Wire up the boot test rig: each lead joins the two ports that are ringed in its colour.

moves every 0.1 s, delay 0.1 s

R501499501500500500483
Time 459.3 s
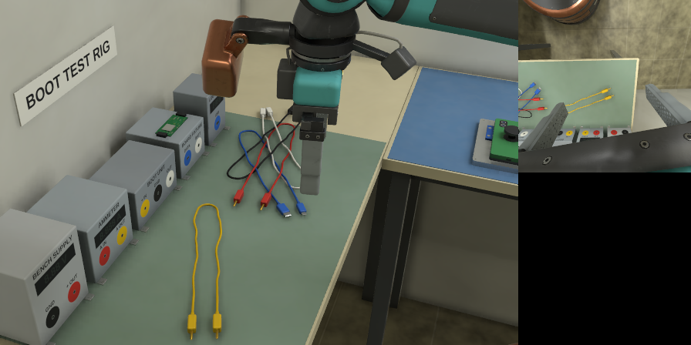C534 R519608412500600500485500401110

R500502505
R499506511500498501466
R496514523500496502500
R493522535500494503483
R490529546500491504500
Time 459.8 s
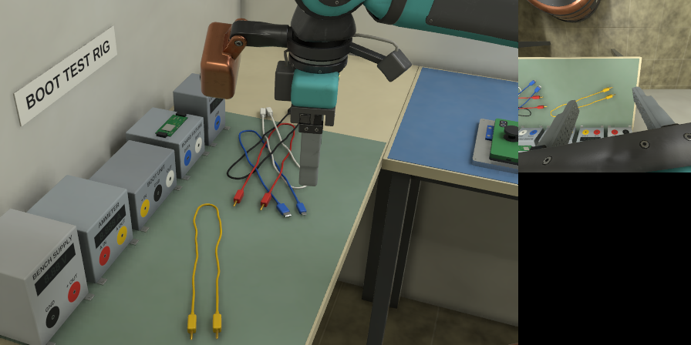C534 R518611418499600500488500401059

R488533554500487506483
R487533558500483508500
R487531559500480510483
R487529558500478510500
R486528557499477511500
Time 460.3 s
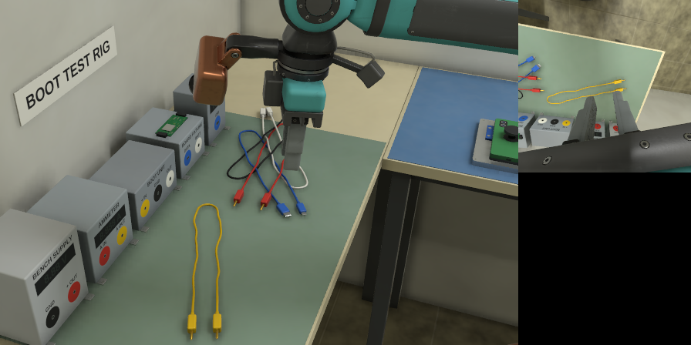C534 R512624439489599498511499401025

R486528557499477511500
R487528556498477511500
R487529556497477511500
R488530555497477510500
R488532555496477510500
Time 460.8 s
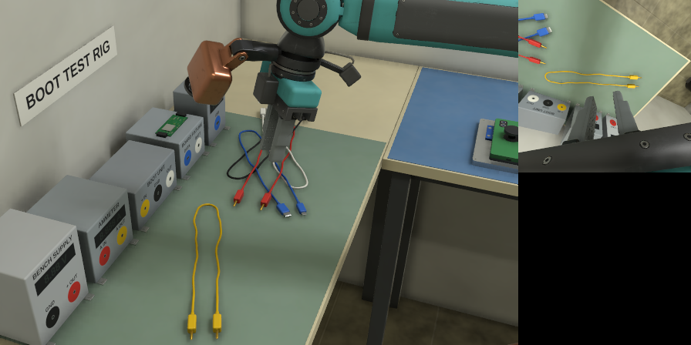C534 R507636461477597489541499409025

R488533554496477509500
R488534554495477509500
R488535554494477508500
R488537554493477508500
R489537554493477508500
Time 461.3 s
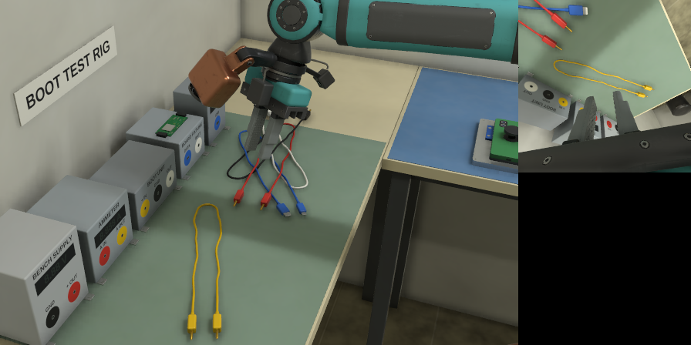C534 R502650482472592474568499426025

R489539554493477507500
R490539553492477507500
R490539551492477506500
R490539549492478505500
R492537539492479504500
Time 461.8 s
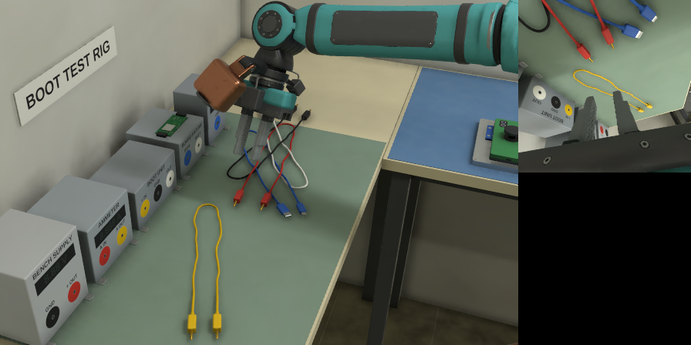C534 R497666503475586456587500451025

R494534526493481504500
R496527512494485503500
R498520502496489502500
R499513497497493501500
hold
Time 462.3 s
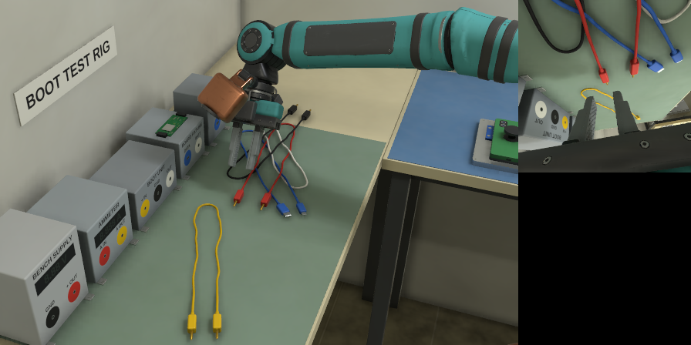C534 R495677509482581445595500469025

hold
R501500499
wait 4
R501498498
R501497498
hold
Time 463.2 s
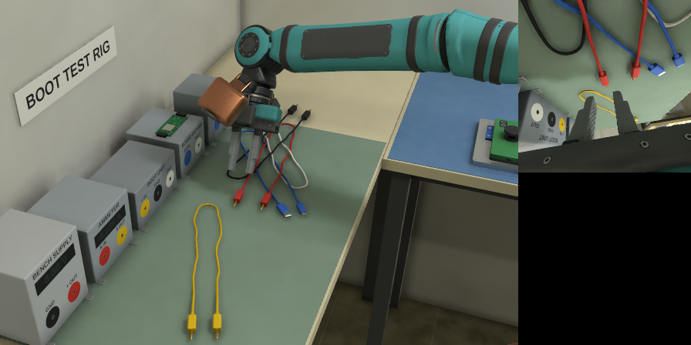C534 R495677509483581444596500471025

hold
hold
R501499498
R501503496499500500500
R500508494498499500500
R500514492497499501500
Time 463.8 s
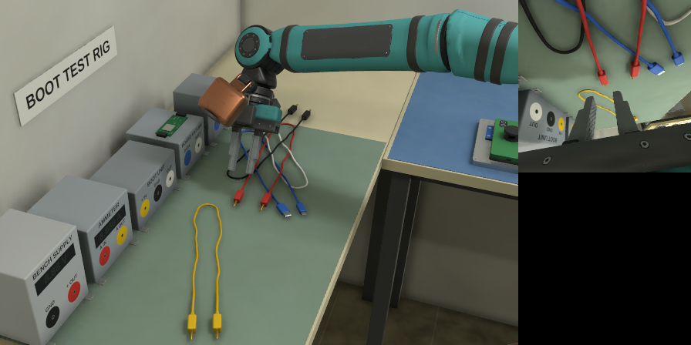C534 R495678508483580443596500471025

R499517490496498501500
R499518490496499501500
R499517491497499501500
R499515494
R500513495
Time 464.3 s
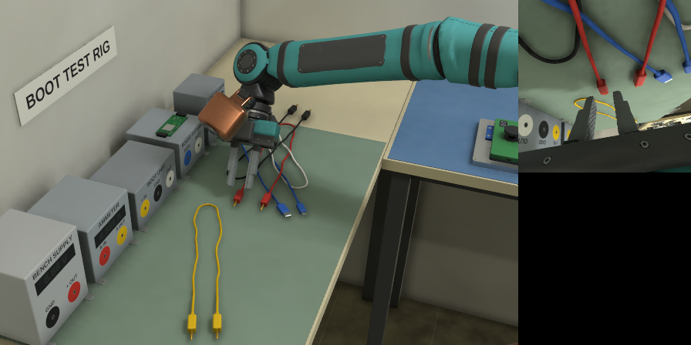C534 R494685505483577439596500472025

R500511496
R501508497
R501504498
hold
hold
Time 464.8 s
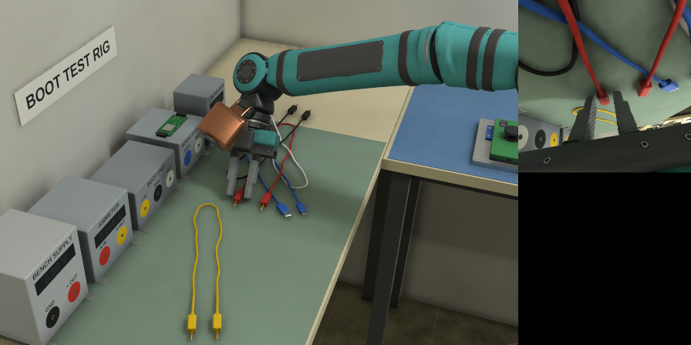C534 R494689504483577439596500473025

R500499499500500500475
hold
hold
hold
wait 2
R501490499500502500500
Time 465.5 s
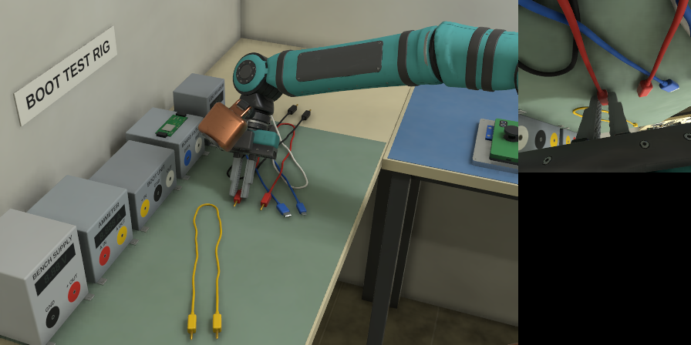C534 R494689504483577439596500473012

R500479498500504500500
R497465494500510500500
R493457489500515500500
R487460480500520501500
R482470473500523501500
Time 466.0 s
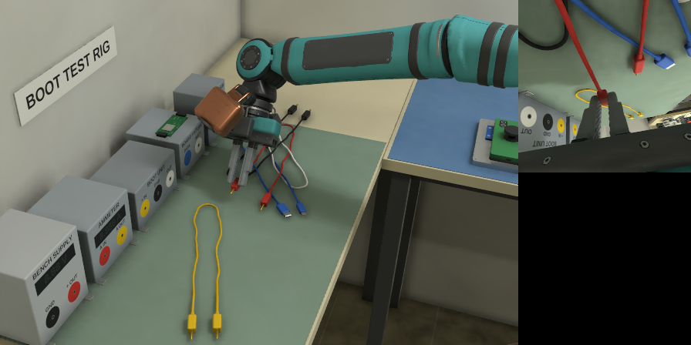C534 R492678502475577442591499460012

R478481466500526501500
R476489464500527501500
R476493463500527501500
R476496462500527501500
R476497462500527501500
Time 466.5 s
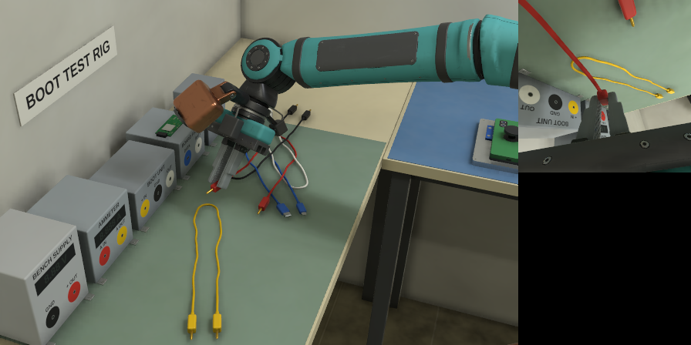C534 R483673489456577454572499431012

R476498462500527501500
R476499462500527501500
R477500463500527501500
R477501463500527501500
R478502463500527501500
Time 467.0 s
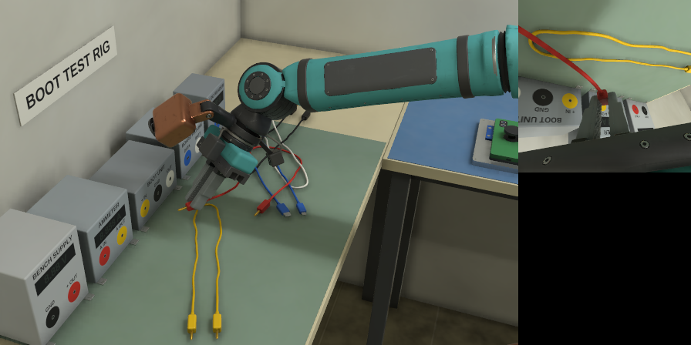C534 R473673474442577473542499409012

R477504463501527501500
R478505463501527500500
R478505463500527500500
R479506464500527501500
R478506465500527501500
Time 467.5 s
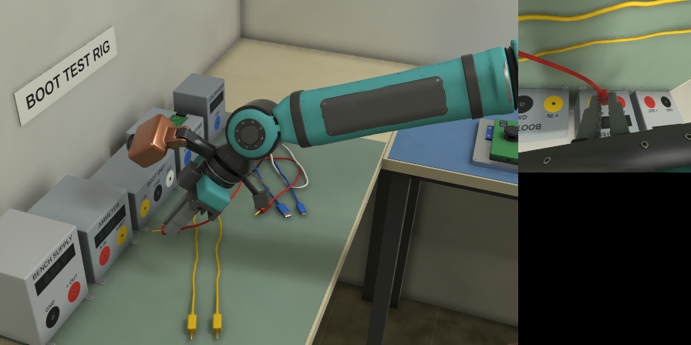C534 R464676460437577496507500400012

R478507468500526502500
R477507474500524501500
R477507481500521501500
R478508489500518501500
R479509495500515501500
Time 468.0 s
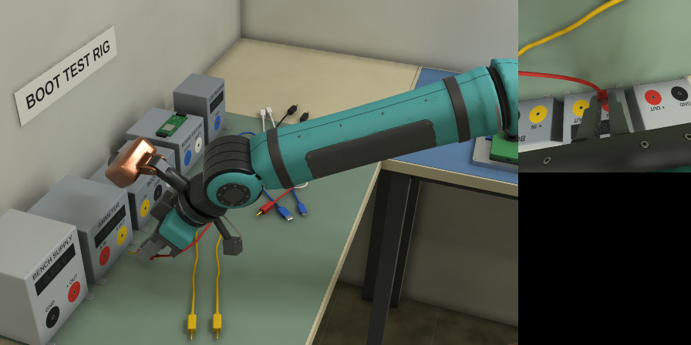C534 R455679451438577516476500403012

R482507501500511501500
R485506503500508500500
R491503504
hold
hold
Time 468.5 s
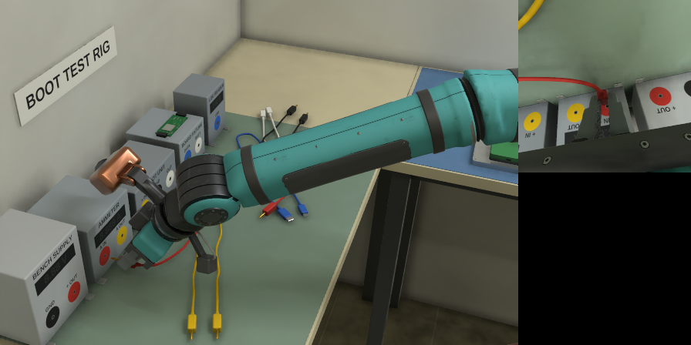C534 R449682451440577522465500406012

hold
hold
hold
R501499501
hold
R501499502
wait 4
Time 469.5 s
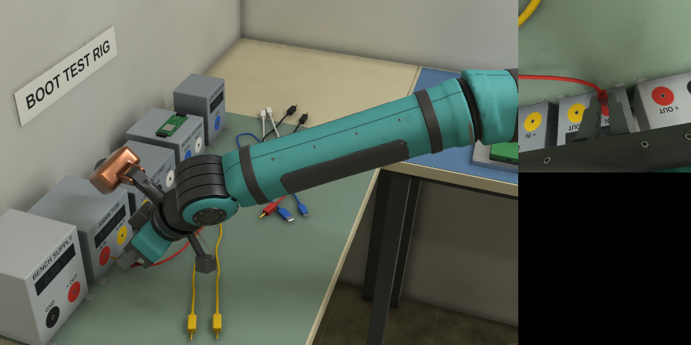C534 R449682451440577522465500406012

R500499500
R498499501
R496499502500501500500
R494498503
R494498503
R493498503
R493499503
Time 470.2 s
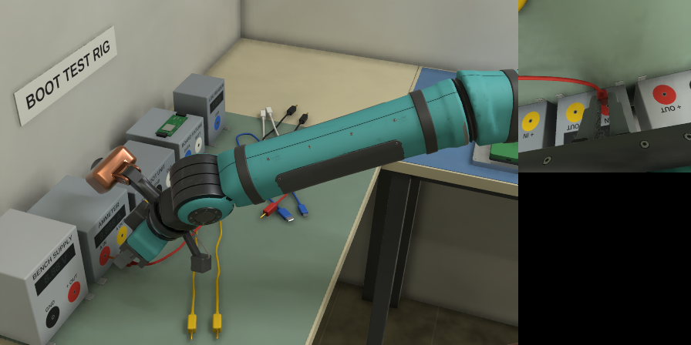C534 R447682452440577523464500407012

R493499503
R494499503
R494499503
R493499503500500501500
R492499503
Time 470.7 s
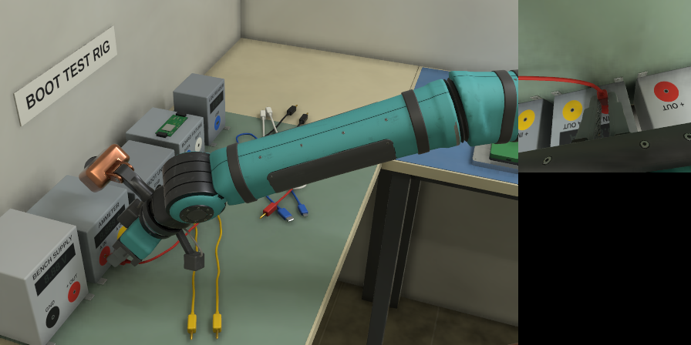C534 R445682453440577523464500407012

R492499503
R491499504
R490499504
R501499500500500501500
hold
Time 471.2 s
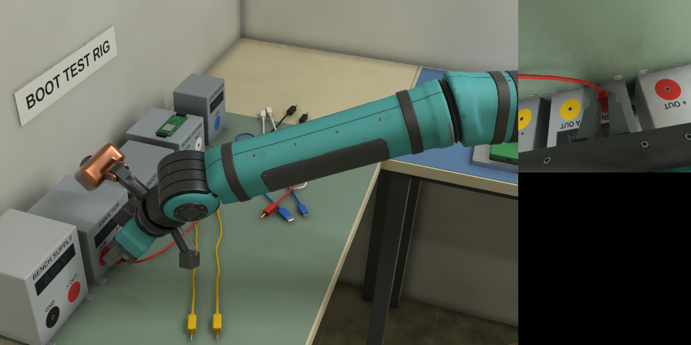C534 R443682454441577523464500407012

hold
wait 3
R502498500500500500500
hold
hold
hold
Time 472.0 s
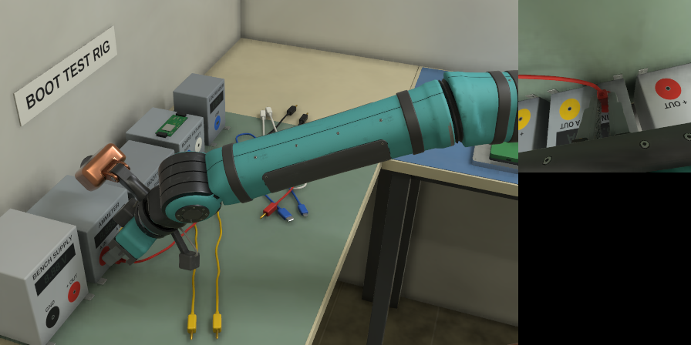C534 R443682454439576523465500407012

R502498500500500500513
hold
R502498500
hold
R503495499500499500500
R507488498499497500500
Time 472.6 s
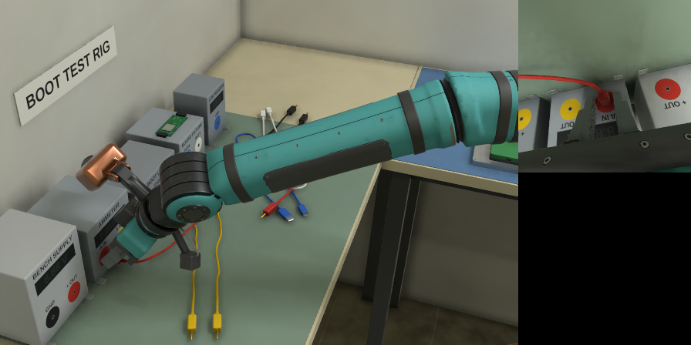C534 R444682453440576523465500406025

R514479500499493500500
R524471505498488500500
R535471514497483499500
R544476523496479499500
R549482531495477499504
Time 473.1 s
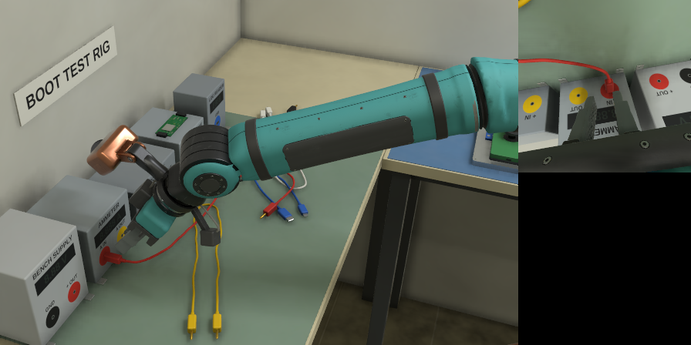C534 R453673456438577511480498402025

R551486535495476499500
R552488537496475499500
R553490537496475499500
R553491537496475498500
R554493537496475498500
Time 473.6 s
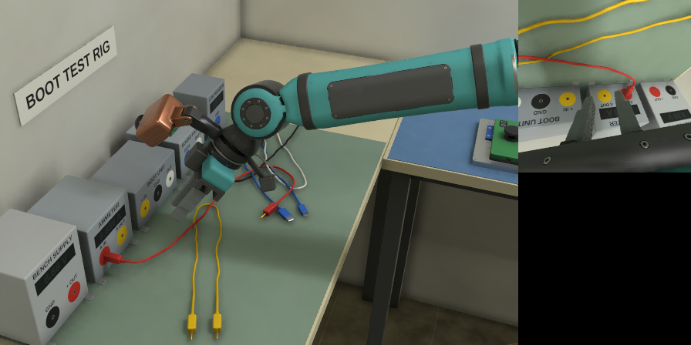C534 R473669471440578486513492401029

R554496538496475498500
R555498538496475497500
R555500538496475497500
R555502538497474496500
R555504538497475496500
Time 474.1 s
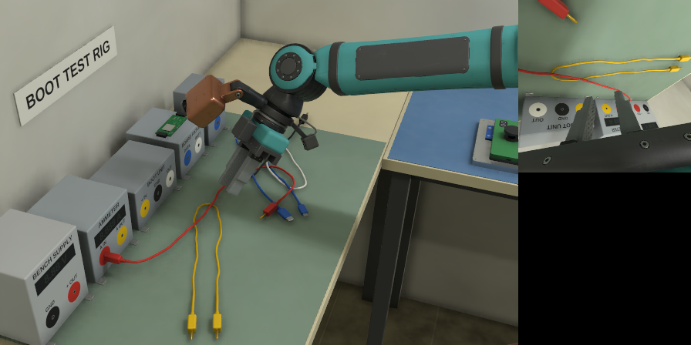C534 R494668486451579463544486411029

R554506537497475496500
R547509532497477496500
R536513523498479496500
R523515514499483496500
R512516505499488497500
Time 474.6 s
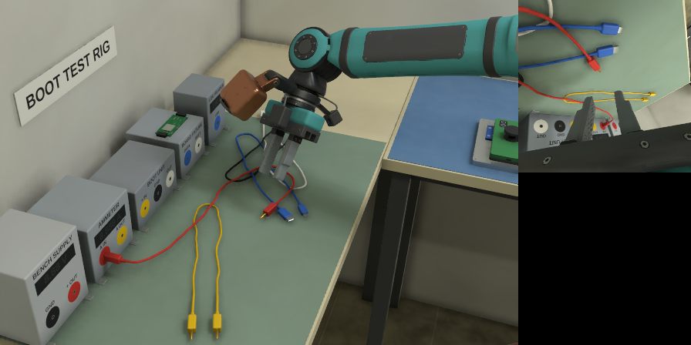C534 R511672497467579448568481429029

R505514500499492497500
hold
R501503498500498499500
hold
hold
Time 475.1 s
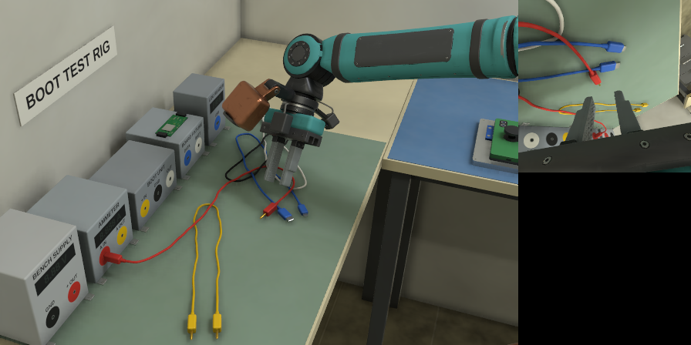C534 R512676497473579445572479434029

hold
hold
R500499499
R500499498
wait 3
R499503497501501502495
R497508495501502503500
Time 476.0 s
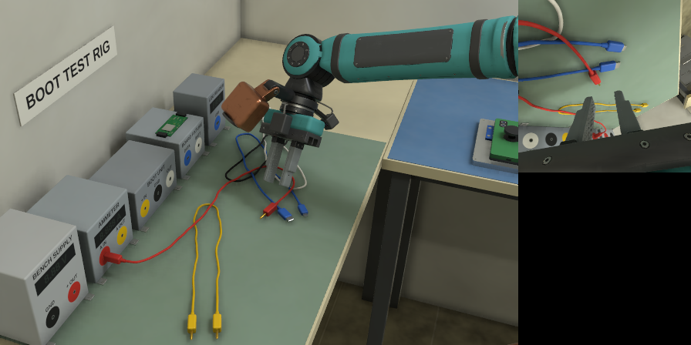C534 R512676497473579445572479434024

R495514493502503505500
R495518492502504506500
R495520493502504505500
R495519494501503504500
R496517496
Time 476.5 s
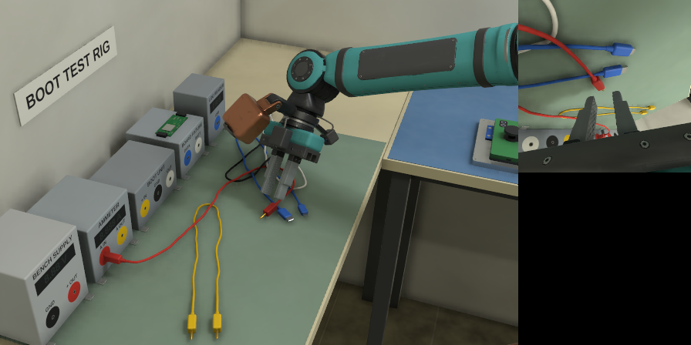C534 R509683495465578448570485430024

R497515497
R498511497500501501500
R499508497
R500505498
hold
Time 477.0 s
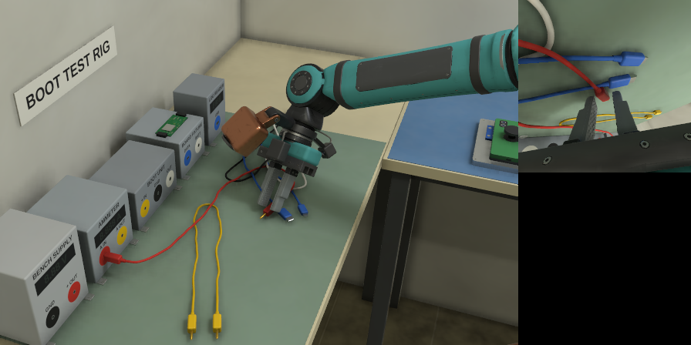C534 R508688494464578449570486430024

hold
R501499499500500500476
hold
hold
hold
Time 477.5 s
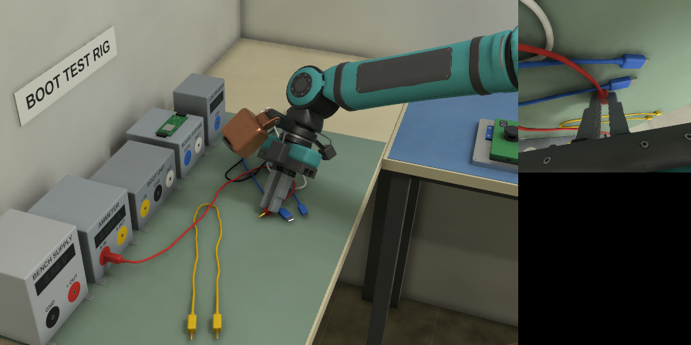C534 R508688494464578449570486430012

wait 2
R500490499501501500500
R499480499501503501500
R495465495501506501500
R490456488500510502500
R478459474501515503500
R466468461501520503500
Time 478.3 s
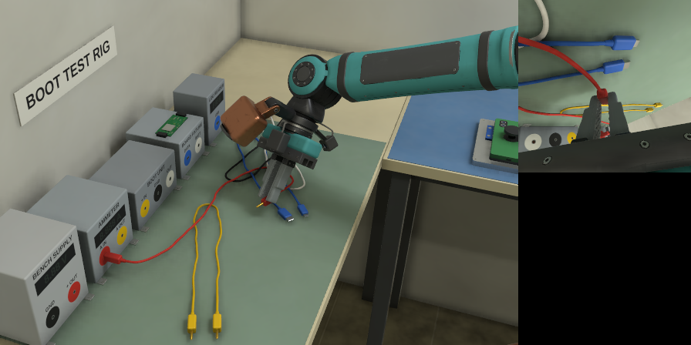C534 R506678492460578452565487425012

R457480451502522504500
R453489446501523504500
R451494444502524504500
R452496444502524504500
R452498444502524504500
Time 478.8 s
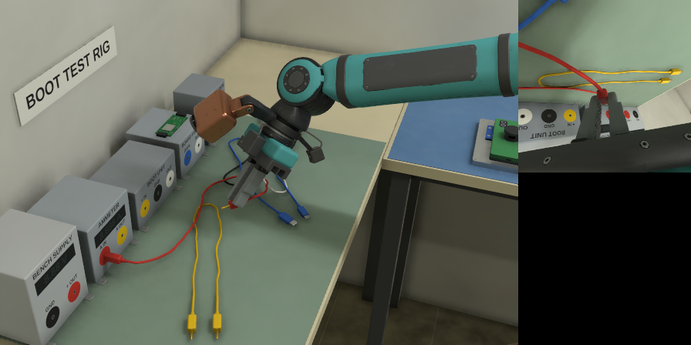C534 R489672474445577468540491409012

R452500444502524504500
R452503444502524504500
R452505444502523504500
R454506446503522504500
R455507447503522504500
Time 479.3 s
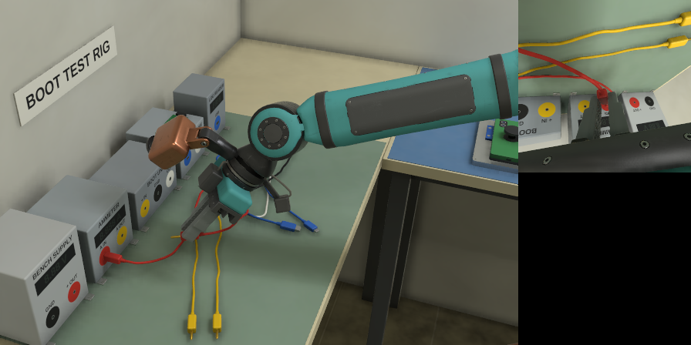C534 R470673453435576490509495401012

R457507449503521503500
R458509450502521503500
R459509457502520503500
R461510465502519503500
R464510477502516502500
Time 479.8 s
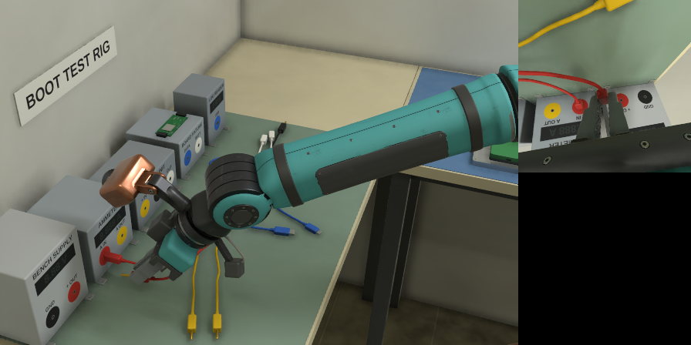C534 R453677434433573512481499402012

R467510488502513502500
R474509498501510501500
R481507503501507501500
R489504504
R495501503
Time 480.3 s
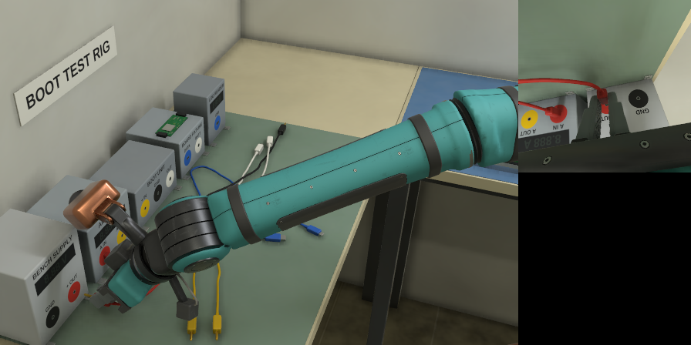C534 R442682430435572524466500406012

hold
hold
hold
hold
hold
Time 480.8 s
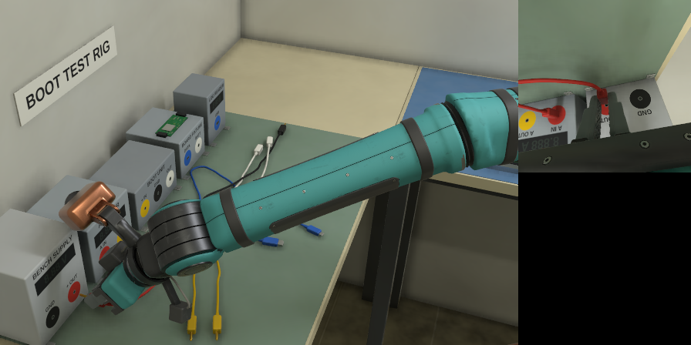C534 R441682430435572525465501406012

R501498502
hold
hold
hold
hold
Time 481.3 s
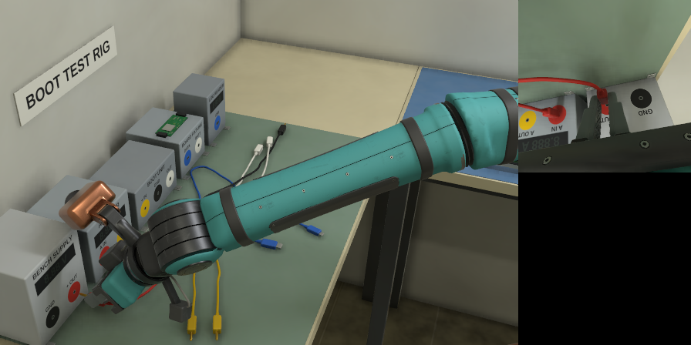C534 R441682431435572525465501406012

hold
hold
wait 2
R501498501
R499498502499500499500
R497498503499500498500
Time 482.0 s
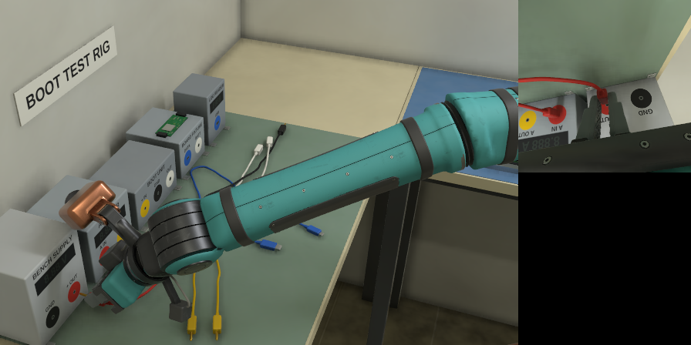C534 R441682431435572525465501406012

R495499503
R494499503499500498500
R494499503
R494498504
R494498504
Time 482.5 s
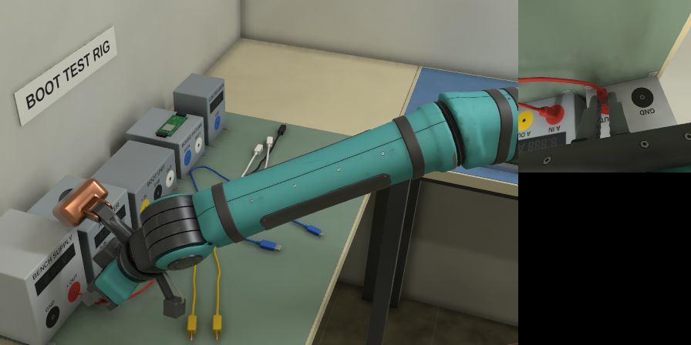C534 R439682432437574524465500406012

R494498503
R494498503
R493499503
R492498504
R492498504
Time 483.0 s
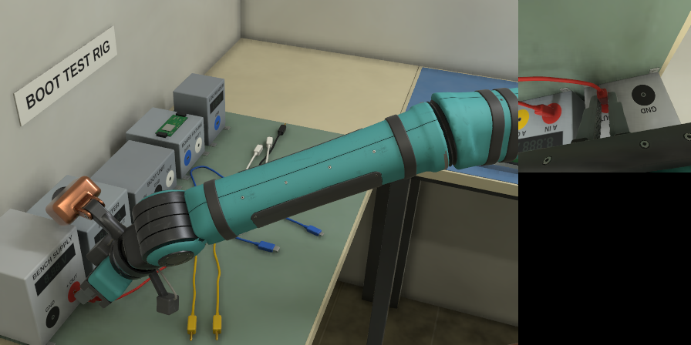C534 R436682432437574523465500406012

R491498504
R490499505
R501499501500500500500
R503499500500500501500
hold
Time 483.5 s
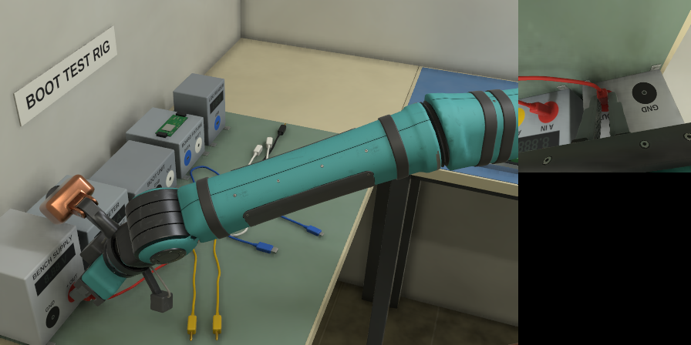C534 R435682433438575523465501406012

hold
hold
hold
R503498500500500501500
hold
hold
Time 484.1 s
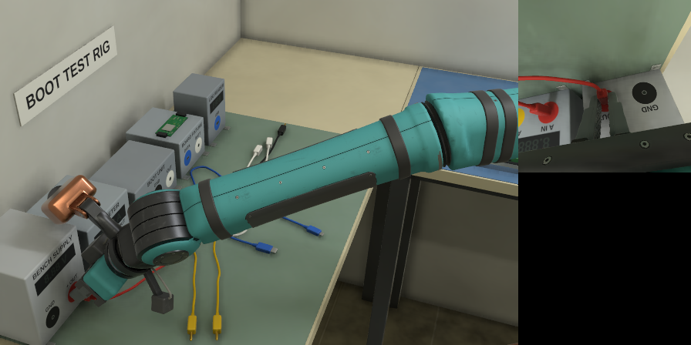C534 R435682433436574524465500406012

R503498500
hold
hold
R501498500
hold
hold
hold
R501499501
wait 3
R501499500500500500513
hold
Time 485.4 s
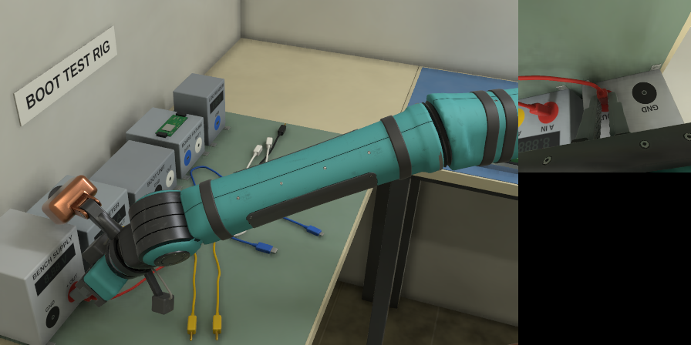C534 R435682433436574523465500406015

hold
hold
R502496501500501500500
R507489500500503500500
R513480503500507499500
R522472512500513499500
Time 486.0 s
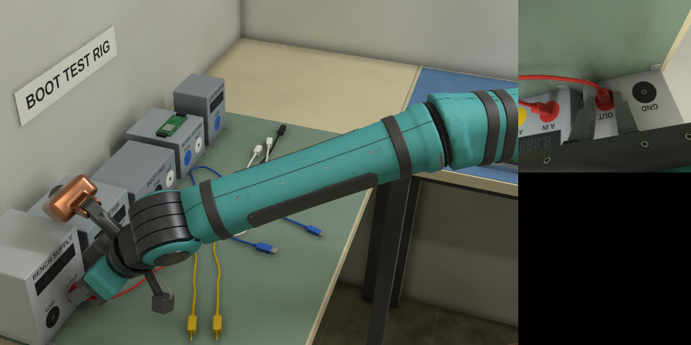C534 R436680433437574525463500407025

R529470527501518499500
R535476545501522499500
R538482559501524498500
R540488568501525498500
R540490572501526498500
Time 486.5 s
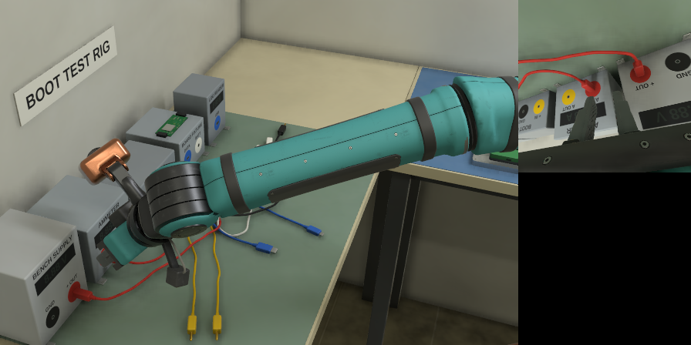C534 R447672446446575540442501419025

R541491572501526498500
R541492573501526498500
R542493572500526497500
R542494573500526497500
R542495572500526497500
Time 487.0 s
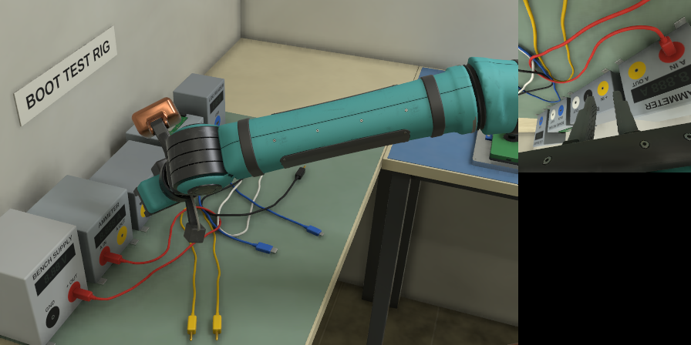C534 R464669477467576556416503446025

R542497572501526497500
R542499571501526498500
R542500571500526498500
R542501570500526498500
R542502570499526497500
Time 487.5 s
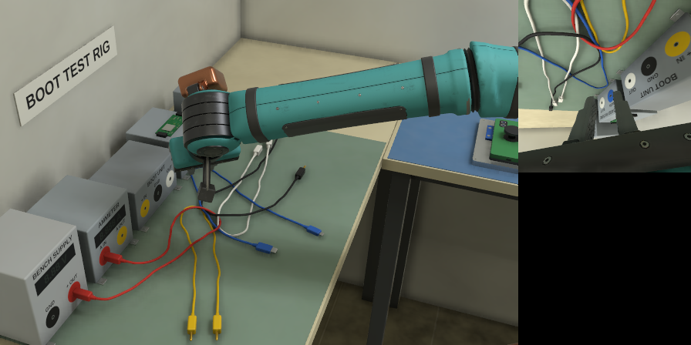C534 R480668505490577564403506478025

R542503570499526497500
R542504569499526497500
R541505568500526498500
R539507564500526498500
R533510555500524498500
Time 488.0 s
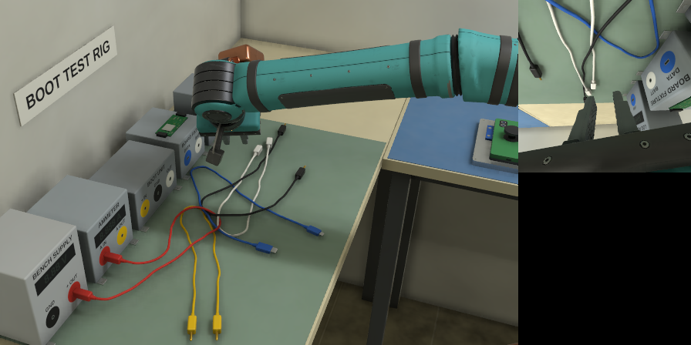C534 R496670531514578562401508513025

R526514543499521498500
R517516528499516498500
R511514516500511499500
R506509507500506499500
hold
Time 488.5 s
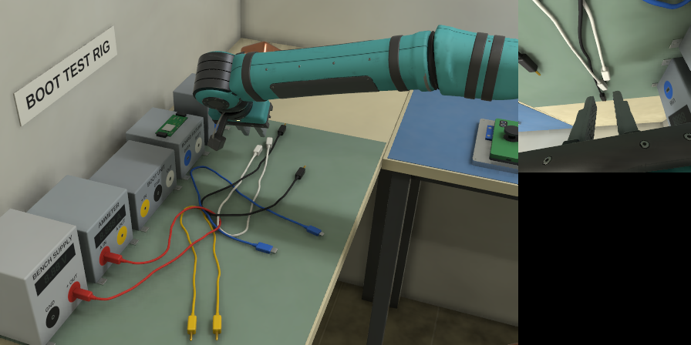C534 R503676543528578556406510533025

hold
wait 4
R500499498
hold
hold
hold
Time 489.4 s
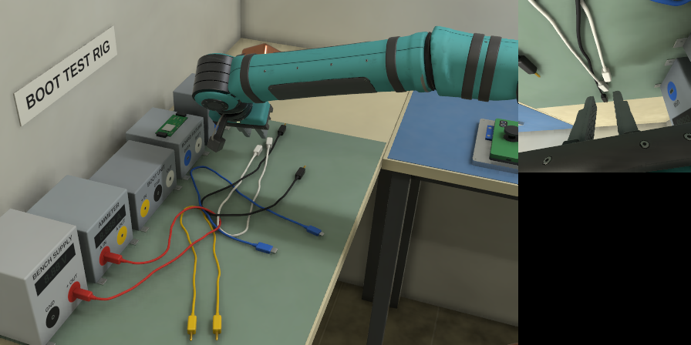C534 R503676543529578556407511534025

R501499499500500500494
R501503501500500501500
R502508503
R502514505501499501500
R502518506501499501500
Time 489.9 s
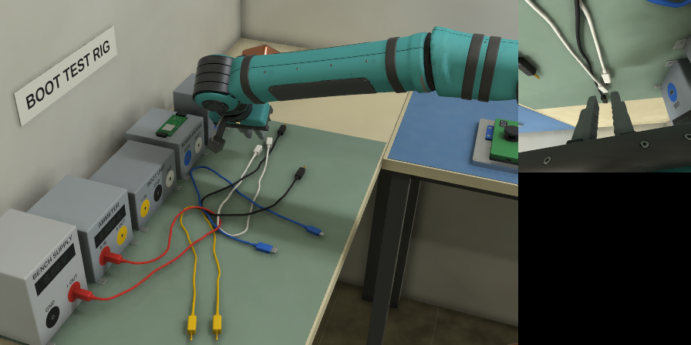C534 R503678544529578556406510534019

R502520505501499501500
R502519505501499501500
R502516504
R502514503
R501510502
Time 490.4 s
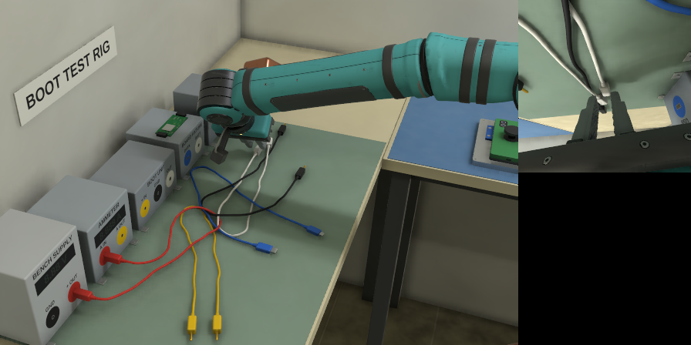C534 R504685546527577557406509533019

R501508501
hold
hold
hold
R501499499500500500481
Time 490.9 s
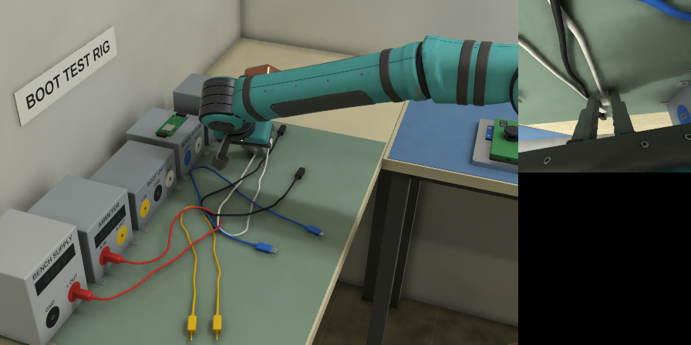C534 R504689547527577557406509533019

hold
hold
hold
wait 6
R501490499500499501500
R501481499500496501500
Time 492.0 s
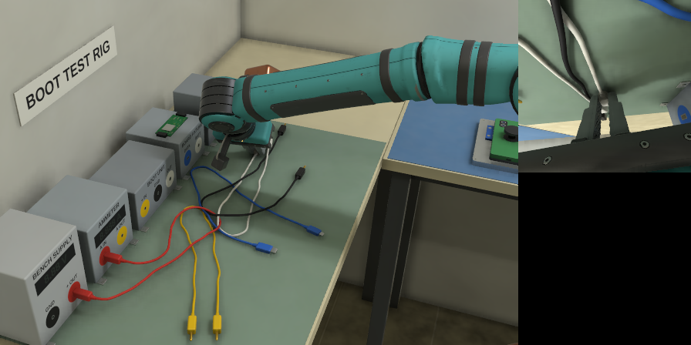C534 R504689547527577557406509533012

R500468499500491501500
R498462498500486501500
R495464497501481501500
R493472495501478502500
R492482495501476502500
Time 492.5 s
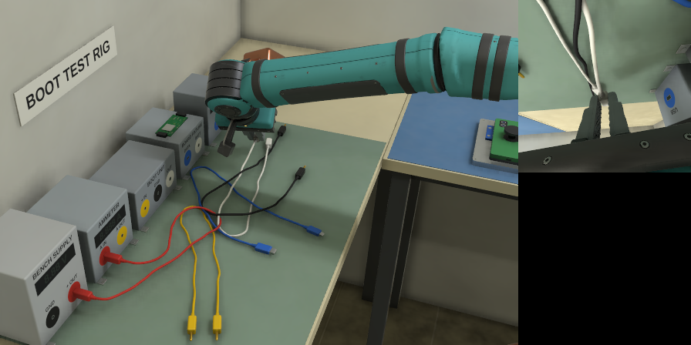C534 R503678546517578560402508518012

R492489494500475502500
R491495494500474502500
R491497493500474502500
R491500493500474502500
R491500493500475502500
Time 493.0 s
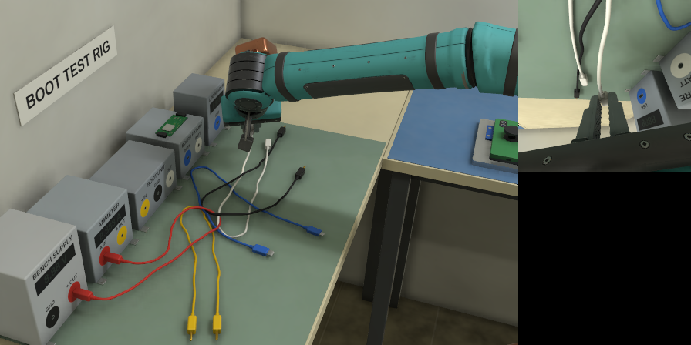C534 R499675544494578563402506484012

R491501492500475502500
R491501492500475502500
R491501492499474502500
R491502492499474502500
R491502491499474502500
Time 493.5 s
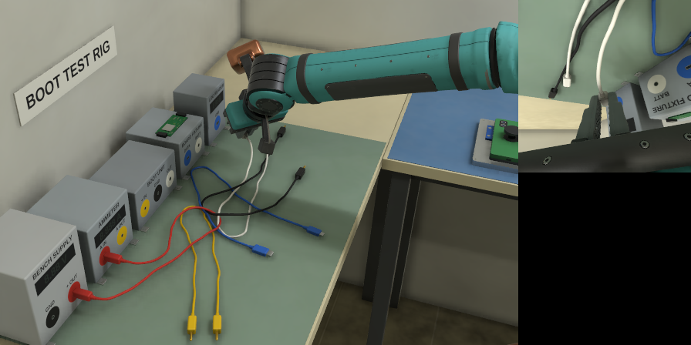C534 R495676541472578556413504451012

R491502490499475502500
R491502491499475501500
R491504492499475501500
R490504492499475501500
R489505493499476502500
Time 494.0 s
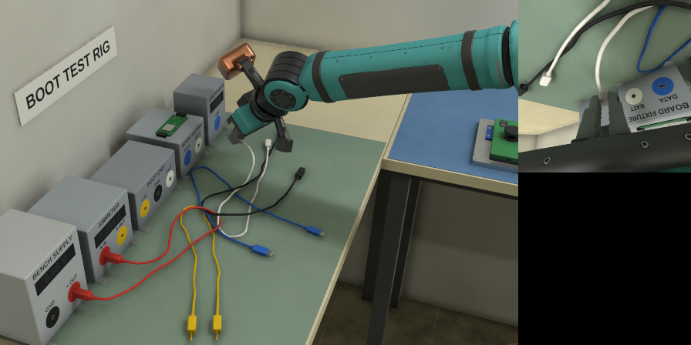C534 R491677538454578542434502425012

R487504495499478502500
R485505497499481501500
R484505499499484501500
R484506501499487501500
R486506502500490501500
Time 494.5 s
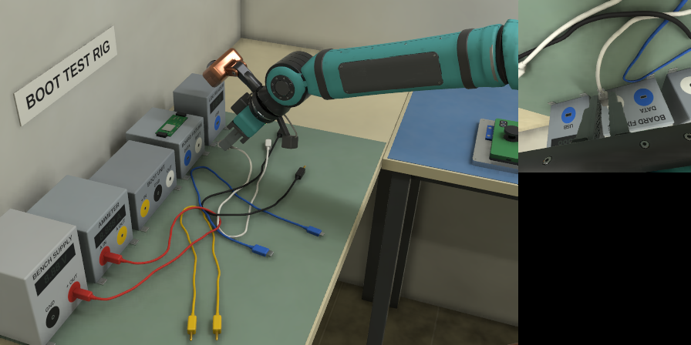C534 R486680537444578527457500410012

R487505502500493500500
R491503501500495500500
hold
hold
hold
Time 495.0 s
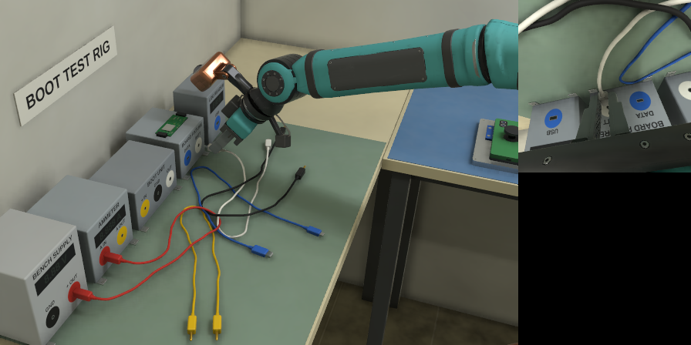C534 R481682538441578522465500406012

hold
hold
R499498500
R497498500
R494498501
R493499501
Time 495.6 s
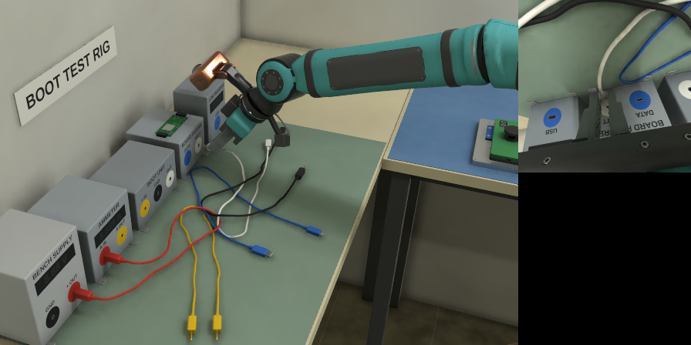C534 R481682538441578522465500406012

R493499502
R494499502
R494498502
R494498502
R493498502
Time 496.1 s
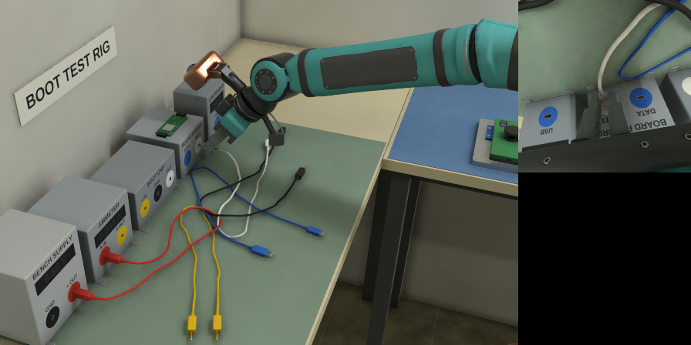C534 R478682539441578521465500406012

R492498502
R492498502
R491498503
R491498503
R489498504
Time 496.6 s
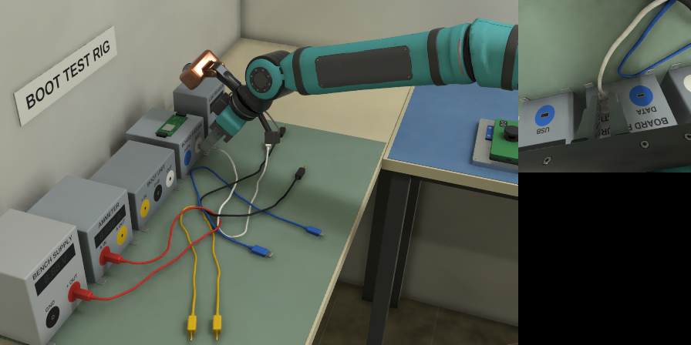C534 R477682540443579521465500406012

R500499499500500500500
R500499499501500502500
hold
hold
hold
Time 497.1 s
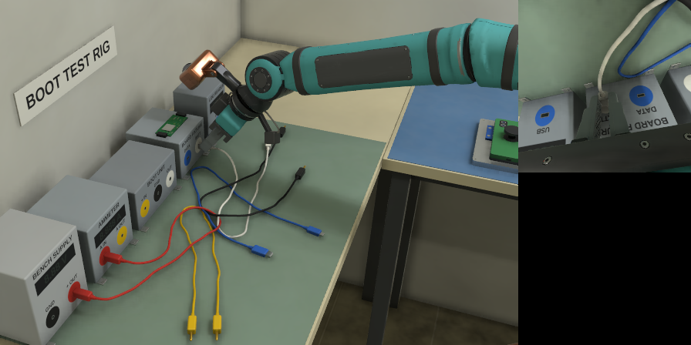C534 R477682540442579521465500406012

hold
R499498500501500501500
hold
hold
hold
R501498499500500500500
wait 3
R501498499500500500513
hold
hold
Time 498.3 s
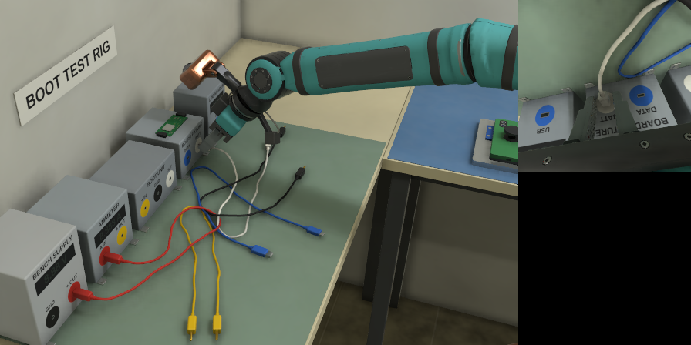C534 R477682540442579521465500406025

hold
R502496499500501501500
R505489499501504501500
R510481499501508501500
R515476499502513500500
R520475501502518500500
R523479503503522499500
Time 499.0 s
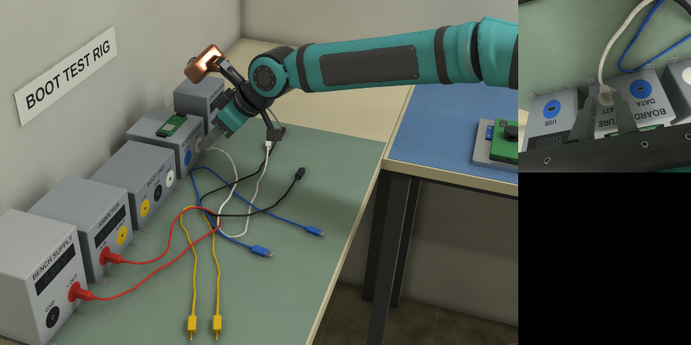C534 R480677540444578527457501410025

R524484506503525499497
R524488507503526498500
R523492507503526498500
R523493507503527498500
R524494507503527498500
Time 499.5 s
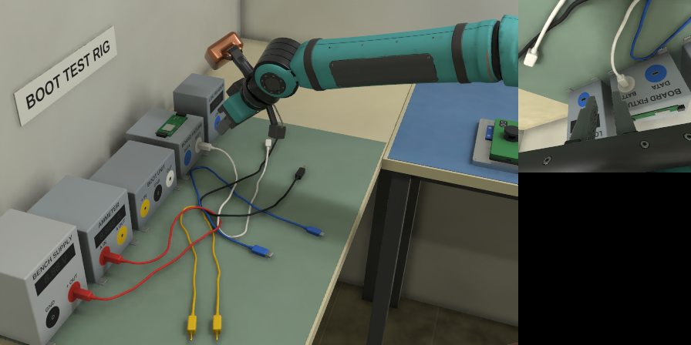C534 R488672542458578546430504429022

R524495507502527498500
R524496507502526498500
R525497507502526498500
R525498506502526497500
R525498506502527497500
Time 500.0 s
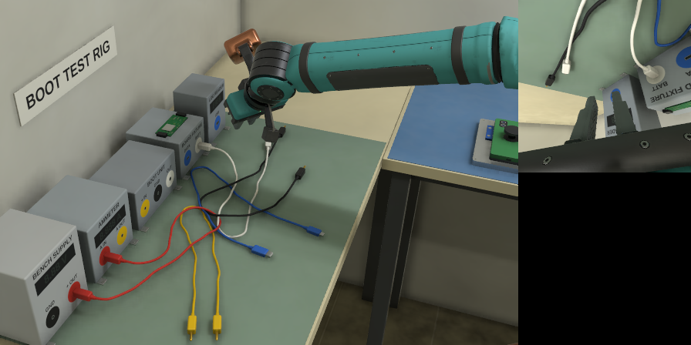C534 R498671545479577560410508458022

R524500505501527497500
R523502506501526497500
R521505506501525497500
R518508507501522497500
R514510507501519497500
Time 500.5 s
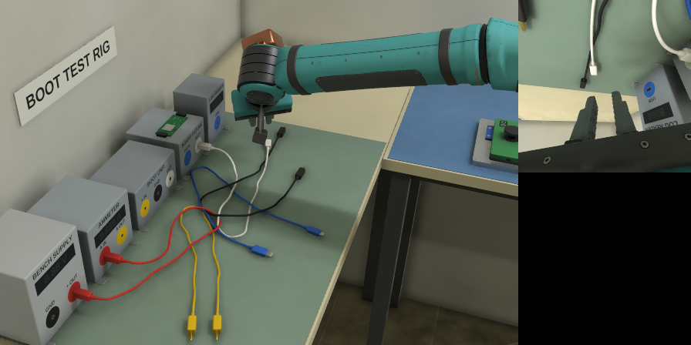C534 R506672548504577564401511492022

R510512507500514498500
R506511505500510498500
hold
hold
hold
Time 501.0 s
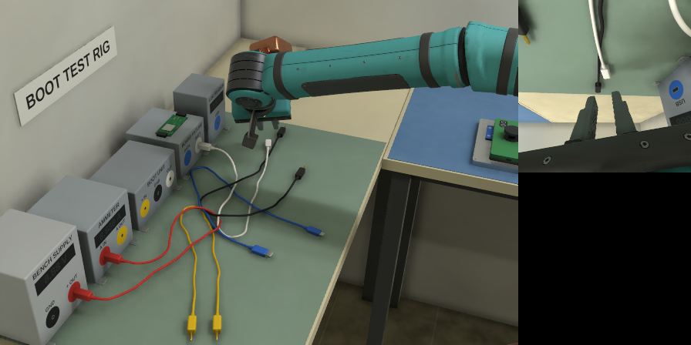C534 R509676550516576563401514508022

hold
R501504501500499500500
R501509502500498499500
R501515503499497499500
R501518504499496498500
R501518504499496499500
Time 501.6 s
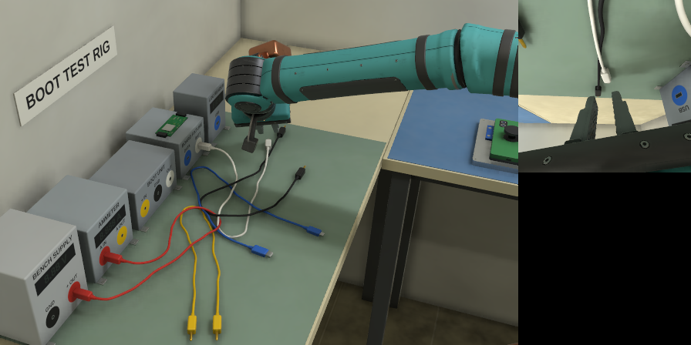C534 R509680551516576563401515506022

R501517504500497499500
R501515503
R501513502
R501510502
R500507501
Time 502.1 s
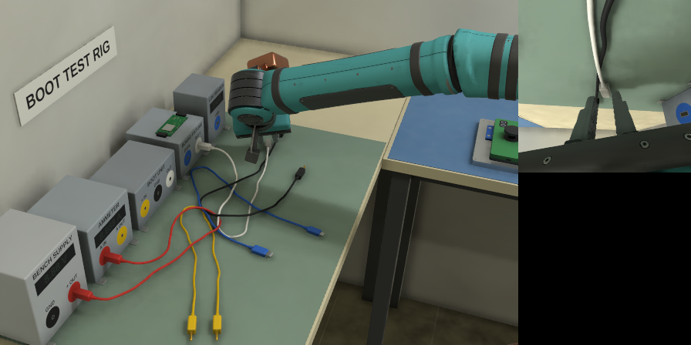C534 R509686553515576563401516503022

R500504500
hold
R501500499
R501499499500500500478
hold
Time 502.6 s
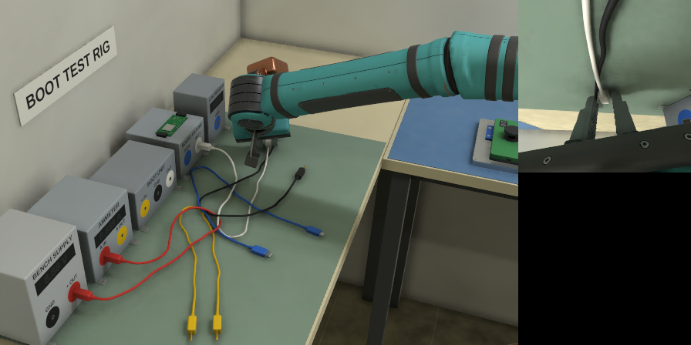C534 R509688553515576563401516503021

hold
hold
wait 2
R502490499500499500500
R503481498500497500500
R502467493500492501500
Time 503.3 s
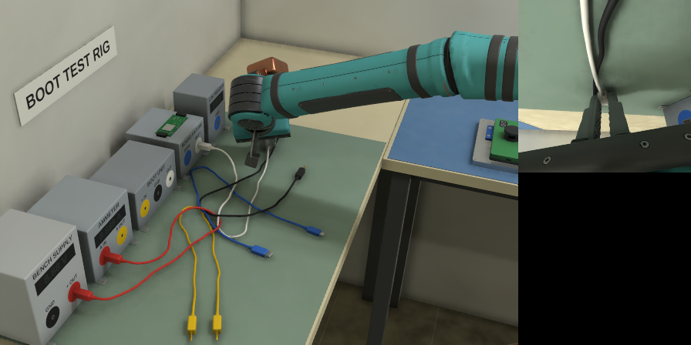C534 R509687553514577563401516503012

R500458488500488502500
R493460479500482503500
R485469472500479503500
R478481467500476504500
R474490464499475504500
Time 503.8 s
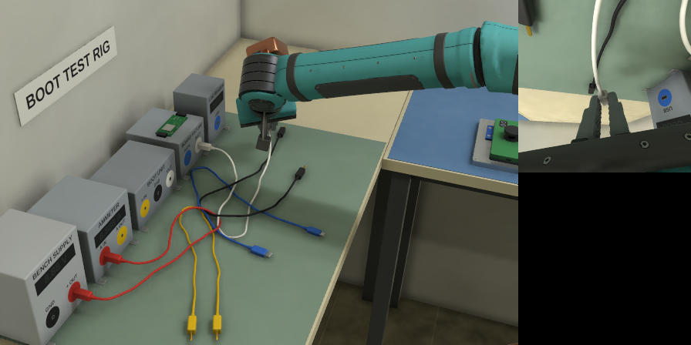C534 R507674547500577564402514483012

R473495463499474504500
R472498462498474504500
R472499461498474504500
R472501461498475504500
R472503461498475503500
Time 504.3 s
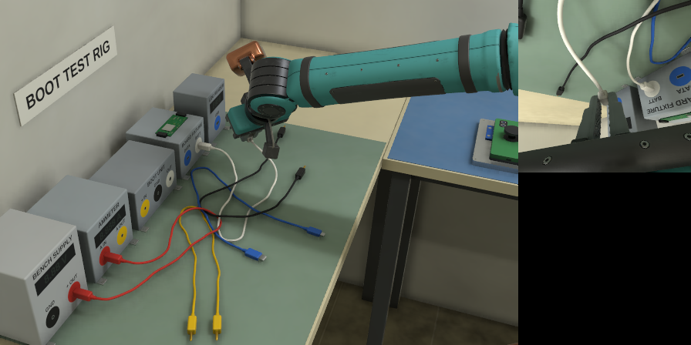C534 R496673533475577558413509451012

R472504460498474503500
R473506460497474503500
R474507460497474503500
R474507462497475503500
R474508465497476503500
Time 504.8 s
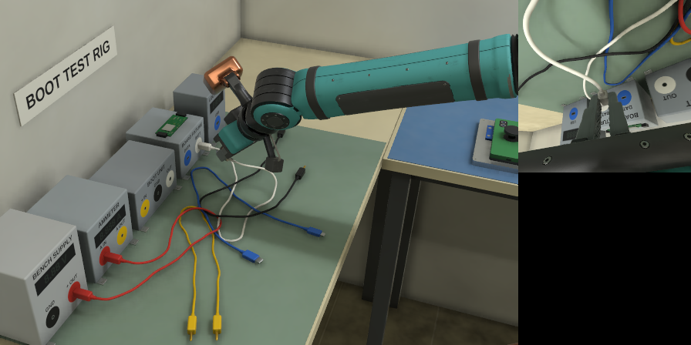C534 R485675517455578544435505424012

R473509470497478503500
R474510476497481502500
R474510484498484502500
R476509492498487501500
R479508497498490501500
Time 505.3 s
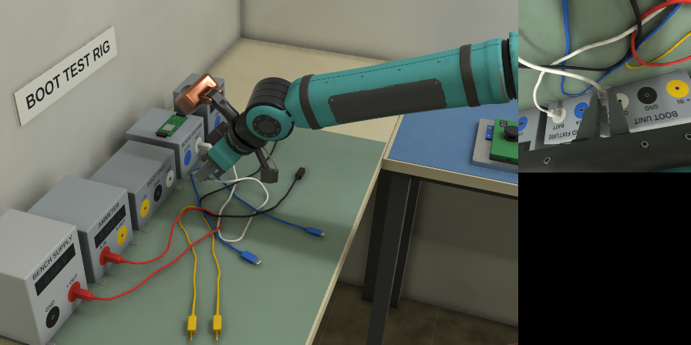C534 R475679507443577528458501409012

R484506501
R490503501499496501500
hold
hold
hold
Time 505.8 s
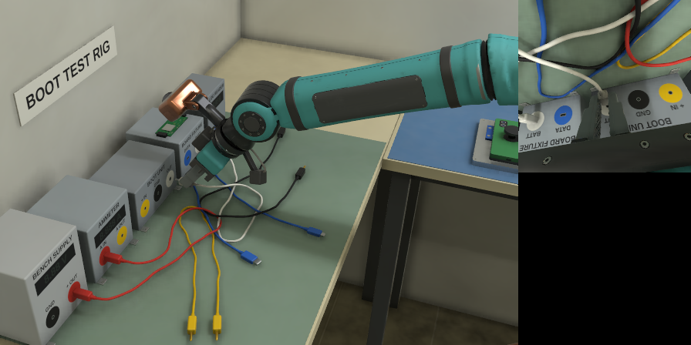C534 R469682507441577522465499406012

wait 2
R499499500500500499500
R497499501500500498500
R495499502
R494498502
R494498502
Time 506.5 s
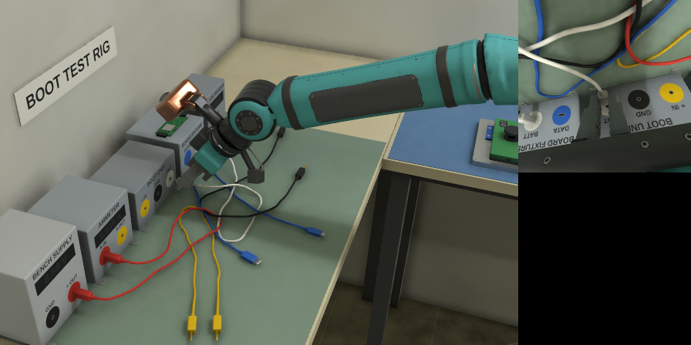C534 R468682508442578522465500406012

R494498502
R493499502
R493499502
R492499503
R491499503
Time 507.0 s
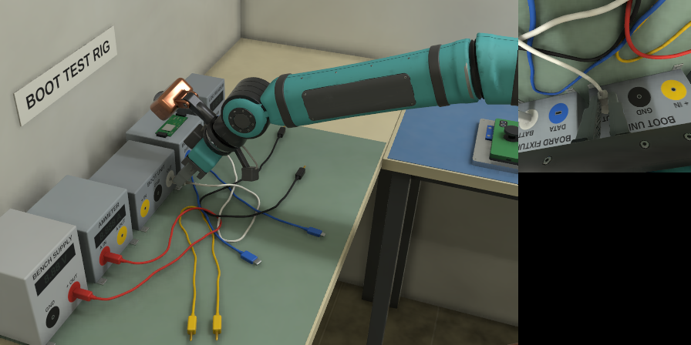C534 R466682509442579521465500406012

R490499504
R489499504
R490499504
R487499504
R500499500501500501500
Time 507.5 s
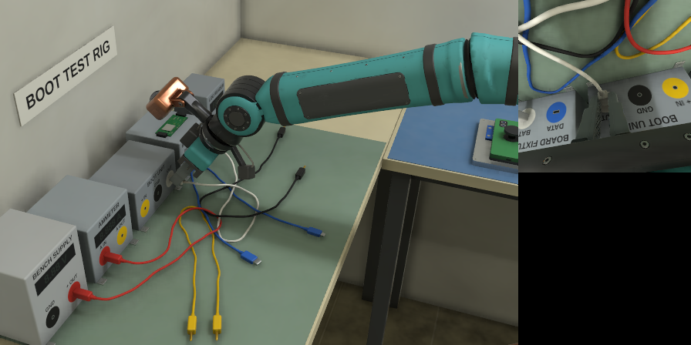C534 R465682509444580521465500406012

R500499500501500502500
hold
R500499500
hold
hold
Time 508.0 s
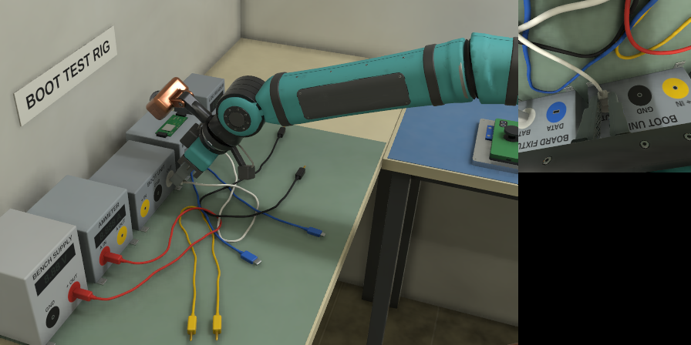C534 R465682509443579521465500406012

hold
R499499500
hold
hold
R501498500500500500500
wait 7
R501498499500500500513
hold
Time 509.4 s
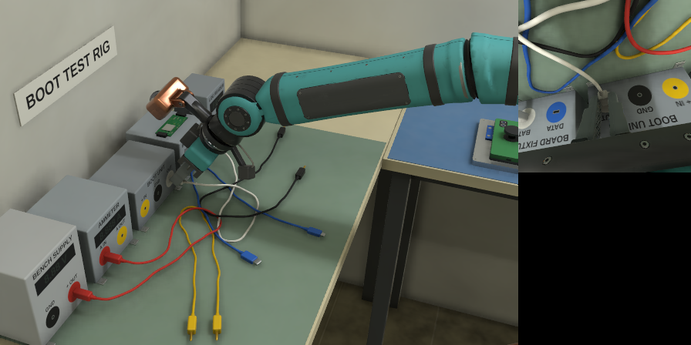C534 R465682509443579521465500406024

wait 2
R501498499
R502494498500497501500
R504489496501493501500
R507483493500487501500
R510481490500482500500
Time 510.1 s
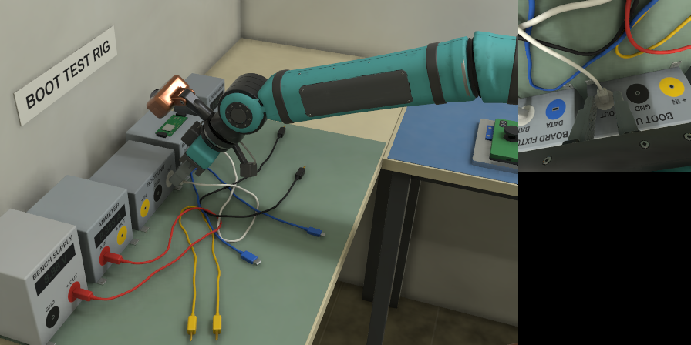C534 R466679508442579518471500404025

R511481487500477500500
R511484485500475500504
R510486483500474500500
R510489482500473500500
R509491481500473499500
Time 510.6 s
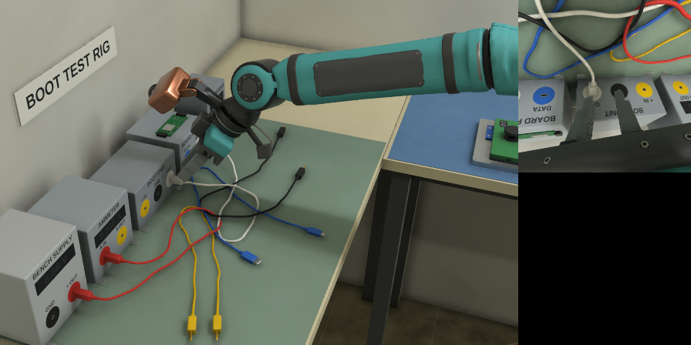C534 R469674503439579499503501400029

R510493482500473499500
R509494482499473499500
R510495482499473499500
R510495482500473499500
R510496482500473499500
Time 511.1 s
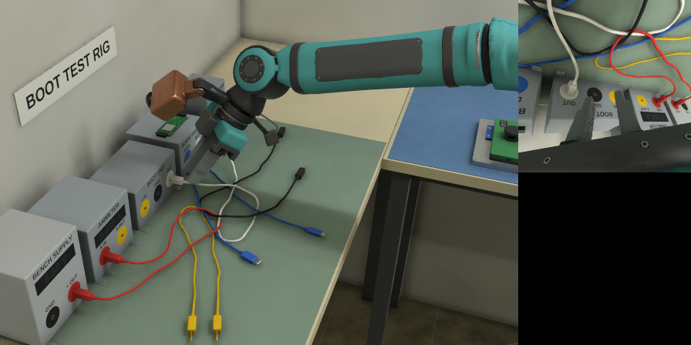C534 R473672496445580477538500408029

R510496482500473499500
R510497482500473499500
R511497482500473499500
R511497482500473499500
R511497483500473500500
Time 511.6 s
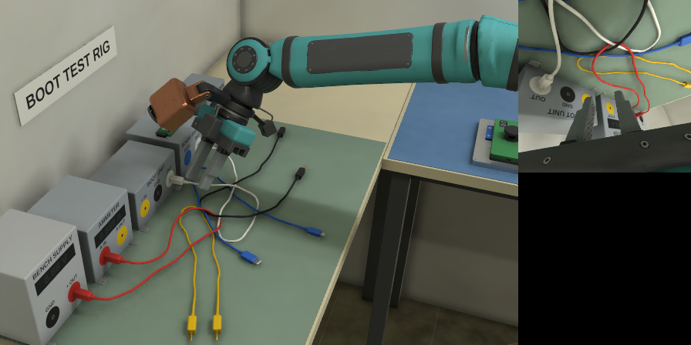C534 R477671489457581460569500428029

R511497483500473499500
R511498483500474499500
R511498483500474499500
R512499484501474499500
R512498484501473500500
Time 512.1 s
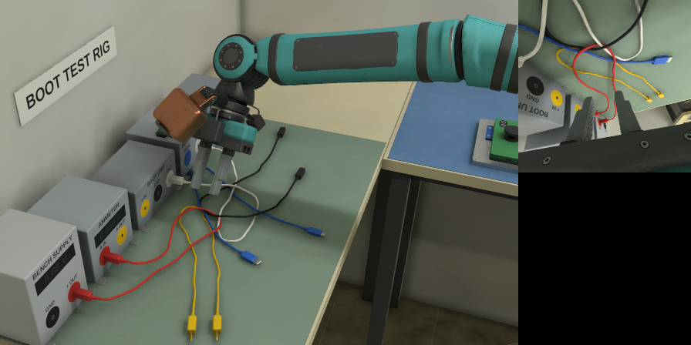C534 R481671483475582448590500456029

R512498484501473500500
R512499484500473499500
R512500485500473499500
R512500485500473499500
R512500486501473500500
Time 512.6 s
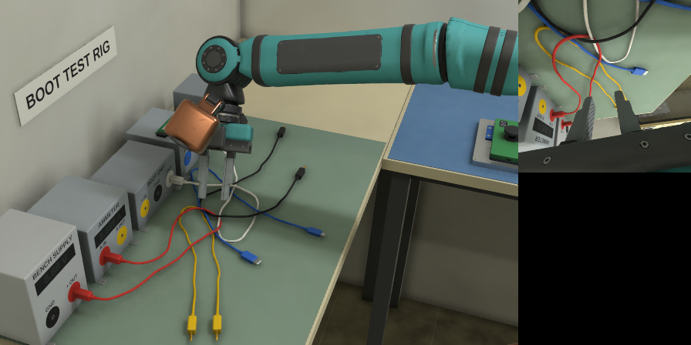C534 R485671477495582443600500492029

R512500486501473500500
R512500486501474500500
R512501486501474500500
R512501487501474500500
R512502487501473500500
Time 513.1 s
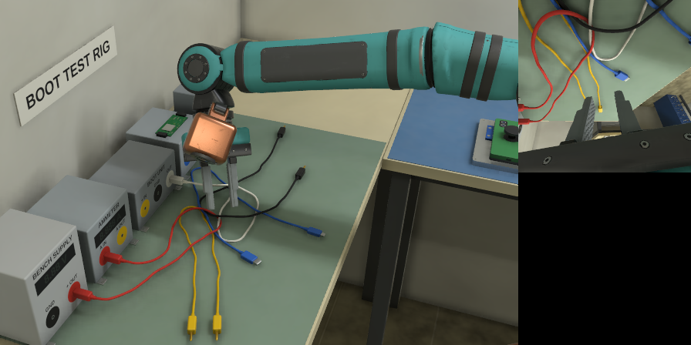C534 R489671472515583447596501527029

R512503487501473500500
R512504488501473500500
R511505489501474500500
R511507490501474500500
R511509491501477500500
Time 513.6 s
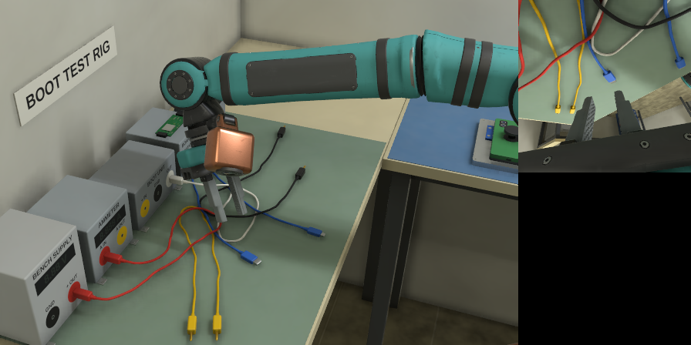C534 R494674467532584456580500560029

R510510492500480500500
R508509495500485500500
R506507497500489500500
R503504498
hold
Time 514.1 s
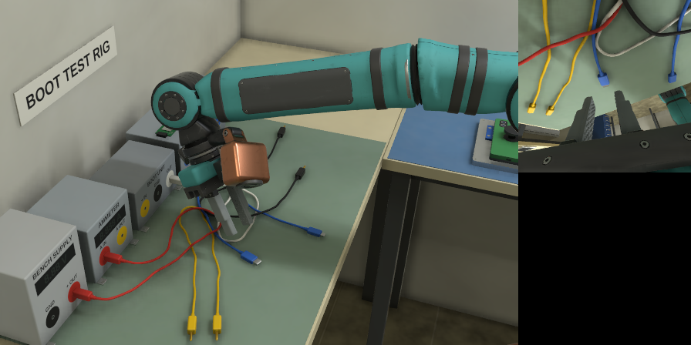C534 R496677466540584464566501575029

hold
hold
R501500499
R503503498500499499500
R505508496
R507514495499499498500
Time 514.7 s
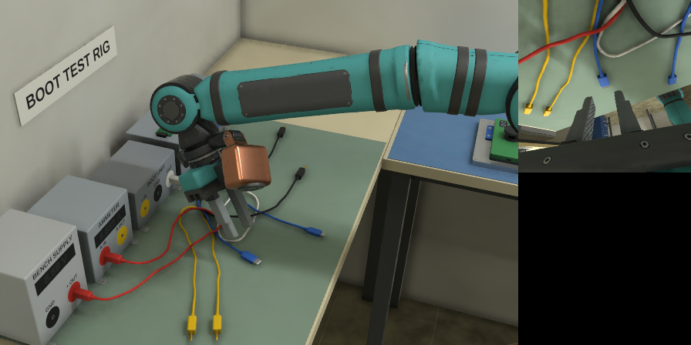C534 R497679465541584465565500576029

R508517494499499498500
R508518494498499498500
R507517494498499498500
R506516495498500498500
R505514497
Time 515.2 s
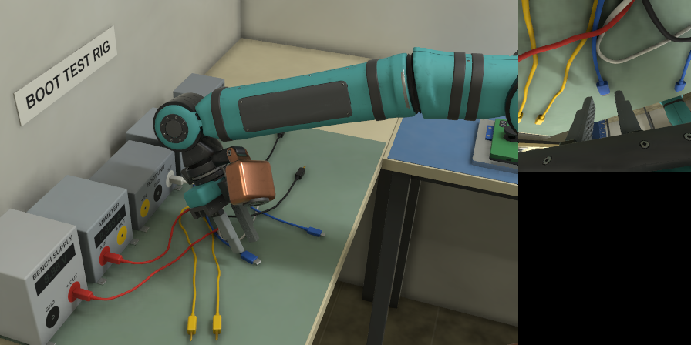C534 R499686463544582463564500577029

R504511498499500498500
R503508498
hold
R501502499
hold
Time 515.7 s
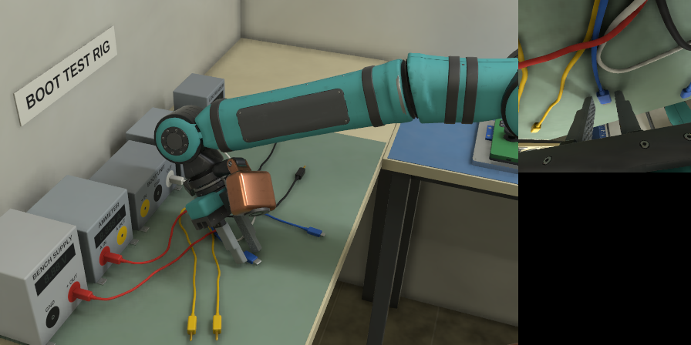C534 R500689462546581463564499577029

R501499500500500500471
hold
hold
hold
hold
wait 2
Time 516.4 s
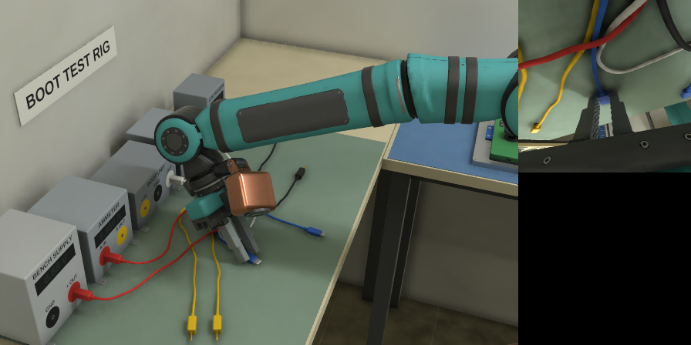C534 R500689462546581463564499577016

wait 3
R500490499500503500500
R500480499500506500500
R500468502500512500500
R500462505500517501500
R499464512500522500500
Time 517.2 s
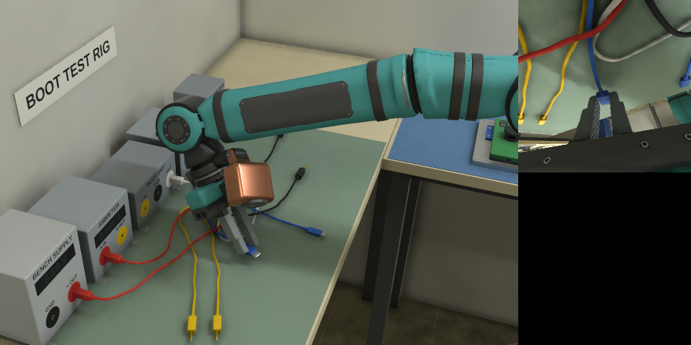C534 R500682463542581458571499570016

R499470517499524501500
R499480523499526500500
R499487528499526500500
R499492530500527500500
R498494532500526500500
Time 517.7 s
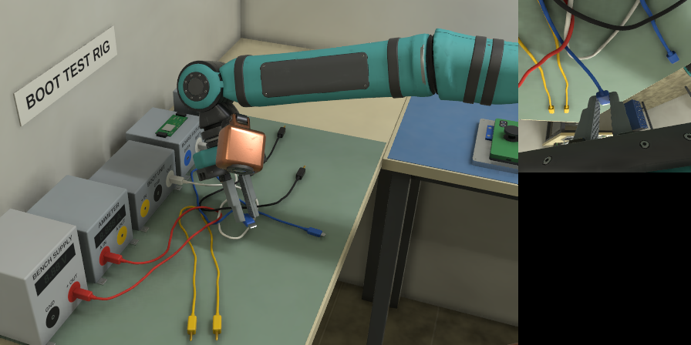C534 R499674471525580446591500542016

R498496532500526500500
R498496533500526500500
R498497533501527501500
R498497533501527501500
R498497534501527501500
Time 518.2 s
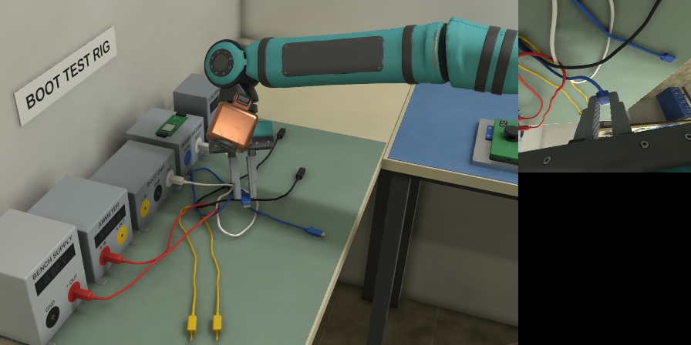C534 R498673484505580440600500507016

R498497534500526500500
R498497534500526500500
R498498535500526500500
R499499535501527500500
R499499535501527500500
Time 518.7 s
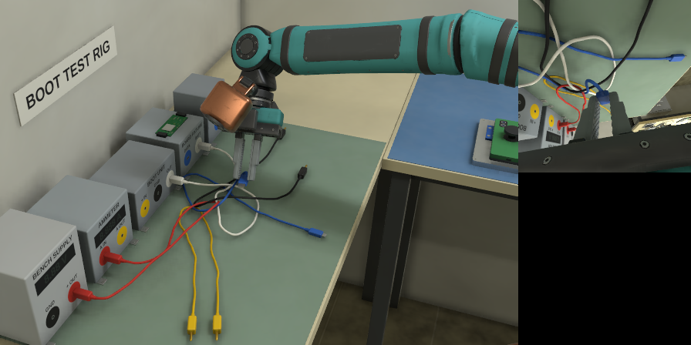C534 R497672498484580442596499472016

R499499535501527500500
R498499535501526501500
R498500536501526501500
R499501536501526501500
R499502536500527500500
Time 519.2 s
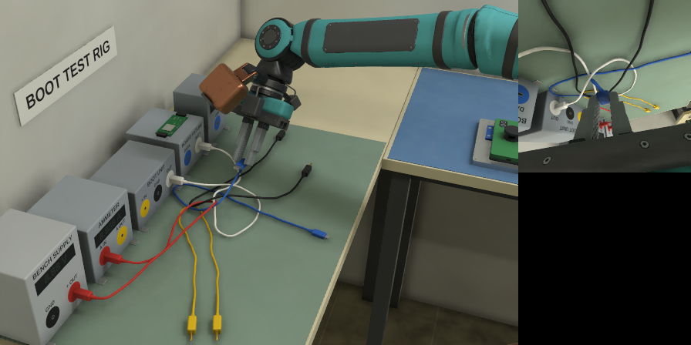C534 R496673512464580452580499440016

R500502536500527500500
R499502536501527500500
R500502537501526500500
R500502537501526500500
R500503537501526500500
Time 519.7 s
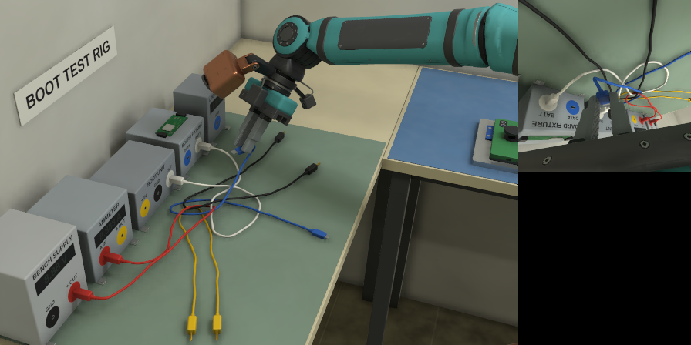C534 R495674527450580467553499415016

R500503537501527500500
R501503537501527501500
R501503537501527501500
R501504537501526500500
R501505538501526500500
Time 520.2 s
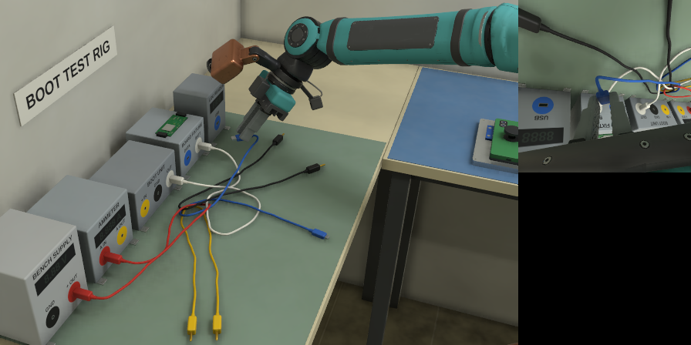C534 R495676542442580487520499402016

R500505537501526500500
R498505535501526500500
R496505532501525500500
R492505527501523500500
R490506523501520501500
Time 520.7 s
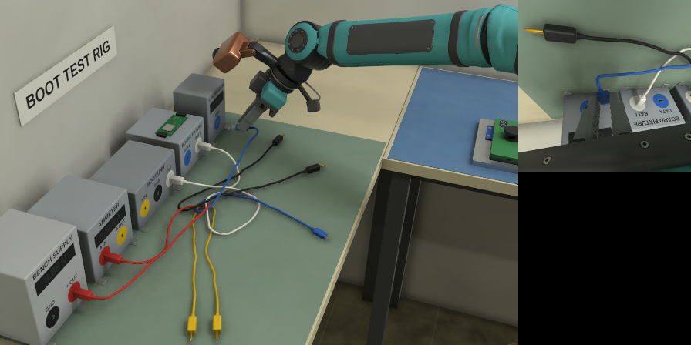C534 R494679556441580508486499401016

R488506517501517501500
R488505513501514501500
R489504509501511500500
R491503506501508500500
R494502503
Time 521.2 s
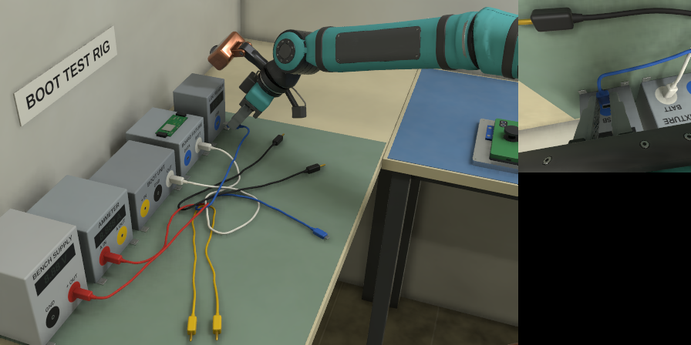C534 R489682561443580519467500406016

hold
hold
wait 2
R500498500
R498498500
R496498501
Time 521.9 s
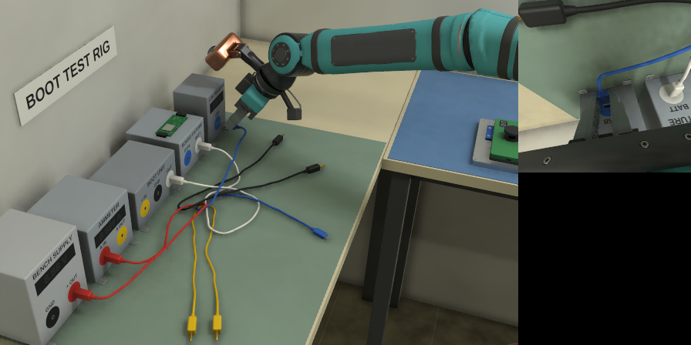C534 R488682562444580521465500406016

R494498501
R493498502
R493498502
R494499502
R493499502500500500500
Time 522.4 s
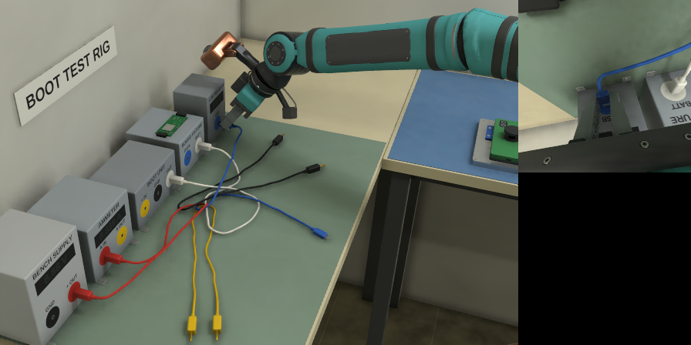C534 R486682563444580521466500406016

R492499502
R491499503
R490499503
R489499504
R501499499500500500500
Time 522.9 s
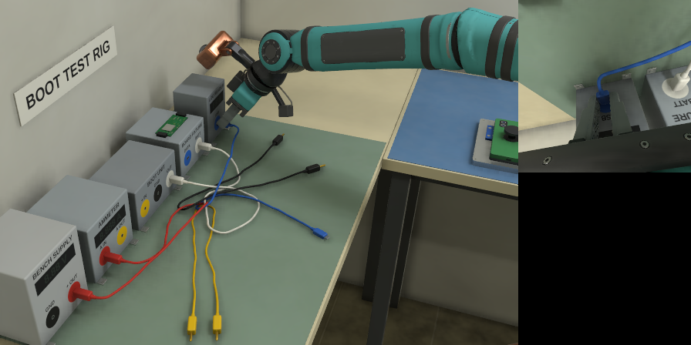C534 R484682563445581520465500406016

R501499499501500501500
hold
hold
hold
hold
R500499499501500501500
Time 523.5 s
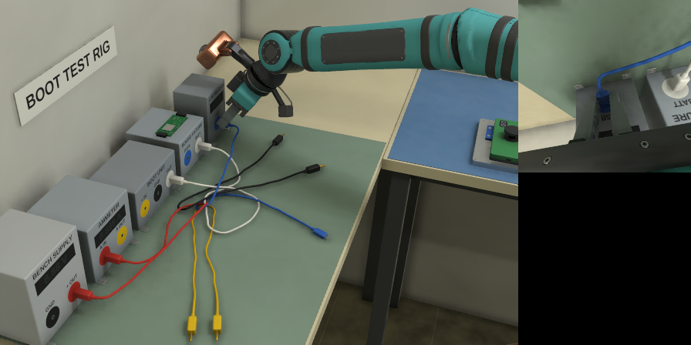C534 R484682563445581520465500406016

hold
hold
hold
R500499500500500500513
hold
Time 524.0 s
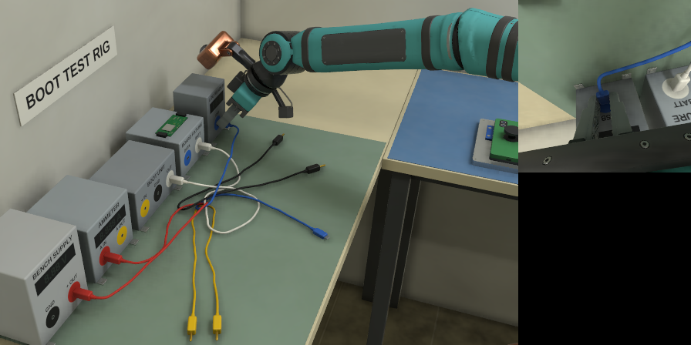C534 R484682563444580521465500406028

R500498499
hold
R501496498
R504492498500503501500
R508486497500506501500
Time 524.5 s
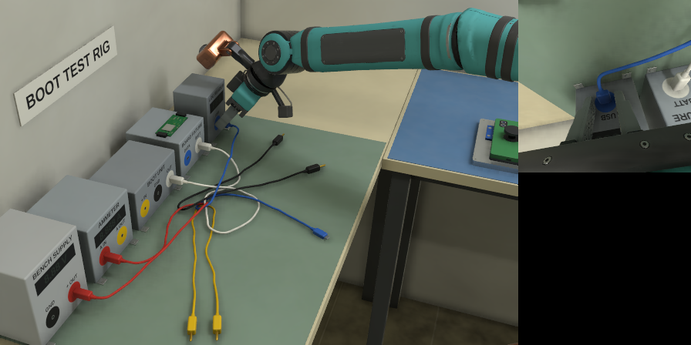C534 R484681563444580521465500406029

R512480496500511501500
R515477495500516500500
R515479495500521500500
R516482495501523500496
R516487495501525501500
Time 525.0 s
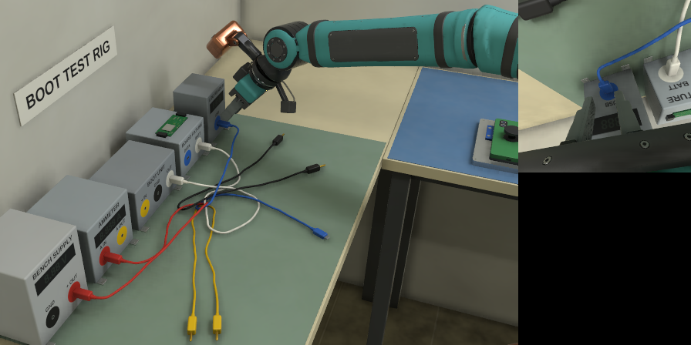C534 R489674562450580532446499416025

R516491495501525501500
R515493494501525501500
R514494494501525500500
R514495494501526500500
R514495494501526500500
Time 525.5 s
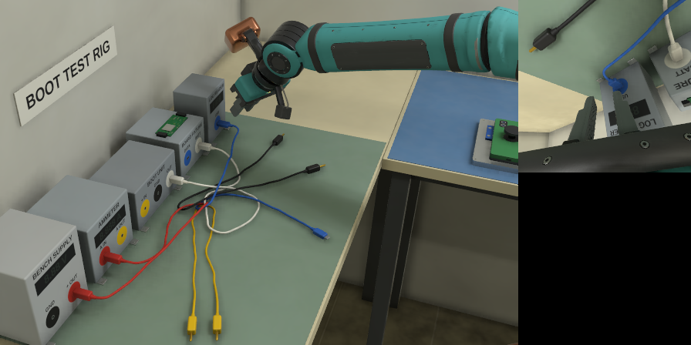C534 R495672560463580548421500439025

R515496494501526500500
R515496494501526500500
R515497494501526500500
R516497493501526500500
R516498492501525500500
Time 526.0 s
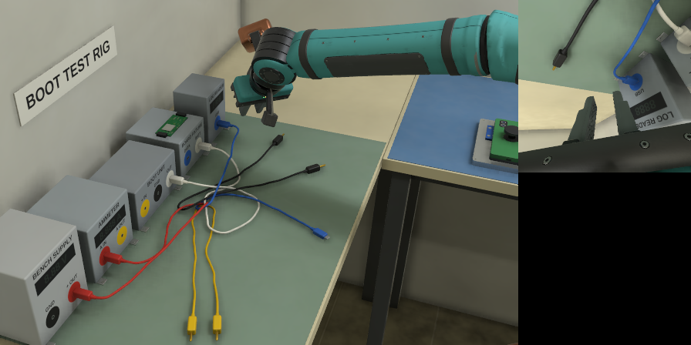C534 R500671558481579558405500470025

R516498492501525500500
R515499493501525500500
R515500492501525500500
R515501493501526500500
R516501493501526500500
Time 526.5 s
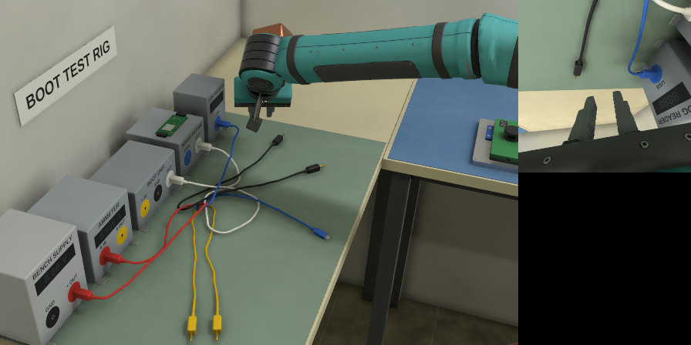C534 R506672555502578562400499504025

R515503493500525500500
R515505494500524499500
R513508496500522499500
R512510499500519499500
R509510501500515499500
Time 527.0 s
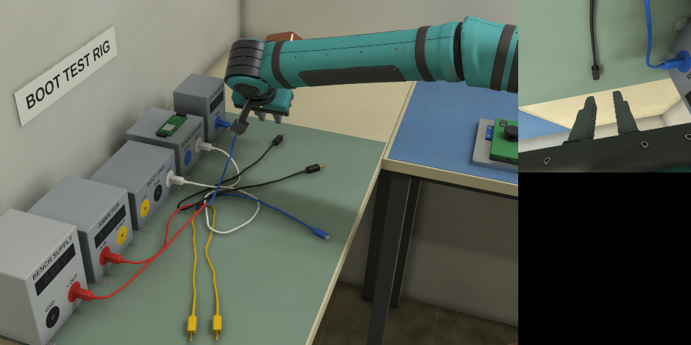C534 R511674554521578559406499535025

R507509502500510500500
R504506501500506500500
R503503500
hold
hold
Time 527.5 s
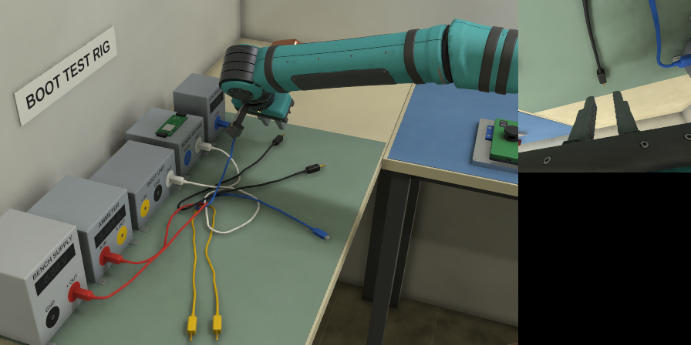C534 R513677554527578556410500544025

hold
R501503501501501500500
R502508503501503500500
R503514506500505500500
R504517507500505499500
R505518507500505500500
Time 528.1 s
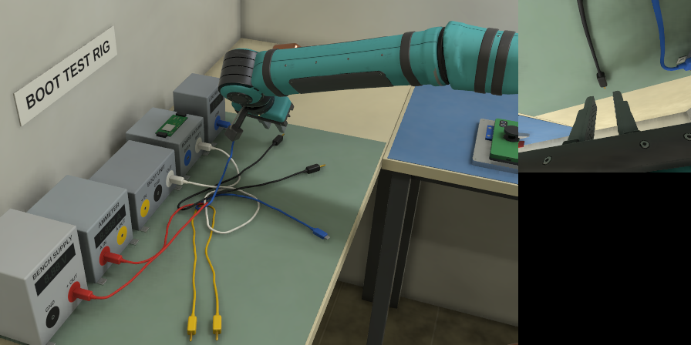C534 R514681556529578556412500547025

R504518505
R504516504500502500500
R503514502
R503510502
R502507501
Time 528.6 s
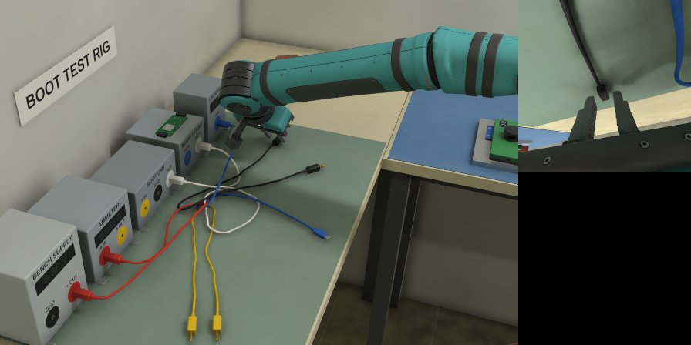C534 R515688558531578555413500550025

hold
R501502500
hold
R501499499500500500475
hold
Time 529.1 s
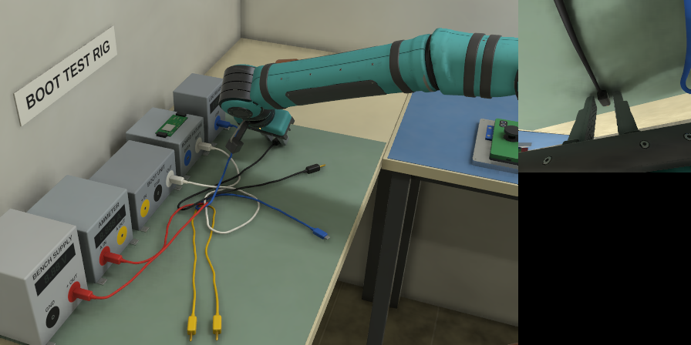C534 R515689558531578555413500550016

hold
hold
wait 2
R501490499
R502480498
R501465493500496500500
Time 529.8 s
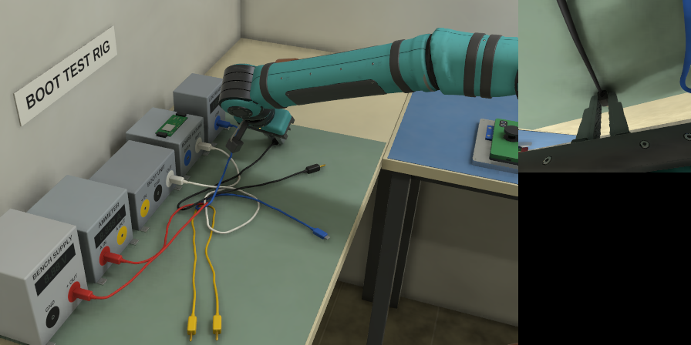C534 R515687558531578554413500550012

R499456487500492500500
R493458479501485500500
R487468474501480500500
R482479470501476500500
R479487468500475501500
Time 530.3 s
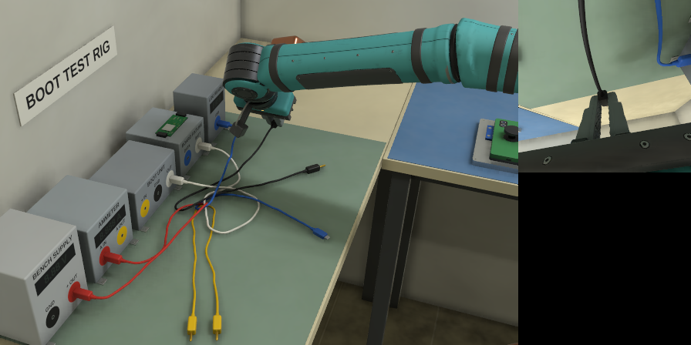C534 R512674551521577560405500532012

R478492467500474501500
R477493467500474501500
R477495467500474500500
R477495466500474500500
R477496466499474501500
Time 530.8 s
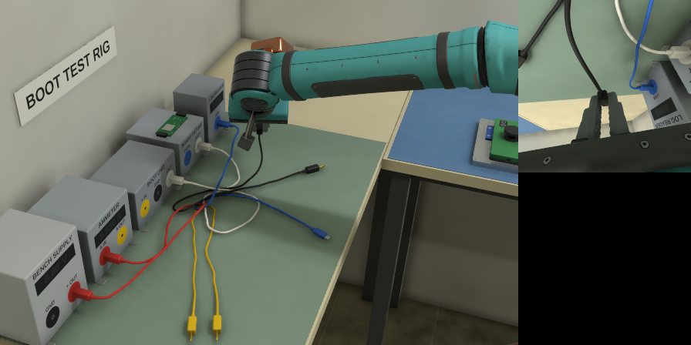C534 R504672540501577563400501501012

R478496465499474501500
R478497466500474501500
R478498466500474501500
R477499465500474501500
R477499465500474501500
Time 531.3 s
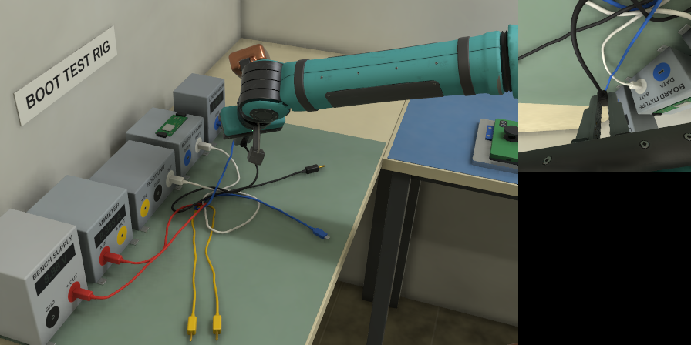C534 R494671525477577559407500463012

R478500465500474500500
R478501464500474500500
R479502464499474500500
R478502464499474501500
R478503464499474501500
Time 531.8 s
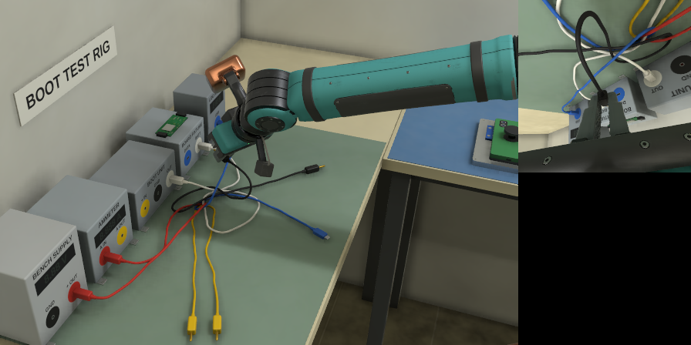C534 R485672512458578547425501433012

R478503464500474501500
R479505465500474501500
R478506467500475501500
R477510472499478500500
R475513477499481500500
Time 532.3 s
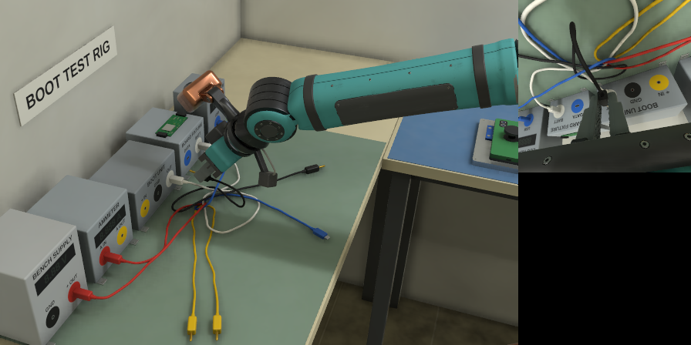C534 R476674498444577531452500412012

R474517485499486500500
R476518492500490501500
R481516498
R486513501
R492507502500499500500
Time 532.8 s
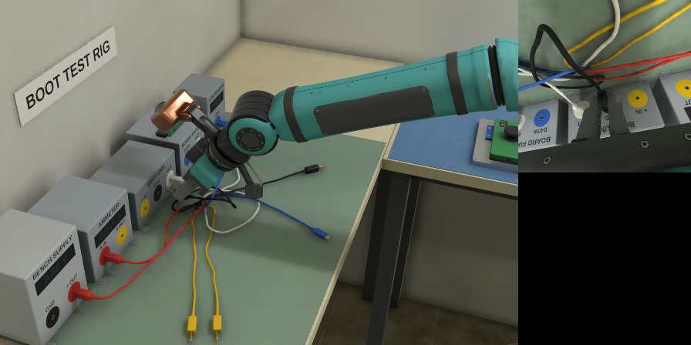C534 R467681495441577523465500406012

hold
hold
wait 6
R500499500
R498499501
R496499502
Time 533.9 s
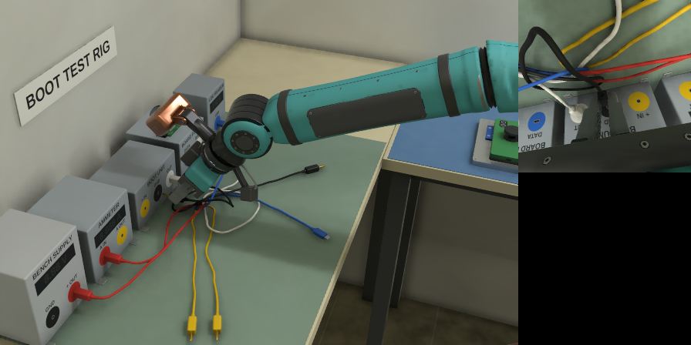C534 R465682496441578522465500406012

R494499503
R494498503
R494498502
R494499502
R494499502
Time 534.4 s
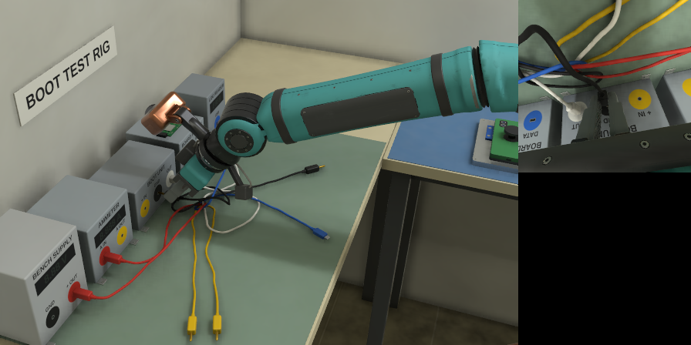C534 R463682497441578522465500406012

R493499503500500500500
R493499503
R491499504
R492499504
R491499504
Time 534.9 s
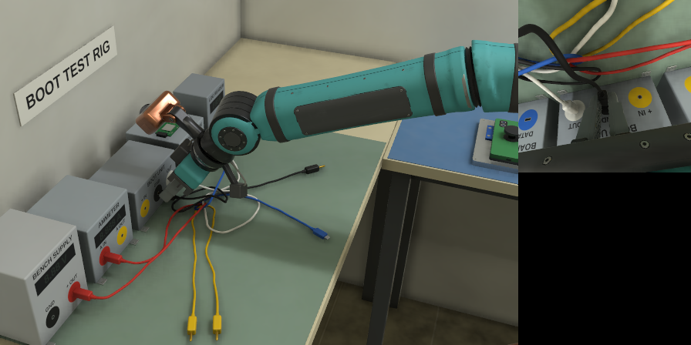C534 R461682497442579522465500406012

R490499504
R501499500500500501500
hold
hold
hold
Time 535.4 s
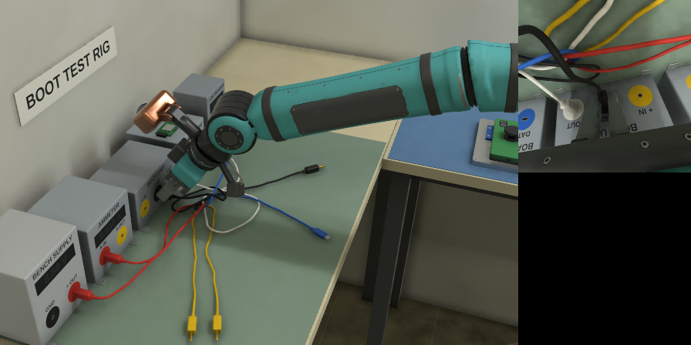C534 R460682498441578521465500406012

hold
hold
R504498500500500500500
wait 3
R501498500500500500500
hold
hold
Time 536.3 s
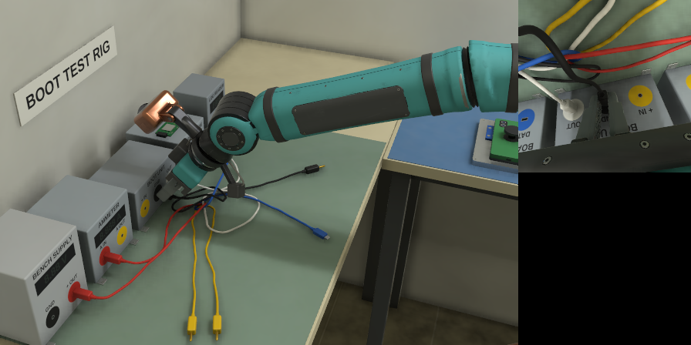C534 R460682498440578521466499406012

hold
R501499500
hold
hold
hold
R501499500500500500513
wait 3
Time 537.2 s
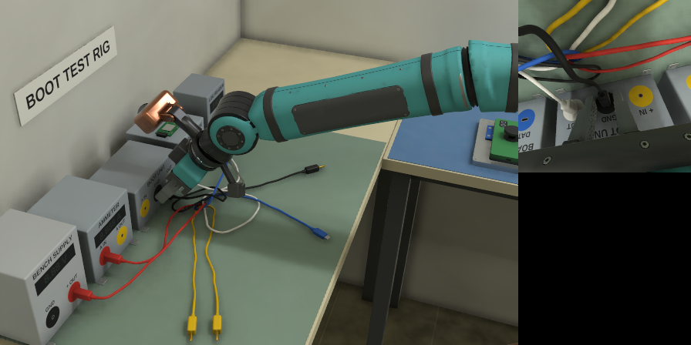C534 R460682498441578521466499406025

hold
R504494498500499500500
R508487495501496500500
R512479490501490500500
R514474483501484500500
R513475477500479500500
R511479471500476500500
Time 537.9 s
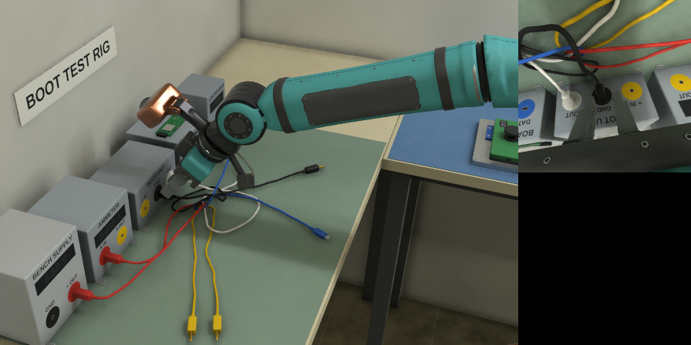C534 R463676494438578513479500402025

R509484466500474500500
R508489463500474500500
R507491462500473500500
R508492461499473500500
R508493461499473500500
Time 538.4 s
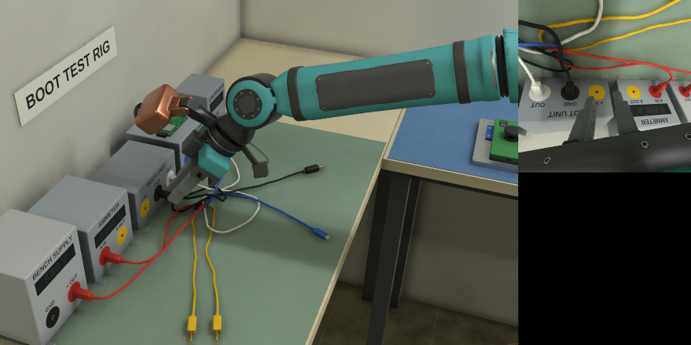C534 R467671480438578492514501401025

R508494461499473500500
R508495462500473500500
R508495462500473500500
R509496462499473500500
R509497462499473500500
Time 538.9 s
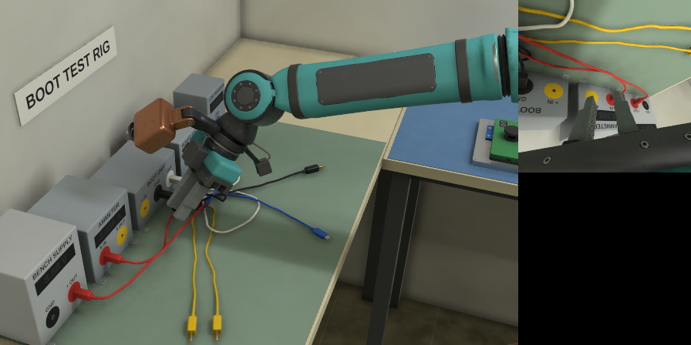C534 R469670465445578470548501413025

R509498462499473500500
R509498463500473500500
R510499463500473500500
R510500463499473500500
R511502463499473500500
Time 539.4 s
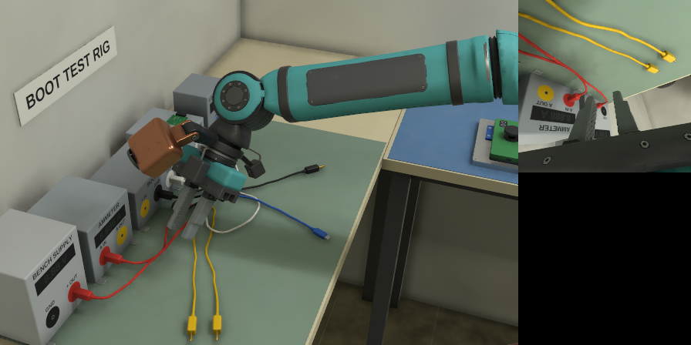C534 R473670451459578453577501436025

R510502464499473500500
R511502464500473500500
R511502465500473500500
R511504466500473499500
R510506467500473499500
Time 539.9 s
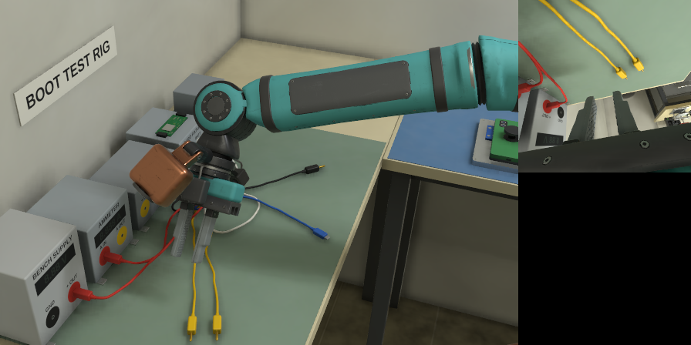C534 R477671437479578441594501467025

R509508470499475499500
R508511475499478500500
R506513481499482500500
R505512487500486500500
R503509492500491500500
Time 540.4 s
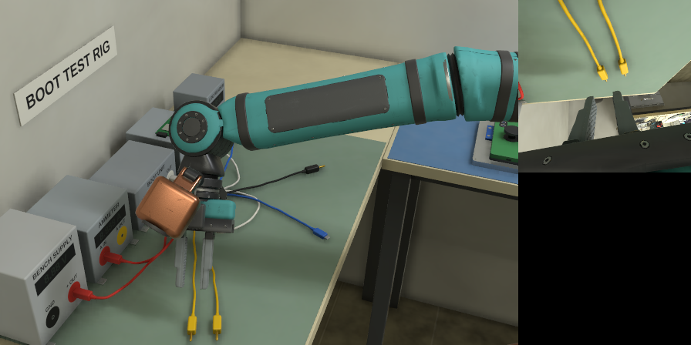C534 R479675427497578437600501496025

hold
hold
hold
R501499500
R501503498
R500509496
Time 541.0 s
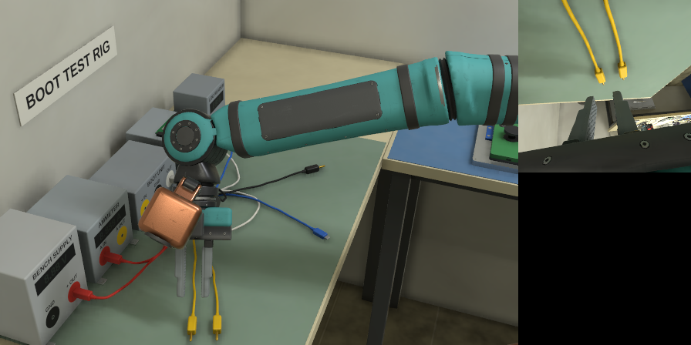C534 R479677426499578437600501500025

R500514494500500499500
R500518493
R500519493
R500519494
R500516495
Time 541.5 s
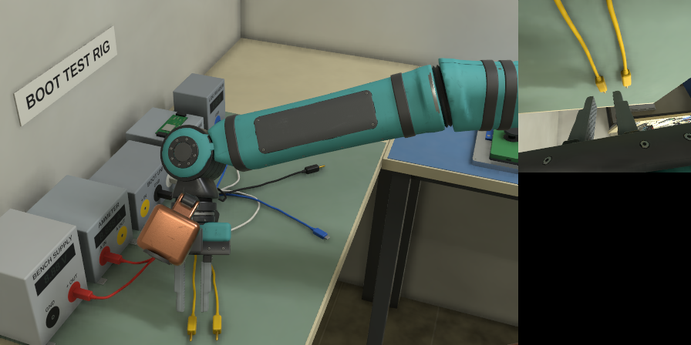C534 R479684423500578437600500500025

R500513497
R501511497
R501508498
R501505499
hold
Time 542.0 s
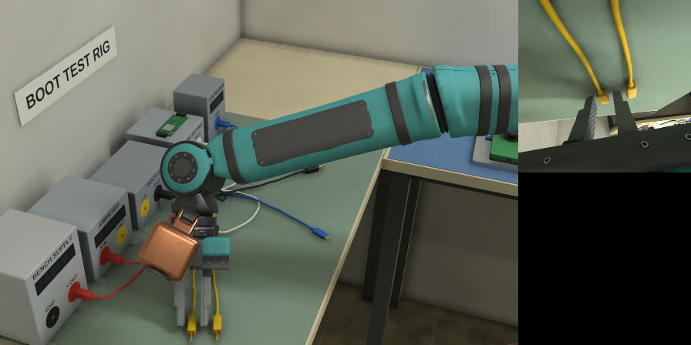C534 R479689422500578437600500500025

R501500500
R501499500499500500475
hold
hold
hold
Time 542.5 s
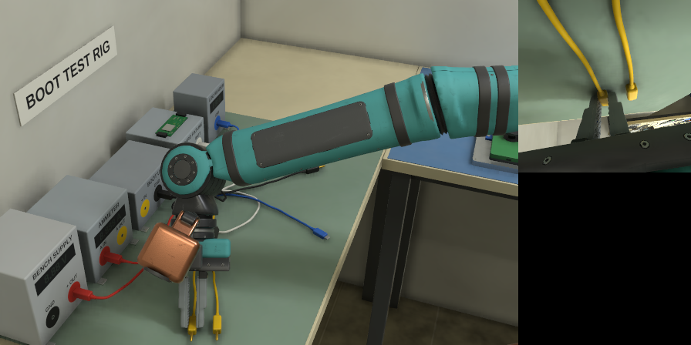C534 R479689422500577436600500500012

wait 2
R501490500500502500500
R500480500500505500500
R499468503500511500500
R497463506500516501500
R494466510500521501500
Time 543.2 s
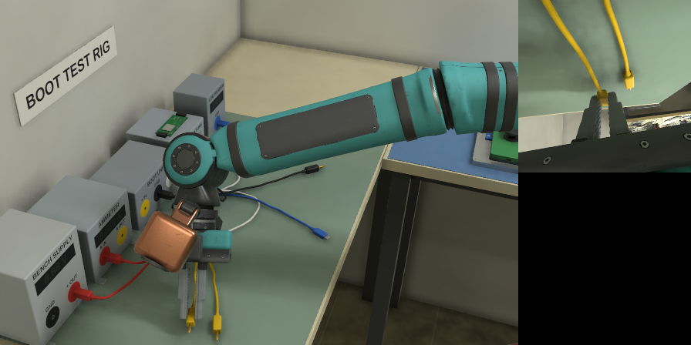C534 R478682423495577437600499491012

R492473513500524501500
R491482516500526500500
R490487517500526500500
R490492519500526500500
R490495519501526501500
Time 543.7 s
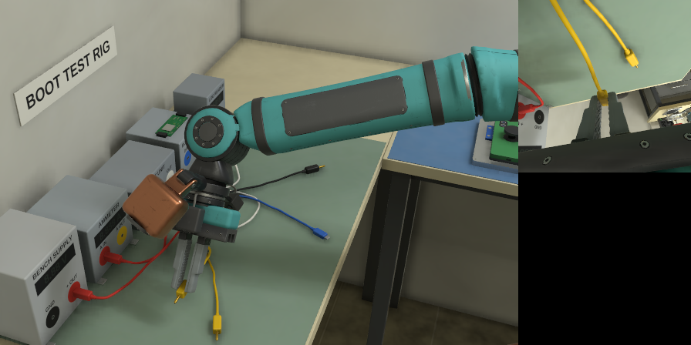C534 R474674429474577442591499459012

R491497520501527501500
R491498520501527501500
R491499521500527501500
R491499521500527501500
R491501522500526500500
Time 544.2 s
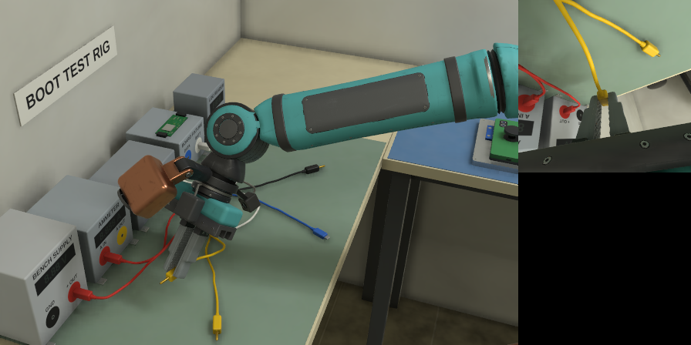C534 R471674436457577454573500432012

R491501522500526500500
R491501522501526500500
R492501521501527501500
R492502521501527501500
R493502522501527501500
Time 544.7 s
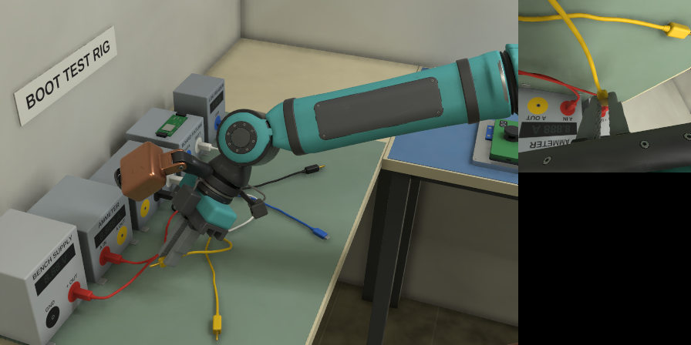C534 R467675445442577474541500409012

R493503522500526500500
R493503522500526500500
R492504522500526500500
R491505522501527501500
R490505522501526501500
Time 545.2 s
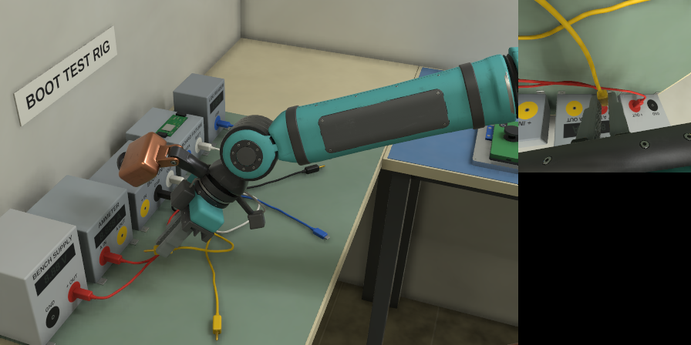C534 R463677454437578496506499400012

R489505521501525501500
R488506520500523500500
R488506518500521500500
R487506516500518500500
R486506513500515500500
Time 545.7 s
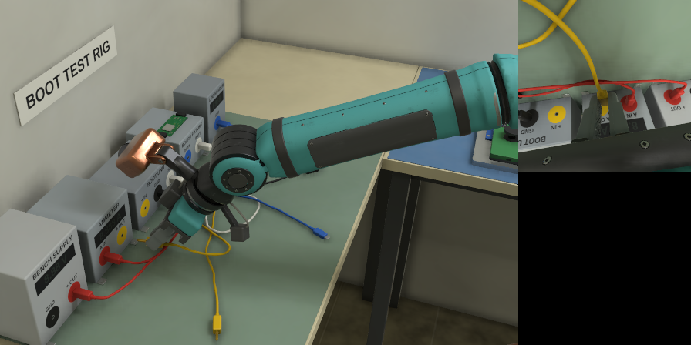C534 R459680462439577515476500403012

R487506510500511500500
R489505507500508500500
hold
R497500502
hold
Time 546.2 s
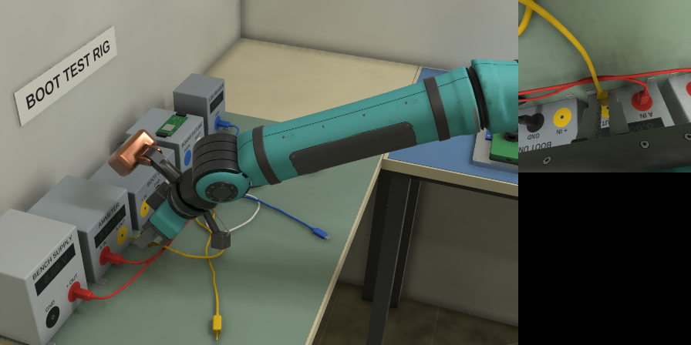C534 R454682464441578522465500406012

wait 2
R499499501
R497499501
R495499502
R494499502
R494499503
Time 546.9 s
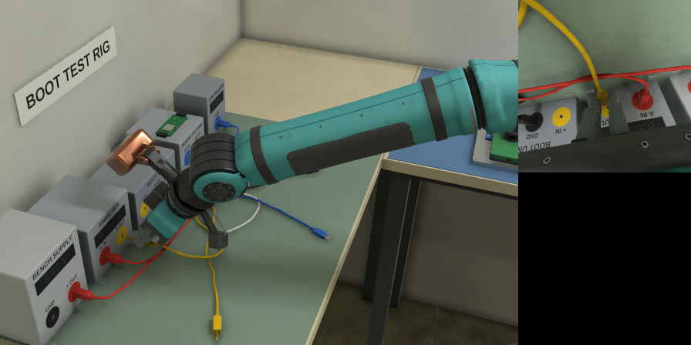C534 R453682465441578522465500406012

R494499503
R494498503
R493498503
R493498503
R493499503
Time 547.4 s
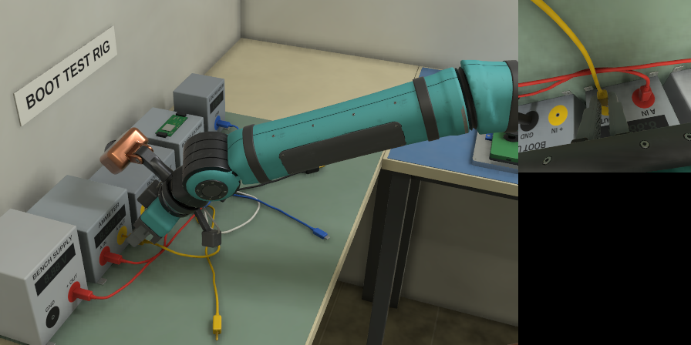C534 R450682466441578522465500406012

R493499503501500501500
R493499503
R492499503
R490499504
R489499504
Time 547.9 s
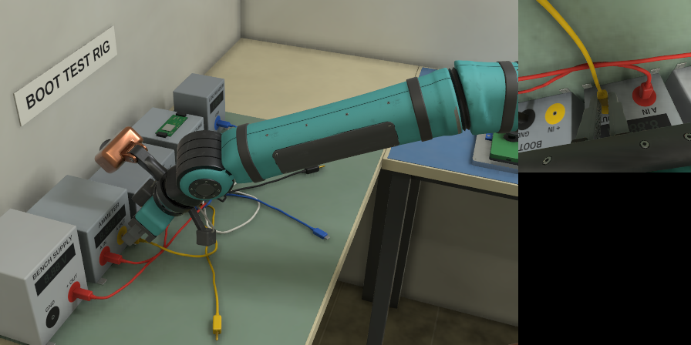C534 R449682467441578522465500406012

R489499504
R501499500500500501500
hold
R501499500
hold
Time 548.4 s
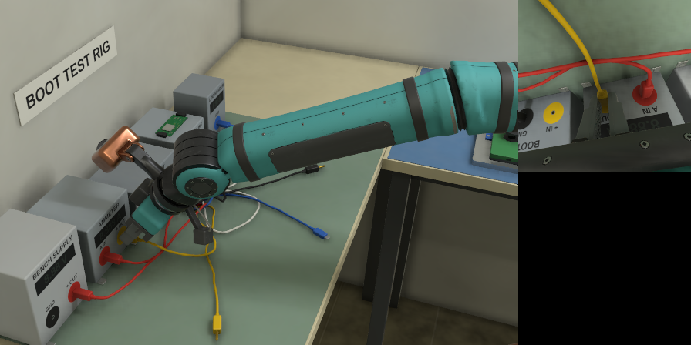C534 R448682467441578522465500406012

hold
hold
R500499501500500501500
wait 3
R500499501500500501513
hold
hold
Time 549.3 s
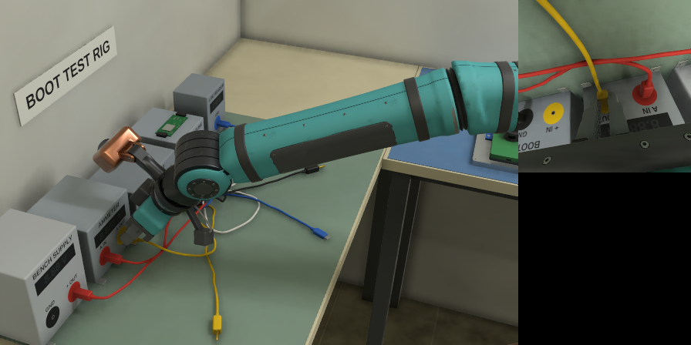C534 R448682467441577522465500406023

hold
R502494499500498500500
R505489497500496500500
R509482494500491500500
R513478491500486500500
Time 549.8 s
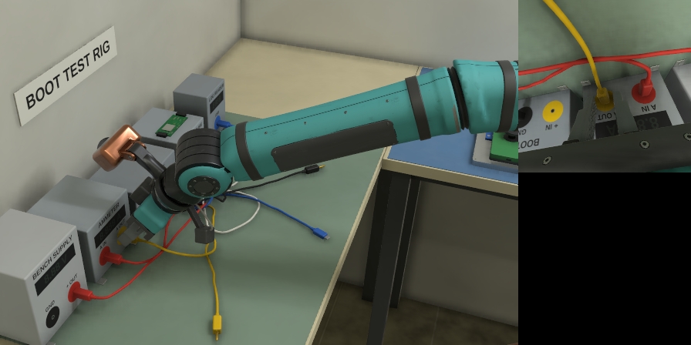C534 R449680466440577520468500405025

R516477488500481500500
R518480485500478500500
R518484482500476500500
R518488481500475500500
R518491481500474500500
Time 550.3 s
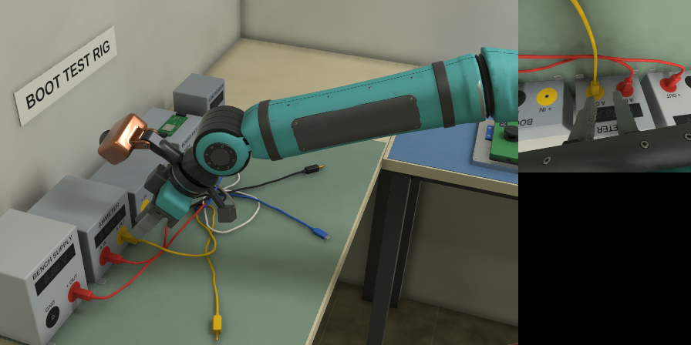C534 R455673460437577503496500400025

R518493481500474500500
R518493481499474500500
R518494480499474501500
R518495480499474501500
R518495480500474501500
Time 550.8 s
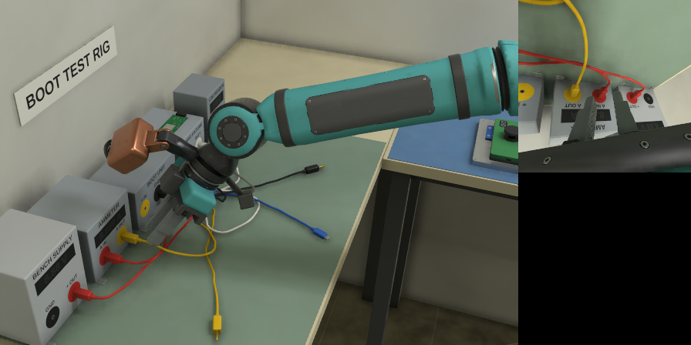C534 R462671453440577481531500405025

R519496481500474500500
R519496481500474500500
R519497481499474500500
R520497481499474500500
R520498482499475500500
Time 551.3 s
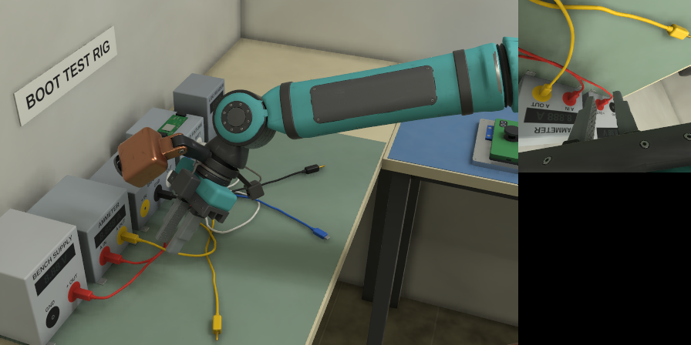C534 R469670445450577461562500421025

R520499482500475499500
R520499482500475500500
R520500482500474500500
R521500482500474500500
R521501483500474499500
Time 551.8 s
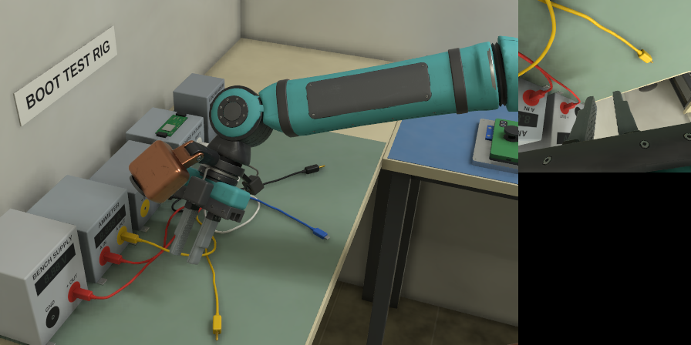C534 R476671439464577448583501444025

R521501483500474499500
R520502483499474499500
R520504484499475499500
R519506484499475500500
R517508485500477500500
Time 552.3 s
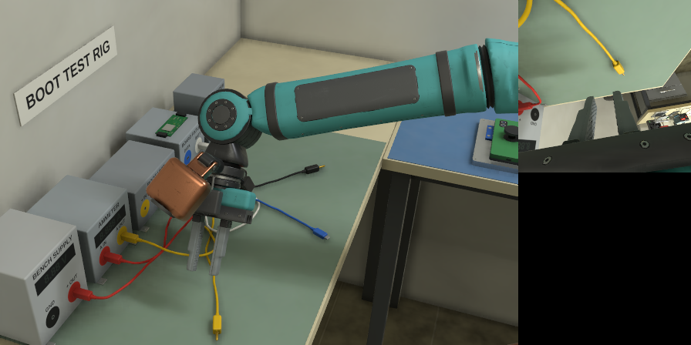C534 R484672432486577438598500479025

R514510486500479500500
R510511488500483499500
R506510491500487499500
R504508494500492500500
hold
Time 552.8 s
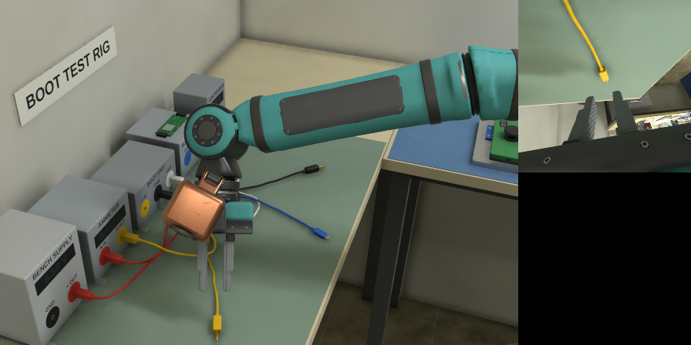C534 R487676427501577437600500501025

R502502499500498500500
hold
hold
hold
R501503498
R501508495
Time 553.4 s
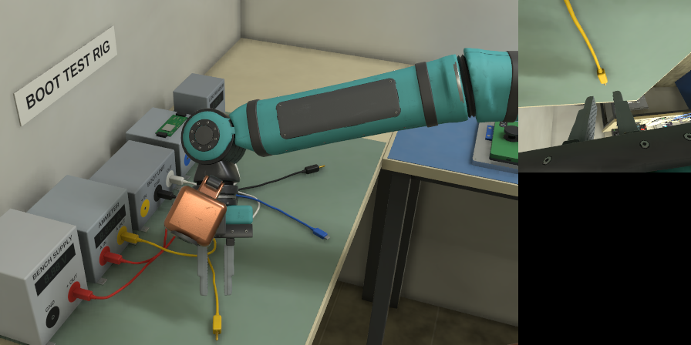C534 R488677427502577437600500503025

R501514493
R501518491
R501519492
R502518493
R501516494
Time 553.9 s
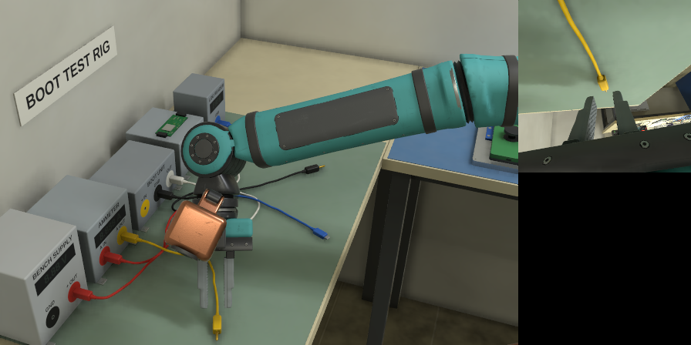C534 R488683425502577437600500503025

R502513496
R501511497
R501508498
hold
hold
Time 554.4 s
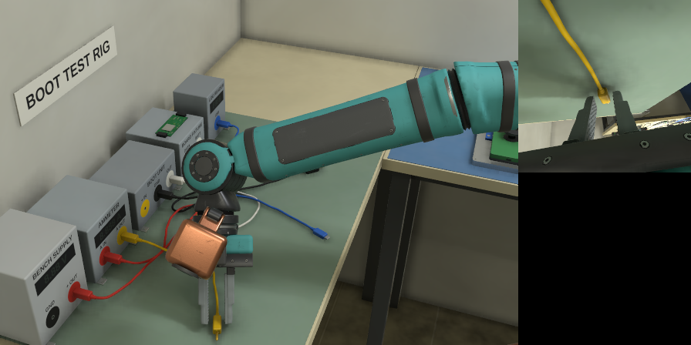C534 R488689423502577437600500503025

hold
R501499500500500500475
hold
hold
hold
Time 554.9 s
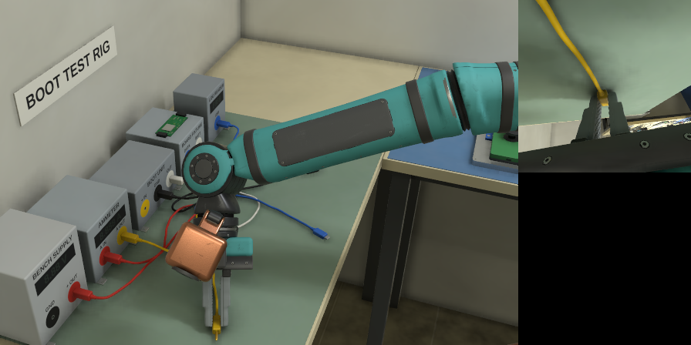C534 R488689423502577437600500503012

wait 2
R501490500500502500500
R500480501500505500500
R498467504500511500500
R496461508500516501500
R494464514500521501500
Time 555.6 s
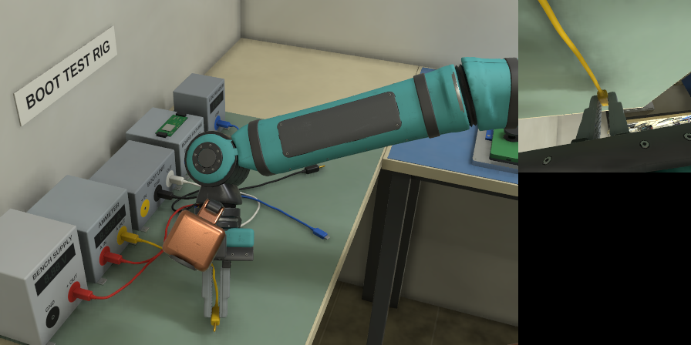C534 R487681424496577437600500494012

R492471520500524501500
R490481524500526500500
R489488527500527500500
R489493529500527500500
R489495530500527501500
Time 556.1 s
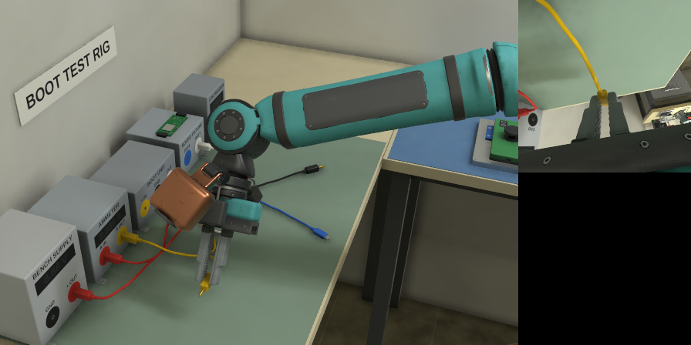C534 R483674433476577442592499461012

R489497530501527501500
R489498531501527501500
R490499531501527500500
R490500531500527500500
R490500531500527500500
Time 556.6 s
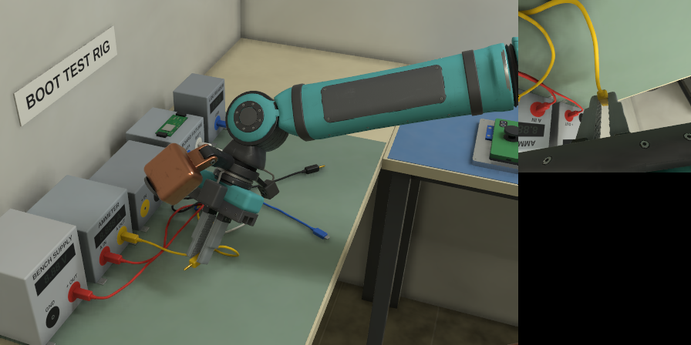C534 R479674445457578454572499430012

R490500531501527501500
R491501531501527501500
R491502532501527501500
R491502532500527501500
R491503532500527500500
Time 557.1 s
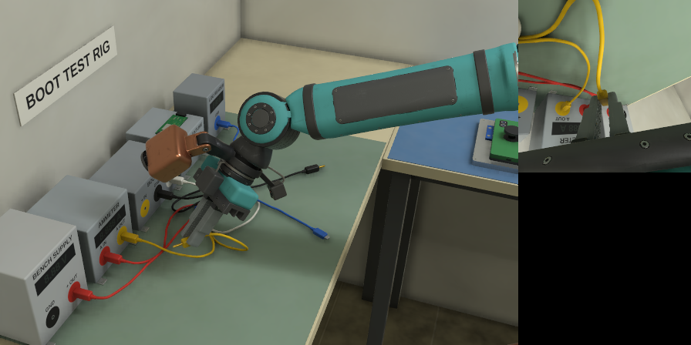C534 R475674457443577473542500409012

R491504532500527500500
R492504532501527500500
R492505532501527500500
R492505532501527501500
R490506531501526501500
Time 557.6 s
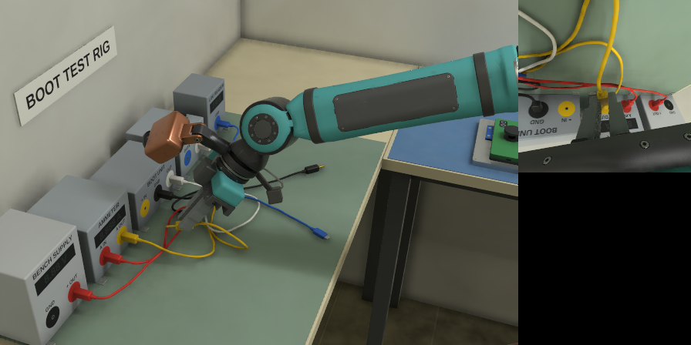C534 R471677470437578495507499400012

R489506530501525501500
R487507527501523500500
R486507524500521500500
R486507520500518500500
R485507516500515500500
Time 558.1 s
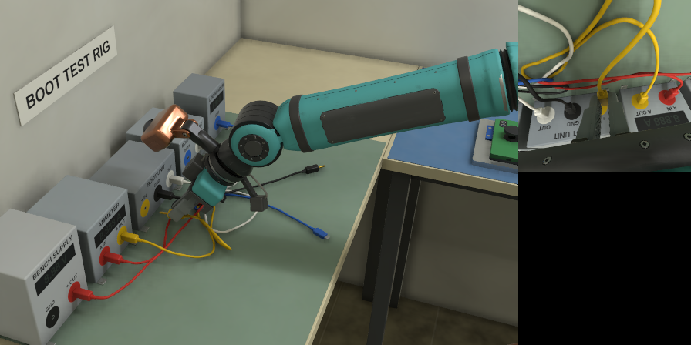C534 R466680480438577515476500403012

R486506512501511500500
R488505508501508500500
hold
hold
R500499500500501501500
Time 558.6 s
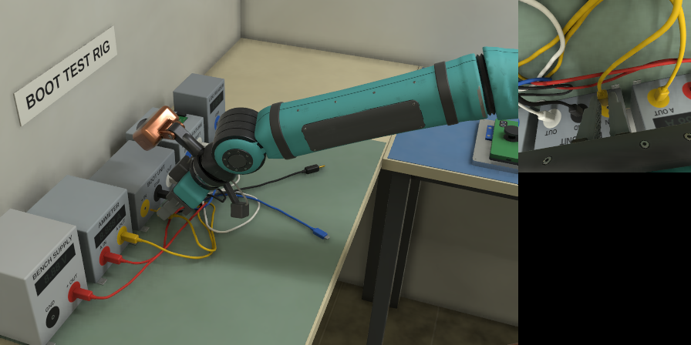C534 R461682484441577522466500406012

hold
R500499500
hold
hold
R501498500
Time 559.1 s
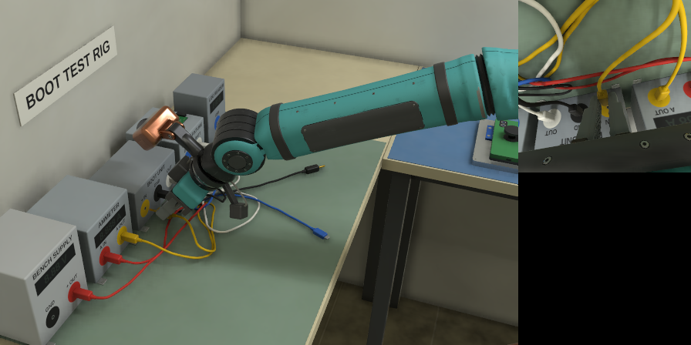C534 R461682484440577522465500406012

R500498500
R498498501
R496499501500500499500
R494499502
R494499502
R493499502
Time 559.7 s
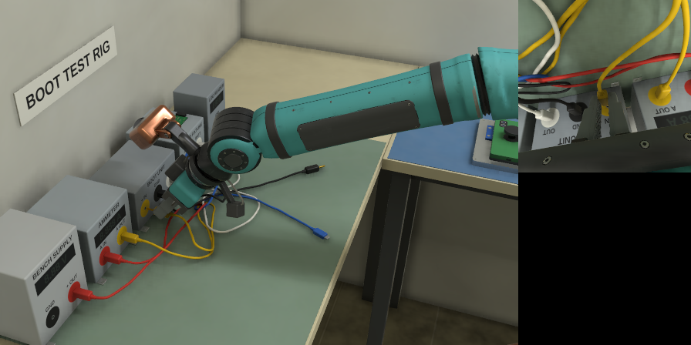C534 R459682484441578522465500406012

R494499503
R493498503
R493499503
R492499503
R492499503
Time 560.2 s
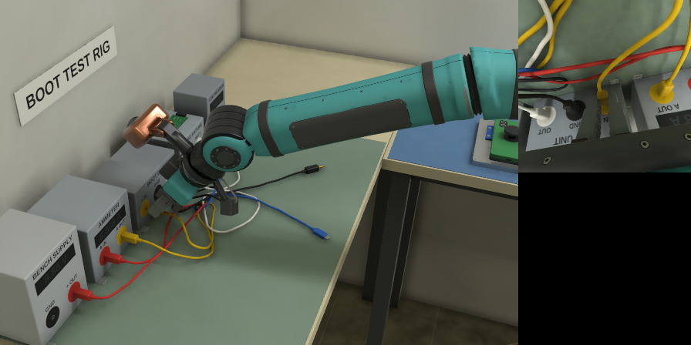C534 R457682485441578522465500406012

R492499503
R491499504
R500499500500500500500
R502499499500500501500
hold
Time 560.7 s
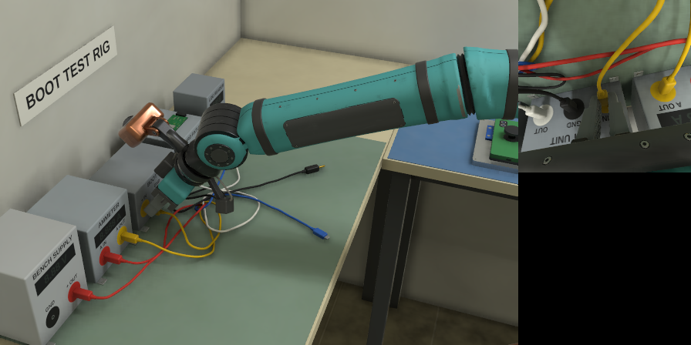C534 R456682486442578522465500406012

R503499499
R503499499500500500500
hold
hold
R503499499500500500500
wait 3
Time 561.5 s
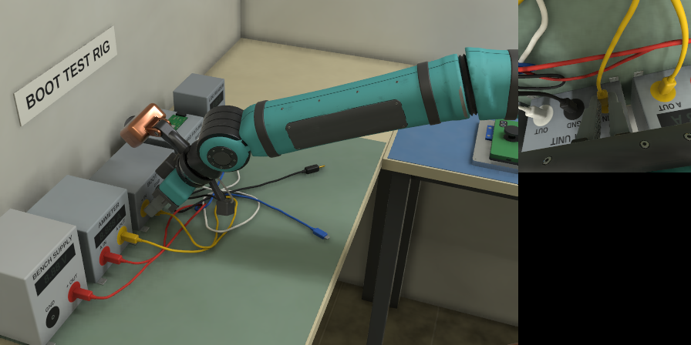C534 R456682486440577522465500406012

R501499500500500500500
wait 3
R501499499500500500513
hold
hold
R501498500
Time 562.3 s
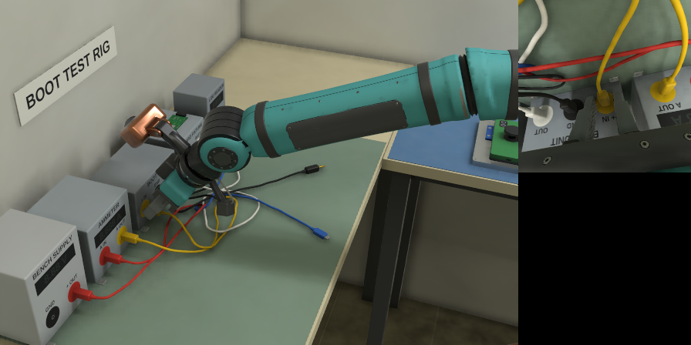C534 R456682486440577522465500406025

hold
R505493500500503500500
R509487499500507500500
R515480500500512500500
R519475503500517500500
R524476509500522500500
R526480514500525500500
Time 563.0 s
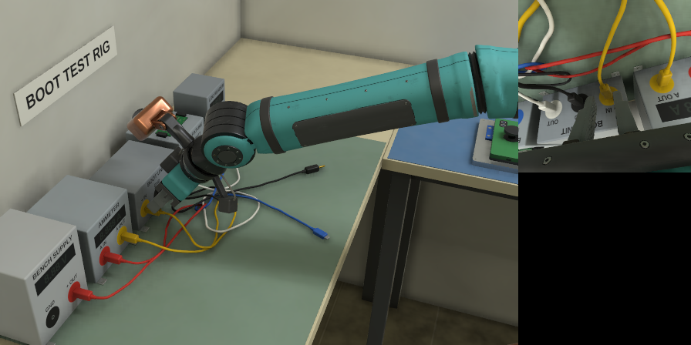C534 R459678486443577528456500410025

R528485517500526500500
R529488519501526500500
R530491521501526500500
R530493521501527500500
R530494522500527500500
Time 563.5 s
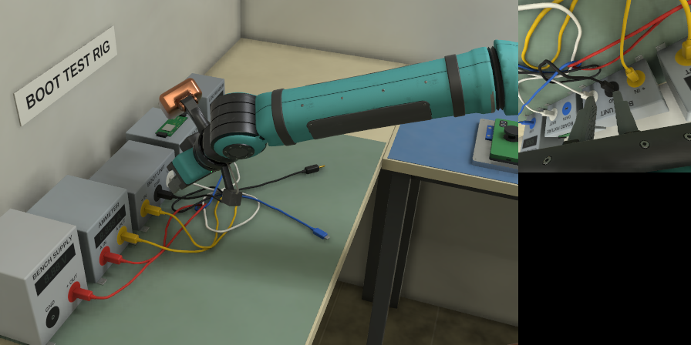C534 R471672493457577547426499433025

R530494521500527499500
R531494521500527499500
R531495521501527499500
R531496520501527500500
R531496520501527500500
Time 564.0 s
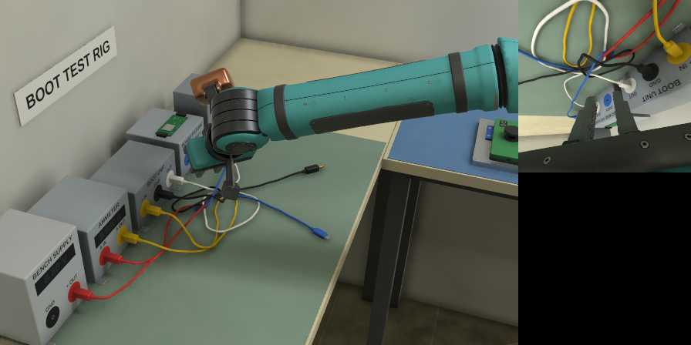C534 R482670501477577559407500464025

R531497520500527499500
R531497520500526499500
R531498519500526499500
R531499519500527499500
R531499518500527499500
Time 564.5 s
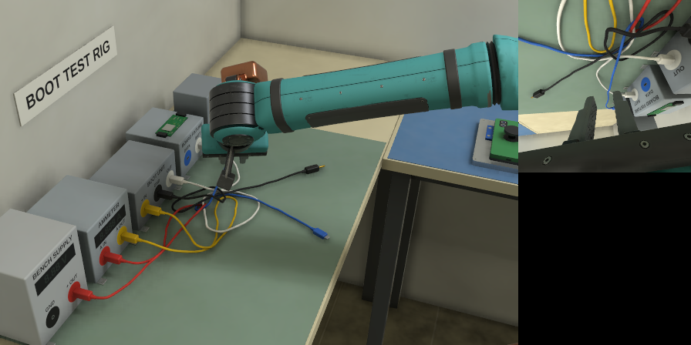C534 R494669509499577564400500499025

R531500518500527499500
R532500518501527500500
R531500517501527500500
R531501517501526499500
R531502516500526499500
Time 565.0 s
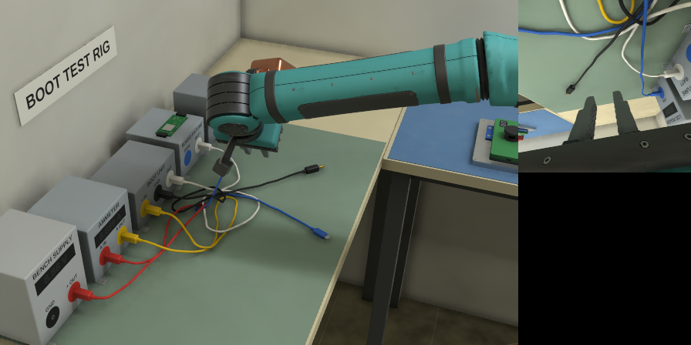C534 R506669516522577560406499535025

R531502516500526499500
R531502516500527500500
R530502516500527500500
R529503515500527500500
R528505514500526499500
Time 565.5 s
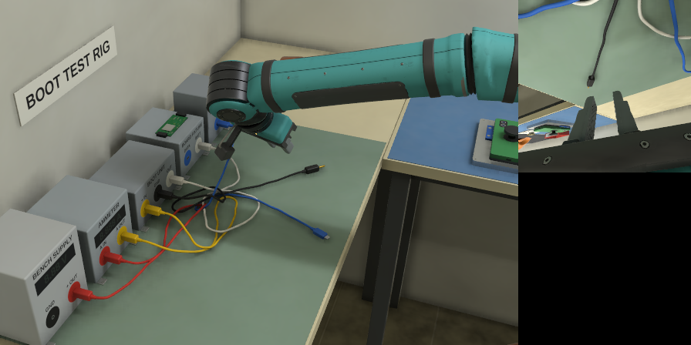C534 R518671523542577549425499566025

R527507512500526499500
R524510510500524499500
R520512507500521499500
R514511504500516499500
R510510502500512500500
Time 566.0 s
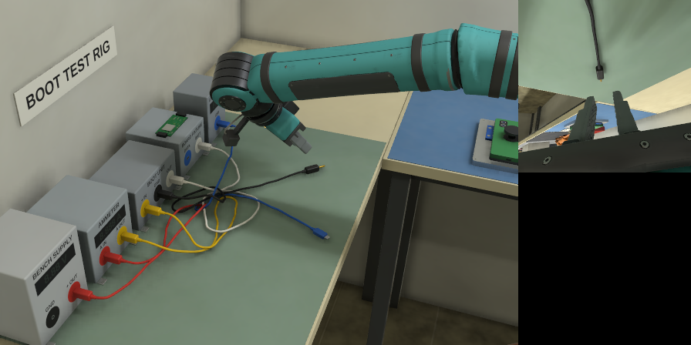C534 R527675527556577532450500586025

hold
R503503500
hold
hold
hold
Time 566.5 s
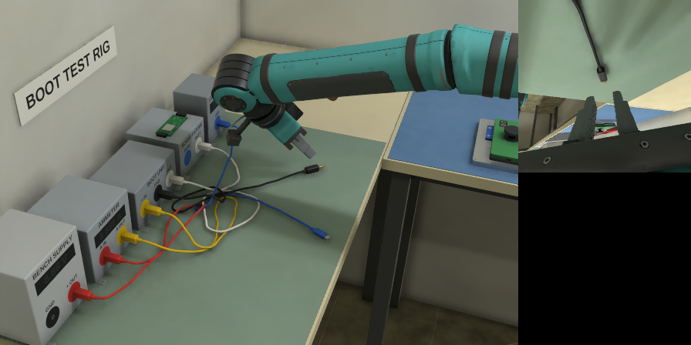C534 R529677528558577528457500590025

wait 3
R500499498
hold
hold
R501499499
hold
hold
R503503500500501500500
R505508501
R507514503
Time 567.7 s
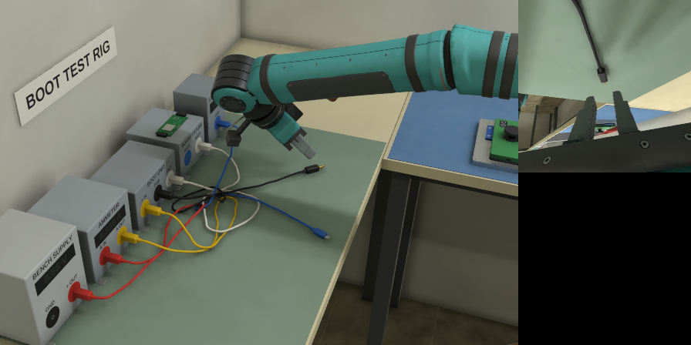C534 R529678528558577528457500590025

R508518504500501500500
R507519504
R507518503500502499500
R505516502
R505513501
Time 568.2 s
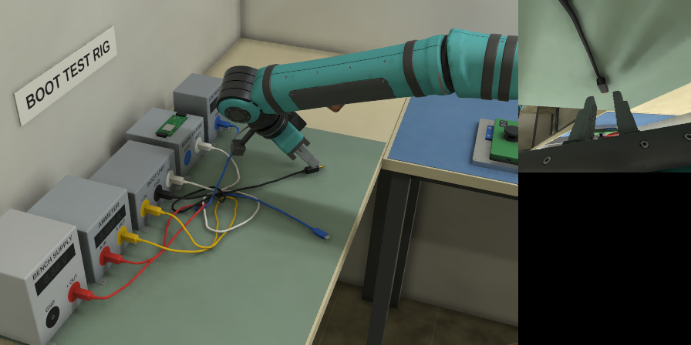C534 R531685529559576526459500591025

R504510500
R503508499
hold
hold
hold
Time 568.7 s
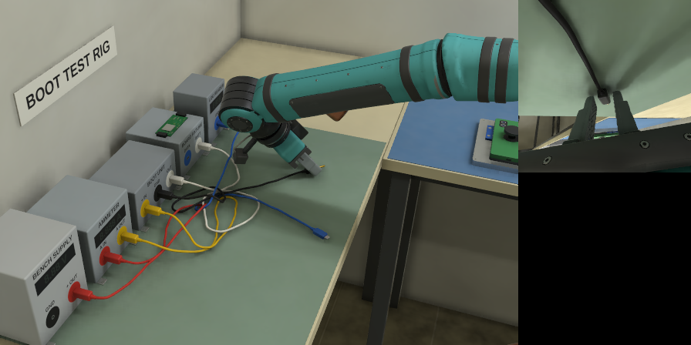C534 R532689530560576526459501591025

R501499499500500501475
hold
hold
hold
hold
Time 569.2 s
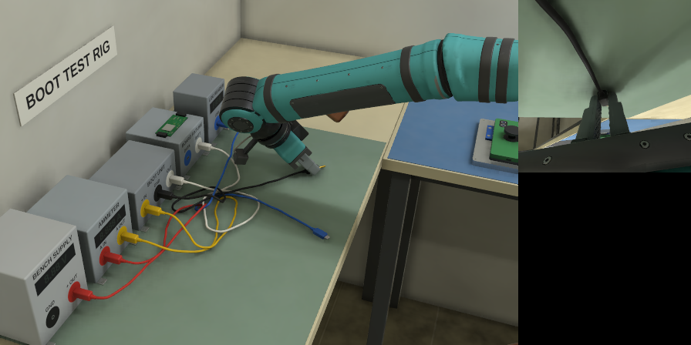C534 R532689530559576526459500591012

hold
R500489500501497500500
R500479499501494500500
R498466496501488500500
R496459490500483500500
R492463479500479500500
R488471468500476500500
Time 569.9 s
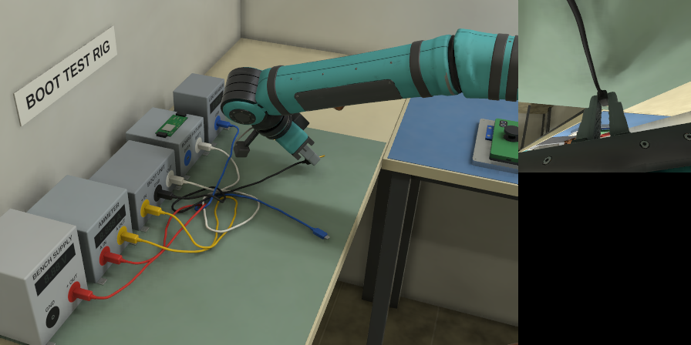C534 R531680529555576534448500585012

R485482459500475500500
R483489453500474500500
R481494450500474500500
R481495449500473501500
R480497449500473501500
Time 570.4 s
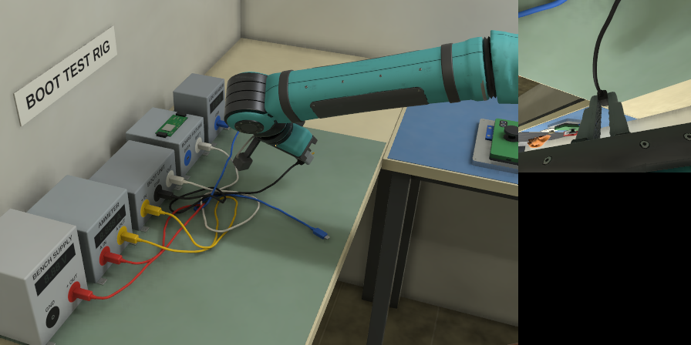C534 R525673512541576551422500563012

R480496449500473501500
R479497449500474500500
R478497449499474500500
R476497450499474500500
R474498451499474501500
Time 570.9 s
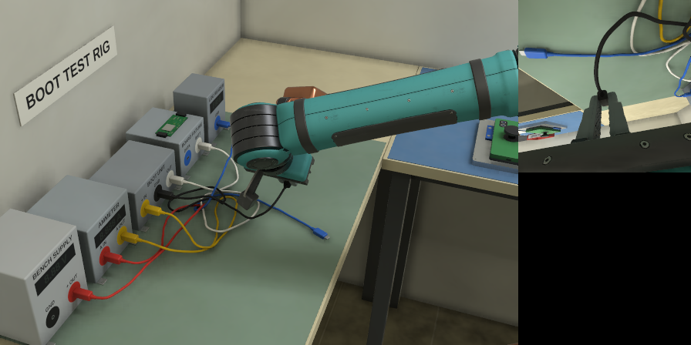C534 R516673492521576562405500531012

R471498452499473501500
R469499452500473501500
R468499453500473500500
R466500453500474500500
R464500455499474500500
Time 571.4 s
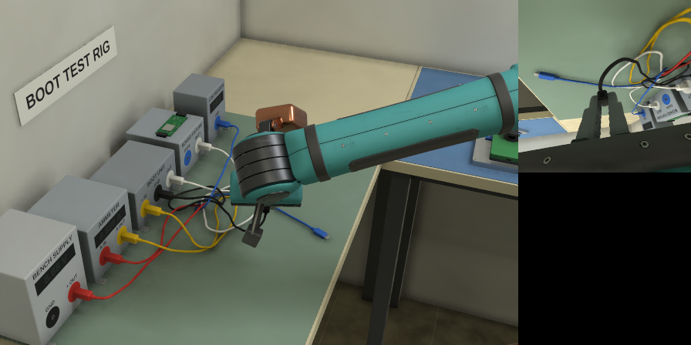C534 R504672474498576565400501495012

R462500455499474501500
R461500456499473501500
R460500456499473501500
R458501456500473501500
R457501457500473501500
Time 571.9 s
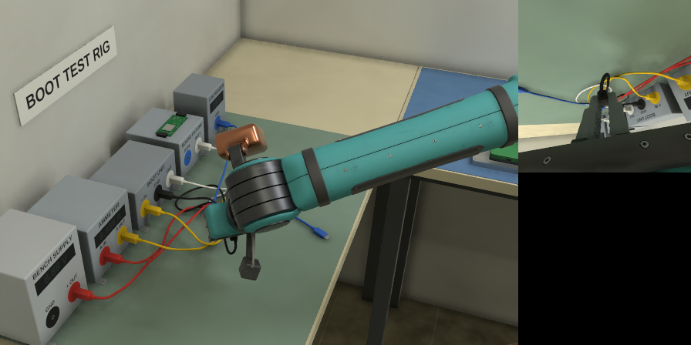C534 R489673456475576560408501461012

R456502457499473501500
R455501458499473501500
R455502458499474500500
R456502461499475500500
R460501464499477501500
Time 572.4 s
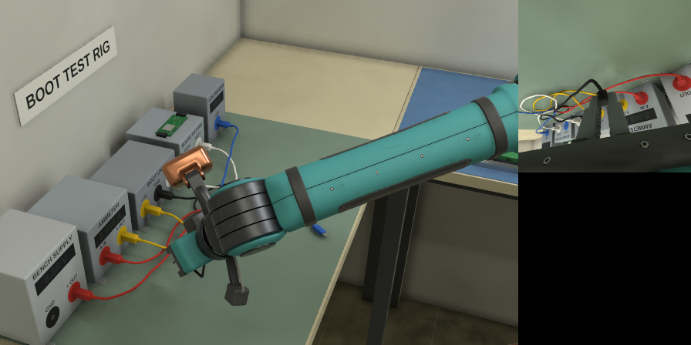C534 R472674439456576547428501431012

R464501468499480501500
R470500473499483501500
R475500478499486501500
R481501483500489501500
R487500488500492501500
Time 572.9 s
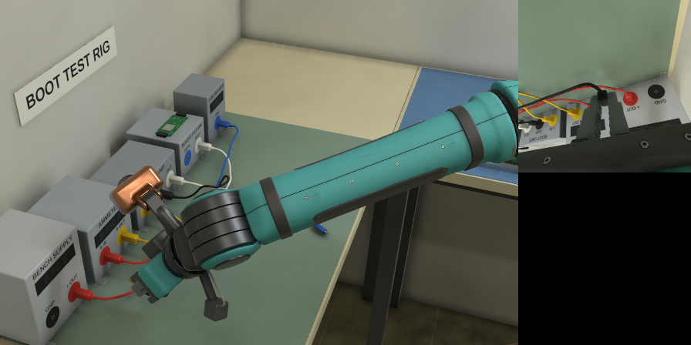C534 R458675428446577534447501415012

R493499493
hold
R499498499499499500500
hold
hold
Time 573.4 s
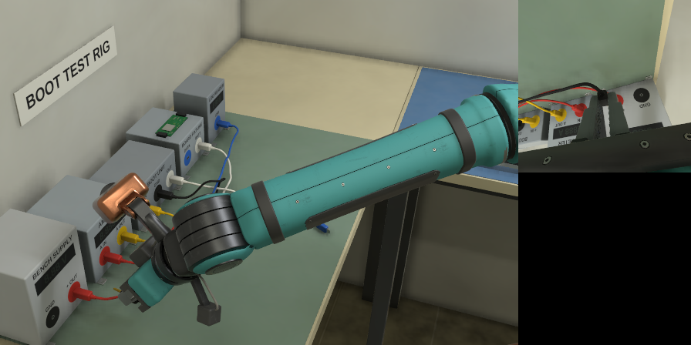C534 R455675425443576531452500412012

R501499501
R501499500
R497501497500499500500
R491502492500497500500
R482506486500495500500
R475508482500493500500
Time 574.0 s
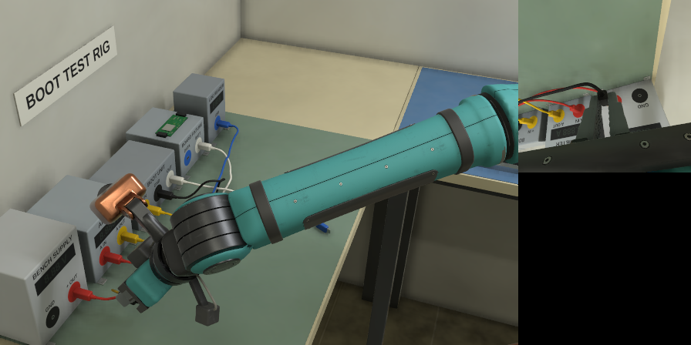C534 R454676424443576530454500411012

R470510481499492500500
R467510482499491501500
R469510487499493501500
R472509493500495501500
R479507499
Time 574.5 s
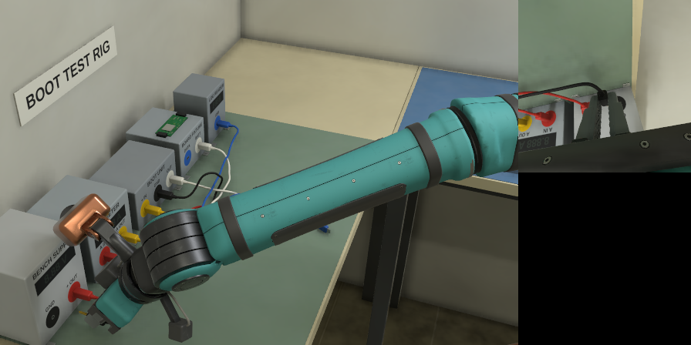C534 R442680417440577524463500407012

R485505502
R491502503
hold
hold
hold
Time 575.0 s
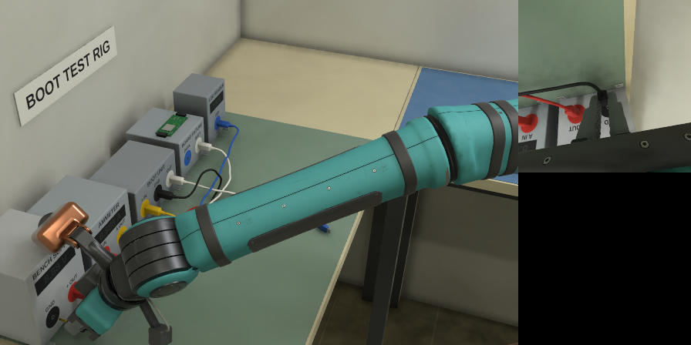C534 R436682417440576523465500406012

hold
hold
hold
R501498502
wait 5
R498499501499499500500
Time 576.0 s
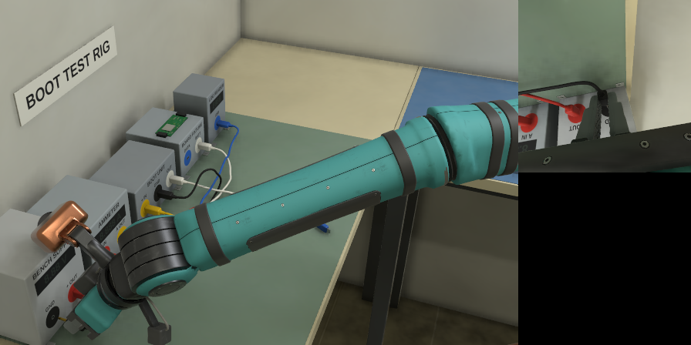C534 R436682418440576523465500407012

R496499502
R494499503
R493498503
R494498503
R494498503
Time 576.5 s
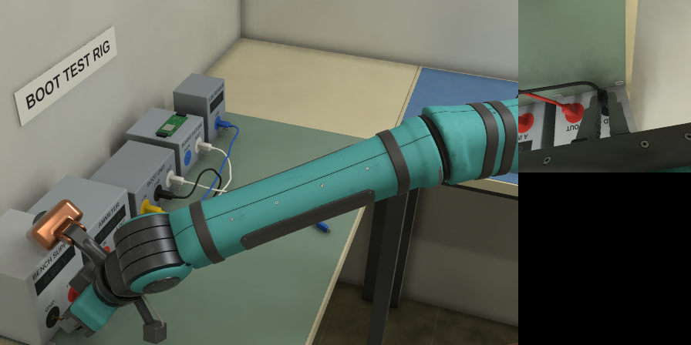C534 R434682419440577522465500406012

R494499503
R493498503
R493498504
R491498504
R492499504
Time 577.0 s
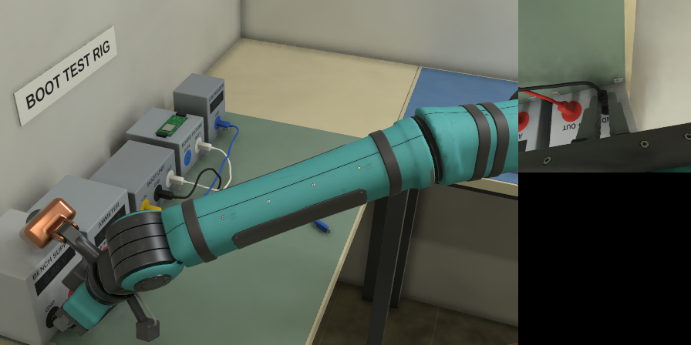C534 R432682419440577522465500406012

R491499505
R501499501500500500500
R501499501500500501500
hold
hold
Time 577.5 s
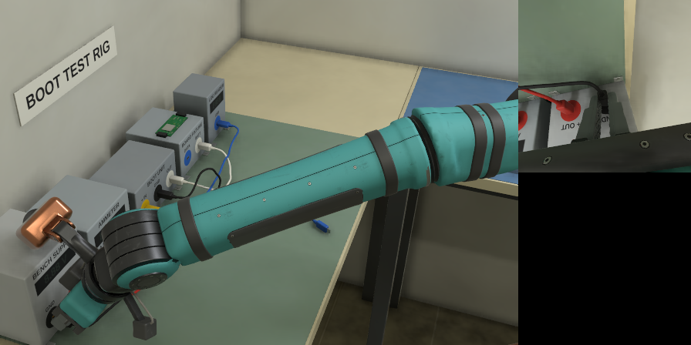C534 R431682419440577522465500406012

hold
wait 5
R500499502501501501500
R499499502
R497499503
R495499503
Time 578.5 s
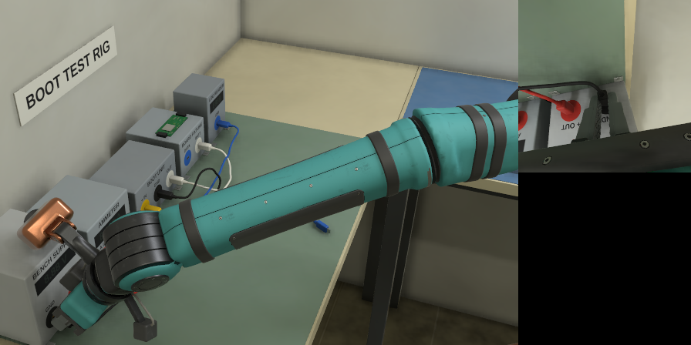C534 R431682419440577523465500406012

R493499504
R491499505
R488499506
R487499506
R488499506
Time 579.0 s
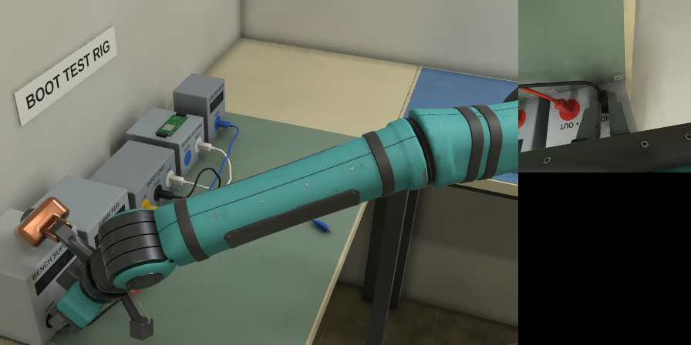C534 R430682420441578523465501406012

R501499501500500502500
R501499501500500502500
hold
hold
hold
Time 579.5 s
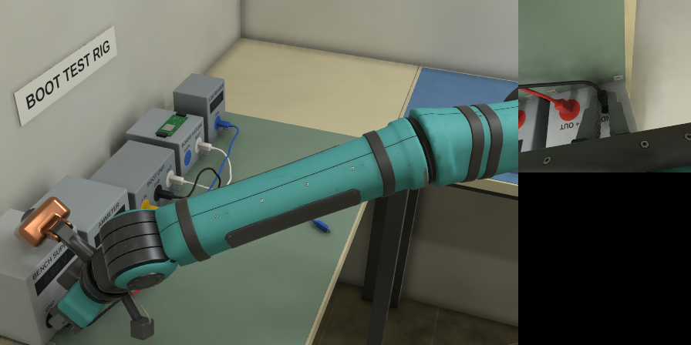C534 R430682420440577522465500406012

hold
R499499502501501501500
hold
hold
R499499502500500501500
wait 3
R501498501500500500500
hold
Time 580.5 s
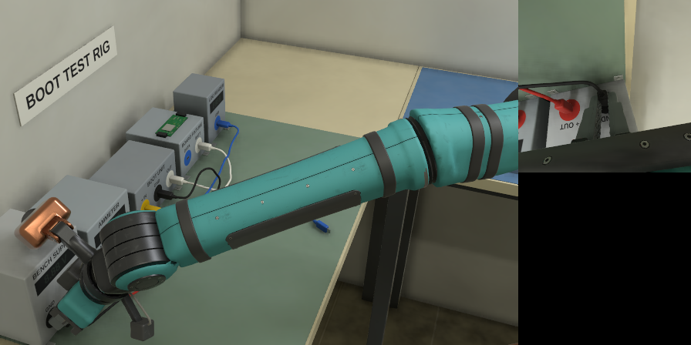C534 R430682420440577523465500406012

hold
hold
hold
hold
hold
hold
R501498501500500500513
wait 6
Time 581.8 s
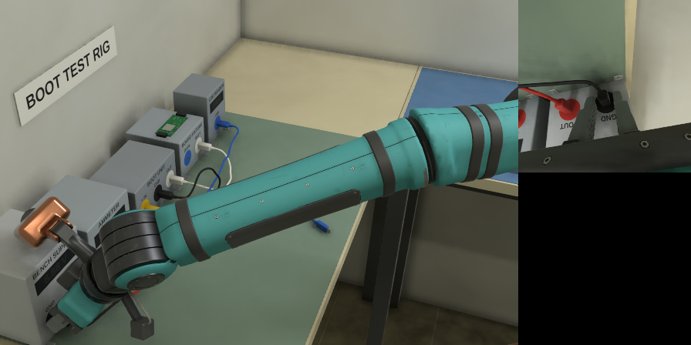C534 R430682420440577523465501406025

R502495500500498501500
R504490499500495501500
R509483499500490501500
R515477500500485500500
R522475505500480499500
R528477510499476499496
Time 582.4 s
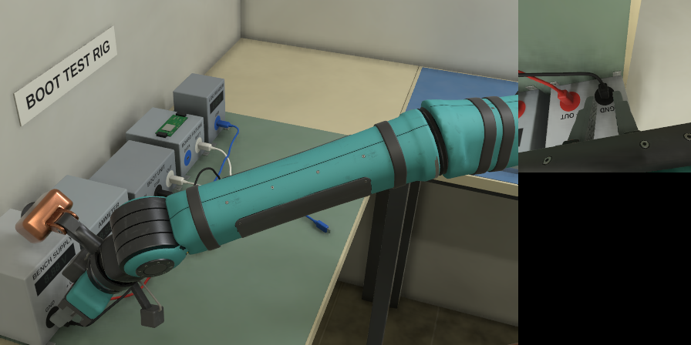C534 R434677420438577514478501402025

R531483516499474499500
R534488521499474499500
R535490524500474499500
R536492526500473499500
R536493526500473499500
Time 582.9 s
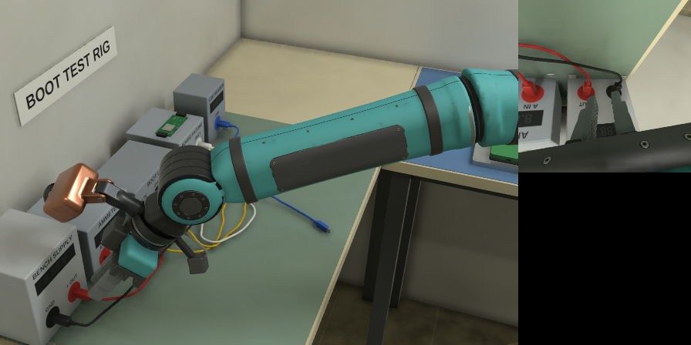C534 R447672427438578492513501401021

R537493526500473499500
R537494526500473499500
R538493526500473499500
R538494526500473499500
R537494526501473499500
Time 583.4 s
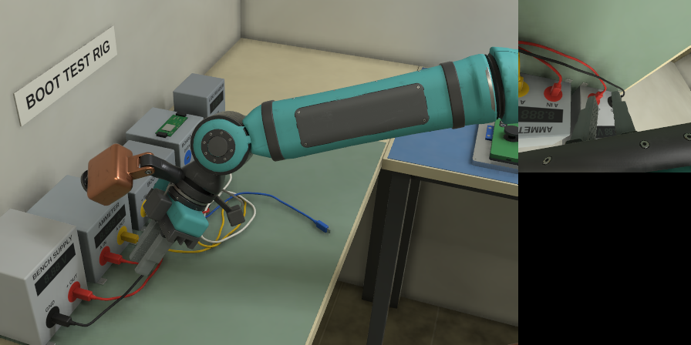C534 R461670437446579471548500412021

R538494527501473499500
R538496527501473498500
R539497527501473498500
R539497527501473498500
R539497527501473499500
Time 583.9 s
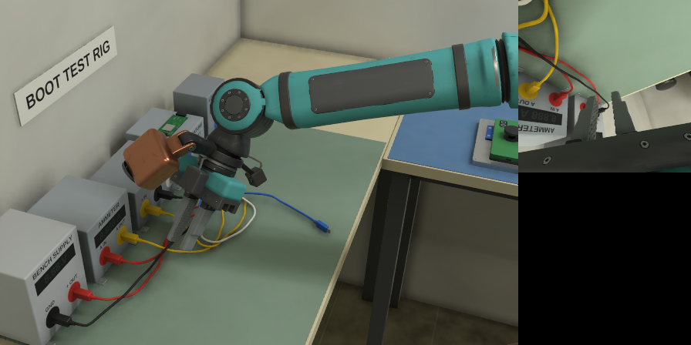C534 R475669448461580455576500435021

R539498528501473499500
R539498528501473499500
R540499528501473498500
R540500529502473498500
R540500529502473499500
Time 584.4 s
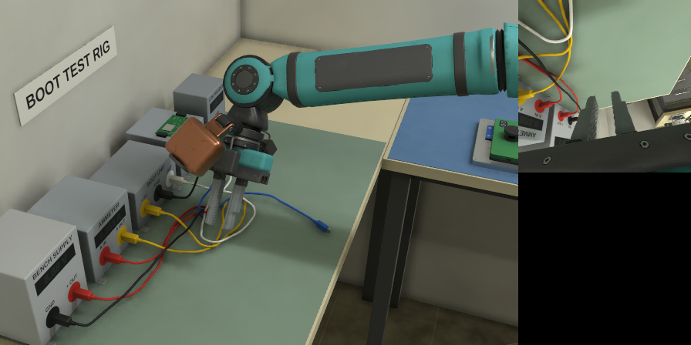C534 R491668459480581445594501466021

R540501529502473499500
R540501530502473499500
R539502530502473499500
R539502531502473499500
R539502530502473499500
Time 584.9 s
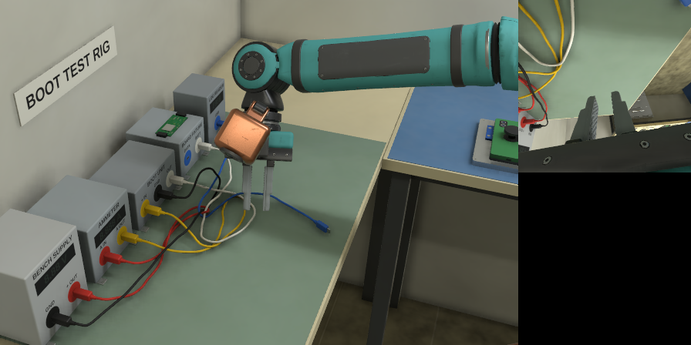C534 R506669470500582443600501502021

R540502531502473499500
R539503531502473499500
R539503531502473499500
R537505528503473499500
R534507524503473499500
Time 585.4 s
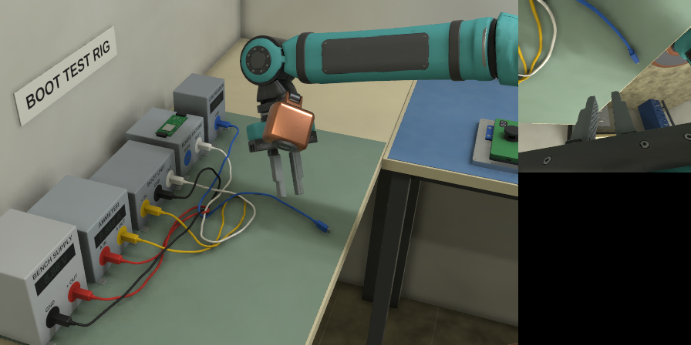C534 R521670482520583448593501537021

R529510518503475500500
R522513512502477500500
R516513506502482499500
R510512501501486499500
R506508499
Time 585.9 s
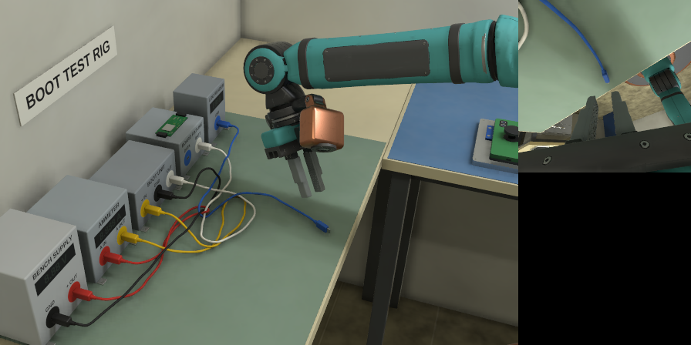C534 R529675487533584458578500562021

R503504499501495500500
hold
hold
R501499499
hold
hold
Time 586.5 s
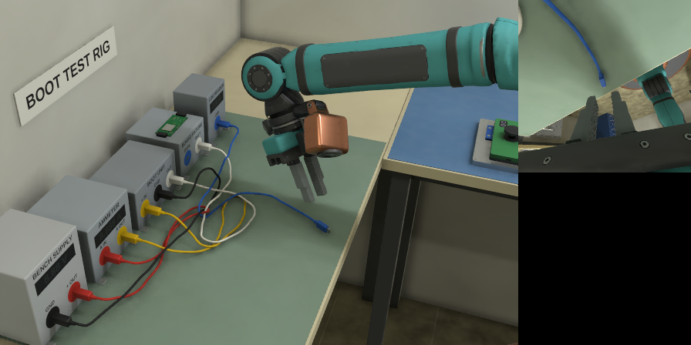C534 R530676487535584460575500566021

hold
hold
R501499498
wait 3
R501500498
R502504497499500499500
R504508495498500498500
R506513493497501498500
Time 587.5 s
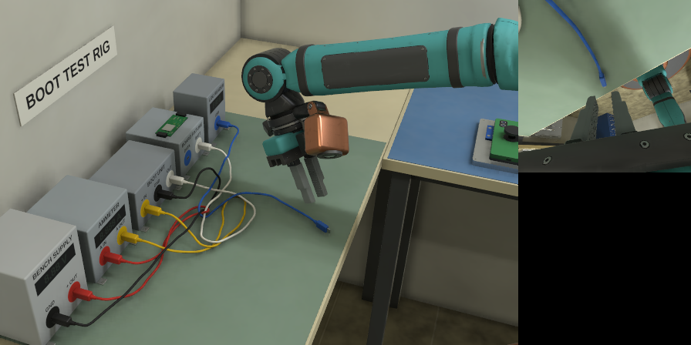C534 R530677486536584459575500566021

R507517491496501497500
R507518491
R506518493497500498500
R505516494
R504513496
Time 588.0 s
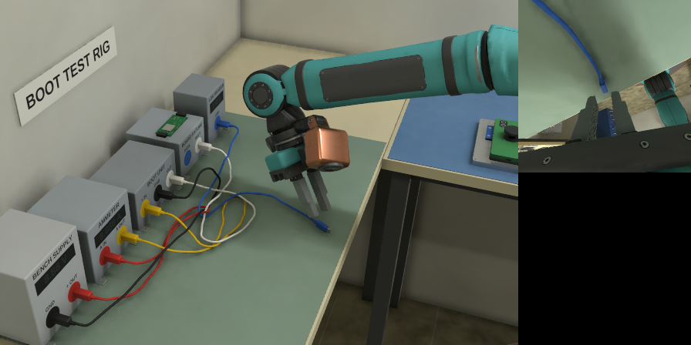C534 R532684484538581455576500565021

R503511497
R502508498
R502505498
hold
hold
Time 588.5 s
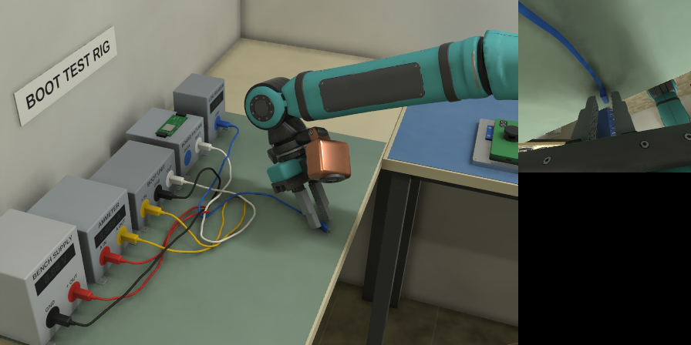C534 R533688483538581455576500565021

R501499499500500500479
hold
hold
hold
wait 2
R499491496500502500500
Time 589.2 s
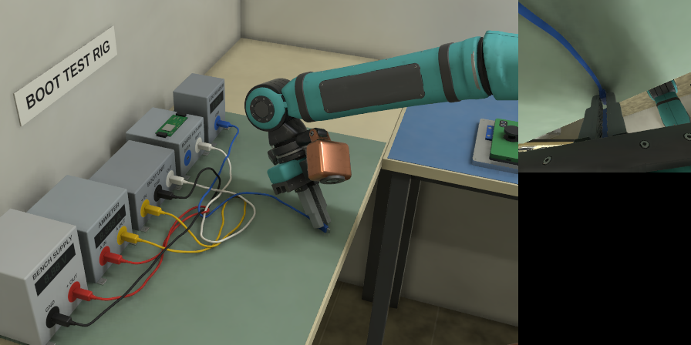C534 R533688483538581455576500565008

R498484491500504501500
R494480476498507504500
R491481461496511508500
R487487445493514511500
R483491436491516514500
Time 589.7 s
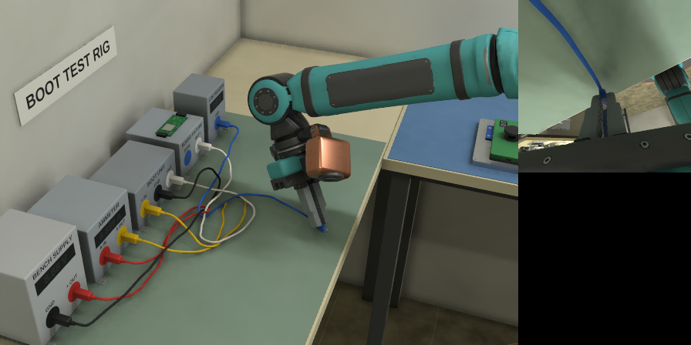C534 R530683473529581449582507557008

R480495431491517515500
R477497431491518516500
R475499435492518517500
R474499440492517517500
R474500446493516516500
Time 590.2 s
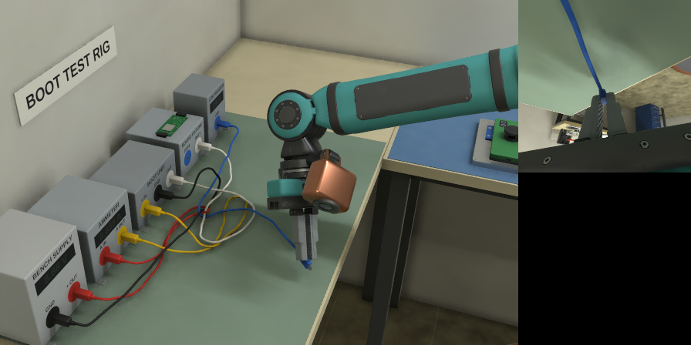C534 R521682447500578437589529536008

R475500451494515514500
R477501458495513513500
R480502464497511511500
R485507472497509509500
R488511479498507508500
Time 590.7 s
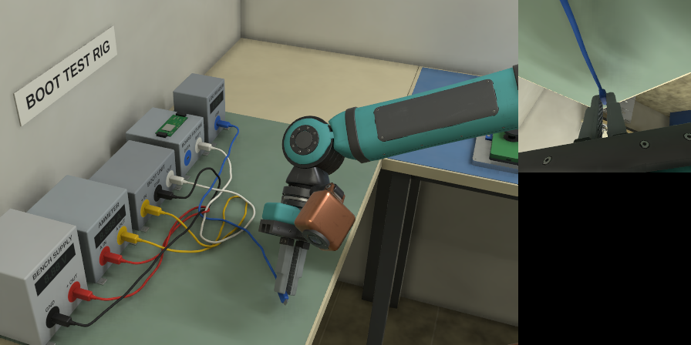C534 R512683431477572435587545519008

R493514487499505505500
R496512492499503504500
R499508496
R500504498500501501500
hold
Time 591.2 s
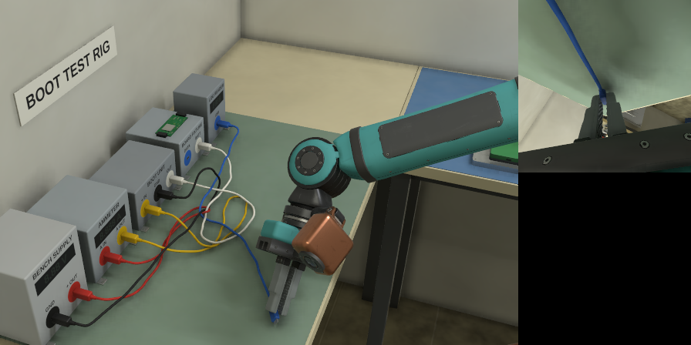C534 R510687427470570435585550514008

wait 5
R501499501
hold
hold
hold
hold
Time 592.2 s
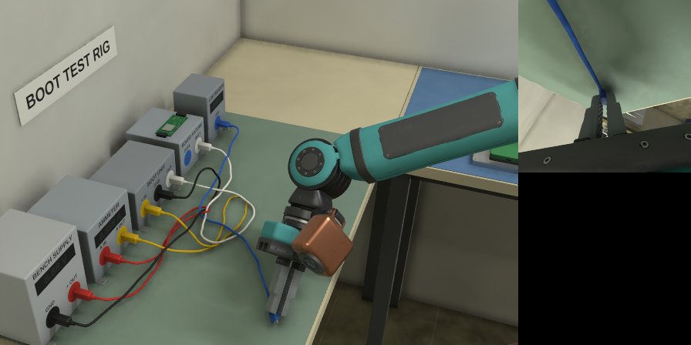C534 R510687428470570435585550514008

R501498500500500500510
R501498500500500500507
hold
hold
R501498501500500499500
R503495504501500497500
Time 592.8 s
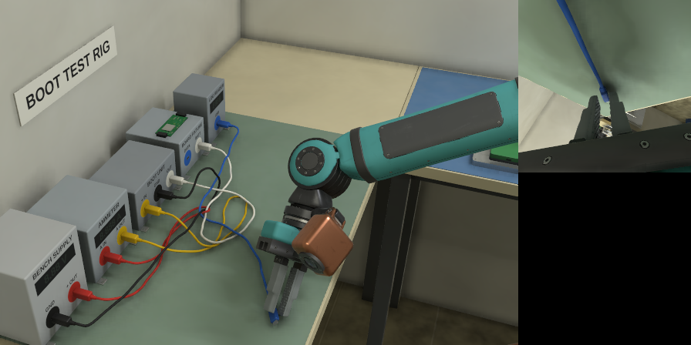C534 R510687428470570435586550514015

R504492506501500493500
R505490508502501490500
R505488508503501486511
R503487508503501482500
R502487506503500479500
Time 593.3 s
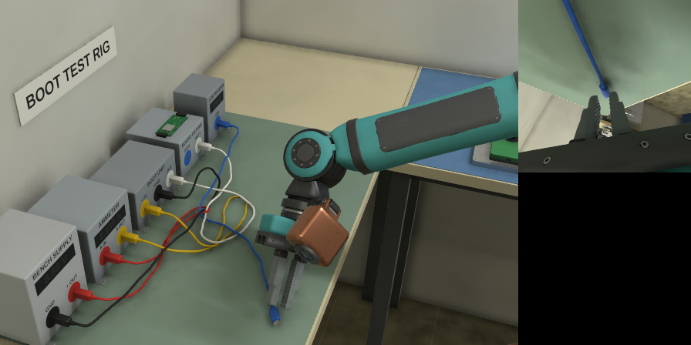C534 R511684430478574437591539514026

R500487505502499476500
R499487503501499476500
R498488501500499478500
R499490500499499482500
R500492500499499486500
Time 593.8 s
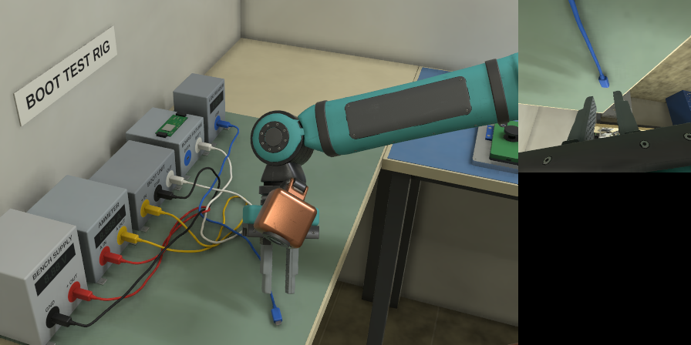C534 R511680432502579439598510516026

R500494500
hold
R501498500500500498500
hold
R501499500
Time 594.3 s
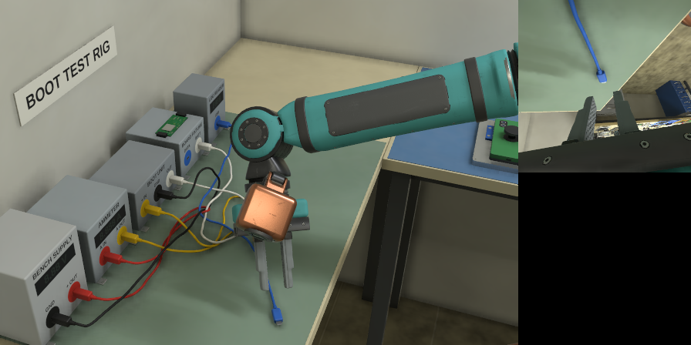C534 R511678432510578438599500516026

hold
hold
R501505498
R501511496
R501518494
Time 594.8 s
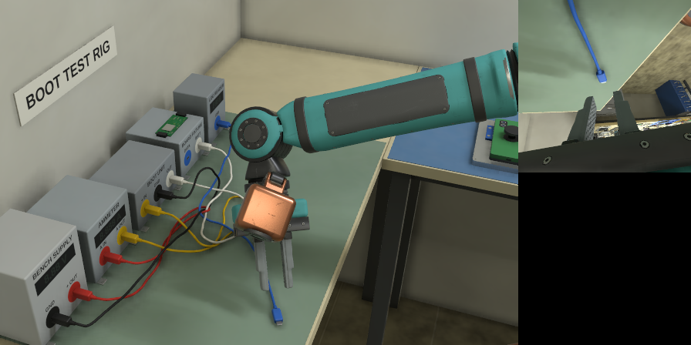C534 R511679431510578438599500516026

R501520494
R501520494
R502518495
R502515496
R502511497
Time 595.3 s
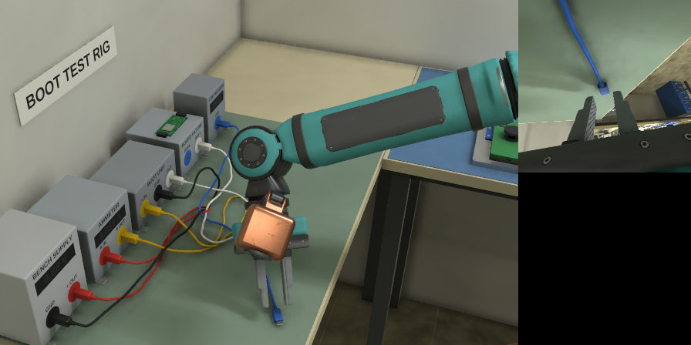C534 R511686429510578438599500516026

R501506498
hold
hold
R501499500500500500474
hold
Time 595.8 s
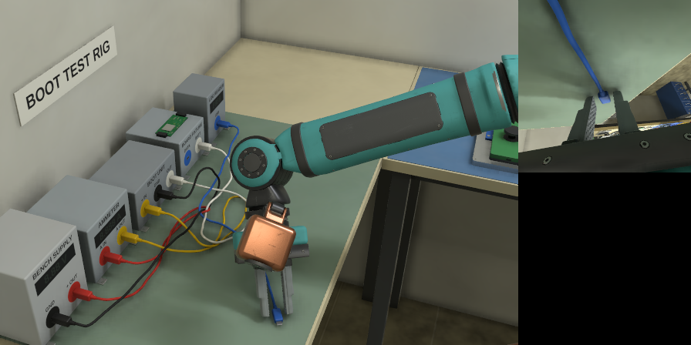C534 R511689429510578438599500516025

hold
hold
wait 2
R500490500500502500500
R500480501500506500500
R500466505500511501500
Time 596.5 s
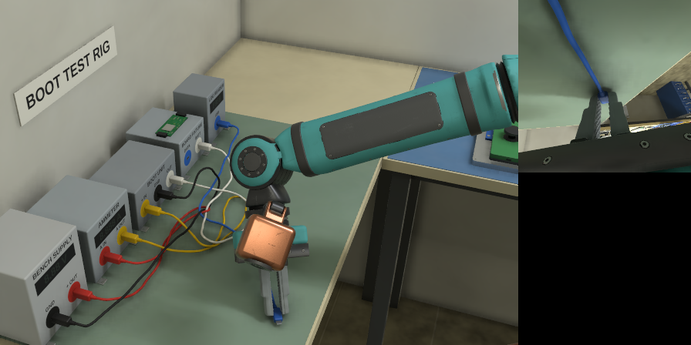C534 R511687429509578438599500514013

R501459512500517501500
R503461524500521501500
R506470535500525500500
R508481545500526500500
R509488551500527500500
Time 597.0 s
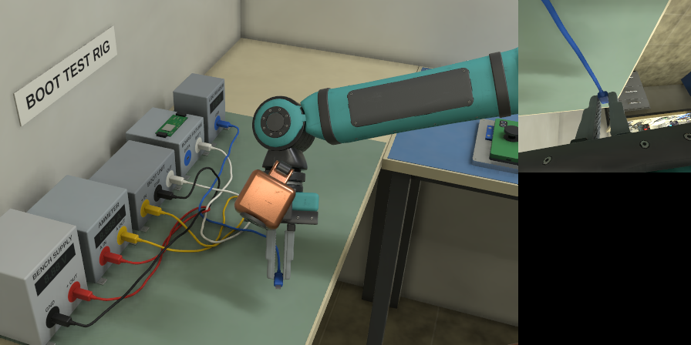C534 R512675438492578438599500487013

R510492554500527500500
R510495555501527500500
R511495555501526500500
R510495556501526500500
R510495556501527500500
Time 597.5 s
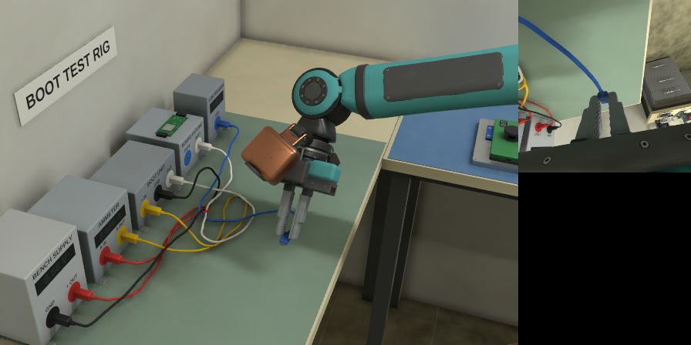C534 R515672459470578444588499453013

R509496556501527500500
R507496555501527500500
R505497554501527501500
R502498553501527500500
R499498552501527500500
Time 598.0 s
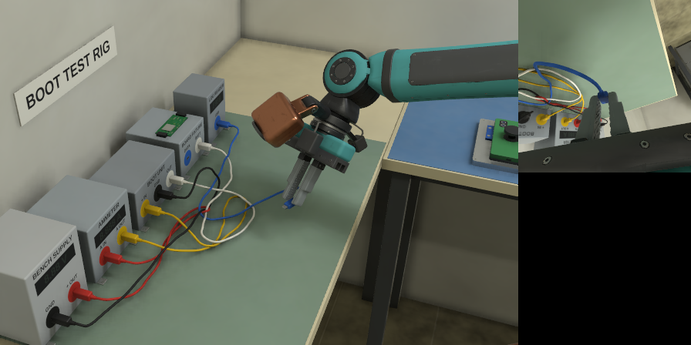C534 R518671481452578459565500424013

R495498551501527500500
R491499550501527500500
R486501548501527500500
R481502546501527500500
R474504543501527500500
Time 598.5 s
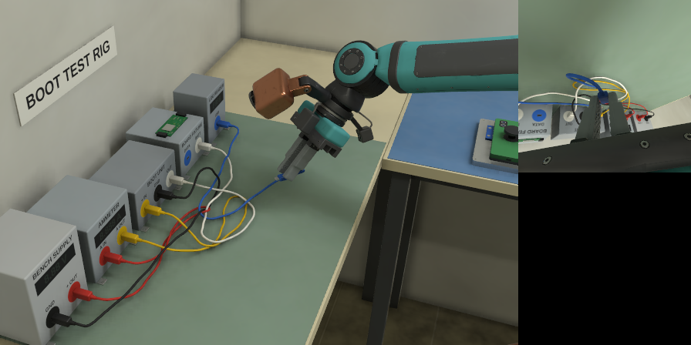C534 R514671501441578478534499406013

R467505540501527501500
R457507536501527501500
R450508533501527501500
R445510531501526500500
R444510528501525500500
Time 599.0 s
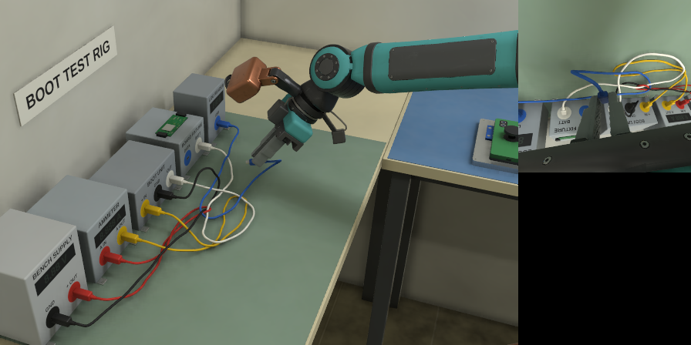C534 R498674516438578501498499400013

R447511525501523500500
R451511522501521501500
R458512518501517501500
R465512514501514501500
R474510510501510501500
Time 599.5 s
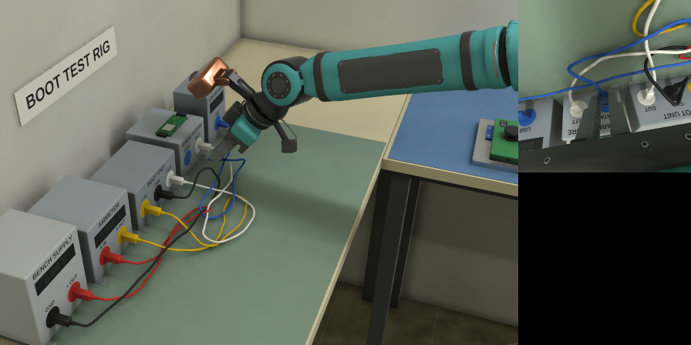C534 R480679525440578518471500404013

R482508507501507501500
R489504504
R495502502500502500500
R499500500
hold
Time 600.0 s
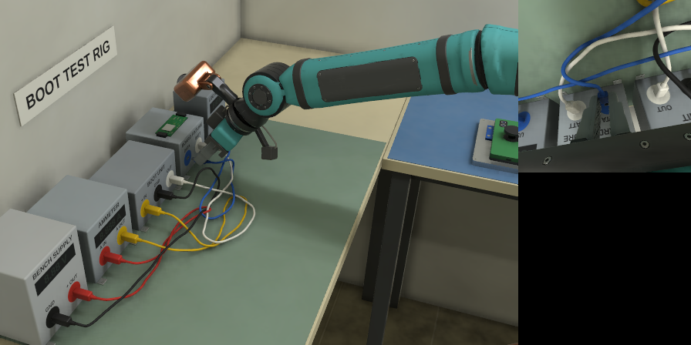C534 R475682527441578522465500406013

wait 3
R499498500
R497498500
R495498501
R494499501
R494499502
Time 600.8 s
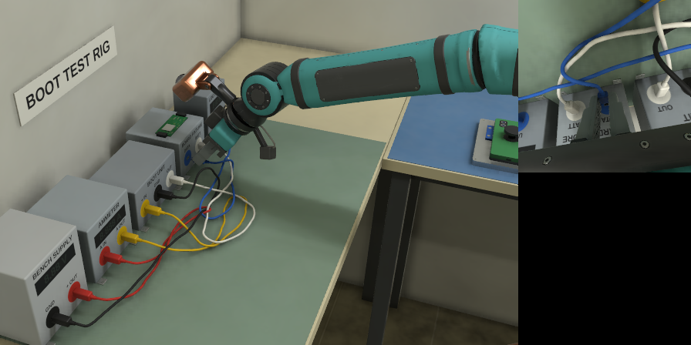C534 R474682527441578522465500406013

R494498502
R493499502
R493499502
R492499503
R491499503
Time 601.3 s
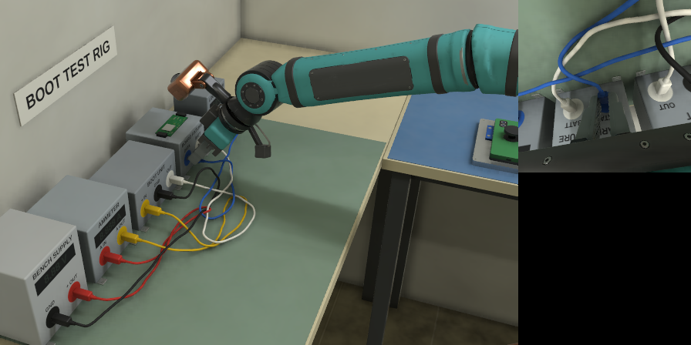C534 R471682528442578522465500406013

R491499503
R489499504
R500499500501500501500
hold
hold
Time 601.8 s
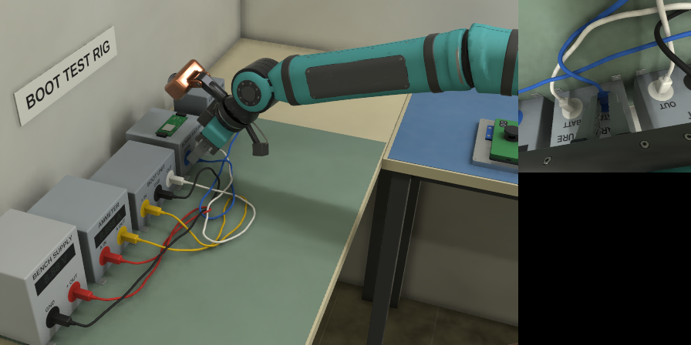C534 R471682528443580521465500406013

hold
hold
hold
R499499500501500502500
hold
hold
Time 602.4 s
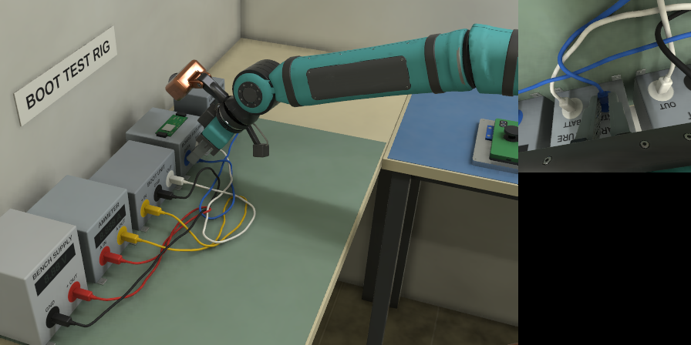C534 R471682528442579522465500406013

hold
hold
R501499499500500500500
hold
hold
hold
R501498499
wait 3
R501498499500500500513
hold
hold
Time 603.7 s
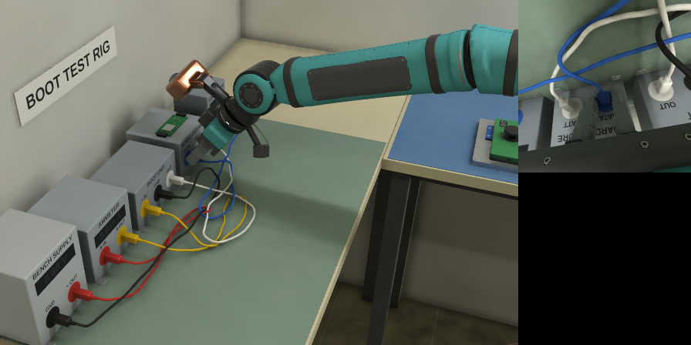C534 R471682528442578522465500406026

hold
R501497499
R503492498
R507484497501500501500
R513473495
R520463493
R526455490
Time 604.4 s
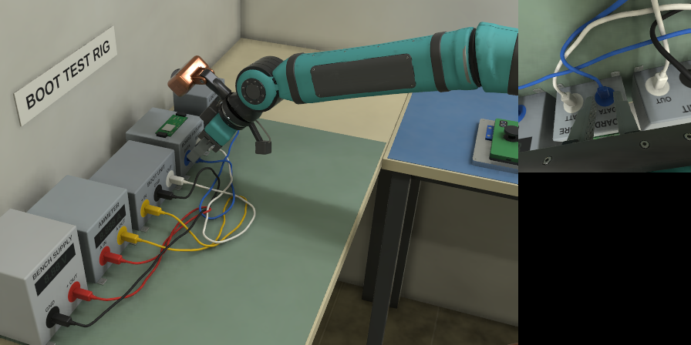C534 R473677527441578522465501406026

R531450488500500500519
R534449486
R535451486
R531457487
R526464490
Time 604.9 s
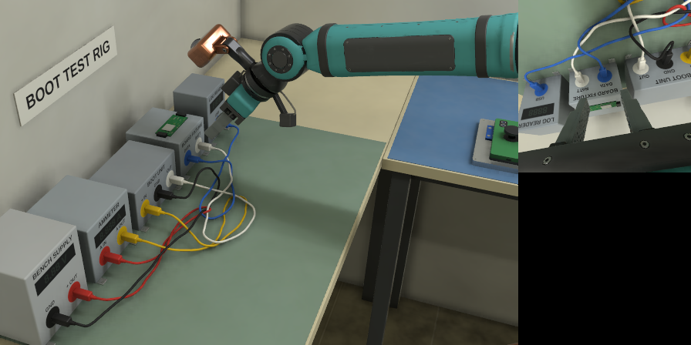C534 R485658523441578522465501406045

R519472492
R514480494
hold
R505494498
hold
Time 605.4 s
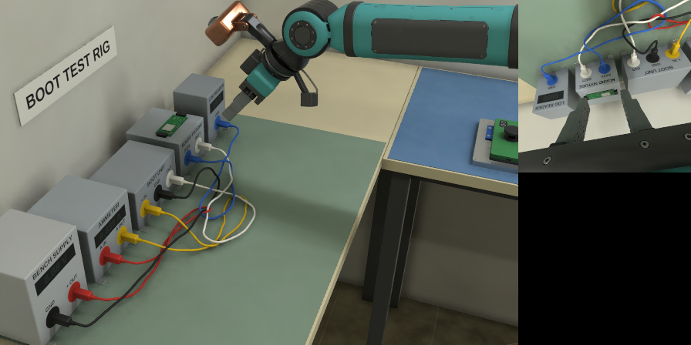C534 R492649520441578522465501406045

hold
hold
hold
hold
hold
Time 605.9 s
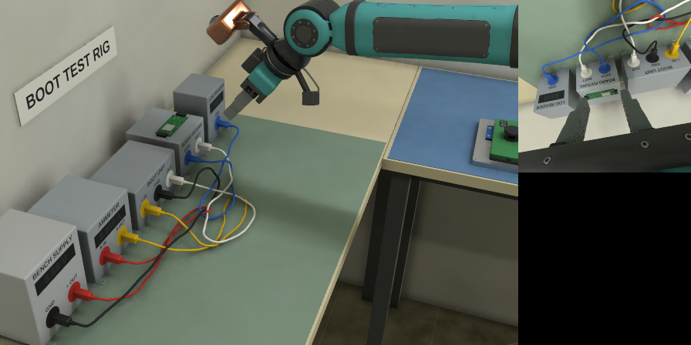C534 R492649520441578522465501406045

hold
hold
hold
hold
hold
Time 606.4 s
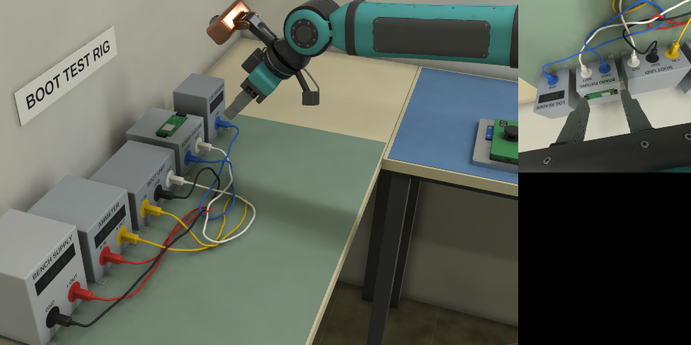C534 R492649520441578522465501406045

done
